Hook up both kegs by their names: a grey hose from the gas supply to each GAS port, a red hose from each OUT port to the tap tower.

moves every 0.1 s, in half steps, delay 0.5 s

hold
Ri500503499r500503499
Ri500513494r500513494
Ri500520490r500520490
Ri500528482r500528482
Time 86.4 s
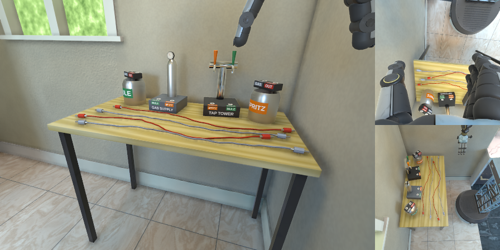C523 R543494328500600500403500523152t500408676i530590678m500590678r470590678e489324309

Ri500522485r500522485
Ri500515489r500515489
Ri500507494r500507494
hold
Ri500502498r500502498
Ri500503497r500503497 B505500500
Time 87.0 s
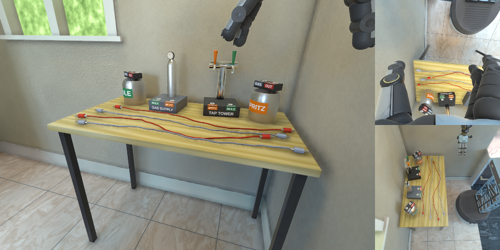C523 R543494328500600500403500523152t500407676i530614666m500590678r470614666e489324309

B516500500
Ri500504496r500504496 B532500500
B546500500
B556500500
B559500500
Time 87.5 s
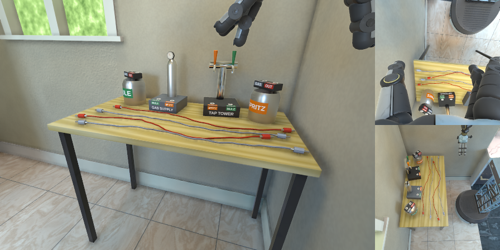C523 R543494328500600500403500523152t500407676i530621660m500590678r470621660e489324309

B557500500
B550500501
B539500501
B524500500
hold
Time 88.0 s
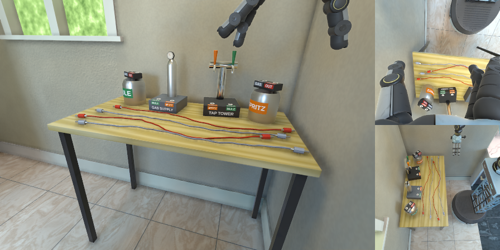C523 R548494348500600500403500523152t500407676i530621660m500590678r470621660e493324325

hold
hold
hold
hold
hold
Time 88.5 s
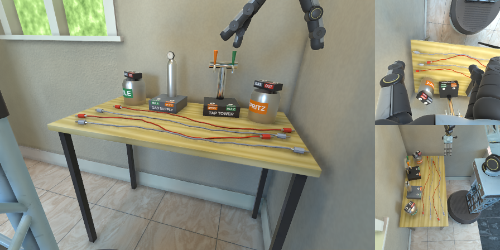C523 R552495368500600499403500523152t500407676i530621660m500590678r470621660e498324348

hold
R506510508499510498500t500503500i500503497m500497500r500503497
R513522514498524493500t500506500m500494500
R512524516497544489500t500509500m500491500
R509520511496558484500t500510500i500504496m500490500r500504496
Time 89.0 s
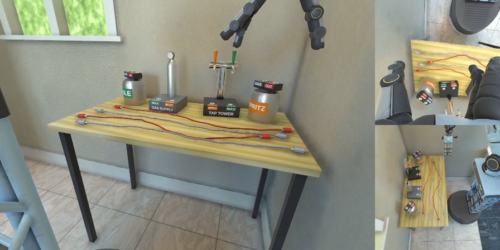C523 R552494367500600500403500523152t500407676i530621660m500590678r470621660e499324348

R507518510497568480500t500510499m500490499
R507520510498572479500t500509499m500489499
R509522511500574479500t500507500m500490500
R510522509502574478500t500506500m500489500
R510522509507576477500t500506500m500489500
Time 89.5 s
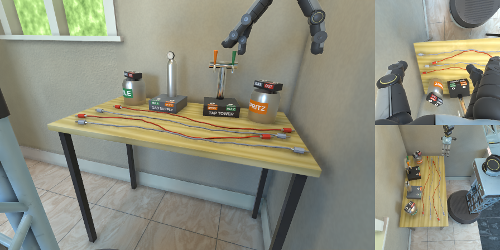C523 R555498369505600498411506544144t500415676i530620661m500582679r470620661e499326354

R508524509509576476500t500507500m500488500
R510526507512574474500t500508500m500489500
R510526507514572475500t500509499m500489500
R508526507515572475500t500509500m500488500
R508528507518572474500t500509500m500488500
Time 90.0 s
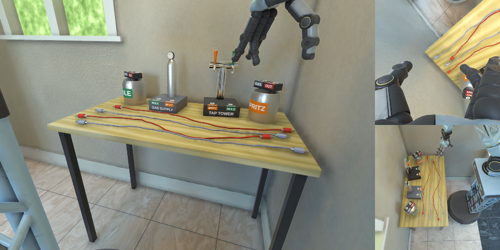C523 R557503372520598491458517589116t500426676i530620661m500566678r470620661e492332376

R510530507522572475500t500509500m500488500
R510530507524572474500t500509500m500488500
R512528508526570474500t500509500m500488500e523522500
R512528510526568474500t500509500m500490500e535518487
R515526513530568475500t500510500m500495500e546514470
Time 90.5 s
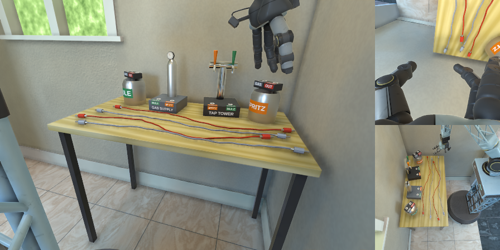C523 R560509374531594486519508598091t500436676i530620661m500550678r470620661e487341393

R516528515532568476500t500511500m500497500e553514461
R518528518534568476500t500512500e557516454
R519526520534566476500t500512500e557518454
R521524521536564477500t500501500m500498500
R521526523538564478500t500507498i500503498m500487497r500503498
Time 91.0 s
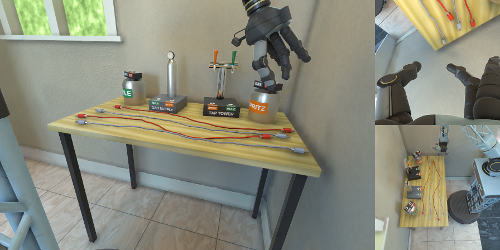C523 R563516376542589482573479565061t500448676i530620661m500533678r470620661e490348397

R521526523537562480500t500503500i500505496m500499500r500505496
R521526527539562480500t500505500m500502501
R523526528539562480500t500504500
R525528528541562481500t500503500
R527530531541560481500e544538469
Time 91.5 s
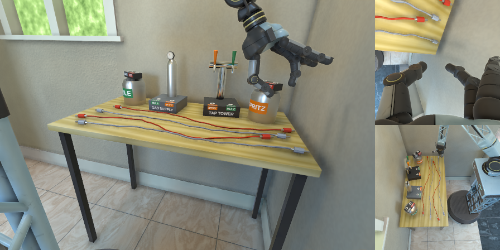C523 R568523380549585480587451503044t500462676i530620661m500530678r470620661e503353388

R527532531543560481500
R530536532545562482500
R534540535545562482500
R536550540544562484500
R540558541546562484500
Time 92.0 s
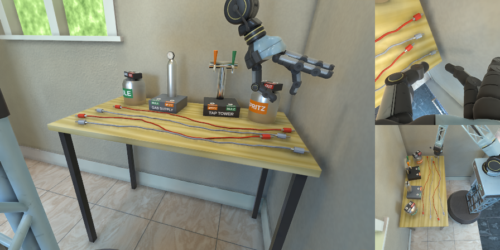C523 R575531387553583480556448435038t500467676i530623658m500529678r470623658e514361382

R542570541543556488500
R542580541539548488500
R530572532528534491500
R516556517516518494500
R505530506507506498500
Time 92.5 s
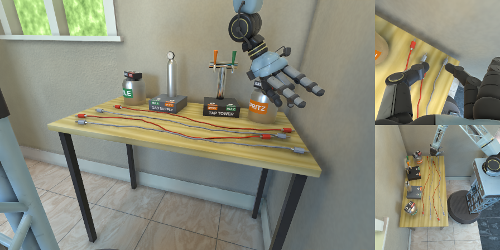C523 R583542397555582482503477403038t500468676i530623658m500529679r470623658e525374375

hold
hold
hold
R498510499
R497524497e506520493
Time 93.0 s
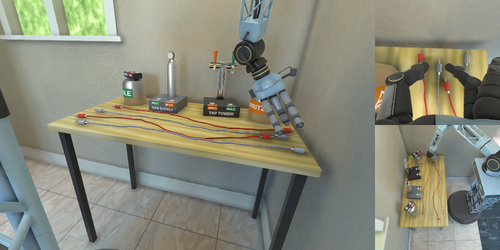C523 R591559404555582484470502405038t500468676i530623658m500529679r470623658e532395374

R493538496500498500500
R493544494t500501500m500497499
R493546494t500505500m500494499
R495544496m500495500
R496534499
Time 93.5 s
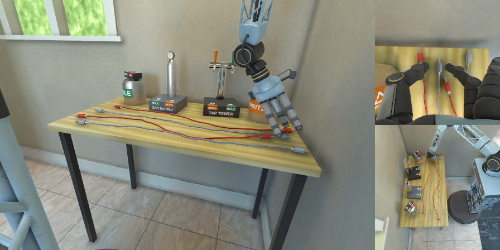C523 R590561404555582485470502405038t500468676i530623658m500529679r470623658e533397374

R498524499m500497500
Rt500506498i500499501m500489496r500499501
Rt500502500i500501498m500500501r500501498
R500506500t500503499i500501499m500497499r500501499
Rt500500501i500503497m500505502r500498502
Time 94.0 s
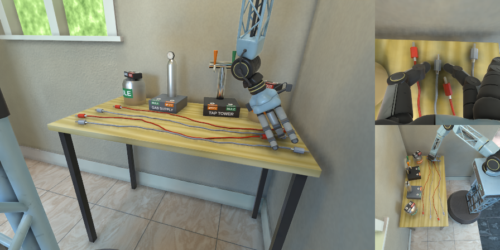C523 R589571403555582485471502404030t500471676i530623658m500525678r470623658e534406374

Rt500500501i500505496m500504501r500497502
Ri500503497m500501501r500502498
R500504500t500503501m500497501
R501502498t500504501
Rt500505500m500496500
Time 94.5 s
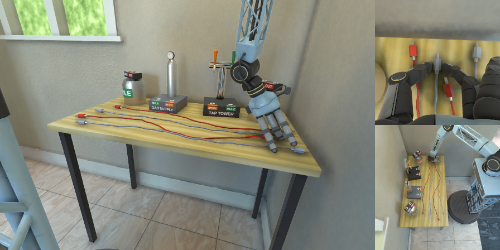C523 R589574403556582485471502404022t500474675i530621660m500520677r470623658e534409374

Rt500506500m500495500
Rt500506500m500495500
Rt500506500m500499500
Rt500508497i500498502m500488495r500497503
R499504498t500516492i500493506m500476488r500493506
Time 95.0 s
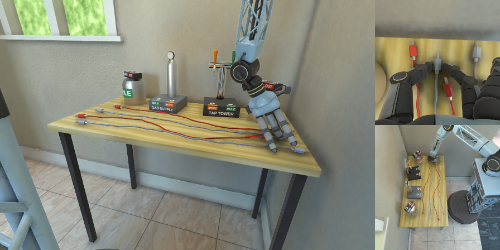C523 R589573403556582485471502404020t500476676i530624657m500519678r470625657e534409374

R499504498t500523489m500466482
Ri500492506r500493506
Ri500492506m500467483r500492506
R500500500i500492506
Ri500492505r500492506
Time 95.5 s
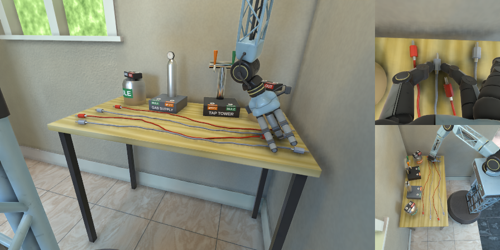C523 R589573403556582486471503404013t500479677i530624658m500516678r470624658e534409374

Ri500492505r500492506
Ri500492505r500492506
Rt500518492i500493504m500471486r500495504
Rt500508497i500499500m500487495r500498502
Rt500499500i500505497m500500501r500501499
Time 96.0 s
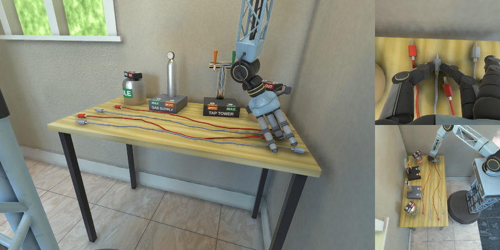C523 R589573403555582485471502404011t500481675i530612667m500515677r470619661e534409374

Rm500501500
Rt500499500i500504498r500502499
Rm500500499r500499500
Rt500498500m500501499
Rt500496500m500504500r500499500
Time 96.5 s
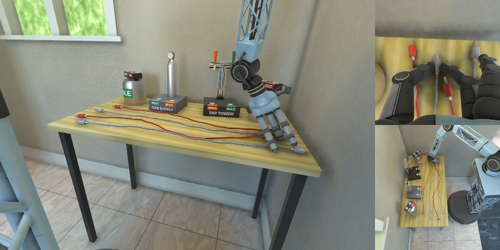C523 R589573403555582484471501404012t500480676i530603672m500516678r470619662e534409374

Rt500495500m500504500r500499500
Rt500497500m500502500
Rt500500499r500501499
R501504502t500501500r500500499
R501508502500500500500i500517487r500506494
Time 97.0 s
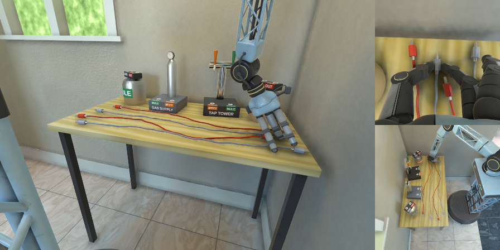C523 R589573403555582485471502404017t500478676i530608670m500518678r470619662e534409374

Rt500504500m500496500
hold
Rt500503501
Rt500503501m500496501
R501506498500500500500t500504500m500501500
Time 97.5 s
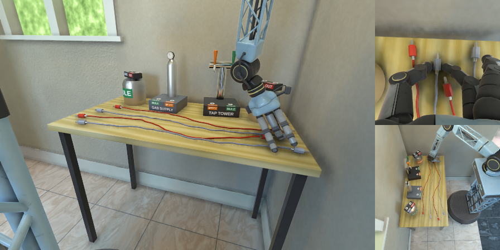C523 R589573403555582484471501404022t500475675i530608669m500521678r470619662e534409375

R501508498t500501500m500499500
Rt500507497i500497502m500489495r500503497
Rt500514494i500493506m500475489r500499501
Rt500522490i500493506m500466482r500495504
Ri500492506m500469484r500492506
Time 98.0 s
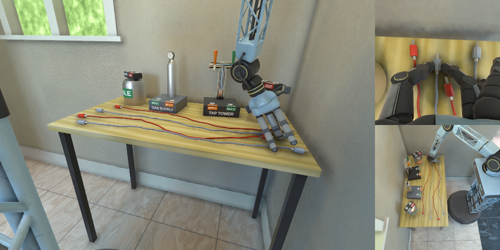C523 R589573403555582485471501404016t500478676i530625657m500518678r470620661e534409375

Ri500492506r500491507
Ri500492506r500491507
Ri500492505r500491506
Ri500492505
Ri500492505r500492506
Ri500492505m500469484
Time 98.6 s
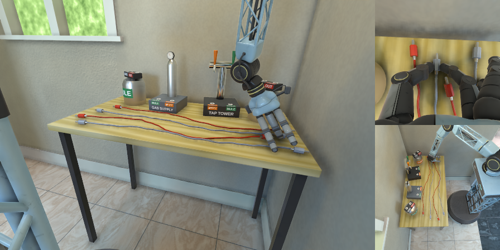C523 R589573403555582484471501404011t500480675i530617663m500514677r470619662e534409375

Ri500492504
hold
hold
R500500500500500500500i500496501
hold
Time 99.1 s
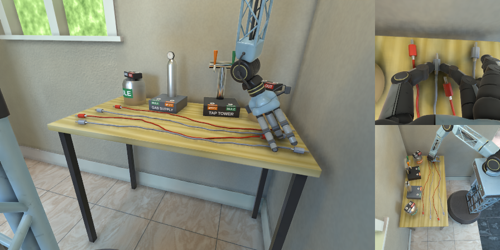C523 R589573403554582483471499404011t500480675i530605671m500514677r470615665e534409375

hold
hold
hold
hold
R500500500500500500500
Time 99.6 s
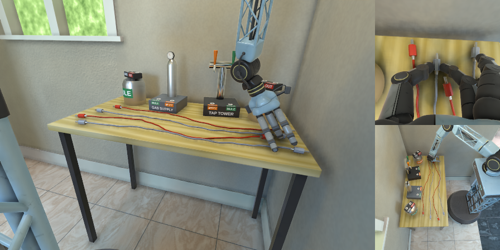C523 R589573403554582483471499404011t500480675i530597675m500515677r470615665e533409376

hold
hold
hold
R500500500500500500500
hold
hold
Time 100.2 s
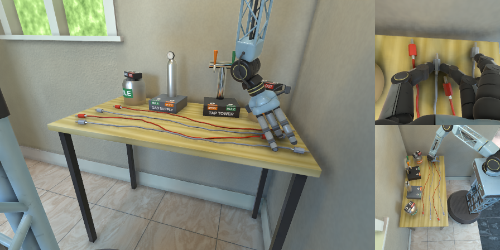C523 R589573403554582482471497404011t500480675i530594676m500515677r470612668e533409376

hold
Ri500501500
R502504501505500497500t500516494i500507497m500477489
R502508501507500496500t500504498i500518490m500494496r500507494
R502508499507500496500t500495501i500523487m500507501r500516486
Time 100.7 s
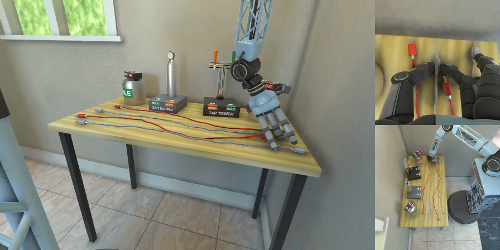C523 R589573403553582481471496404011t500480675i530594676m500515677r470610669e533409376

Rt500494501i500519488m500509501r500513489
Rt500493501i500513490m500510501r500512490
Rt500493502i500507494m500506501r500508492
Rt500492502i500503497m500502501r500506494
Ri500504497r500502498
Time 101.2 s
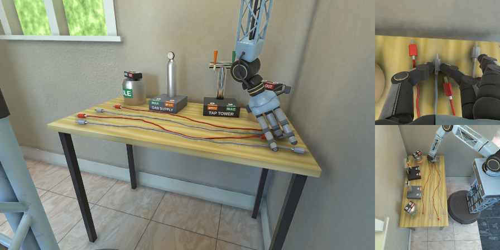C523 R589573403554582482471499404013t500479675i530605671m500516677r470613667e533409376

Rt500493502i500504496m500501501r500503497
Rt500494502
Rt500494502
Ri500501499
hold
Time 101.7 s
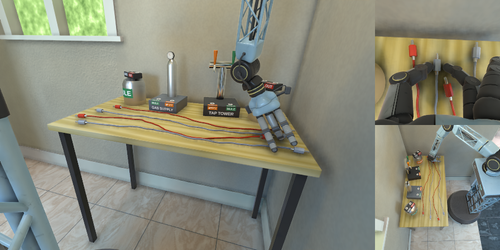C523 R589573403555582484471501404024t500476675i530621660m500524678r470623659e534409375

Rt500498501m500499500r500502498
Rt500503500m500496500
Rt500504500m500495500
R500506500t500504500
Rt500504500m500495500
Rt500505500m500495500
Rm500495500
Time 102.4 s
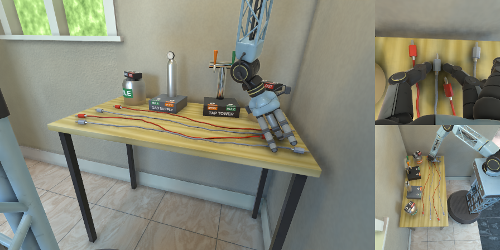C523 R589573403555582484471501404026t500474676i530625657m500524678r470622659e534409375

Rt500505500m500495500
Rt500504499m500495498
Rt500512495i500495505m500482492r500499500
Rt500520491i500493506m500471485r500496503
Rt500523490i500493506m500468483r500493506
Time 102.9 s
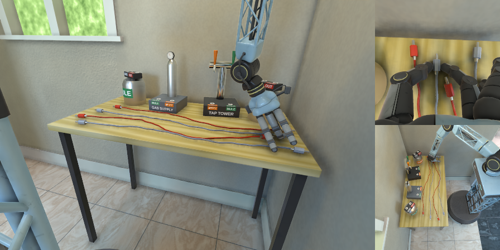C523 R589573404556582485471502404017t500477676i530625657m500517678r470622659e534409375

Ri500490508m500468483r500491507
Ri500493505r500491507
Ri500495503r500491507
hold
hold
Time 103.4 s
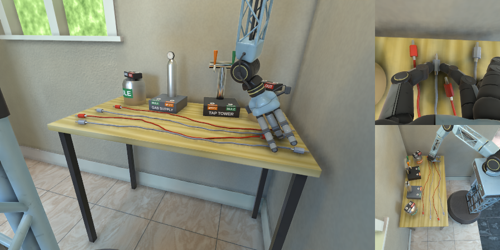C523 R589573403555582484471501404012t500479675i530619662m500514677r470620661e534409375

Ri500503498r500491506
hold
hold
R502506501t500512495i500503498m500482492r500500501
R501504502t500501500i500500501m500498500r500502499
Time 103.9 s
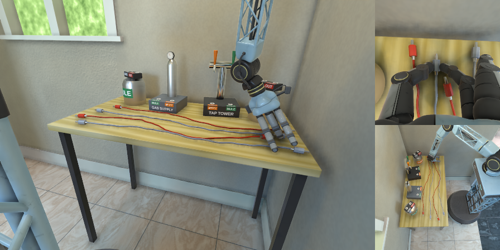C523 R589573403555582483471500404011t500479675i530605672m500514677r470617664e534409375

Rt500499500m500501500
R502502501504498499500r500501499
R500500500508494509500t500498500m500499499r500498501
R500496500511492518500t500498500m500500499r500498501
R500496500510492515500t500495500i500504498m500504499r500499501
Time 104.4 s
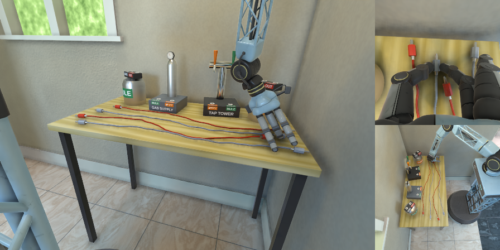C523 R589573403554582482471499404012t500479675i530604673m500514678r470614666e533409376

Rt500493500i500513491m500508500r500502499
Rt500495500i500511493r500507494
Rt500499500i500514489r500507494
Ri500512490m500501500r500505496
Rt500502500r500505496
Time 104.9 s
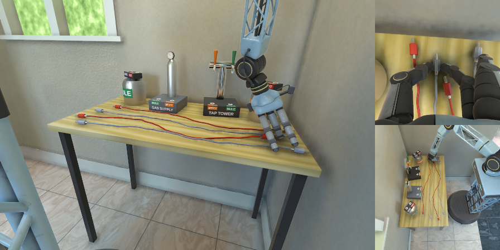C523 R589573403548587489474502403017t500477676i530603674m500517678r470616664e535406372

Ri500510492r500503497
R500504500r500502498
R500508500m500499500
Rt500504500m500496500
hold
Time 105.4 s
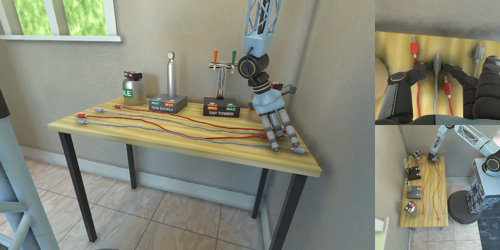C523 R589573403548587491476503403028t500472676i530617664m500524678r470622660e536405370

hold
Rt500504500m500496500
Rt500504500
Rt500504500m500496500
Rt500504500m500496500
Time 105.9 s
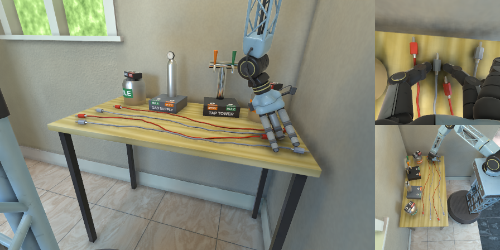C523 R589573403548587490476503403025t500475675i530625657m500523678r470622660e536406370

Rt500504500
Rt500499500m500501500
Rt500507497i500497502m500488496r500501499
Rt500516493i500494505m500476489r500498502
Rt500522490i500493506m500467484r500494505
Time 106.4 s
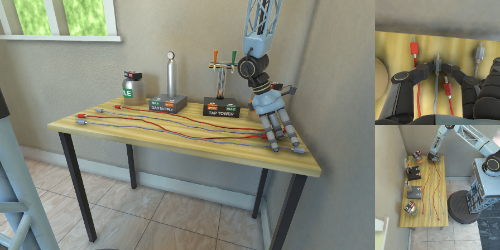C523 R589573404548587491476503403017t500479676i530625657m500520678r470622660e536406370

Ri500492506m500470485r500492506
R499504498t500522490i500492506r500491507
Ri500492506
Ri500492505r500492506
Ri500492505r500491506
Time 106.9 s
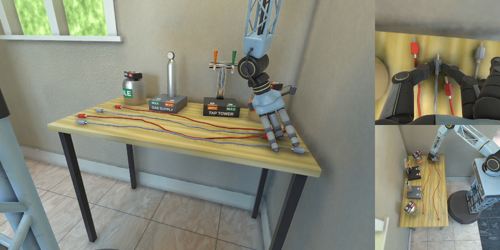C523 R589573404548587491476503403012t500481675i530621660m500516677r470620661e536406370

Ri500492505r500491506
Ri500492505
Ri500492505
R499500502
R499480502504502499500
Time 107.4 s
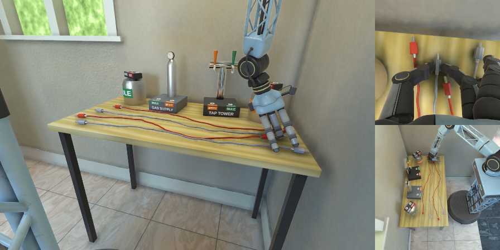C523 R589573403547588490476502403011t500481675i530611668m500516677r470617664e536406370

R498458501506504500500i500499500m500470485r500492505
R496442499516510503500r500492505
R492440498526516505500t500516494i500499500m500477490r500492505
R492440498531522509500t500513495i500497501m500483493r500492505
R489442503533522509500t500515494m500479491r500494503
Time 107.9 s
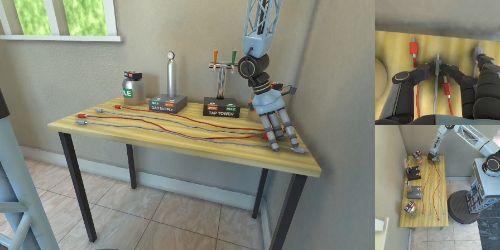C523 R589573403547588490476502403011t500481675i530599675m500516677r470614666e536406370

R489444509532520511500t500517493i500497501m500476489r500497501
R490446514532518513500t500519492m500473487
R494446519531518515500t500521491m500470485r500498501
R496446522533518516500r500496501
R498448522533516516500
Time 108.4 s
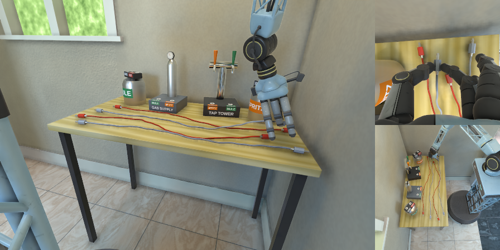C523 R587559404543590500463518409012t500481675i530596676m500517677r470601674e538393360

R498450520532516518500r500497501
R500450523532516520500
R499450525532516520500
R497452524532514520500
R498454520531514522500
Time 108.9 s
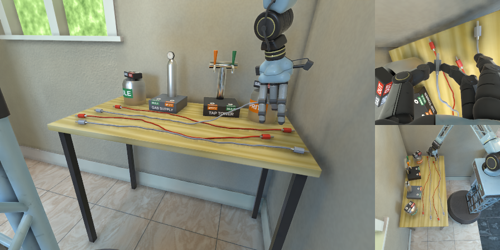C523 R584545409533592519446536424011t500482675i530594677m500516677r470596676e540382342

R500458521529514521500
R501458525526514518500
R498464522524512519500e479466552
R500464521524512519500e483474539
R500462527525512522500e491486516
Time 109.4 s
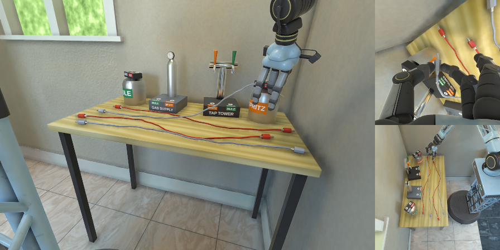C523 R584534414524589538431543442011t500482675i530594677m500516677r470594676e539376329

R498462529524514524500
R500462529526514524500
R501466534526514524500
R501472540526514526500
R500476542526514526500
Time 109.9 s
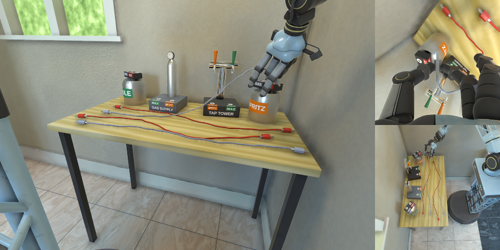C523 R584522421513581557416540463011t500482675i530594677m500516677r470594676e534366340

R501484546526516526500
R503490547526516526500
R506500545524516526500
R507506542522514525500
R507512533517512521500
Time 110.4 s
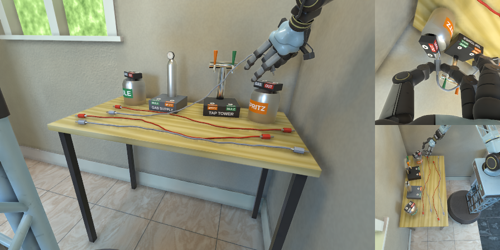C523 R583514429506570571406528480011t500482675i530594677m500516677r470594676e534367338

R506514523514510517500
R503508511508506509500t500519492m500473487
Rt500515494m500477490r500499500
Rt500513495i500499500m500481492
Rt500509497m500487495r500499501
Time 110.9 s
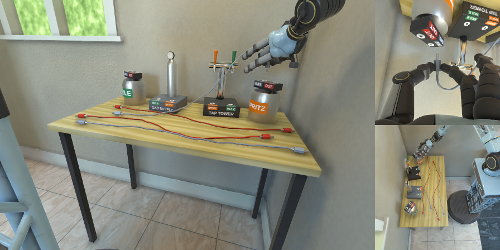C523 R584512442501554584400505498011t500482675i530594677m500516677r470594676e539377337

R500500500
R501500502i500501500r500501500
R508504515
R514510531502500501500
R522520546
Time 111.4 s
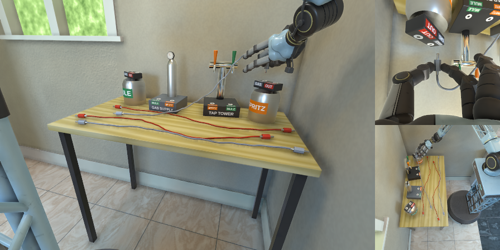C523 R585514444501550587400499502012t500481675i530594677m500517677r470593676e541383336

R525526551502502501500
R523526544
R516524532t500512495m500484493
R510514517t500514494i500501500m500480491
Rt500513495i500499500m500482493
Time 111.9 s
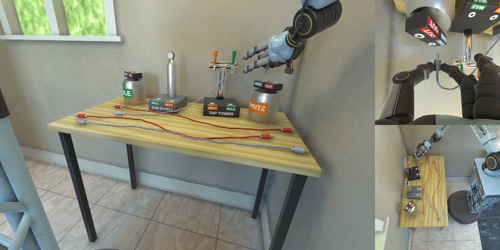C523 R587515449501549587400499502012t500481675i530594677m500517677r470594677e541385338

Rt500509496i500499500m500487495r500499500
hold
Ri500501500r500501500
Rt500509497r500501500
R500502500
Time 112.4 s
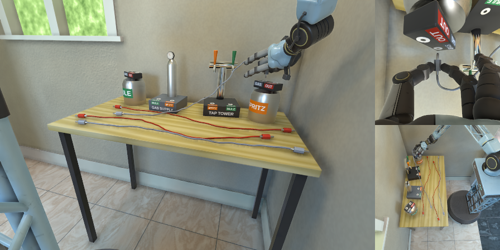C523 R591521457501549587400499502012t500481675i530594677m500517677r470594677e542394346

R499506498501500502500
R499510498501502502500
R501512498501502502500
R500510500
R500510500
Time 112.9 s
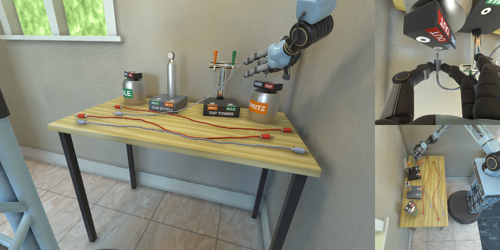C523 R591520457502549587400499503012t500481675i530594677m500517677r470595677e542394346

R500510500
R500512500
R498512499
R498510499
hold
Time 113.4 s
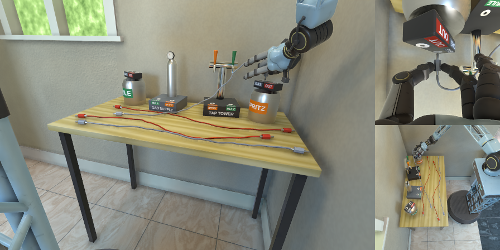C523 R591523457502548588400497503012t500481675i530594677m500517677r470594677e542397346

R500506500t500512495m500483493
Rt500514494m500480491
Rt500516493m500477489
Rt500519492m500473487
Rt500521490m500469484
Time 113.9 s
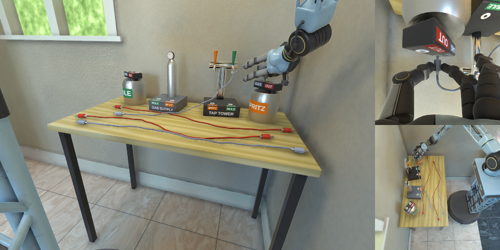C523 R591525457502548588400497503012t500481675i530594677m500517677r470594677e543399346

R498510499
R498518499
R500522500
R500522500
R498520499
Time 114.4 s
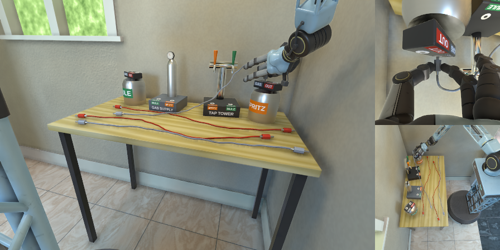C523 R591526457502548588400497503011t500482675i530594677m500517677r470594677e543399346

hold
hold
R499504498
R499496498
hold
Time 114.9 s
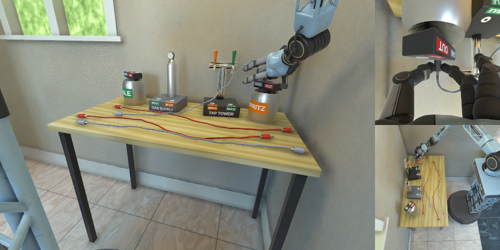C523 R591528457502548588400497503011t500482675i530594677m500517677r470594677e543402346

hold
Rt500515494m500476489
Rt500505498m500491497
Rt500499500m500501500
R500500500
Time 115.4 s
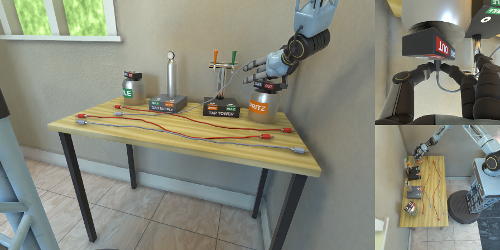C523 R591528457502548588400497503011t500482675i530594677m500517677r470594677e543401346

hold
Rt500500499m500500499
Rt500497500m500502500
Rt500493500i500510495m500506500r500510495
Rt500491501i500517491m500507501r500517491
Rt500494501i500523486m500505501r500523486
Ri500519487r500519487
Ri500512491r500512491
Ri500508493r500508493
hold
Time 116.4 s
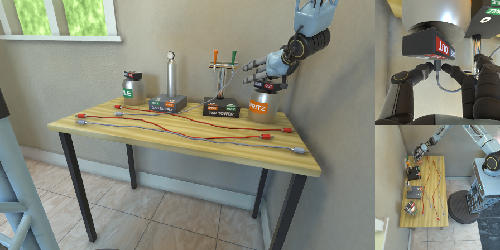C523 R591528457502548588400497503019t500478675i530596676m500521677r470596676e543401346

hold
R496484478i500504496
R490468455500498500500r500501499
R481440444499490498500
R469422449495482494500i500503497
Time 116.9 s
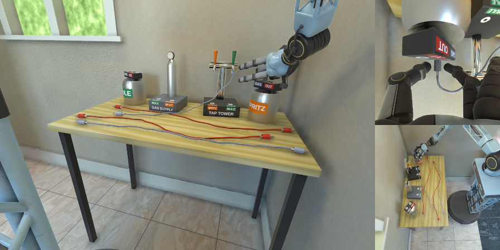C523 R591528457502548588400497503030t500472676i530621660m500526678r470621661e543401346

R459404467493476494500
R451400482493474494500
R439404495496474493500i500503497
R425418501496474493500t500498500m500501500
R407442504493474494500t500496500i500503497m500504500
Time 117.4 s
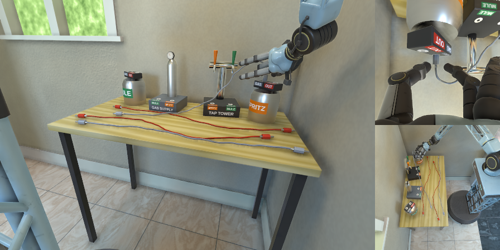C523 R589522450500549587400498501030t500472676i530621660m500526678r470624657e543394341

R394466505493474494500i500503497
R386492506493474494500i500503497
R384508506494472492500i500507494
R384520506494474492500
R384528504493474494500
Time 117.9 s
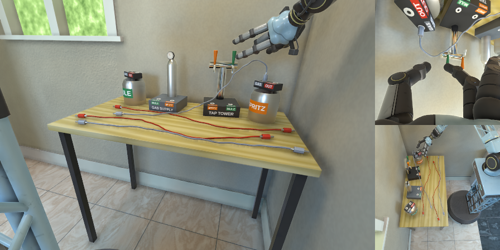C523 R576499445486553584402505481030t500472676i530619662m500526678r470624657e534368341

R386534505493474494500i500503497
R390538506493474494500
R390542506494476492500e496508530
R391544504492476491500e494508534
R393546502492476491500e495514540
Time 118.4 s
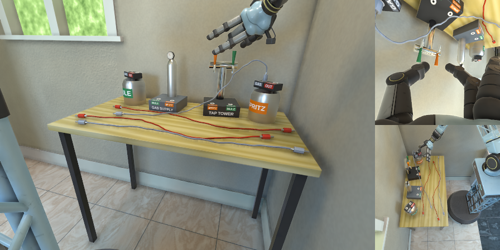C523 R547497446473559576409510460038t500468676i530622660m500530678r470624657e528357345

R394548507492474493500e495516546
R394550507492476493500e494520550
R394548507492476493500e491520554
R394546505492476491500e490522555
R392548506492476491500
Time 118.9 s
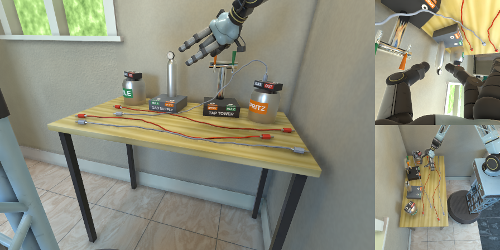C523 R521506446463564567419513443038t500468676i530624657m500530678r470624657e526358353

R393548509492476491500
R394550507492476493500
R393548509492476491500
R395548509492476491500
R395548511492476491500
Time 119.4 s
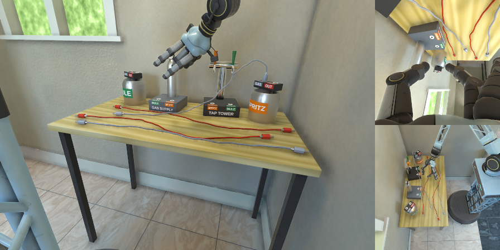C523 R494518447454571554434514426038t500468676i530625657m500530678r470624657e525364365

R394550513490478493500
R394550515490478493500
R395550518492478491500
R399552519492476491500e424534597
R403552520492478491500e416536595
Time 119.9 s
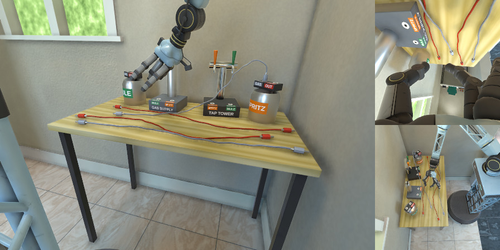C523 R464532449450578537454513412038t500468676i530625657m500530678r470624657e520372382

R408558521490478491500e411540593
R413562519492478493500e409544586
R438558513493482494500e422542569
R465546506495490494500
R488524505499496498500
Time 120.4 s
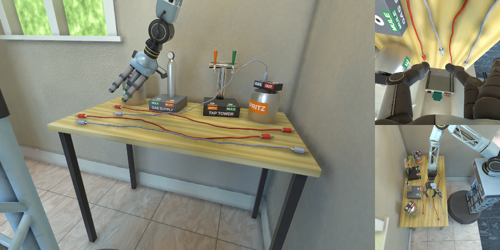C523 R437546452449583521474508404038t500468676i530625657m500530678r470624657e505381406

R498508499
R502500501500500500500
hold
hold
R502510499500498500500
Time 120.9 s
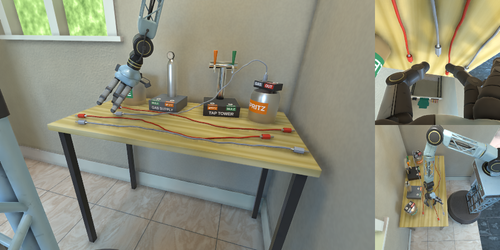C523 R419560456452587507491503400038t500468676i530625657m500530678r470624657e484391425

R504520499500494500500
R506532502500492500500
R505538504500492500500t500502500m500498500
R506540502500494500500t500505500m500494500
R504538499500496500500
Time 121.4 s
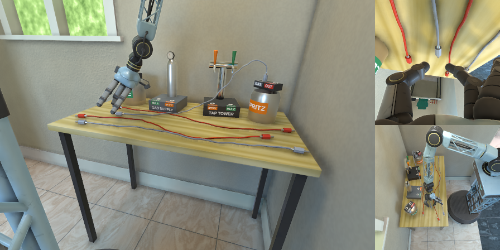C523 R418561456452587506491503400038t500468676i530625657m500530678r470624657e483392426

R502528501t500505500m500494500
R500522500501498498500t500505500m500494500
Rt500505500m500494500
Rt500505500m500494500
R500504500t500505500m500495500
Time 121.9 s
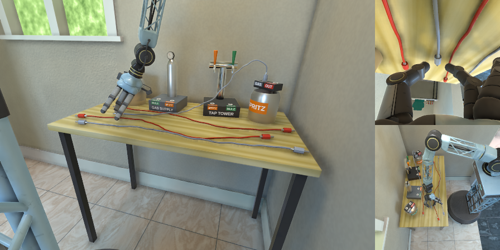C523 R420569456451587503497502400034t500470676i530625657m500528678r470624657e480399429

Rt500505500m500495500
Rt500505500m500494500
Rt500503499m500493498
Rt500511495i500494505m500480491r500495505
Rt500519491i500493506m500469484r500493506
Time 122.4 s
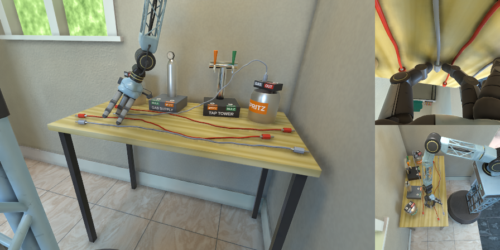C523 R420574456452587503499503400020t500476676i530625657m500520678r470624657e479403430

Rt500521490i500493506m500467482r500493506
Rt500521490i500492506m500467483r500490508
R501498498i500492506r500493505
R502482499501500496500i500492506r500495503
R504460501504498493500i500492506
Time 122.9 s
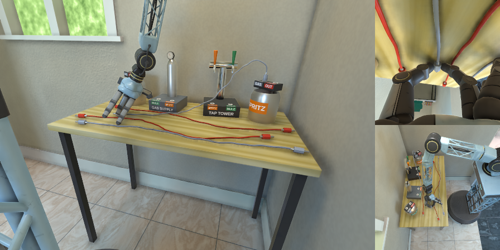C523 R420574456452588503499502400013t500480676i530624658m500517678r470624657e479403430

R506446502507496481500t500518492i500492505m500470485r500501500
R511446499510492472500t500513495i500492505m500478491r500502499
R515448500510490465500t500509497i500492505m500483494
R520452502511490463500t500512495i500492505m500479491r500501499
R527456501511492462500t500514494i500494503m500476489
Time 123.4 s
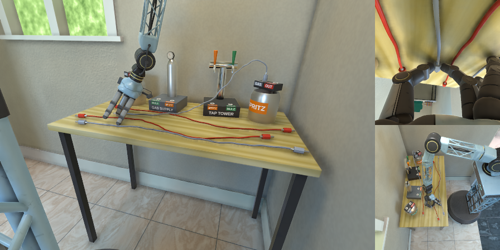C523 R420573456452588503499502400011t500482675i530616664m500516677r470609669e479401430

R531462501511492462500t500517493i500497501m500473487
R533464501509492461500t500519492m500470485r500503498
R535468502507494460500t500521491i500498501m500467483
R535472502508494459500i500496501e377458514
R537474502508494459500e375472514
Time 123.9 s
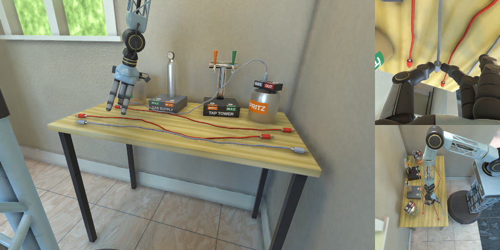C523 R423561457471595508506510401012t500481675i530603673m500517678r470607671e469382430

R537476500508494459500i500497501e376482512
R537478502508494459500e378492511
R537480502508494459500e381504509
R537482502506494458500
R539484503506494458500
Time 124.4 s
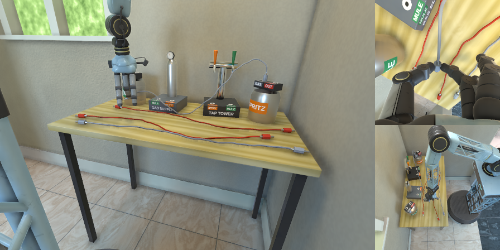C523 R433551458505598517518516403011t500482675i530597675m500516678r470604673e447369432

R538486505506494458500
R539488509506496458500
R538492511506496458500
R536498512504494457500
R535504516503494459500
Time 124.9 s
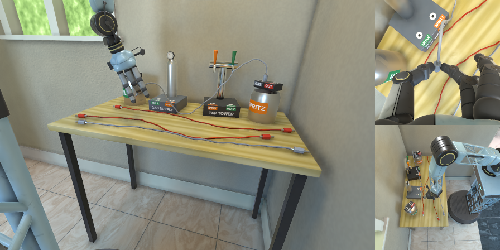C523 R443545459536590525529515405011t500482675i530594676m500516678r470604673e420367434

R534512518503494459500
R532516518505494462500
R523518513503494468500
R516516509503496474500
R507510504t500519492m500470485
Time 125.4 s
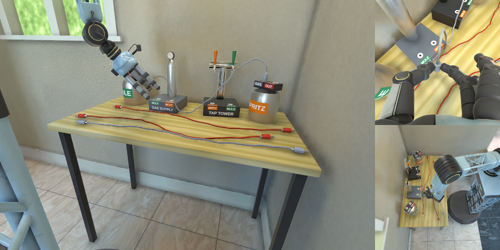C523 R454542461563571532538507408011t500482675i530594676m500516678r470604673e398377436

R504504501502500494500t500516493i500499500m500473487
Rt500511496i500497501m500481492r500502499
Rt500509497i500498501m500484494
R501500502i500501500r500503498
R512502510
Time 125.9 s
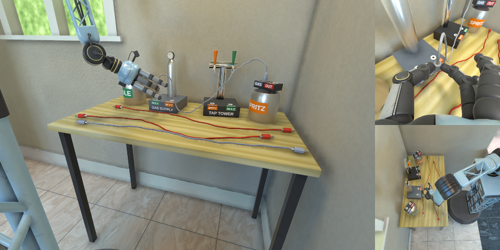C523 R461544465579549537543498410011t500482675i530594676m500516678r470604673e385396438

R524504517501500498500
R538508528
R546510534501498498500e522522509
R552512536501500498500e524522509
R548512535501500498500r500499500
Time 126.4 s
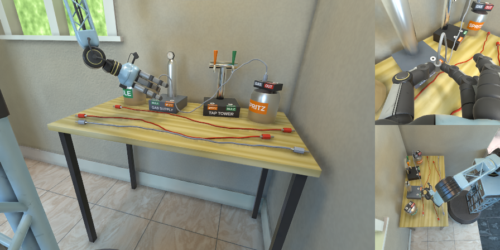C523 R461545465580547537543497410012t500481676i530593677m500517678r470606672e384399438

R539510530t500511496m500482493
R527512520t500509496m500484493r500498501
R514508510r500495502
R505502504r500494503
hold
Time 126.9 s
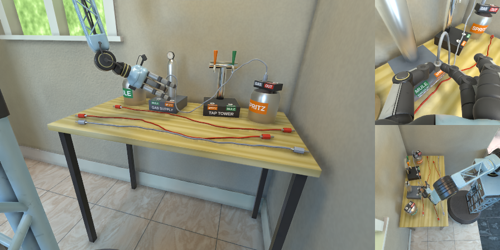C523 R469547472581546537543497410012t500481676i530594677m500517678r470607671e389403440

Rr500495503
hold
hold
hold
hold
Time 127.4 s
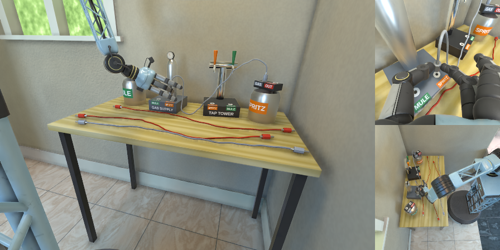C523 R477549478581545537543497410012t500480675i530594677m500516678r470601673e393406441

hold
R500502500
R502508501
R502512499
R502512499
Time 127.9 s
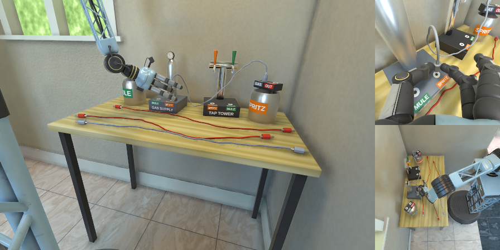C523 R477549477581545537543497410012t500480675i530594677m500516678r470597676e393406441

R502512501
R502512501
R500512500
R500510500
R501510498
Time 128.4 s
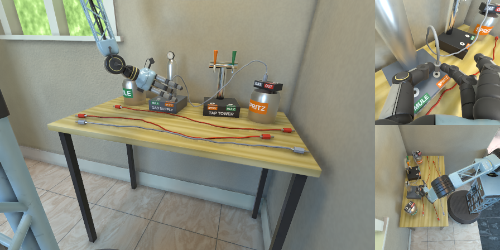C523 R477550477581545537543497410012t500480675i530594677m500516678r470597676e394407441

R501512498
R500512500
R500512500
R500508500
hold
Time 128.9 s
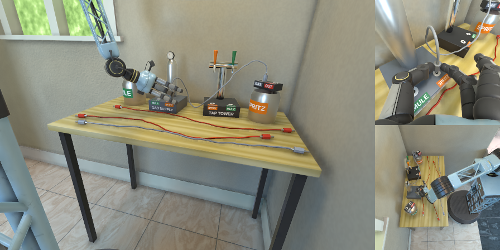C523 R477553478581545537543497410012t500480675i530594677m500516678r470597676e394410442

Rt500512496i500501500m500481492r500501499
Rt500514495m500478490
Rt500517493m500473487r500500499
R500508500t500519492m500470485r500498500
R500514500t500521490m500467482r500498501
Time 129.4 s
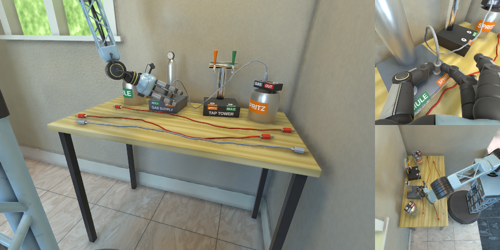C523 R477556477581545537543497410012t500481675i530594677m500516678r470597676e394413442

R500520500
R500522500t500521491
R500520500m500467483
hold
hold
hold
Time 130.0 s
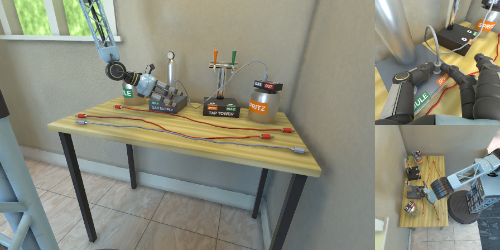C523 R477557477581545537543497410011t500481675i530595677m500516678r470595676e394414442

R500502500
R500496500
R500496500
hold
hold
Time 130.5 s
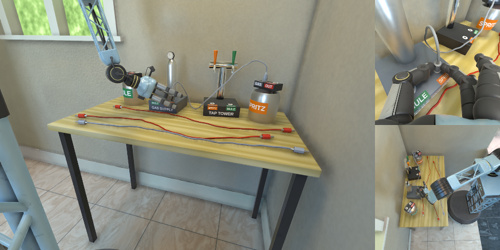C523 R477559477581544538543497410011t500482675i530595677m500516677r470595676e395416442

R500498500t500511496m500482493
Rt500500499m500499500
R500500500t500499500m500501500
hold
R500500500t500499500m500500499
hold
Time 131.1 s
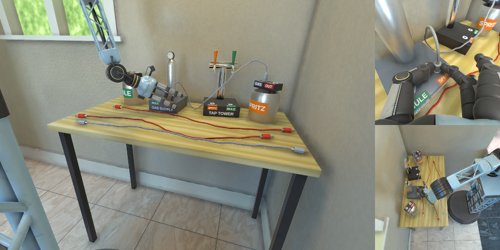C523 R477559477581545537543497410011t500482675i530595677m500516678r470595676e395415442

Rt500495500i500502499m500504500r500502499
Rt500491500i500515491m500508500r500515492
R489492495t500492500i500521488m500508500r500522487
R469478485499500502500t500496500i500520487m500505500r500522485e477474493
R451458475497502510500i500516489m500501500r500514489e451442484
R441438466496504522500i500506495r500510492e423408470
R437422465495506532500i500504497e411380455
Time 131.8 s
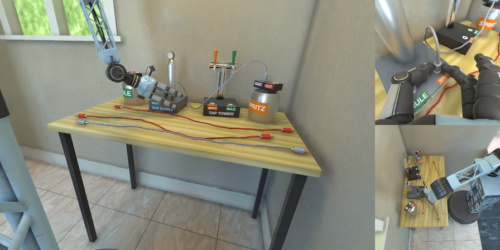C523 R477559477581545537543497410016t500479675i530595677m500519678r470595676e395415442

R438414461492508535500i500505496r500504497e417370447
R440412462491510539500i500505496e430366438
R440412462491510539500i500505496e444370434
R440416462491510539500t500496500m500504500e459378432
R437424465491510537500i500502498e486382440
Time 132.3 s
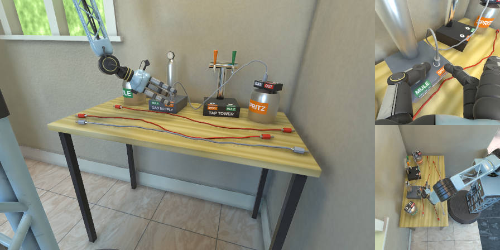C523 R470553474579549537543498410031t500472675i530617664m500526678r470619661e386404439

R431436465491510537500i500502498e507392446
R418450466491510539500
R408468467490508541500i500503497
R400490473490508541500
R400512477490508541500
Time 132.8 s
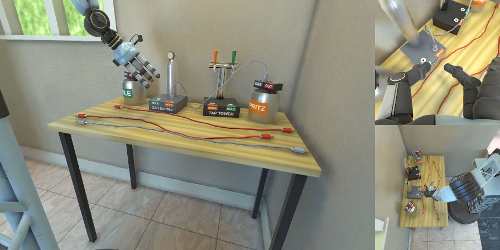C523 R452530463559576527536506407031t500471675i530623659m500526678r470624657e370371424

R401530482490508541500e565482514
R404540485492508541500e573498527
R406550487492508541500e578516539
R405554491492508541500e578530546
R409560492492508543500e561546549
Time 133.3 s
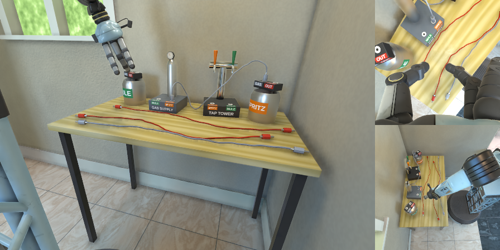C523 R430520454532593518526509404038t500468675i530622659m500530678r470624657e375348412

R413566491492508543500
R417574491492508543500
R427580493492508541500
R442588493494508542500
R456588495495508538500
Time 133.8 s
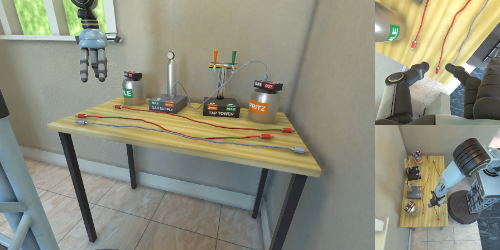C523 R407529449504599510516509402038t500468675i530622659m500530678r470624657e391349419

R473578499495506532500e572604548
R487558501498504522500e563580533
R498532499499502512500e539544517
Re515516506
hold
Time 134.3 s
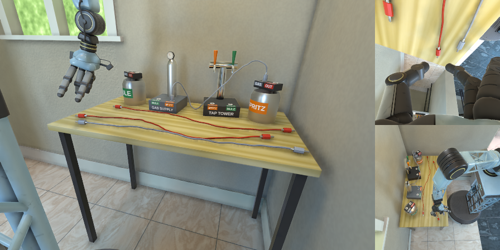C523 R385547447470595503506505400038t500468675i530622659m500530678r470624657e401369433

hold
hold
R502510501501500498500
R499520502502500494500
R499532504501502490500
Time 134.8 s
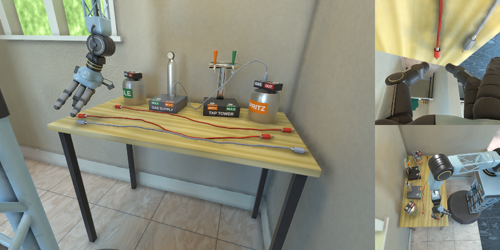C523 R380561446452588501501502400038t500468675i530622659m500530678r470624657e412385440

R499538504500502485500t500501500i500503497m500498500
R499540504501500488500t500504500m500495500
R498536501500500492500
R500528500t500504500i500503497m500495500e480522503
R500520500t500504500m500495500
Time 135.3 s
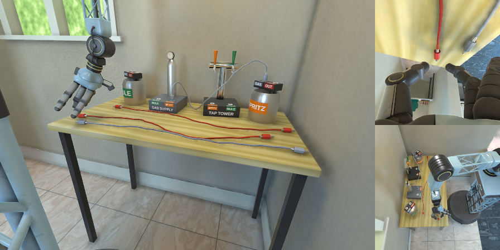C523 R380564446453588502502503400038t500468675i530622659m500530678r470624657e411386441

Rt500504500m500495500
Rt500504501
Rt500504500m500496500
Rt500504500
Rt500505500m500496500
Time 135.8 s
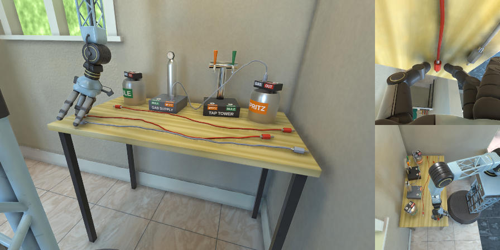C523 R380573447461592502501503400030t500471675i530621660m500525678r470624657e405393441

Rm500496500
Rt500505500
R499506498t500505500m500496501
Rt500505500m500501501
Rt500501500m500499500
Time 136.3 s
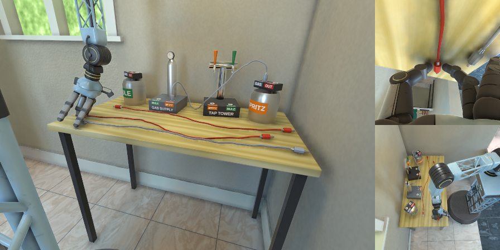C523 R380573447461592502501503400022t500475676i530621660m500521678r470624657e404394441

Rt500509496i500502498m500488495r500497502
Rt500517492i500498501m500475488r500493506
Rt500523489i500495504m500467483r500493506
Rt500522490i500493505m500469484r500492506
Ri500495504r500492506
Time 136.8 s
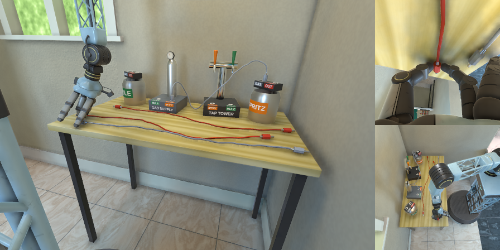C523 R380573447461592503501503400016t500478676i530621660m500518678r470624657e404394441

Ri500495504r500492506
R501504498500500500500r500492505
Ri500495503r500492505
Rr500492505
R500502500r500492505
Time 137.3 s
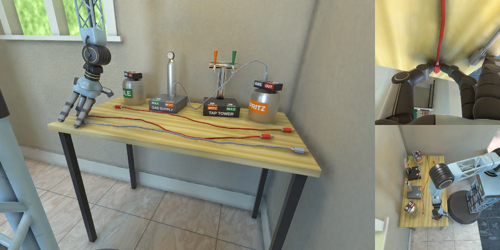C523 R380573447461592503501503400011t500480675i530614666m500515677r470615664e404394441

R500480500503500497500i500492505r500493504
R499454502504498493500
R500428506507494481500i500492505
R503416511508492471500t500516494i500493504m500476489r500498501e416400453
R503410518511492463500t500512495m500482492r500497501
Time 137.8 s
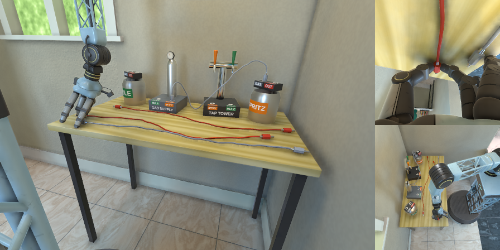C523 R380573447461592502501503400011t500480675i530612667m500515677r470604672e404394441

R504412522509492461500t500515494m500478490r500498501
R510418530509492461500t500517493i500498501m500475488
R517422536509492461500t500520492m500472486r500499500
R517428540509494461500t500522491m500469484r500499500
R514432544509494461500i500499500
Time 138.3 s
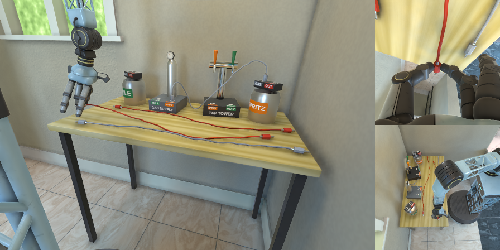C523 R380559449475597506506508400012t500480675i530602674m500515677r470598675e394379436

R518436547510494459500r500499500
R518440547508494459500i500499500
R518442547508494459500i500497501
R518446547507494460500
R518448545509494461500
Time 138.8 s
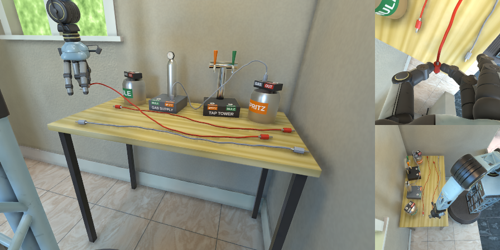C523 R384539457506599514515513402011t500481675i530599675m500515677r470595676e381359422

R518450545508494459500e443512479
R518454547508492459500
R519458549508494459500
R521462550507494460500
R522466552508494459500
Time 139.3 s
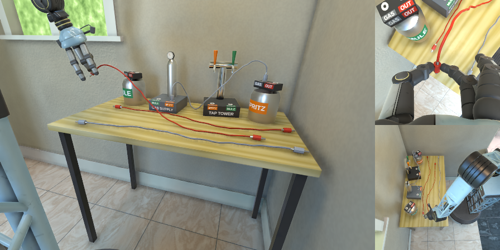C523 R389524469537590522525513404011t500481675i530596676m500515677r470594676e376352416

R522478552508492459500
R522490554508492459500
R527506551507494460500
R530516546507494462500
R528522533505494468500
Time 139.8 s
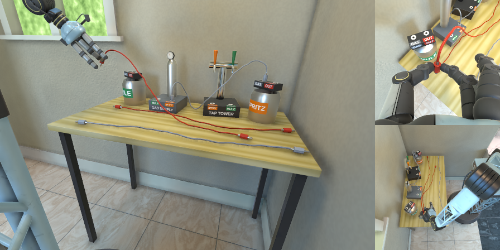C523 R395512481563571530534508406011t500481675i530596676m500515677r470594676e365357413

R521522521503494476500
R512514510502496486500
Rt500519492i500498501m500472486
Rt500513495i500497501m500480492r500498501
Rt500509497i500496501m500487495
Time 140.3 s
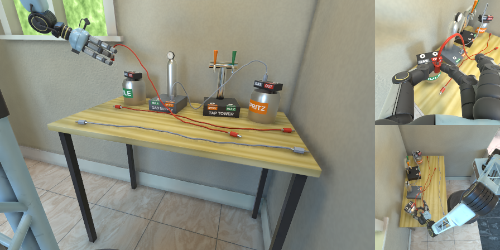C523 R400511493580548536540501408011t500481675i530596676m500515677r470594676e354375415

R504500501i500499501r500499501
R518502509501500498500i500501500m500486494e498508501
R535504516r500501499
R553506526501500498500
R567508534502500499500
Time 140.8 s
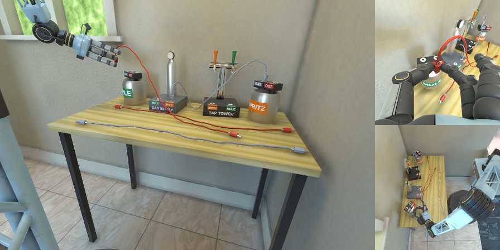C523 R403513496584538539543498410012t500480675i530594677m500516677r470594677e350384417

R572512538503500497500
R569514535t500511496i500501499m500484494r500501500
R555514526t500513495m500481492
R540510520t500515494m500478490
R522506511t500517493m500474488
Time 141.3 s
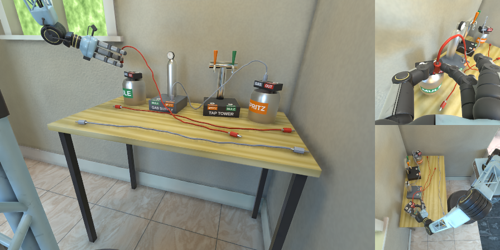C523 R411514500585537539542498409012t500480676i530594677m500516677r470593677e352386418

Rt500512495i500499501m500482492r500498501
Rt500509496m500486494
Rr500499500
Rr500501500
Ri500501499
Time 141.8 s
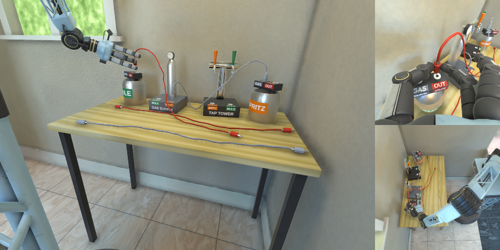C523 R425517507585535539542498409012t500480676i530594676m500516677r470595676e358391425

R500502500
R502506499
R503510497
R503512497501500498500
R501512498
R501510498
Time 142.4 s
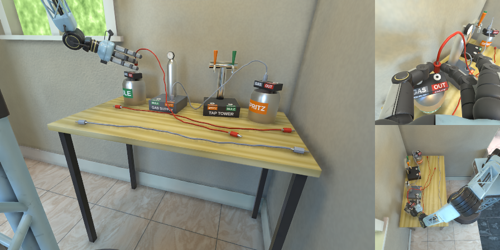C523 R426518507585535539542498409012t500480675i530593677m500516677r470594677e359392425

R501510498
R502510499
R500512500
R500510500
R500512500e494516500
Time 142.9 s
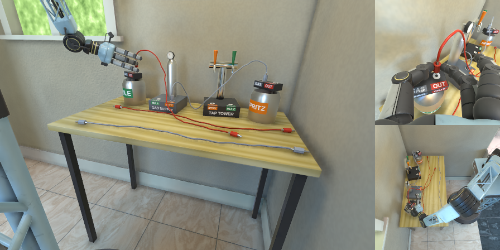C523 R426520507585535539542498409012t500480675i530594676m500516677r470595677e359394425

R502510501
R500508500
Rt500510496m500485494
Rt500513495m500481492
Rt500515494m500478490
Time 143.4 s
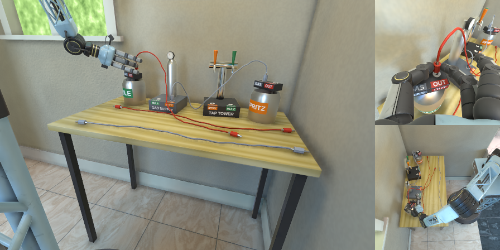C523 R426523507585535539542498409012t500480675i530594676m500516677r470595677e358397426

Rt500518492m500473487
R500508500t500520491m500470485
R500516500t500521491m500469484
R500522500
R500520500
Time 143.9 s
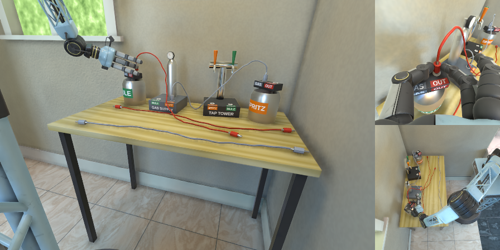C523 R426524507585534539542498409012t500480675i530595676m500516677r470595677e358398426

R500518500
hold
hold
hold
R500502500
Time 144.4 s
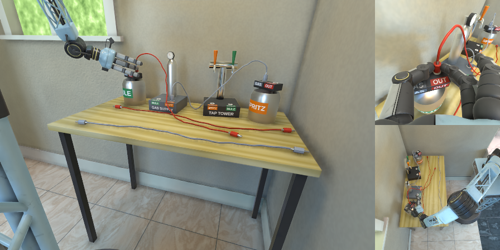C523 R426527507585534539542498409011t500481675i530595676m500516677r470595677e358400426

R500496500
hold
hold
Rt500515494m500476489
Rt500505498m500491497
R500500500t500499500m500500501
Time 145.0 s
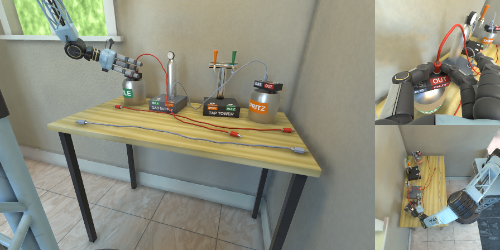C523 R426527507585534539542498409011t500481675i530595676m500516677r470595677e358401426

Rm500501500
R502500501t500499500
Rm500500499
Rt500497499m500502499
Rt500493500i500510495m500507500r500510495
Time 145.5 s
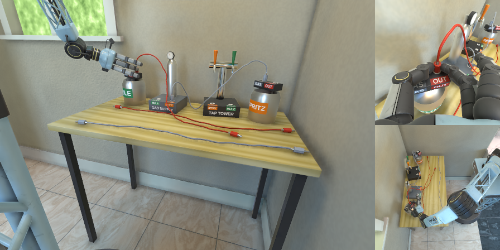C523 R426527507585535539542498409013t500480675i530595676m500516677r470595677e358401426

Rt500492500i500517491m500509500r500517491
Rt500495501i500517491m500506501r500517490
Ri500516489r500515490
Ri500514490r500512491
Ri500511491r500512491
Ri500507494r500508493
R490494493i500502498
R470484483i500505496r500503497
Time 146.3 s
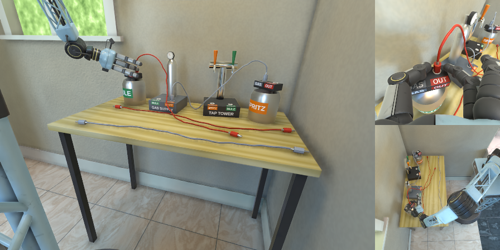C523 R426527507585534539542498409030t500472675i530609669m500526678r470609669e358401426

R446468470503506503500i500505496r500503497
R434454456510516507500
R444438448515522513500e482430470
R469426441517526513500
R501418438516526515500r500503497
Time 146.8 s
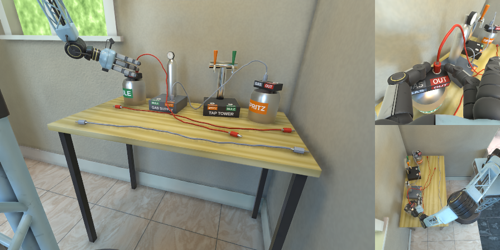C523 R426527507585534539542498409031t500472676i530620661m500526678r470622659e358400426

R534418441516528517500
R560426444516528517500t500496500m500503500
R578440446514528517500r500503497
R588458442511526518500t500497500m500503500e554428493
R594478442510524517500r500503497e553440497
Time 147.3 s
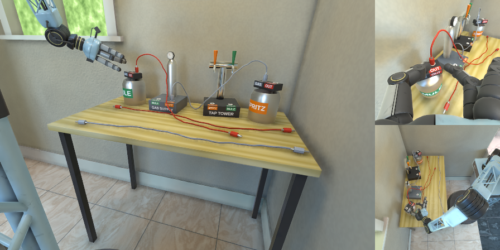C523 R413514495587538532530510405031t500472676i530623658m500526678r470620661e353385419

R596496440510524517500r500506494e553456503
R596510440510524517500e557468510
R596520442508524517500e558478515
R596526442505522518500e561488520
R593534444505522518500
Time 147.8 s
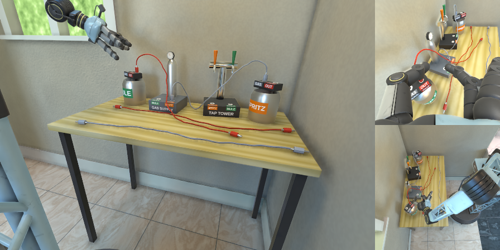C523 R428498480586548518506525403037t500469676i530623658m500529678r470618663e364362415

R591538445505522518500
R590542447503520518500
R588546448503520518500
R588548448501520517500
R588548446502520515500
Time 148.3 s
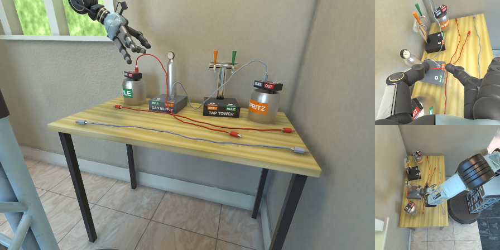C523 R452501465580560505483532407037t500468676i530623658m500529678r470619662e378354418

R588548448502518515500e582522528
R586548448499518516500e589522524
R586548448499518516500e600522521
R588548446500518515500
R588548446500518515500
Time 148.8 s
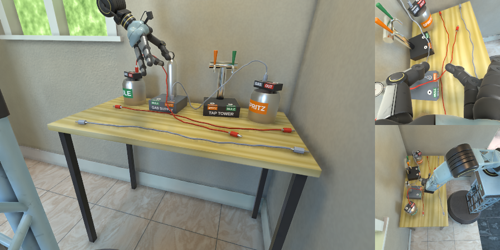C523 R475513452570571494461531413037t500468676i530623658m500529678r470619662e395356425

R585550445498518514500
R585550445498516514500
R586550446498516514500
R585550445496516513500
R585550445497518512500
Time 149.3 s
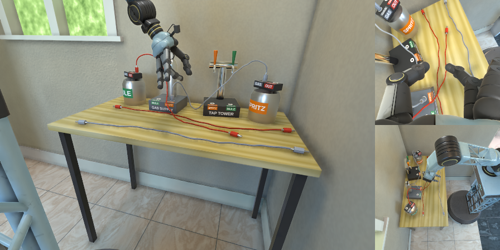C523 R495524440560579484445525420037t500468676i530623658m500529678r470619662e419363432

R583554443497516512500
R581556444497516512500
R578560448497516510500e620552458
R575564451497516510500e608560458
R557560460496512507500e585556464
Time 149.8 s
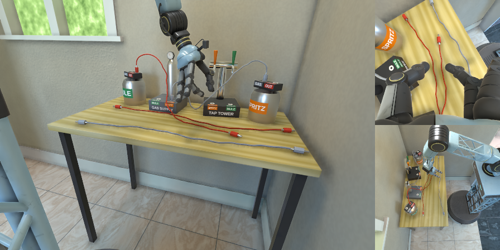C523 R520539424545585473430515430037t500468676i530623658m500529678r470619662e453370431

R536548475496508505500e559550475
R515532490499504504500
R505514497
hold
R500498500
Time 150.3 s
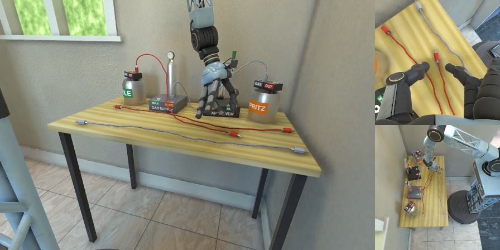C523 R540554410533587464419506441037t500468676i530623658m500529678r470619662e486383421

hold
hold
hold
hold
hold
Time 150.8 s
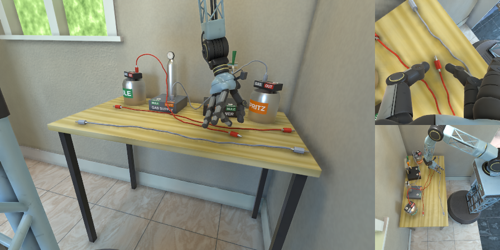C523 R545561406528587461417502444037t500468676i530623658m500529678r470619662e495390417

R498510501
R498520501
R498532499500498500500
R500538500501496498500t500502500m500498500
R498542499t500505500m500495500
R499538502m500495500
R498530499500498500500t500505500m500495500
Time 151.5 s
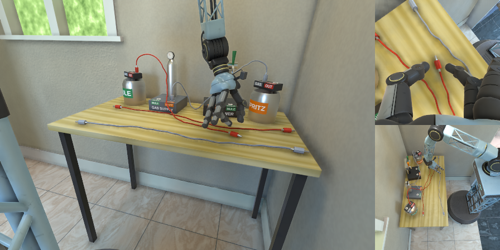C523 R545562407529588461417502444037t500468676i530623658m500529678r470619662e495390418

R500520500t500505500m500495500
R498512499t500505500m500495500
Rt500505500m500495500
Rt500505500m500495500
Rt500505500m500495500
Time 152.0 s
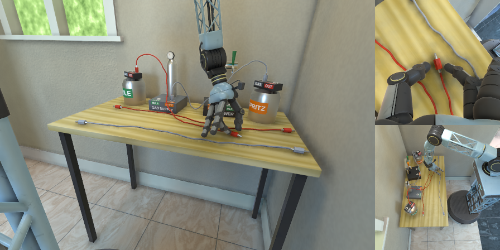C523 R545571407530587461418503443030t500472676i530623658m500526678r470619662e494400420

Rt500506500m500499500
Rt500505498i500501499m500493497
R497510497t500514495i500498502m500480492r500501499
Rt500521491i500494505m500468485r500497502
Rt500523490i500491507m500466483r500493505
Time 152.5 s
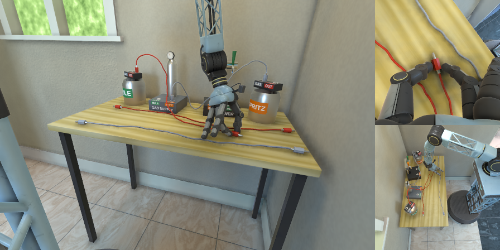C523 R545573407529588461419501442019t500477676i530623658m500519678r470620661e496401419

Ri500491507r500491507
Ri500494505r500491507
R499506498i500497502r500491507
R501490498506502495500r500490507
R502472499512504495500
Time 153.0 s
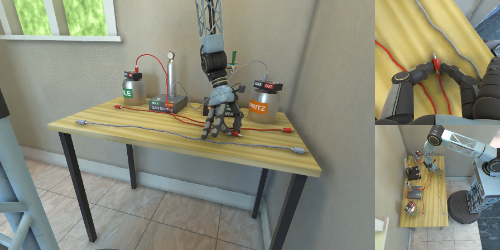C523 R545573407529588461419501442013t500479676i530622660m500516677r470621661e496401419

R504460501522508496500i500497502r500493505
R499456502532510499500t500521491m500471486
R501456502537512502500t500515494i500496502m500479491r500502499
R501458504538512505500t500512496m500484494
R503460505538512505500i500498501m500484493
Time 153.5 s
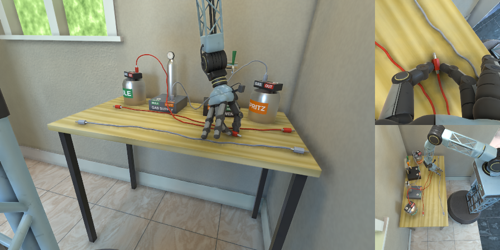C523 R544572407527588461418500443012t500479676i530609670m500515677r470615665e497400418

R502462509538512507500t500514494i500496502m500480491r500502499
R504462516538512507500t500517493m500476489
R507464519537512509500t500519492m500473487
R508468523539512509500t500521491i500497501m500470485e556464429
R507472525538512511500t500523490i500497501m500467483e566472417
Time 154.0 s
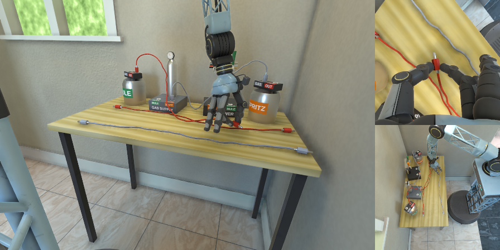C523 R545562408524596483413514452012t500479676i530604672m500515678r470605672e496384414

R508474529538510511500i500497501e567480413
R507476533538510513500i500496501e567488411
R508476536538512513500i500497501e568496407
R508478536537512515500e567504407
R510480538537510517500e562510410
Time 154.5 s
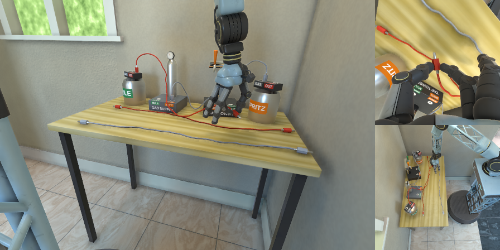C523 R545553413518597513408521468012t500479676i530600674m500515678r470606672e503373404

R509480540537510517500e558520415
R509482542537512517500
R511482543536512519500
R512486545536512521500
R514488546534514520500
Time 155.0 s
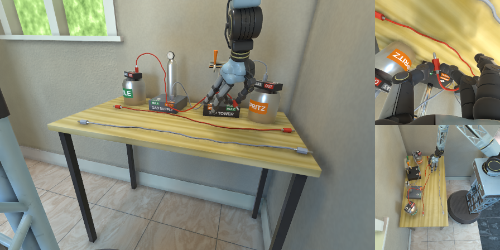C523 R547546422511590542403519485012t500480676i530595676m500515677r470606672e518370384

R513494548531516522500
R515500550531516522500
R513510548529518523500
R514516546527518522500
R510520536522516519500
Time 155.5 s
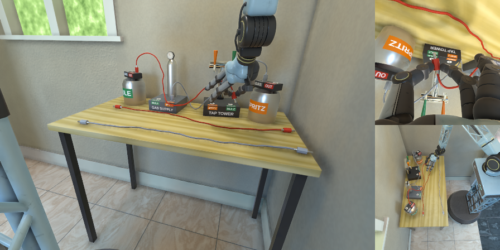C523 R549542433503575566400505499012t500480676i530595676m500515677r470606672e530377366

R507520527515512515500
R504512514508506509500
Rt500518493i500498501m500474488
R500500500t500513495i500496502m500483492r500500499
Rt500511496i500498501m500485494r500501499
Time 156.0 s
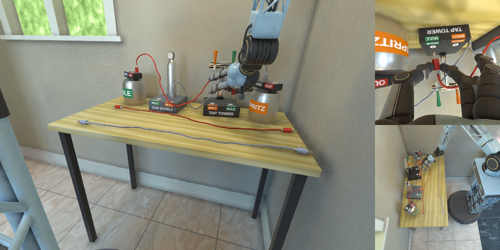C523 R552542446502556583402484513011t500480676i530595676m500515677r470606672e538392356

hold
Ri500501499r500505497
hold
R500502508
R503508524e496512520
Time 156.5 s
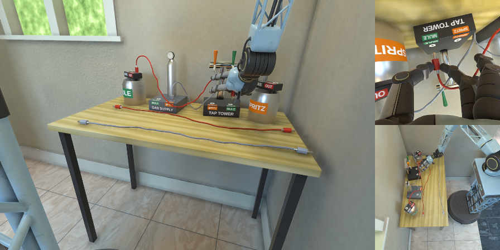C523 R553544449502551586404476517012t500479676i530593677m500515678r470605672e541399354

R507514542501500498500e496524530
R510520553e494532534
R509524548502500499500t500512496i500501500m500483493e494532529
R507524540t500511496m500484494e495534526
R505518526e498526514
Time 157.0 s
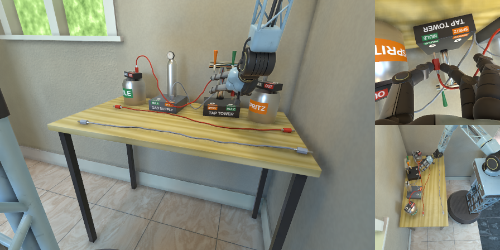C523 R553545450502551586404476517013t500479676i530593676m500516678r470607671e541400355

hold
hold
hold
hold
R499502502
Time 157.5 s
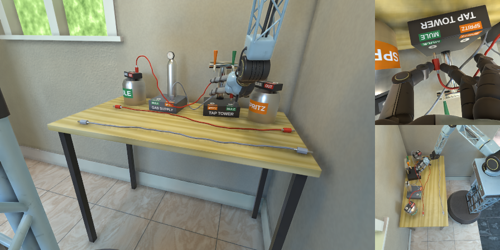C523 R554549460502550587404476516013t500479676i530594676m500515678r470607671e539407362

R499506502501500498500
R499512502501498498500
R499512502502498499500
R500512500
R498510499
R498510499
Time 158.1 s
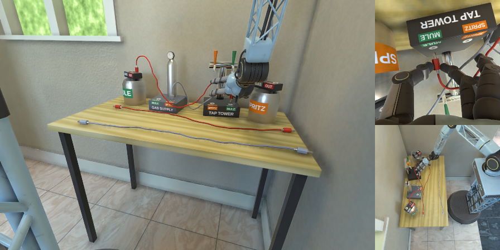C523 R555551463502550587404477516013t500479676i530594676m500516678r470608671e539409363

R499510502
R500512500
R500512500
Rt500512496m500483493
R500506500t500515495m500479491
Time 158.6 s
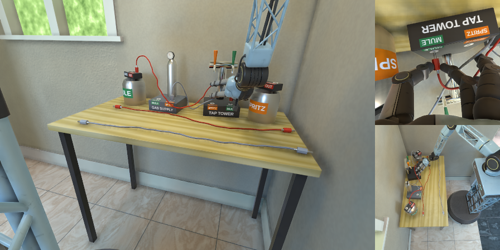C523 R555554463502549587404477515013t500479676i530594676m500516678r470608671e539412363

Rt500517493m500476489
Rt500519492m500472487
Rt500522490m500468483
R498508499t500523489m500466482
R498514499
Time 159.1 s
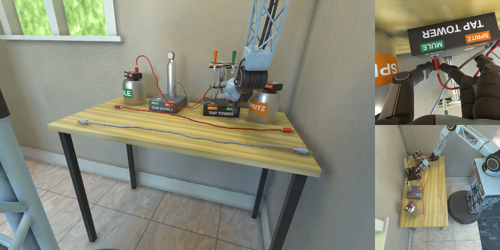C523 R555556463502548588404477515013t500479676i530594676m500516678r470608671e539415363

R498520499t500523490
R498522499
R498522499
hold
hold
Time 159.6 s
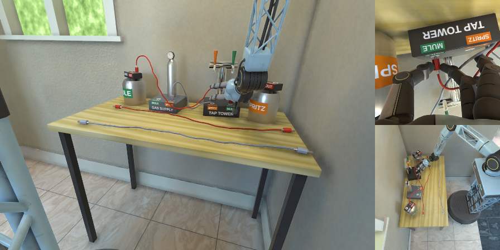C523 R555557463502548588404477515011t500481676i530594676m500515678r470608671e539415363

R498504501
R498496501
hold
hold
Rt500520491m500470485
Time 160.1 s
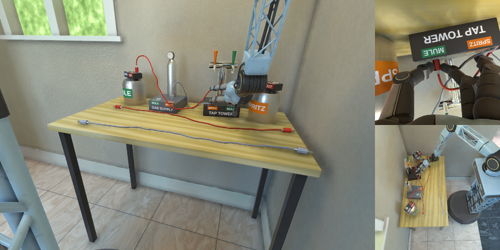C523 R555559463502548588404477515011t500481675i530594676m500516678r470608671e539418363

Rt500514494i500508496m500479490r500504497
R500500500t500501498i500517491m500496497r500510493
Rt500493500i500525484m500509500
Rt500491500i500521486m500511500r500516487
Rt500491501i500516488m500511501
Rt500495501i500508494m500506501
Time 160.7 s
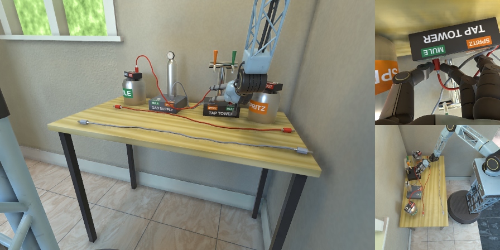C523 R555559463502549587404477515011t500481676i530594676m500515678r470608671e539417363

Rt500499500i500504497m500501500
R500490485m500499500
R499474466
R499452452499496498500e504442480
R500434448495490494500e499418481
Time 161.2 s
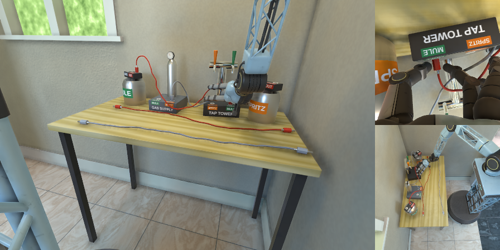C523 R555559463502548587404477515029t500473676i530621660m500525678r470620661e539417363

R502424457491482489500
R504422464486474483500
R504422472485470481500
R502422478483470480500t500499500m500501500
R501422482483470480500t500496500m500504500
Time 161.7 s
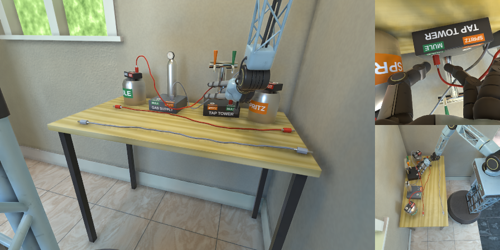C523 R555554457502549587404478514031t500472676i530625657m500526678r470623659e540411360

R505420483481470480500
R504420485481470478500t500497500
R504418487481472478500m500501500
R503416488481472478500
R503414488481472478500
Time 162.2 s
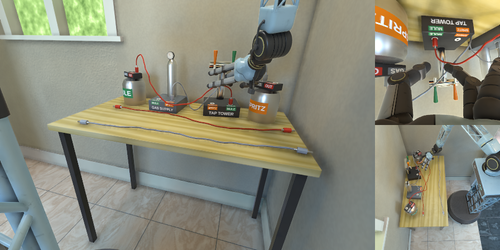C523 R556534448492558581400492496031t500472676i530625657m500526678r470623659e536386360

R504416487479474477500
R506414487480474475500
R508412486480474475500
R509412482480474475500
R513414477479476477500
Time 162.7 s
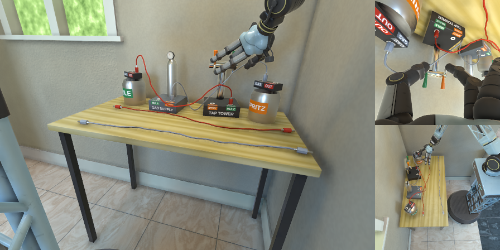C523 R557514444486572568405509471038t500468676i530625657m500530678r470623659e523361366

R517416471478476477500
R524422461478476475500
R533430451478476475500
R542456441479478477500
R549488437479478479500
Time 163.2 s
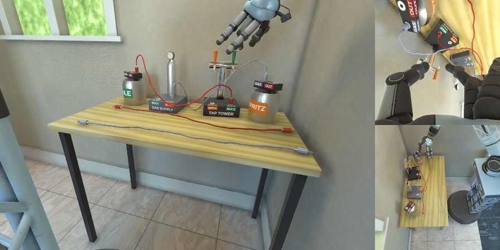C523 R558492439489584552417521448038t500468676i530625657m500530678r470623659e505340371

R554522436479480479500
R556542437479480477500
R555560441479480477500
R555574447479480477500
R552590459479480477500
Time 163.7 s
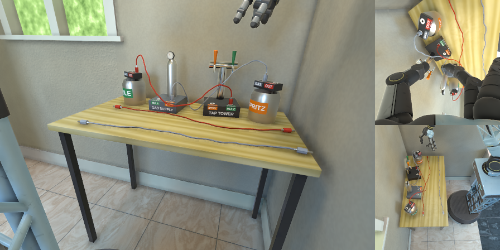C523 R565474428499593535435526429038t500468676i530625657m500530678r470623659e490328373

R549598468479482477500
R543604481481484480500
R538608492481484480500
R532610503482486482500
R529612508484486483500
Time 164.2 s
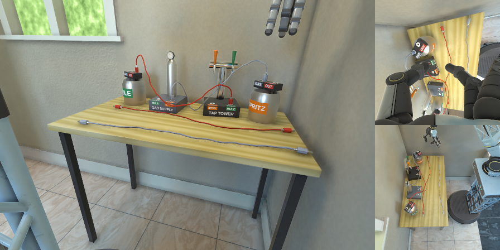C523 R580485412511597520455523414038t500468676i530625657m500530678r470623659e494334377

R528610512486488483500
R527612514487490486500
R525612515489490487500
R524614517491492489500
R523610515493494490500
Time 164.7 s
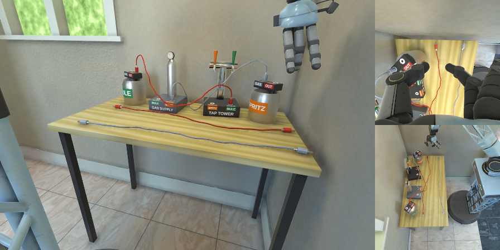C523 R590509407524597508471515406038t500468676i530625657m500530678r470623659e503353389

R521608514494494492500
R515594513495496494500
R510578507497498495500
R505548506
hold
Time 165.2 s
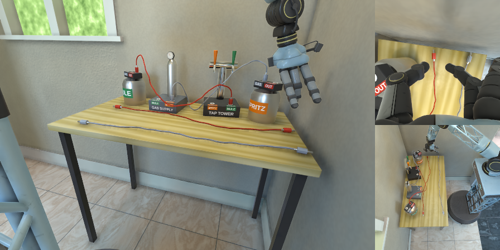C523 R598540411535594499482506402038t500468676i530625657m500530678r470623659e508380402

hold
hold
R499510502499498496500
R501520504498498493500
R500532508498498491500
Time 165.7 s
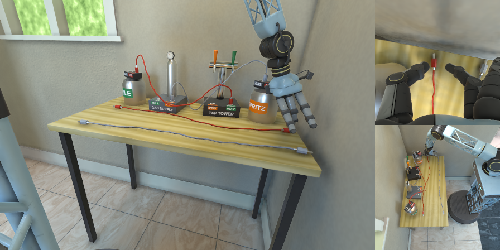C523 R602561413539592497485503401038t500468676i530625657m500530678r470623659e509402408

R501536511498498487500t500502500m500498500r500502498
R499538510497500489500t500505500m500495500
R500536508498500491500
R500528506t500505500m500495500
R499520502t500505500m500495500
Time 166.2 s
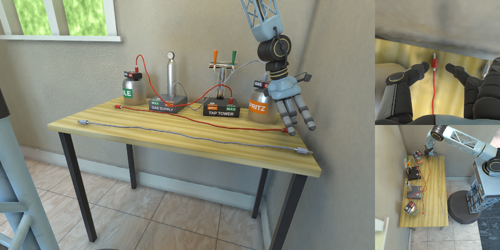C523 R602563414541591497486503401038t500468676i530625657m500530678r470623659e508404409

R499510502t500505500m500495500
Rt500505500m500495500
Rt500505500m500495500
Rt500505500m500495500
Rt500505500m500495500
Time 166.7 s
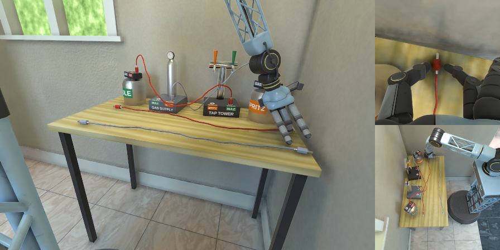C523 R602572416548588496487502401029t500472676i530625657m500525678r470622659e504415414

Rt500505500m500495500
Rt500504499m500494498r500502498
Rt500512495i500496503m500482492r500499500
Rt500520491i500493506m500470485r500496504
Rt500522490i500492507m500467483r500493506
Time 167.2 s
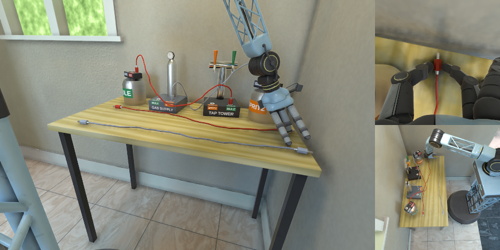C523 R602573416549587496487503401017t500478676i530625657m500519678r470622659e504416414

R499500498t500522490i500492506r500493505
R497478497499502502500i500492506r500492506
R493450494501506504500i500492506r500492506
R485426485505518512500i500492505r500492505
R475416472507526519500t500517493i500492505m500475489e502410486
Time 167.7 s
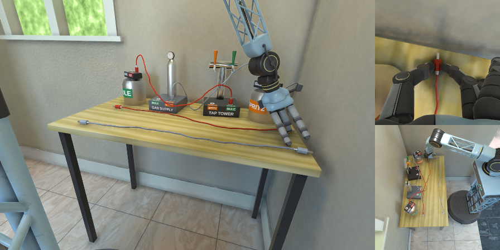C523 R602573417549587496487503401012t500481676i530621660m500517677r470619662e504416414

R470418466511532520500i500496503m500474488r500497502
R467424463513534520500t500520491i500495503m500471486r500495503
R466432465515534521500t500522490i500496502m500468483
R468434472517532520500i500499500r500497501
R471438477520532518500i500499500r500498501
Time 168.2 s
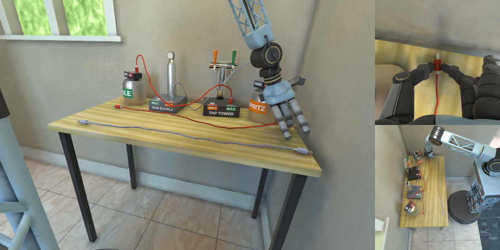C523 R600565415545589495482503402011t500481675i530610669m500516677r470610669e503408414

R475440480520532516500i500497501r500498501
R479444488522532517500r500496502
R482444497524532517500i500496502r500497501
R486448506525530515500i500496502
R490452514527528514500i500496502r500498501
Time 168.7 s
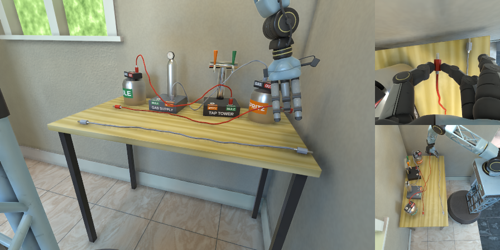C523 R592546407528596496454509412011t500482675i530602673m500516677r470602673e506385406

R494456521527528514500r500496501
R499460525529528515500
R500466527530526513500
R502470528530526513500
R504472528532526513500e535488423
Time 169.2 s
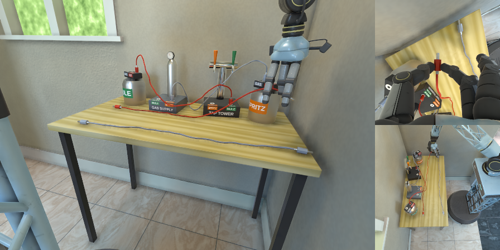C523 R587532405516598509430517431011t500482675i530598675m500516677r470598675e511368392

R506476531532524513500
R506480529533524514500
R504480528534522512500
R505484526534522512500
R505484524534522512500
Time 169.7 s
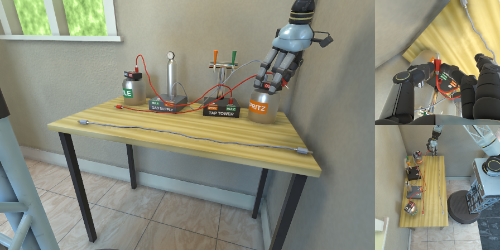C523 R586522411510595529414523455011t500482675i530595676m500516677r470594676e516360377

R505488526533522514500
R505488526535520514500
R507490527535520514500
R508494523536520512500
R508498523536518512500
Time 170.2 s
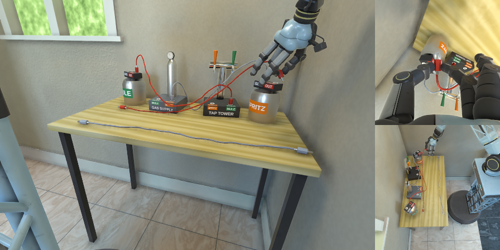C523 R587517420508585552404521481011t500482675i530595676m500516677r470594676e525360358

R506502523535518514500
R507506519530514513500
R506508514522512509500
R505506506513506504500
hold
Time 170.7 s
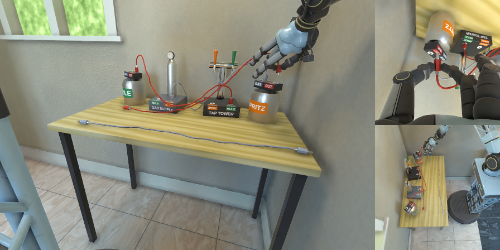C523 R588514426510570571401512502011t500482675i530595676m500516677r470594676e533367342

hold
hold
hold
hold
hold
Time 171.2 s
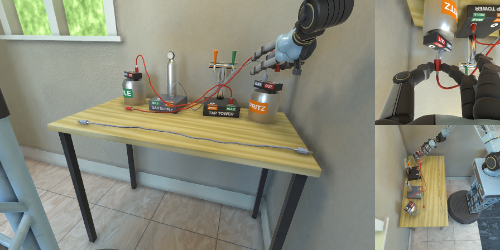C523 R590515431514552585401500517011t500482675i530595676m500516677r470594676e539378334

R508504517502500501500
R518508532
R526514547503502503500
R531518551t500519491i500499500m500471486r500500501
R526522545502502501500t500516493i500498500m500475489r500499501
R519518535t500518492i500499500m500472487
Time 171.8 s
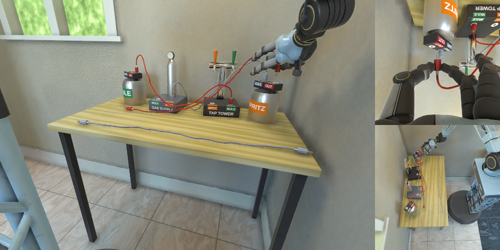C523 R590515431514551585401500516011t500482675i530595676m500516677r470594676e539378333

R510512517t500520491m500469485r500499500
Rt500519491m500470485
Rt500514494i500498501m500478490r500499501
Rt500509496m500485494r500498501
Ri500499500r500499500
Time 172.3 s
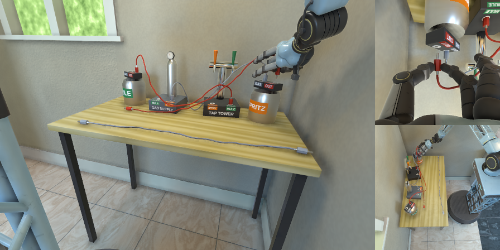C523 R596519443514550586401498517011t500482675i530594677m500517678r470594677e541386340

Ri500501500r500500499
Rr500502499
R500502500
R499506502501500502500
R499510502
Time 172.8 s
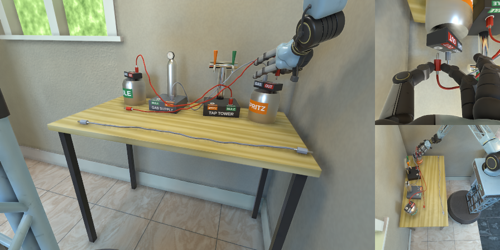C523 R597520444514549586402498517012t500481675i530593677m500517678r470592677e541389341

R500512500504500501500
R500510500
R500510500
R500510500
R498512499
R498512499
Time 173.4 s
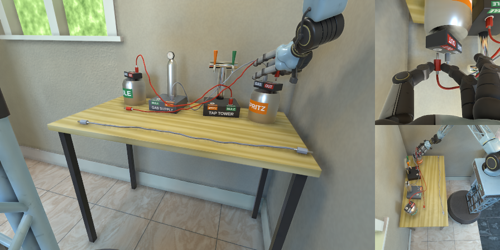C523 R597522444514549586402497517012t500481675i530594677m500517678r470594676e542390341

R500510500
R500508500t500511496i500501499m500483493
Rt500514495m500479491r500501500
Rt500516494m500476490
Rt500518493m500473488
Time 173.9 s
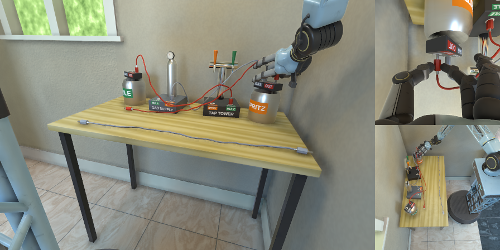C523 R597525444514548587402497517012t500481675i530594677m500517678r470594676e543393341

Rt500520491m500470485
Rt500522490m500467483
hold
R498506501r500499500
R498514501
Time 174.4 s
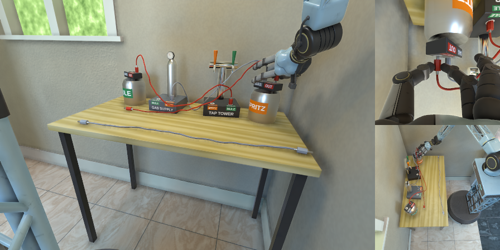C523 R597526444514548587402497517012t500481675i530595676m500517678r470595676e543395341

R499520502
R500522500
R498522499
hold
hold
hold
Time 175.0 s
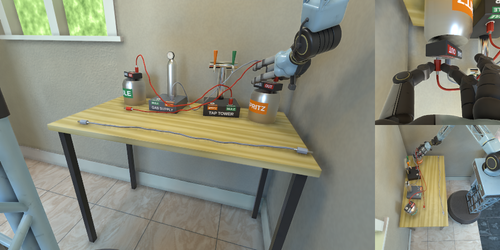C523 R597527444514548587402497517011t500482675i530595676m500517677r470594676e543396341

R499504502
R499496502
R499496502
hold
hold
Rt500511496m500482493
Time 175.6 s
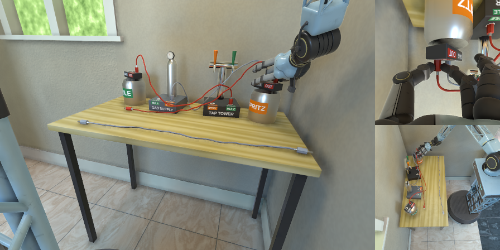C523 R597528444514547587402497517011t500482675i530595676m500517677r470594676e543398341

R499498502t500501500m500499500
Rt500499500m500501500
hold
Rt500499499m500500499
hold
R499500502t500495500i500502499m500504500r500502499
Rt500491500i500515492m500508500r500515492
R494488486t500490500i500520489m500508500r500520489
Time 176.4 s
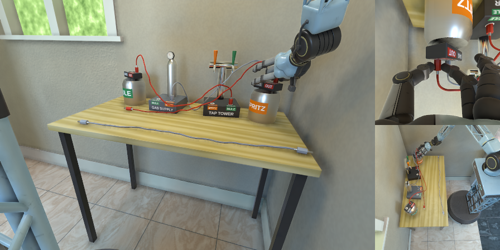C523 R597528444514548587402497517015t500480676i530595676m500519678r470594676e543396341

R490470464498500499500t500495500i500520488m500504500r500518490
R483446449493496496500i500516489r500515490
R480426448485488494500t500501501i500511492r500512491
R475410455478482491500i500507494e464380488
R472398461472476490500r500505496e457378475
R465394463472474490500i500503497r500502498e453382470
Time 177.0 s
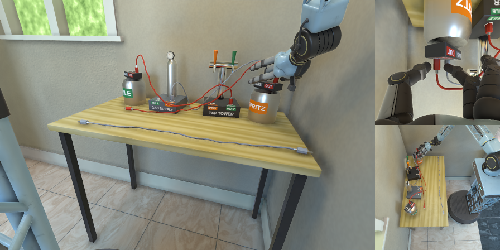C523 R597527444514548587402497517028t500473675i530607670m500525678r470606671e543396340

R457398469472474490500t500499500m500501501e445386480
R437414480471474492500t500496500m500504501r500502498e438390507
R417434486473474492500m500503500e431396536
R398458491474474495500e431410551
R390478497476476495500e436426554
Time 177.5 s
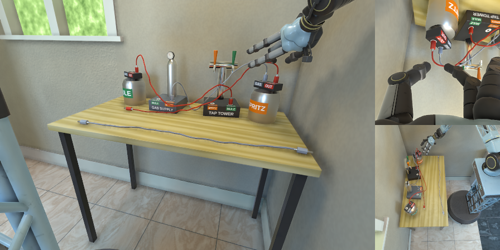C523 R591506431507561579400506504031t500472676i530622660m500526678r470624658e537371334

R385496502478476498500e442442556
R384506506480476498500e448454556
R383516508480478498500e455466556
R385522508482478499500r500503497
R387524511483478501500
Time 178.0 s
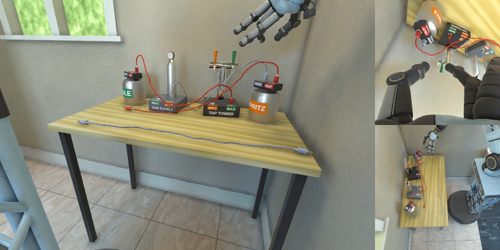C523 R571489425497577564403513481037t500468676i530622659m500529678r470622659e521344335

R388528511485478502500
R388530511485478502500
R388532511487480501500
R390534512487480501500e479502550
R392536513489480503500
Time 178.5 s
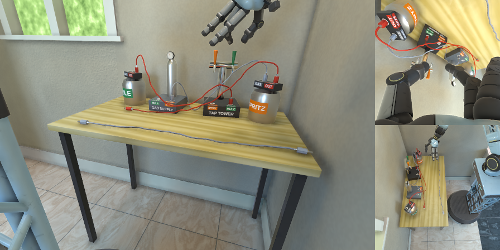C523 R542492426489586550409511461038t500468676i530622659m500529678r470622659e509333347

R392538514491480504500
R392538514491480504500
R392538513493482502500
R393540511495482503500
R395540511495482503500
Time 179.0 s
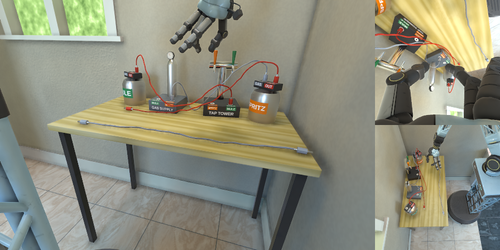C523 R513500429480591537417505444038t500468676i530622659m500529678r470622659e502332360

R394540513497482503500
R394542515497482503500
R394542513499482504500
R396542514499484504500
R396544514499484504500
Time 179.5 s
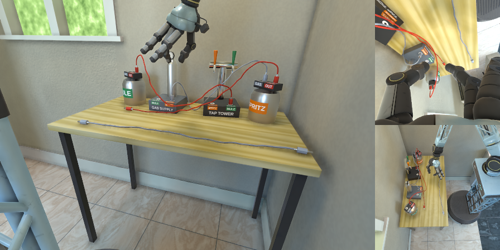C523 R486510432473592527428499431038t500468676i530622659m500529678r470622659e499336373

R396546516501484504500
R397548516503484505500
R402552515503484503500
R404554516503484503500r500504496
R407562521503486503500e507594554
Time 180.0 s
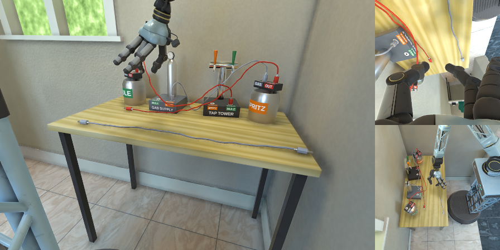C523 R458521435467592521439496421038t500468676i530622659m500529678r470622659e500347386

R415568527503486503500e500600556
R433572539505486504500e490596557
R456572552505486504500
R479568571505486504500
R500562587506488502500
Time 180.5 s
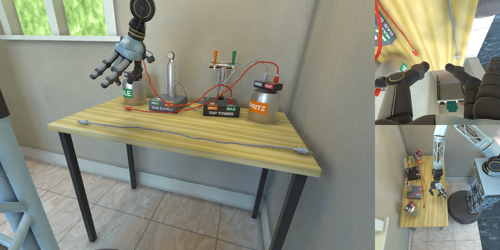C523 R432535439461591517452495413038t500468676i530622659m500529678r470622659e504366398

R516552596508488502500
R526542597508488502500
R529532586508490502500
R526524570506492500500
R519514543504496499500
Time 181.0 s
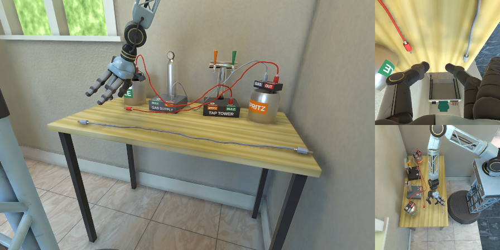C523 R419553452457589515463498407038t500468676i530622659m500529678r470622659e498387414

R509504519
hold
hold
hold
hold
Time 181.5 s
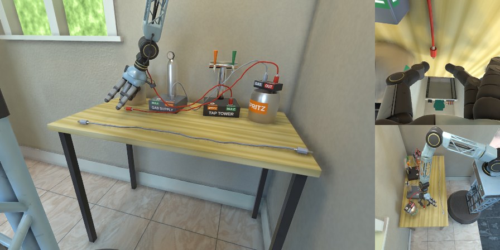C523 R425562474454587515472502404038t500468676i530622659m500529678r470622659e484395426

hold
hold
hold
R500510500
R502520501
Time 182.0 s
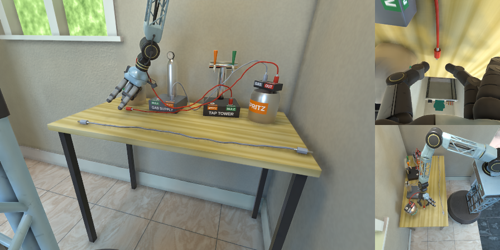C523 R425562475454587516472503404038t500468676i530622659m500529678r470622659e483395426

R501530502
R503534503t500502500i500503497m500499500r500503498
R503536503t500506500m500495500
R502534501
R501526502t500506500i500503497m500495500
R500518500t500506500m500495500
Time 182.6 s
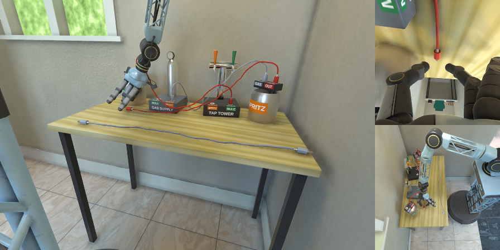C523 R426564475454587516472503404038t500468676i530622659m500529678r470622659e484397427

R500508500t500506500m500495500
Rt500506500m500495500
R501504498t500506500m500495500
Rt500506499m500495500
Rt500506499m500495500
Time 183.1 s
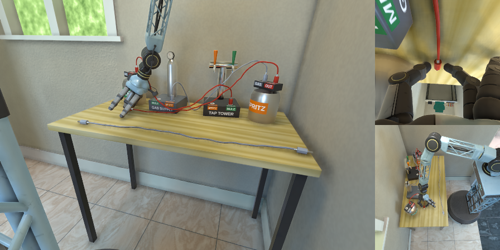C523 R426573475454587515472502404028t500473676i530621660m500525678r470624657e484405428

Rt500502499m500499499
Rt500510496i500502498m500487494r500497503
Rt500518492i500498501m500475488r500493506
Rt500523489i500495504m500467483r500493506
Ri500493505m500468484r500492506
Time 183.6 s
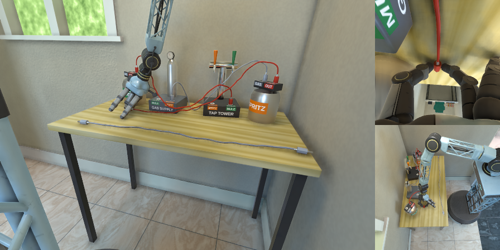C523 R426574475454587516472503404016t500479676i530621660m500519678r470625657e485406428

Ri500493506r500492506
R499500498t500521491i500493505r500492506
R497492480i500493505r500492505
R494480457502500499500r500492505
R493460431505496489500i500493505r500492505
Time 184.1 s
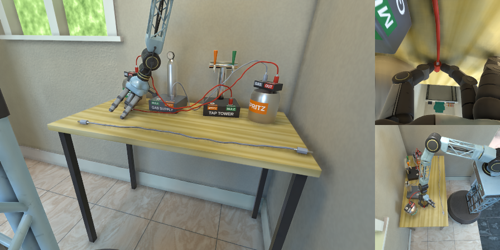C523 R426574475454587516472503404012t500481675i530618663m500516677r470619662e484406428

R496440422506492479500t500516494i500494503m500475489r500492505
R499422425504490470500t500512495i500496502m500481492r500492505
R504412437504488466500t500510497m500484494r500494503
R509404453505488462500t500513495i500496502m500481492r500497501
R514398465505488462500t500515494i500495503m500477490e420368498
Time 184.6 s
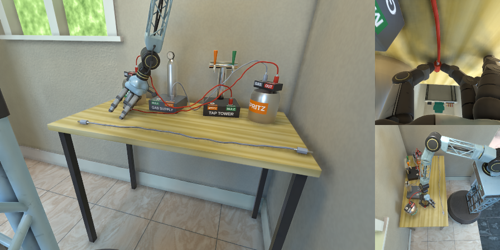C523 R426572471454588515473502404011t500481675i530610669m500516677r470608670e486404426

R519396476503488461500t500517493m500474488r500499500e420374489
R525396484503488461500t500519492i500496502m500471486r500497501e425382480
R536400492501490461500t500522490i500499500m500468483e408384480
R543402494501490461500i500499500e394386478
R556412495501490461500i500499500e395398476
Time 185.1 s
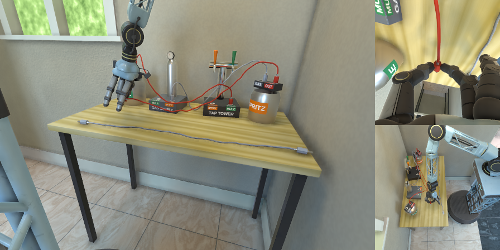C523 R427553454476596517483513402012t500481675i530604672m500517677r470597676e485381421

R570422497503490461500i500497501
R583438501501490461500
R594454504502490459500
R601474504502490459500
R605488505501490461500
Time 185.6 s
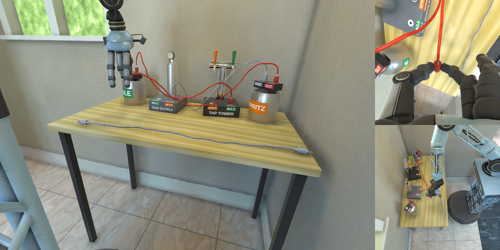C523 R435527450507598520498520402011t500482675i530599675m500516677r470595676e466351415

R607502506501490461500
R606512508501490461500
R602528507502490459500
R598540507501490461500
R590556507501490461500
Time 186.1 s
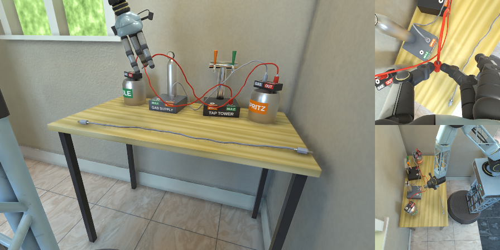C523 R455513450534591524513520403011t500482675i530596676m500516677r470595676e453338410

R583566509499488460500
R577570516498488462500
R576564524500490465500
R567550528501490469500
R552534528501492475500
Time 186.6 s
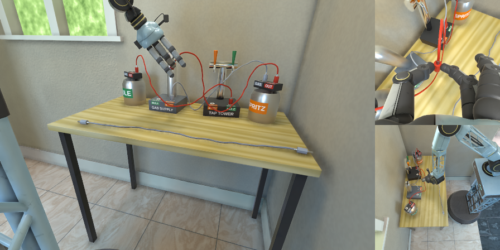C523 R484516451561574529530513405011t500482675i530596676m500516677r470595676e454351420

R527518520500496485500
R510506509
R501500502501500498500t500520491i500498501m500470485
R502500501t500514494i500497501m500478490r500498501
Rt500509497i500496502m500485494r500497501
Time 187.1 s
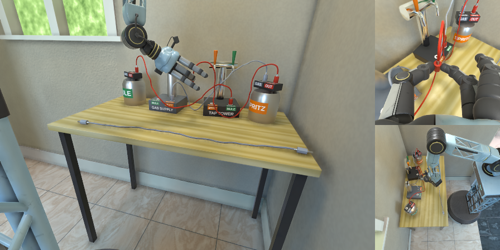C523 R504531456577552535541501409011t500482675i530596676m500516677r470595676e454379434

Ri500498501r500498501
Ri500501500r500501500
R502500501
hold
hold
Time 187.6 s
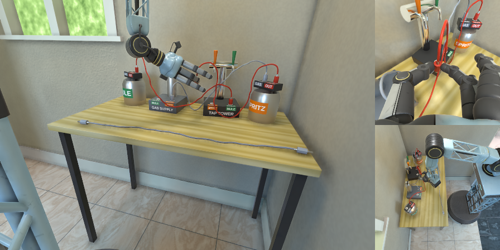C523 R508533458580547537543498410011t500481675i530594676m500516677r470594676e452385436

hold
R506502514
R514504531501498498500
R524508547499498498500
R529514552
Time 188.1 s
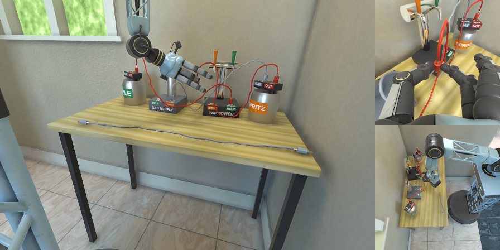C523 R508533459580547537543498410012t500481676i530594677m500517677r470594677e453385436

R536522550499500498500
R540530541t500512495m500482492
R545540525499498498500t500515494m500478490
R549544512t500517493m500475489
R548546491501498498500t500519492m500472487
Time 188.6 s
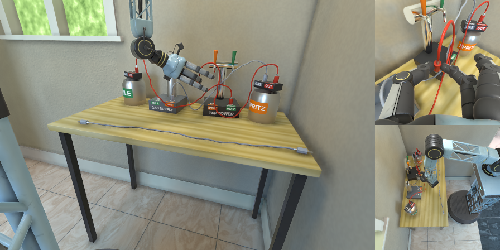C523 R511535465580547537543497410012t500481676i530594677m500517677r470594677e453386437

R545540480501498498500t500521491m500469484
R534532475t500522490m500468483
R525520478t500517492i500499500m500475488r500499500e511518499
R515508485t500512495i500497501m500483493r500498501e502508501
R506502495t500510496i500498500m500485494r500498500e500500500
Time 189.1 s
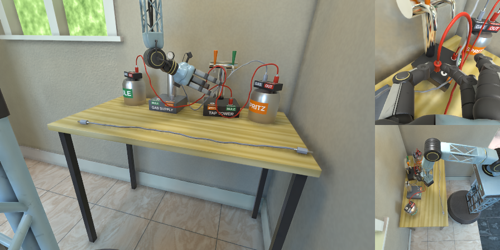C523 R523544473581545537544495410011t500481676i530594677m500516677r470594677e457396438

Ri500500499r500500499e500500500
Ri500502499r500501499
hold
hold
R501504498
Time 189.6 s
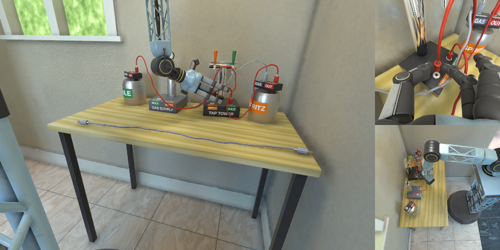C523 R530550468581545538544495411012t500481676i530593677m500517677r470593677e462404438

R501508498501502502500
R500512500
R500512500501502502500
R499512498
R498510499502500501500
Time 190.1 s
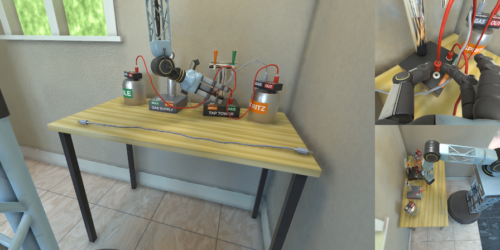C523 R530550469581545538544495410012t500481676i530594676m500517677r470594676e462404438

R500510500502500501500
R500512500
R500512500
R500512500
R500512500
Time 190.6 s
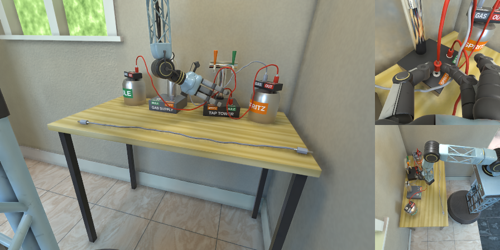C523 R530553468581546537543497410012t500481676i530594676m500517677r470594676e463406438

R500510500t500511496m500483494r500501500
Rt500514495m500480492
Rt500516494m500477490
Rt500518492m500473487
Rt500520491m500470485
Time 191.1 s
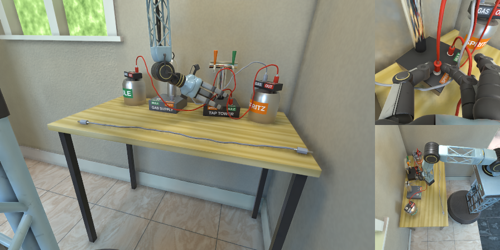C523 R530556468581545537543497410012t500481676i530594676m500517677r470594676e463409438

R500508500t500522490m500467483
R500514500
R500520500
R502522501
R500522500
hold
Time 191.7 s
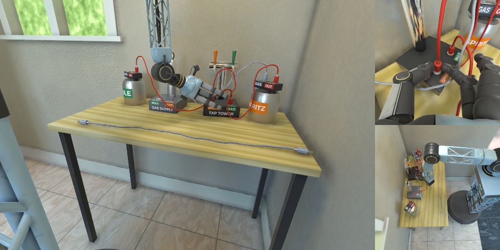C523 R530556468581545537543497410011t500482675i530594676m500517677r470595676e463410438

hold
hold
hold
hold
R500510500
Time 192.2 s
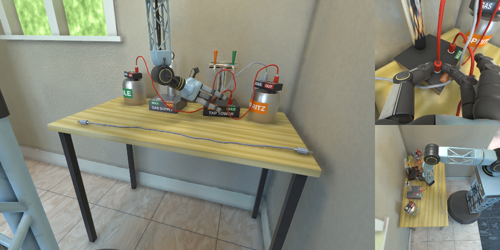C523 R529559468581545537543497410011t500482675i530594676m500517677r470595676e463413438

R500504500
R500498500
R500496500
hold
Rt500516493i500499501m500474488r500498501
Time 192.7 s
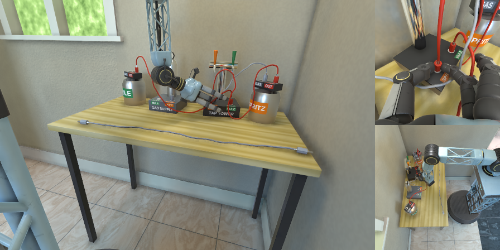C523 R530559468581545537543497410011t500483675i530594676m500517677r470595676e463413438

Rt500517493r500499500
Rt500518492i500501500m500472487
R500498500t500511495i500508496m500480491r500508496
R500500500t500499499i500520488m500496498r500517491
Rt500491500i500521487m500508500r500523486
Rt500490501i500516490m500510501r500520487
Rt500490501i500512491m500510501r500514490
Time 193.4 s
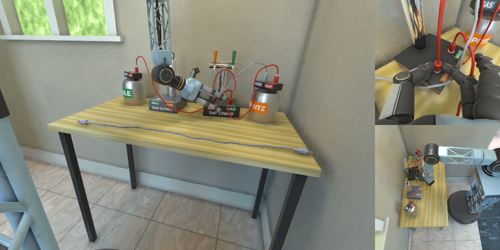C523 R530559468581546537543497410011t500482675i530594677m500517677r470593677e464412438

Rt500495501i500509493m500508501r500509493
Rt500498500i500508494r500506495
Rm500504500
Rm500502500
R499502498m500501500
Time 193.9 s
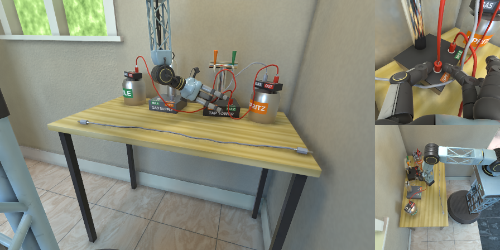C523 R530559468581545537543497410025t500475676i530616664m500523678r470617663e464412438

hold
R501500498m500499500
hold
Rm500498500
hold
R496496499
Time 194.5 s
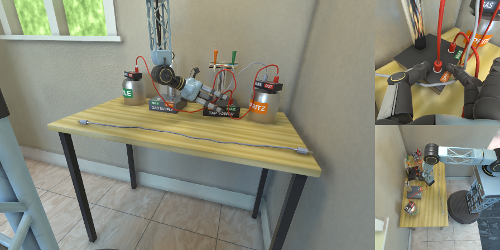C523 R529559468581545537543497410034t500472676i530625657m500529678r470625657e464412438

R482478491m500499500
R466456482
R453432474501504504500
R453416468500508506500m500500501
R462402464500514508500
R474398459499518510500
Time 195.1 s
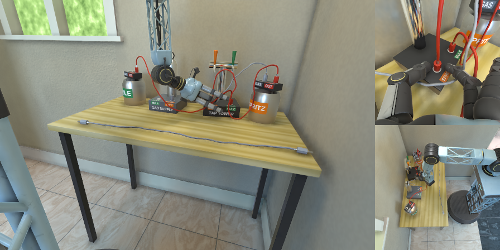C523 R529559468581546537543497410031t500472676i530625657m500527678r470625657e464412438

R491408458501518513500m500500499
R513426448501516513500t500499500m500501499e511402462
R536444431501516513500t500497500m500504499e529424458
R551458417501518513500m500504500e545434453
R562474408501520513500e561452449
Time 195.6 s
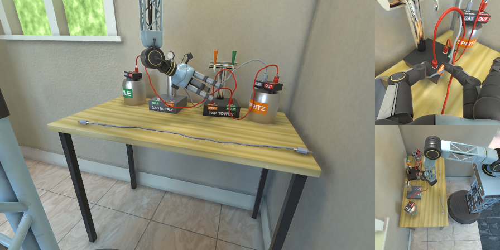C523 R519541461581549533539499408031t500472676i530625657m500526679r470625657e460392436

R567488407501520513500
R568498407501518513500t500499500
R570502410500518515500
R572508408500518515500
R574512411500518515500
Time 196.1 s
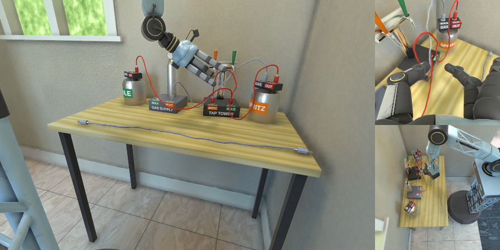C523 R524524445579557522525504403035t500470676i530625657m500528678r470625657e466368426

R575516413500520515500
R576520416502520513500
R576526418502518513500
R577532420500518515500
R579538427500518515500
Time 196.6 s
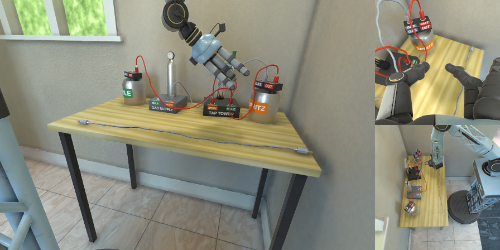C523 R541523422574566510508506400037t500468676i530625657m500529678r470625657e483362413

R580544432500518515500
R579552435502518515500e553540467
R580556440502518513500e549548475
R576564445501518513500e545560482
R575570449501518513500e541570489
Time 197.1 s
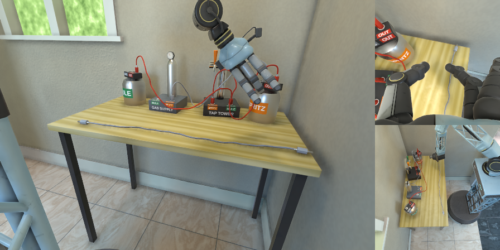C523 R559529402567574500492507401037t500468676i530625657m500529678r470625657e501363399

R567576457501518513500
R554576464501516513500
R531564478501512511500
R515544490500508506500
R503522497
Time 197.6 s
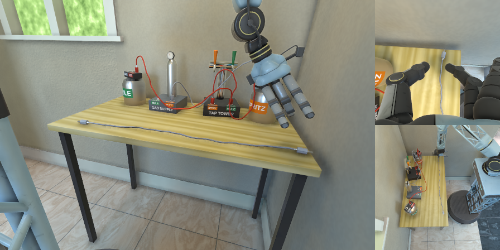C523 R580542385557582490475506403038t500468676i530625657m500529678r470625657e515374391

hold
hold
hold
hold
hold
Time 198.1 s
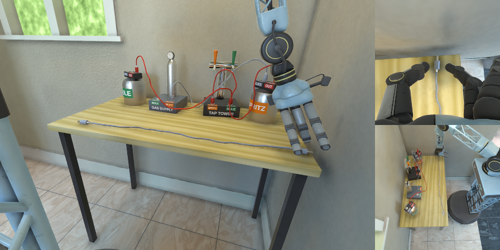C523 R594561375545587483461502408038t500468676i530625657m500529678r470625657e519392394

R499498502
hold
hold
hold
R500512500
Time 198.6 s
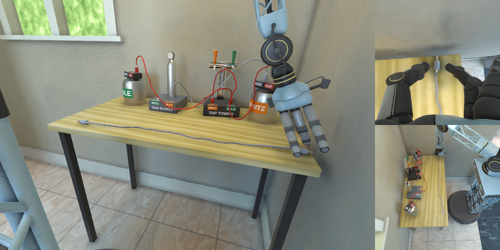C523 R593562376545587483461502408038t500468676i530625657m500529678r470625657e519394395

R499528502500502500500t500502500m500499500
R499542502t500505500m500495500
R499546502500502500500
R498538499t500505500m500495500
R498528499t500505500m500495500
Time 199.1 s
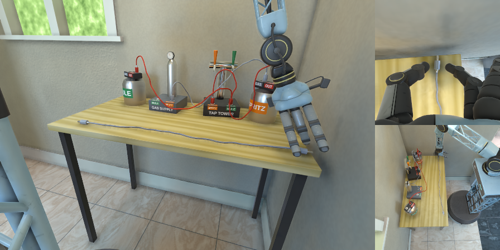C523 R593562376545587483461502408038t500468676i530625657m500529678r470625657e519393395

R500514500t500505500m500496500
Rt500505500m500495500
Rt500505500m500495500
Rt500505500
Rt500505500m500495500
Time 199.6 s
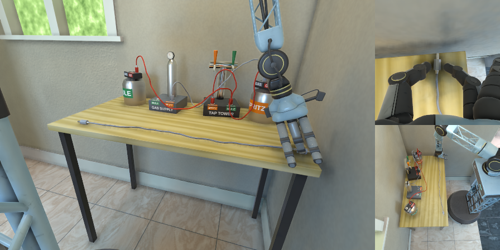C523 R593571376545588482460502409027t500473676i530625657m500524678r470625657e520402396

Rt500501500m500499500
Rt500508497i500498502m500486495r500496503
Rt500516493i500494505m500474488r500493506
Rt500522489i500492507m500467482r500493506
Ri500492506m500469483r500492506
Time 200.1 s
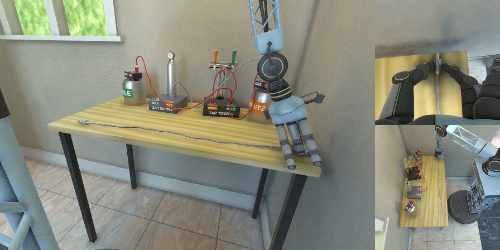C523 R593573376545587482460502409016t500479676i530625657m500519678r470625657e520404396

R498496501t500523489i500492506m500468483r500492506
R493476504501502502500t500522490i500492506r500492506
R487450511505504506500i500492505r500492505
R474426519511508513500i500492505r500492505
R457414527517512521500i500493505r500492505
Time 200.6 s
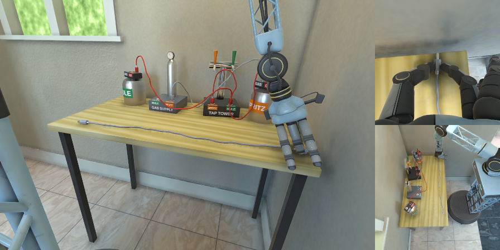C523 R593573376545587482460502409011t500481675i530619662m500516677r470618662e520404396

R446412536517516526500i500492505r500492505
R440416543519518526500i500495503r500492504
R434420550519518526500i500501499
R432424547519518526500i500501499r500496502e451432517
R428432548518518524500i500499500r500496501e456436508
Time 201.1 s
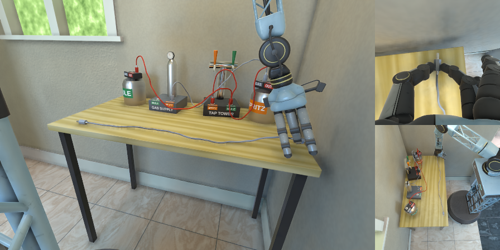C523 R589562379539591485456504410010t500482675i530607670m500516677r470606670e518395396

R421438550518520524500
R415444548518520524500i500496502
R411450547521520523500
R407462548521520521500i500496502
R403468547521520521500
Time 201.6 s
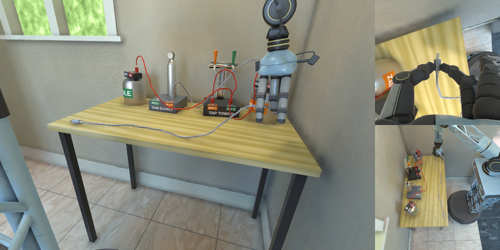C523 R572541390517599497441508419010t500482675i530603673m500516677r470597675e506374401

R400476544519520520500
R398480543520520518500
R397486541522520519500
R395492540522520517500
R395496538522518517500
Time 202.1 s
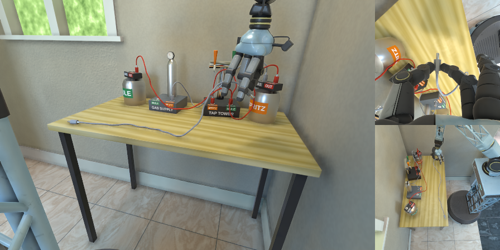C523 R550529403500599513427509433010t500482675i530598675m500516677r470594676e499358397

R398500537521518514500e516498480
R400502536521518514500e508508502
R400506538521520512500
R400508538521520512500
R397512539523520513500
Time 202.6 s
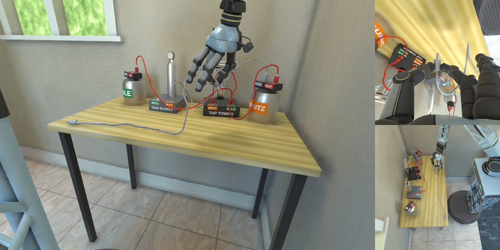C523 R526525413491595529416508447010t500482675i530597676m500516677r470594676e500348387

R397516541524518511500
R398522543524518509500
R399532546524520509500
R405540549525520507500
R414542559525518507500
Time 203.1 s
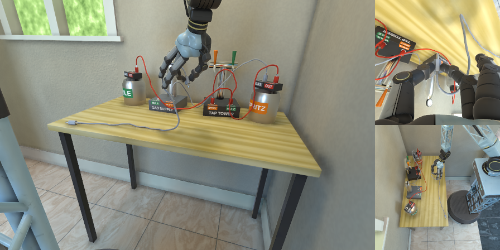C523 R497526424487586549406505465010t500482675i530597676m500516677r470594676e501350389

R428542569525518507500
R453534576526516505500e494594548
R479526581524514505500
R497522591524514505500
R506522593526514505500
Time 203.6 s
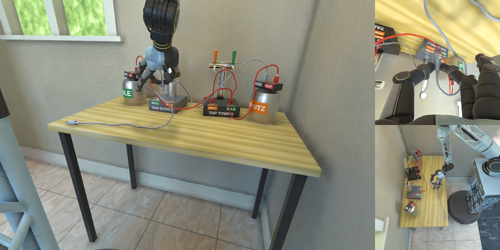C523 R472533436491573568402504483010t500482675i530597676m500516677r470594676e499367404

R510520582522512502500
R507518562518510501500
R503510534
hold
R502500501502500501500
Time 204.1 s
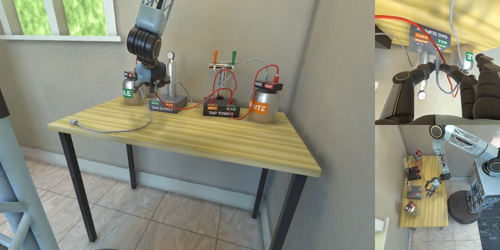C523 R464540457498557582400501497010t500482675i530597676m500516677r470594676e498389415

R500500500
hold
hold
hold
hold
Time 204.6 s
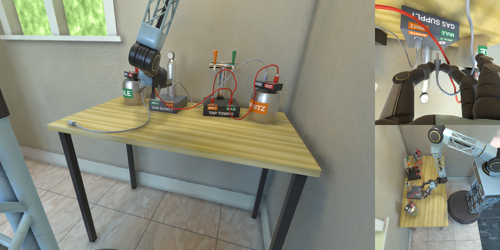C523 R465543468503548588400500503010t500482675i530597676m500516677r470594676e499400417

R499504518499500502500e490500507
R500508537
R495518555
R490528557498502501500
R485534544
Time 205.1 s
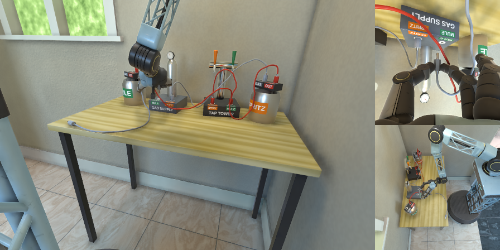C523 R465543468503548588400500503010t500482675i530597676m500516677r470594676e499400417

R484530527499500502500
R491520510
R497506503
hold
hold
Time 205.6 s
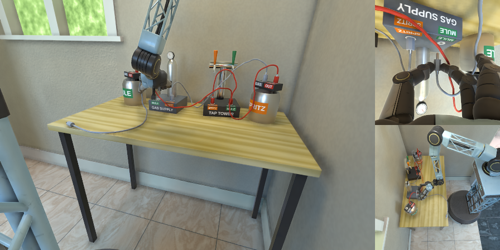C523 R464548479502549587400499504010t500482675i530597676m500516677r470594676e496403420

hold
R500500500
hold
hold
hold
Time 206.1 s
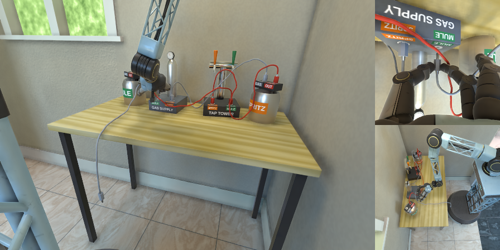C523 R462551481502549587400498503010t500482675i530597676m500516677r470594676e495407421

hold
hold
hold
hold
hold
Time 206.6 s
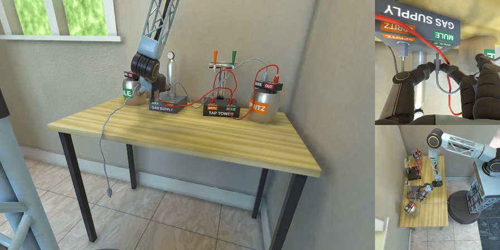C523 R462551481502549587400498503010t500482675i530597676m500516677r470594676e495407421

R500502500
R500506500
R501510498
R501512498
R499512498
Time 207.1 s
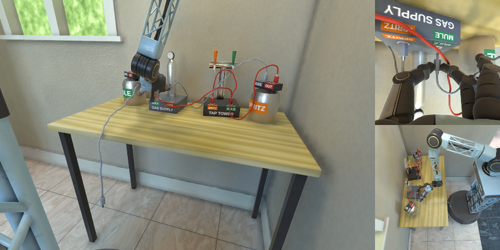C523 R462551481502549587400498503010t500482675i530597676m500516677r470594676e495407421

R498512499
R500510500
R502510501
R502510501e491504508
R500512500e491506508
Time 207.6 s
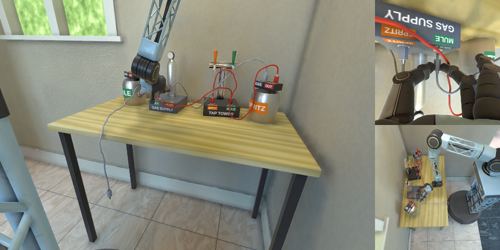C523 R462553481502549587400498503010t500482675i530597676m500516677r470594676e495408421

R498510499e497506503
R499508498498502499500e500506500
R501502498
hold
hold
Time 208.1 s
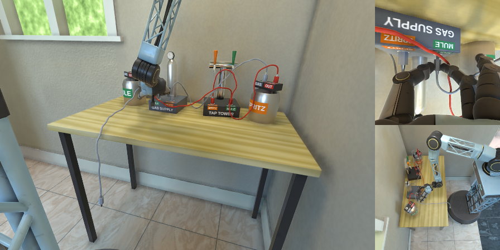C523 R462556481502548587400498503010t500482675i530597676m500516677r470594676e494411422

hold
hold
hold
hold
hold
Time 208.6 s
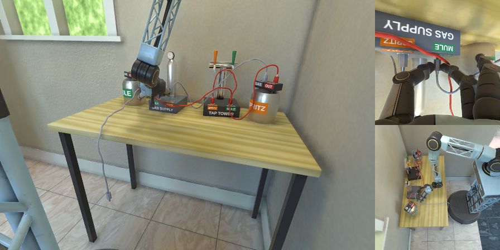C523 R462557481502549587400498504010t500482675i530597676m500516677r470594676e494412422

hold
hold
hold
R500508500
R500516500
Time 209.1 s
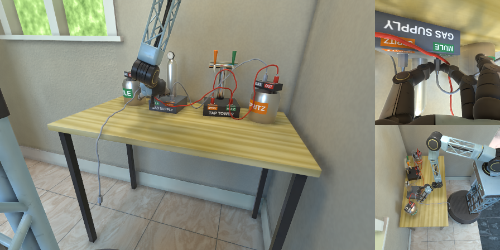C523 R462557481502549587400498504010t500482675i530597676m500516677r470594676e494412422

R501520498
R501522498
hold
hold
hold
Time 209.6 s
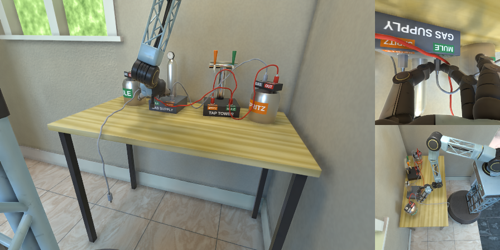C523 R462558481502549587400498504010t500482675i530597676m500516677r470594676e494412422

hold
R501504498
R501496498
R500494500
hold
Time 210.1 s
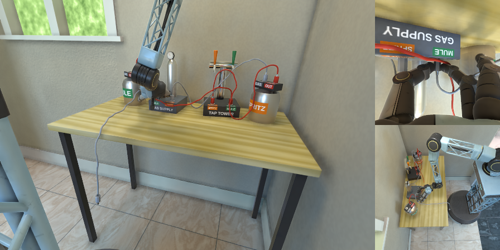C523 R462559481503548588400498504010t500482675i530597676m500516677r470594676e494415422

hold
hold
hold
hold
hold
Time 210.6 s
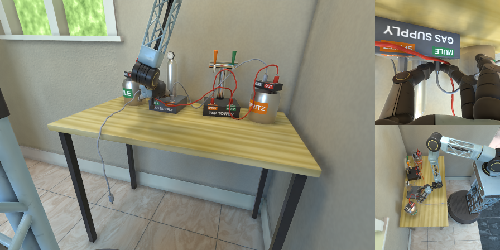C523 R462559481502549587400498504010t500482675i530597676m500516677r470594676e494414422

R501496498
hold
hold
hold
hold
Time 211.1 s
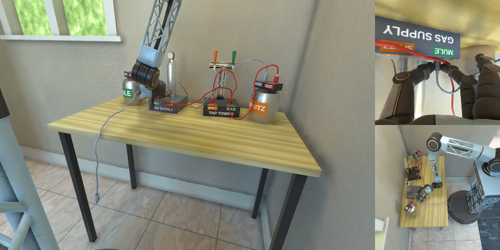C523 R462559481502549587400498504010t500482675i530597676m500516677r470594676e494414422

hold
hold
hold
hold
hold
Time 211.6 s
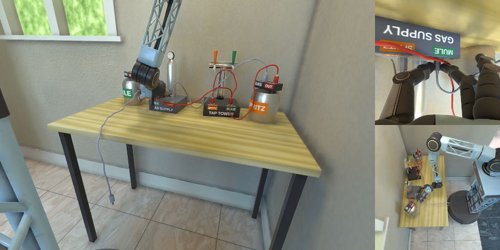C523 R462559481502549587400498504010t500482675i530597676m500516677r470594676e494414422

hold
hold
hold
hold
hold
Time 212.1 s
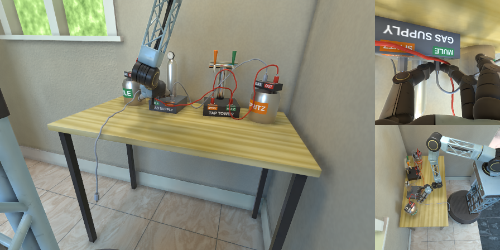C523 R462559481502549587400498504010t500482675i530597676m500516677r470594676e494414422

hold
hold
hold
hold
hold
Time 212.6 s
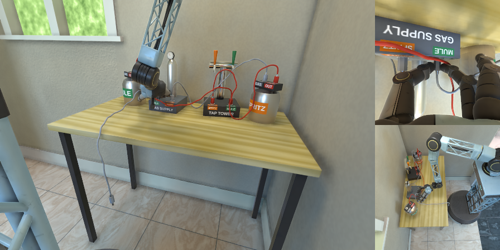C523 R462559481502549587400498504010t500482675i530597676m500516677r470594676e494414422

hold
hold
hold
hold
hold
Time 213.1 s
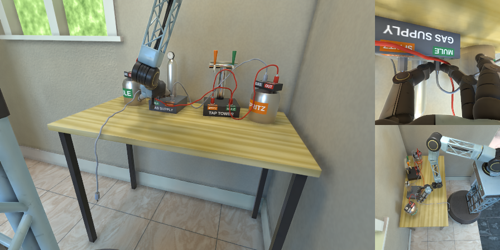C523 R462559481502549587400498504010t500482675i530597676m500516677r470594676e494414422

hold
hold
hold
hold
hold
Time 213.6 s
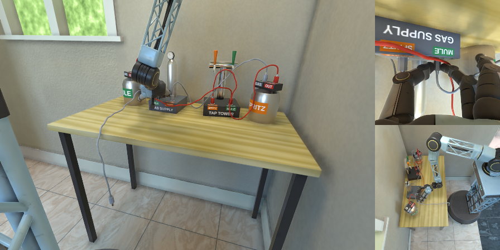C523 R462559481502549587400498504010t500482675i530597676m500516677r470594676e494414422

hold
hold
hold
hold
hold
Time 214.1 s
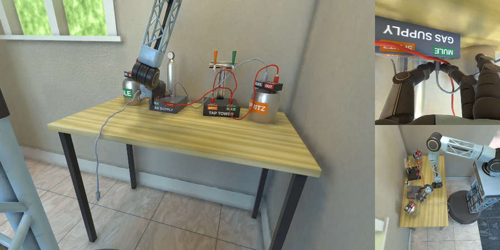C523 R462559481502549587400498504010t500482675i530597676m500516677r470594676e494414422

hold
hold
hold
hold
hold
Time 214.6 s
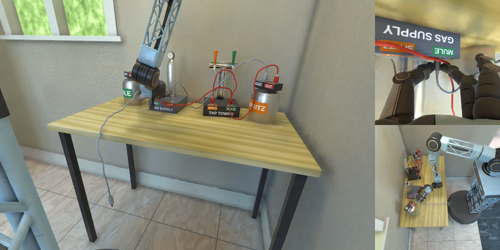C523 R462559481502549587400498504010t500482675i530597676m500516677r470594676e494414422

hold
hold
hold
hold
hold
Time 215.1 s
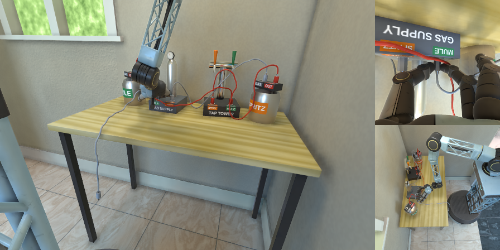C523 R462559481502549587400498504010t500482675i530597676m500516677r470594676e494414422

hold
hold
hold
hold
R501498498t500521491m500469484r500501500
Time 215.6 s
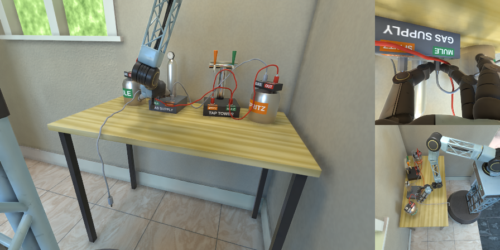C523 R462559481502549587400498504010t500482675i530597676m500516677r470594676e494414422

R501500498t500512495i500509495m500480491r500509496
Rt500498499i500517490m500499498r500522488
Rt500491501i500526482m500509501r500521487
Rt500490501m500511501r500519487
Rt500490501i500513490m500511501r500514488
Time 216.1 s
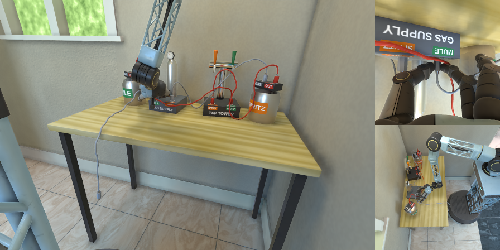C523 R462559481502549587400498504010t500482675i530597676m500516677r470594676e494414422

Rt500495500m500508501r500512490
Rt500499500m500506501r500508492
R499492483r500505495
R501482461
R509470434m500501500r500502499e519474485
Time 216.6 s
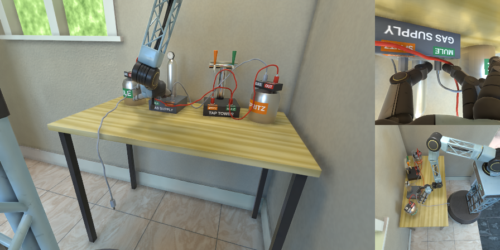C523 R462559481502549587400498504025t500474676i530621660m500523678r470619661e494414422

R518460418m500497499r500501500e528470475
R527454414497494497500m500496499r500500501e529450471
R534454418491486495500r500499501e523430471
R536456427483478493500r500498502
R534462433478474491500t500499500m500501500r500498502
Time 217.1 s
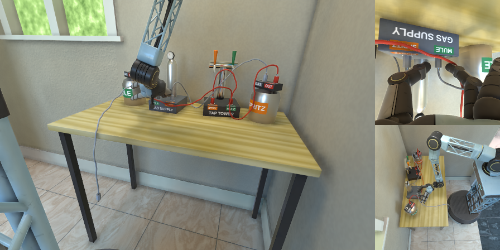C523 R463557476503549587400498504035t500472676i530625657m500530679r470628653e496413421

R532466434476470489500t500496500m500503500
R528470433476468491500r500498502
R525472428476468491500
R522476425476468491500
R515480421478466491500
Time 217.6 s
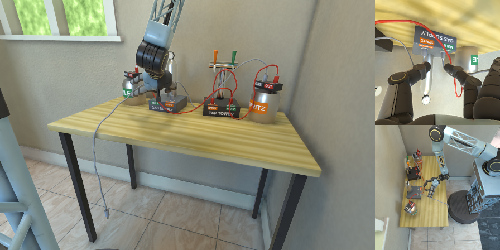C523 R470546455495556583400502493031t500472676i530625657m500527678r470627655e501398415

R505486418477466493500e487448482
R493496417479466494500e486464492
R478506417481464494500e482480505
R467516420481462493500e482496513
R460522422481462493500e477504522
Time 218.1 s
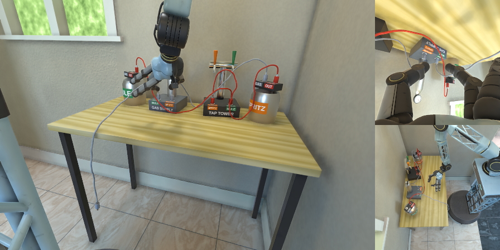C523 R476539437481572566406506466038t500468676i530625657m500530678r470625657e500376408

R453524424483462493500e475514528
R449528425485462494500e474522534
R444530426487462494500e469532541
R443532425489462495500e463540548
R441532429492462493500
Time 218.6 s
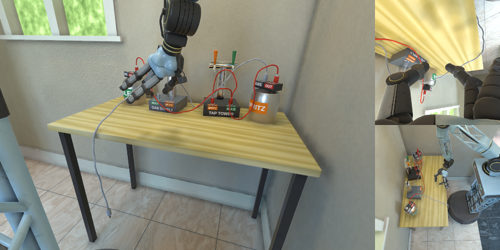C523 R472539415468583545422504438038t500468676i530625657m500530678r470625657e497368407

R441534431494462492500
R444530440496466493500
R456526450497472495500
R472516467497484497500
hold
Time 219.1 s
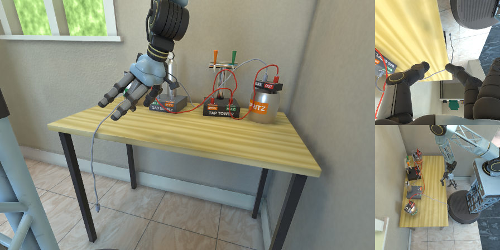C523 R458547396461589525447500415038t500468676i530625657m500530678r470625657e490375416

hold
R499500502500498500500
hold
R500500500500500500500
hold
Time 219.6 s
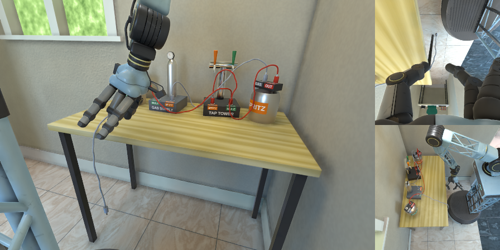C523 R447553383461591513468500405038t500468676i530625657m500530678r470625657e479387427

hold
hold
hold
hold
hold
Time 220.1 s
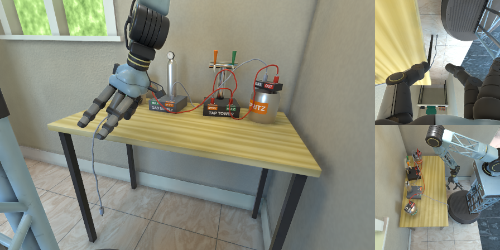C523 R447553383461591513468500405038t500468676i530625657m500530678r470625657e479387427

hold
hold
hold
hold
hold
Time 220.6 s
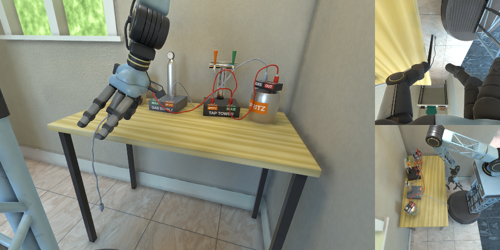C523 R447553383461591513468500405038t500468676i530625657m500530678r470625657e479387427

hold
hold
hold
hold
hold
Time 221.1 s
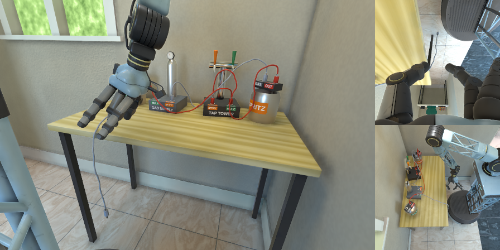C523 R447553383461591513468500405038t500468676i530625657m500530678r470625657e479387427

hold
hold
hold
hold
hold
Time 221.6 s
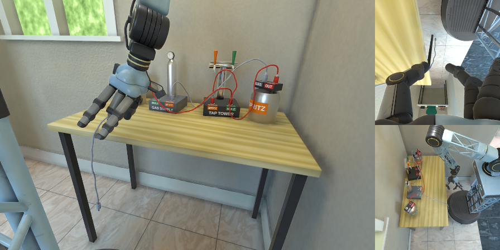C523 R447553383461591513468500405038t500468676i530625657m500530678r470625657e479387427

hold
hold
hold
hold
hold
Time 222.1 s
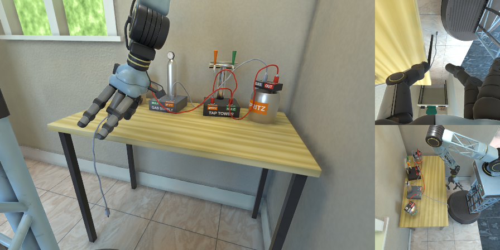C523 R447553383461591513468500405038t500468676i530625657m500530678r470625657e479387427

hold
hold
hold
hold
hold
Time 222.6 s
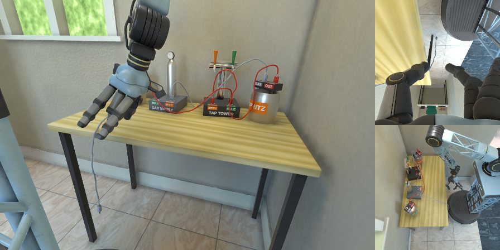C523 R447553383461591513468500405038t500468676i530625657m500530678r470625657e479387427

hold
hold
hold
hold
hold
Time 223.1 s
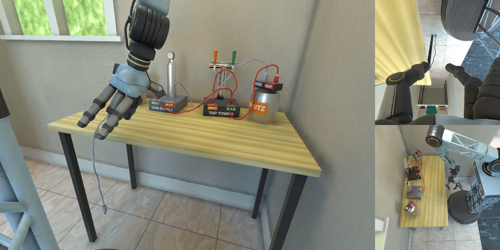C523 R447553383461591513468500405038t500468676i530625657m500530678r470625657e479387427

hold
hold
hold
hold
hold
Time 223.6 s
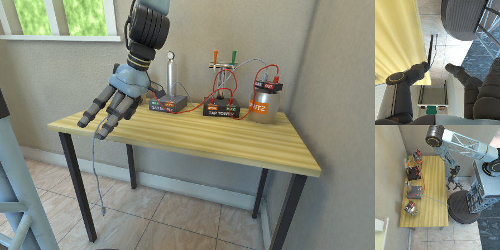C523 R447553383461591513468500405038t500468676i530625657m500530678r470625657e479387427

hold
hold
hold
hold
hold
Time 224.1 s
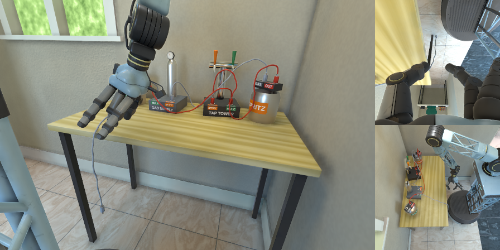C523 R447553383461591513468500405038t500468676i530625657m500530678r470625657e479387427

R485502502492498498500
R468506503483496495500
R448512508473492492500
R439516509470490489500
R433516508468486487500
R429516507469482485500
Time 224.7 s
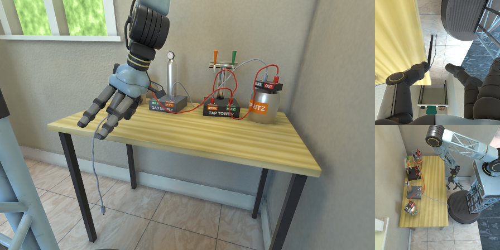C523 R447553383461591513468500405038t500468676i530625657m500530678r470625657e479387427

R429516509471480483500
R429516509474478482500
R431516507479476479500
R434516506486474477500
R443514504492476479500
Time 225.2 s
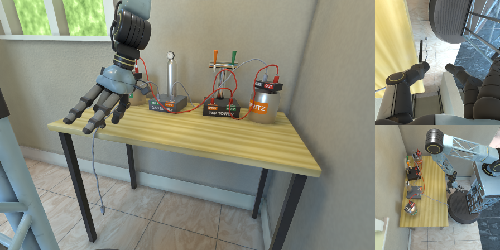C523 R435557384468594491474482405038t500468676i530625657m500530678r470625657e459384434

R451512503495480482500
R462510502497482482500
R466510503499482483500
R463508504501484482500
R466508503503484482500
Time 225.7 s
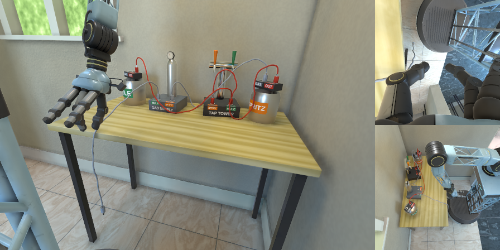C523 R418561385489594467488466407038t500468676i530625657m500530678r470625657e432385440

R468508501506484481500e352506464
R468510503508484479500e355514454
R467512505509482478500e359518447
R469512506509482476500e367518443
R469512506510482474500e374522439
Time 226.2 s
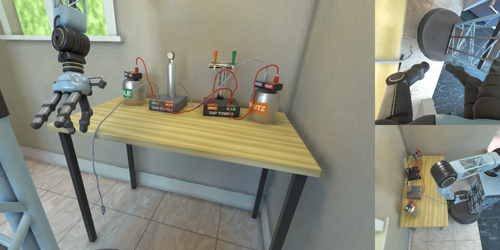C523 R407564386509593465498465406038t500468676i530625657m500530678r470625657e398387439

R469516508514482473500e374528430
R469518506515482471500e375534422
R471518508517482470500e379542415
R472516509518484468500
R477518508520486468500
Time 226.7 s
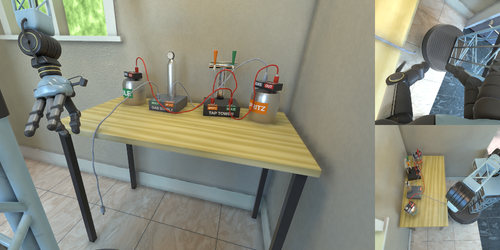C523 R400566387531591473506470405038t500468676i530625657m500530678r470625657e364390427

R481518509520486468500
R483518510520486468500
R483518510520488468500
R485518510520488468500
R487518511522490469500
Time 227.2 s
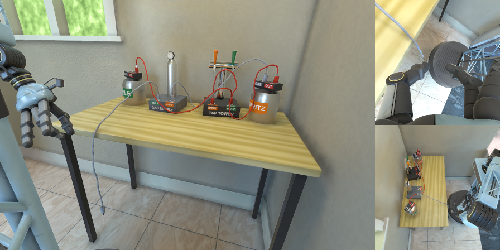C523 R392570390556582491514480403038t500468676i530625657m500530678r470625657e336399409

R489516509518492472500
R492514506515492477500
R497508503510494486500
hold
R499500502502500499500
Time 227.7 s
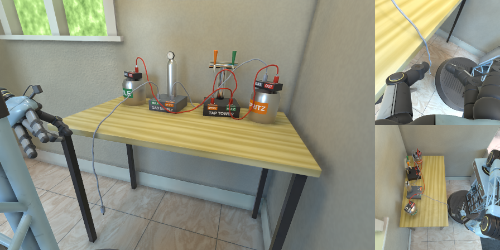C523 R388574392574566509520491402038t500468676i530625657m500530678r470625657e319415392

hold
hold
hold
hold
hold
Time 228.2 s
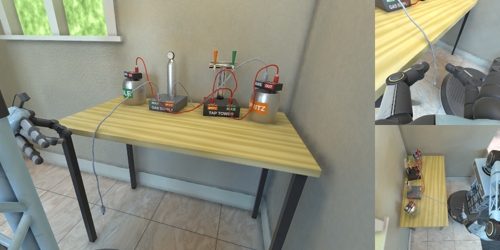C523 R386576394585549522525500403038t500468676i530625657m500530678r470625657e313428382

R502500499
hold
hold
hold
hold
R500504500
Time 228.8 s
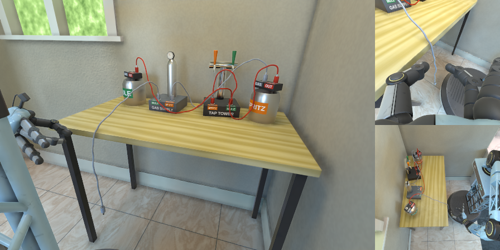C523 R386577394585548522525500403038t500468676i530625657m500530678r470625657e313428382

R500512500e497512495
R502520501e497520495
R502526501e497526497
R500530500e500532500
R500538500e500538500
R500546500e500546500
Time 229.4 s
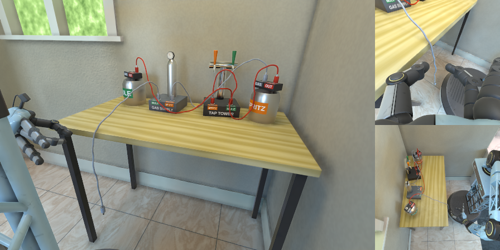C523 R386577394585548522525500403038t500468676i530625657m500530678r470625657e313428382

R502554499e500554500
R500552500e500552500
R500550500e500550500
R500550500e500548500
R500548500e500546500
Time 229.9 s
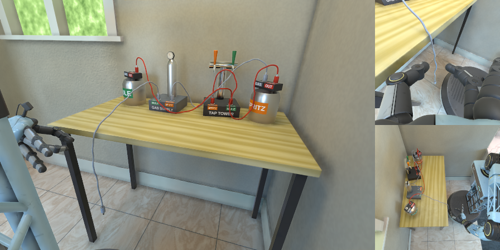C523 R386584394585548522525500403038t500468676i530625657m500530678r470625657e313436381

R500544500e500544500
R500540500e500540500
R500538500e500538500
R500538500e500538500
R500540500e500540500
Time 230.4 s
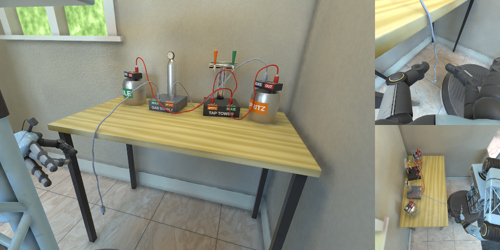C523 R386599394585548522525500403038t500468676i530625657m500530678r470625657e313449381

R500540500e500540500
R500536500e500536500
R500534500e500534500
R500532500e500532500
R502534499e500534500
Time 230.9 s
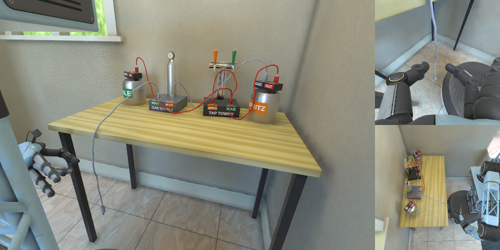C523 R386610394585548522525500403038t500468676i530625657m500530678r470625657e313460381

R502532499e499532502
R500540500e500540500
R500540500e500538500
R500536500e500536500
R500536500e500536500
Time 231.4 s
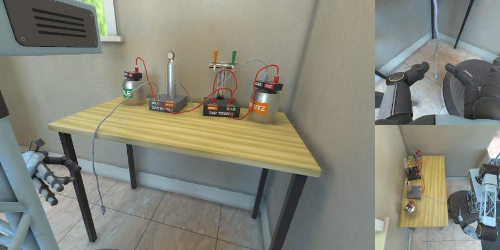C523 R386619394585548522525500403038t500468676i530625657m500530678r470625657e313469381

R500538500e500538500
R500536500e500536500
R500536500e500536500
R500534500e498534499
R502542501e500542500
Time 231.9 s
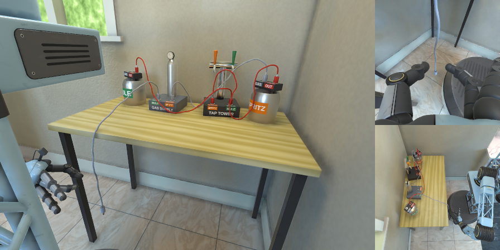C523 R386628394585548522525500403038t500468676i530625657m500530678r470625657e313479381

R500540500e500540500
R500538500e500538500
R500538500e498538499
R502544501e500544500
R500542500e500542500
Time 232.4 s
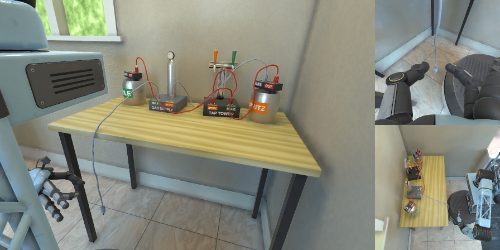C523 R386638394585548522525500403038t500468676i530625657m500530678r470625657e313488381

R500538500e500538500
R500538500e500538500
R500540500e500540500
R501540498e500540500
R501538498e500538500
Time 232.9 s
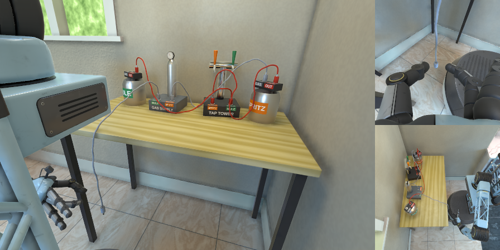C523 R386648394585548522525500403038t500468676i530625657m500530678r470625657e313499381

R500536500e500536500
R500534500e500534500
R500530500e498530499
R500522500e498522499
R502514501
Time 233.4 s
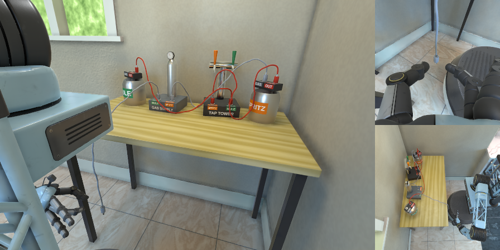C523 R386659394585548522525500403038t500468676i530625657m500530678r470625657e313509381

R502506501
hold
hold
hold
R512504503t500501500m500499500
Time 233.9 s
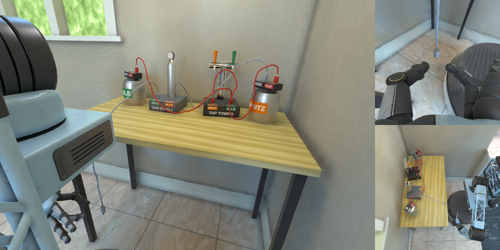C523 R386666394585548522525500403038t500468676i530625657m500530678r470625657e313517381

R525510507t500502500m500498500
R538514511t500506498i500498502m500492498r500498502
R546516513t500501500i500499500m500499500r500499500
R551516517t500505499i500499501m500494499r500499501
R551512517t500499501i500501499m500502501r500502498
R540508514i500504496m500502501
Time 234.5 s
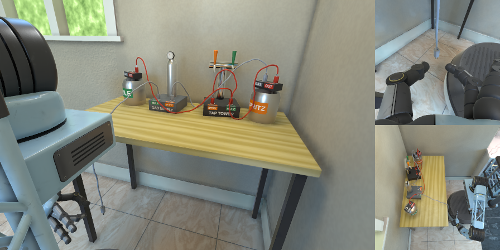C523 R387667395585548522525500403038t500468676i530625657m500530678r470625657e313518381

R531504509i500503497r500503497
R517502505t500499500r500503497
Ri500504497
hold
Ri500502498
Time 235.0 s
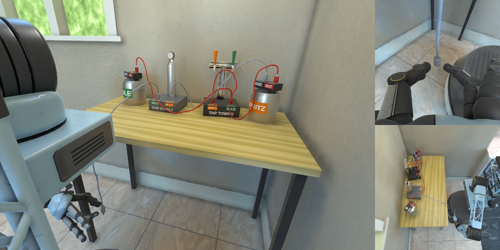C523 R399671398585548522525500403028t500472675i530622659m500524677r470622660e315524385

hold
hold
Rt500503500m500496500r500502498
Rt500505500m500495500
Rm500495500
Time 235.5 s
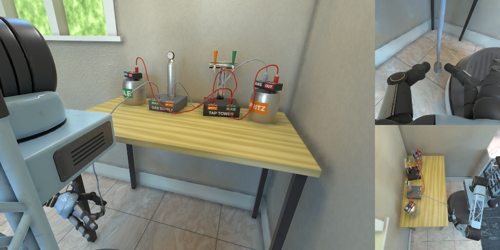C523 R403671400585548522525500403033t500471676i530624657m500527678r470622659e316525386

Rt500505500m500495500r500503497
Rt500505500m500495500
Rt500505500m500495500
Rt500505500m500495500
Rt500501500m500499500
Rt500507497i500497503m500487495r500502498
Rt500515493i500493506m500474487r500499501
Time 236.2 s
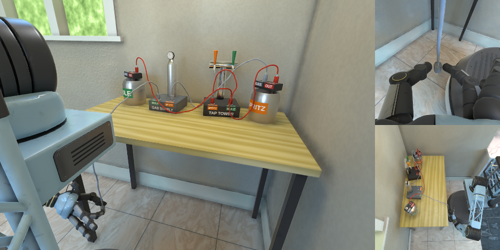C523 R403671400585548522525500403023t500475676i530625657m500522678r470621660e316525386

Rt500522490i500493506m500466482r500495504
Ri500492506r500493505
Ri500492506r500492506
Ri500492506r500492506
Ri500492505r500492505
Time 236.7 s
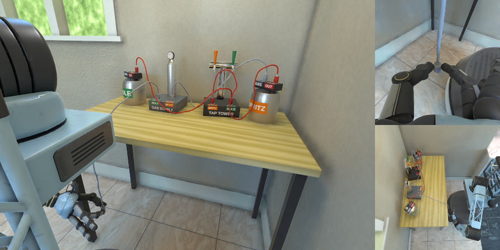C523 R403671400585548522525500403017t500479676i530625657m500519679r470621661e316525386

Ri500492505r500495503
Ri500492505r500498501
R493490496i500492505r500496502e492490491
R476472491
R458450486
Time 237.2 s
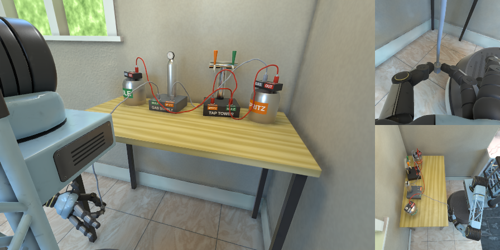C523 R403671400585548522525500403013t500480675i530613667m500517677r470612668e316525386

R448428485i500498501r500496502
R449412483r500496502
R451402482e490396483
R455400483i500499500r500496502e497400482
R459398484e503398484
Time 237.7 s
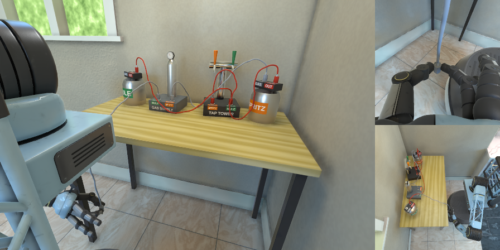C523 R402670399585548522525500403013t500480675i530602673m500517677r470605672e315523384

R464396488499500498500e510396486
R468392489i500497501r500498500e515394485
R470394489501502496500e519396485
R472392490501502496500i500497501r500498500e525396484
R474392490e530398482
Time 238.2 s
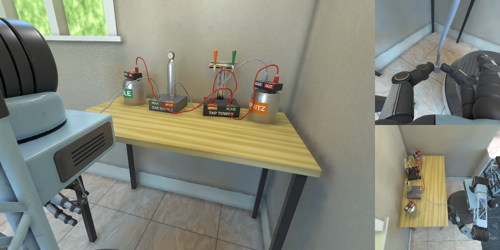C523 R388647394584549522525500403013t500480675i530599675m500517677r470599675e312498380

R476390495e535396481
R478390496e540398478
R480390496e544402477
R482390499e549404475
R483388501501502496500e553408474
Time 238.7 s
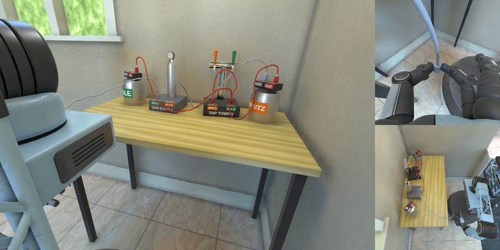C523 R379619391585548522525500403013t500480675i530596676m500517677r470595676e317470376

R485390502e556412472
R487390502e561414470
R490388507e563416468
R490388512e567424469
R492390521e567430471
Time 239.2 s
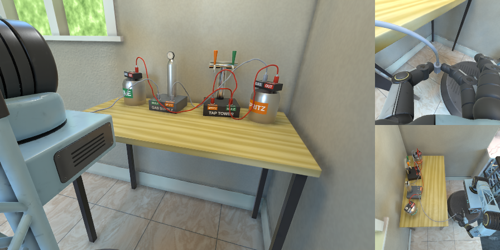C523 R374591389585548522525499403013t500480675i530595676m500517677r470594676e328443370

R494392527501502496500e566438473
R497396539
R498402551
R502408565501500496500
R505416576
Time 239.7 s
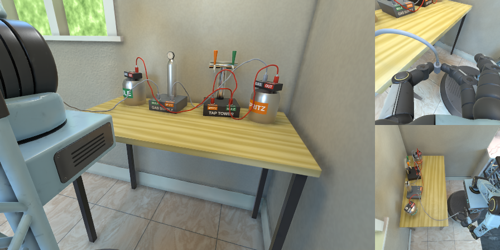C523 R370563390585548521525499403013t500480675i530595676m500517677r470594676e345419362

R509426586
R511436593501500498500
R513446599
R514454604
R516460604
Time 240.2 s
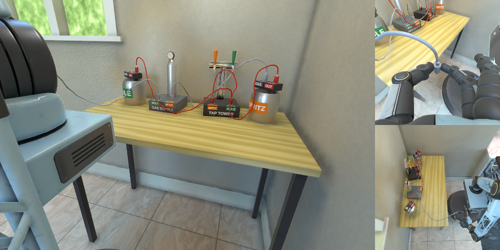C523 R369539399586547521524499403013t500480675i530595676m500517677r470594676e362405357

R519464607501500496500e502512528
R521468608e491514524
R521472608e487516523
R525474607e483518522
R529478608e482522526
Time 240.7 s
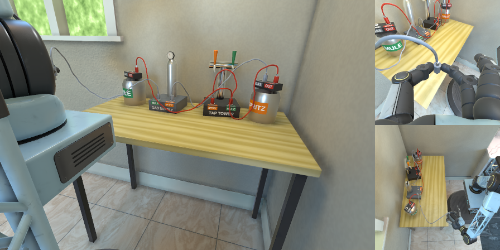C523 R372521424586546520523498403013t500480675i530595676m500517677r470594676e371402361

R532480607e479524529
R533486608e476530533
R538492607e471536535
R542498606502498499500e467542536
R545502605e464546539
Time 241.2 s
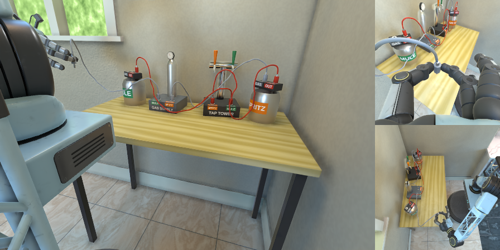C523 R377512452587545519522498403013t500480675i530595676m500517677r470594676e370406368

R547506605e461554543
R550512602e460558545
R552518594501498498500e463562548
R543520575e470554539
R528518546e477538522
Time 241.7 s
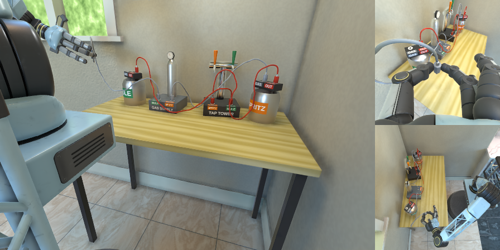C523 R385509476588545519522498403013t500480675i530595676m500517677r470594676e363414377

R513510518e484520506
hold
R502502501
hold
hold
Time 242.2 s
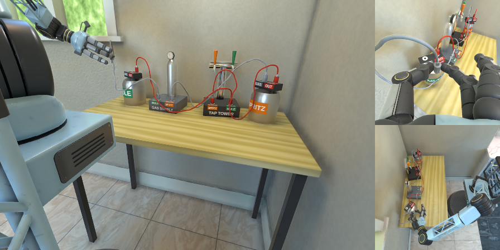C523 R398512503588544519522497402013t500480675i530595676m500517677r470594676e354428388

hold
hold
R514502510
R527504522e494516513
R544510534502502501500e482534520
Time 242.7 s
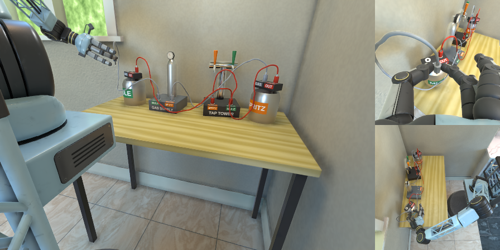C523 R399513505588543520523498403013t500480675i530595676m500517677r470594676e352431389

R551512540502500499500e477544522
R556514543502500499500e483544529
R557516541e483546529
R544516534e483544522
R531514523e483538516
R518506511e488522507
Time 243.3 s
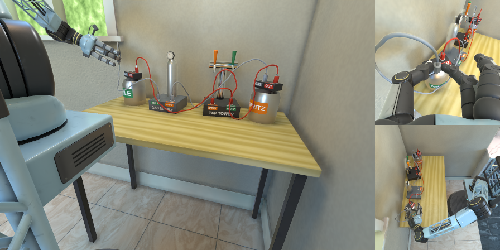C523 R403514508588543520523498403013t500480675i530595676m500517677r470594676e351434391

Re494508500
hold
hold
R500500500
hold
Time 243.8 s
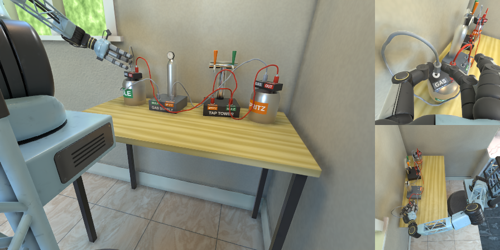C523 R416518519588543519522499402013t500480675i530595676m500517677r470594676e347446398

R500504500
R501508498501500498500
R501512498
R500512500
R502512501
R502512499
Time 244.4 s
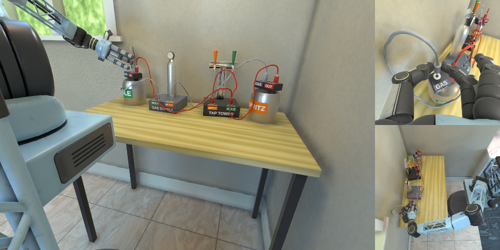C523 R417518519588543520523499403013t500480675i530595676m500517677r470594676e346447398

R501512498
R500510500
R500510500
R500512500
R500512500
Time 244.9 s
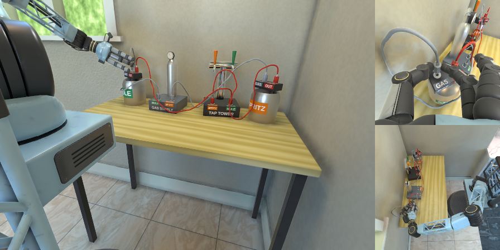C523 R417521519589542520523499403013t500480675i530595676m500517677r470594676e345448398

hold
R500506500
hold
hold
R502512501
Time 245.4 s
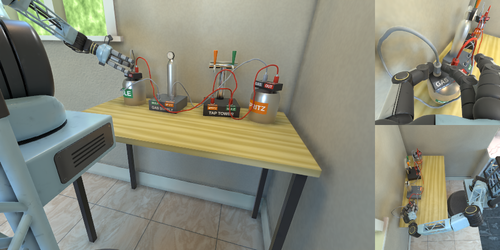C523 R417524519589542520523499403013t500481675i530595676m500517677r470594676e345450399

R502518501
R500524500
R500522500
R500520500
hold
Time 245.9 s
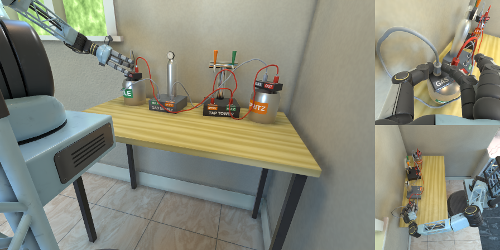C523 R417525519589542520523499403013t500481675i530595676m500517677r470594676e345450399

R499512502
R499512502
hold
R499504502
R499498502
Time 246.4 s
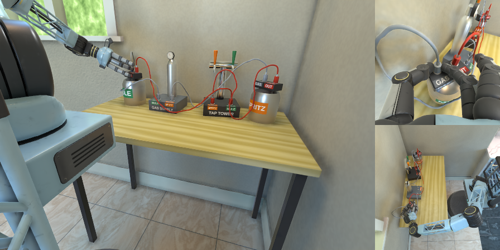C523 R417527519589541520522499403012t500481675i530595676m500517677r470594676e344451400

R499496502
hold
hold
R500500500
hold
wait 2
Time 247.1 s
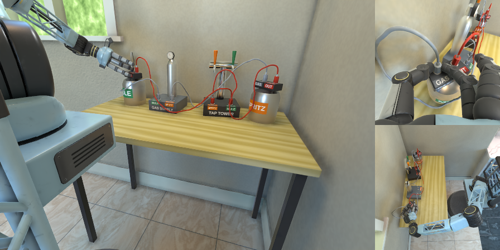C523 R417527519589542520522499403013t500481675i530595676m500517677r470594676e345451400

Rt500512495m500479491
Rt500502499m500496499e507496504
Rt500499500m500501500
R499500502
Rt500499500
R500500500t500499500m500500499
Rt500495500i500502499m500503499r500502499
Rt500493500i500514493m500506499r500514493
Ri500520489m500506500r500520489
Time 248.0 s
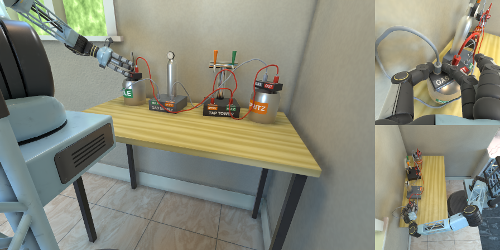C523 R417527519589542520522499403016t500479675i530595676m500519678r470594676e346450400

Rt500496501i500520488m500504501r500517490
Ri500516489r500514490
Ri500511491r500511492
Ri500507494
Rr500506495
Ri500502498r500503497
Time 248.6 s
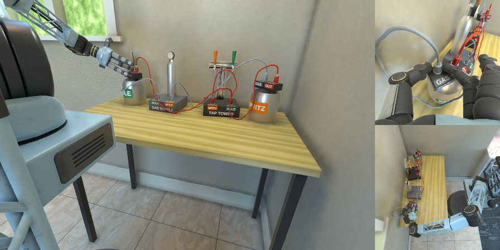C523 R417527519589542520523499403027t500474675i530606671m500525677r470605671e346450400

R492498498e506492500
R473492492i500501499e509482496
R450482486e513468489
R428472475e514460481
R419464464
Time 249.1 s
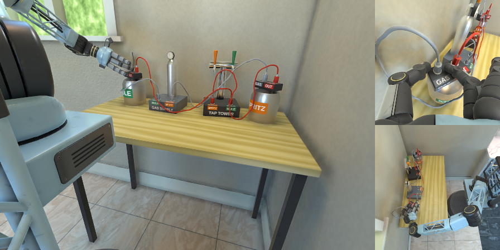C523 R417527519589542520523499403031t500472676i530623658m500526678r470622659e346450400

R417456455
R422450446
R434444441
R445438438t500497500m500502500e488456440
R453434439t500494500m500506500e493456440
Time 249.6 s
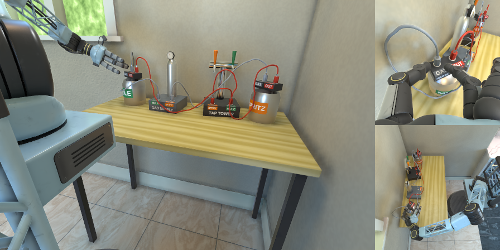C523 R407524516589542520523499403031t500472676i530624657m500526678r470624657e348444398

R463438441t500490500m500509500e497458445
R474448453t500489500m500511500
R482464468t500490500m500509500
R492482485m500506500
hold
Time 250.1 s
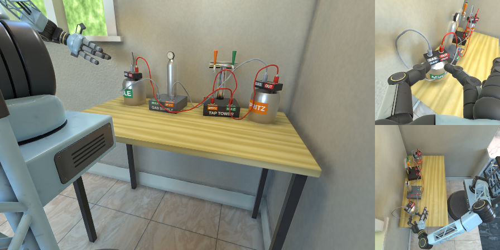C523 R389511502588542521523499403031t500471676i530625657m500527678r470624657e345433384

hold
hold
hold
hold
hold
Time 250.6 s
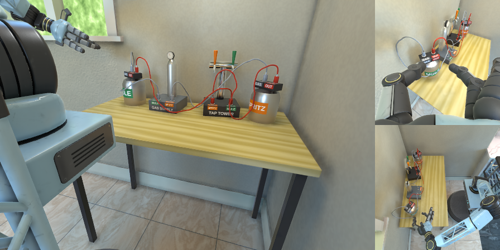C523 R382500492588542520523499403057t500459676i530625657m500539678r470624657e346425374

hold
hold
hold
hold
hold
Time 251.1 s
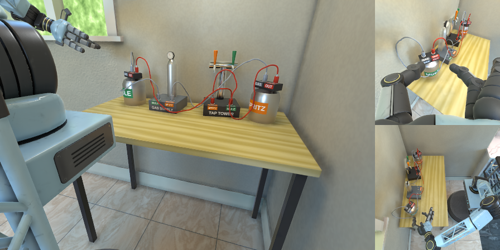C523 R382500492589542520522499403059t500458676i530625657m500540678r470624657e346425374

hold
hold
hold
hold
hold
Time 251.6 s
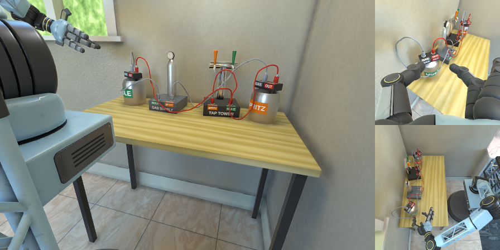C523 R382500492589542520522499403059t500458676i530625657m500540678r470624657e346425374

done
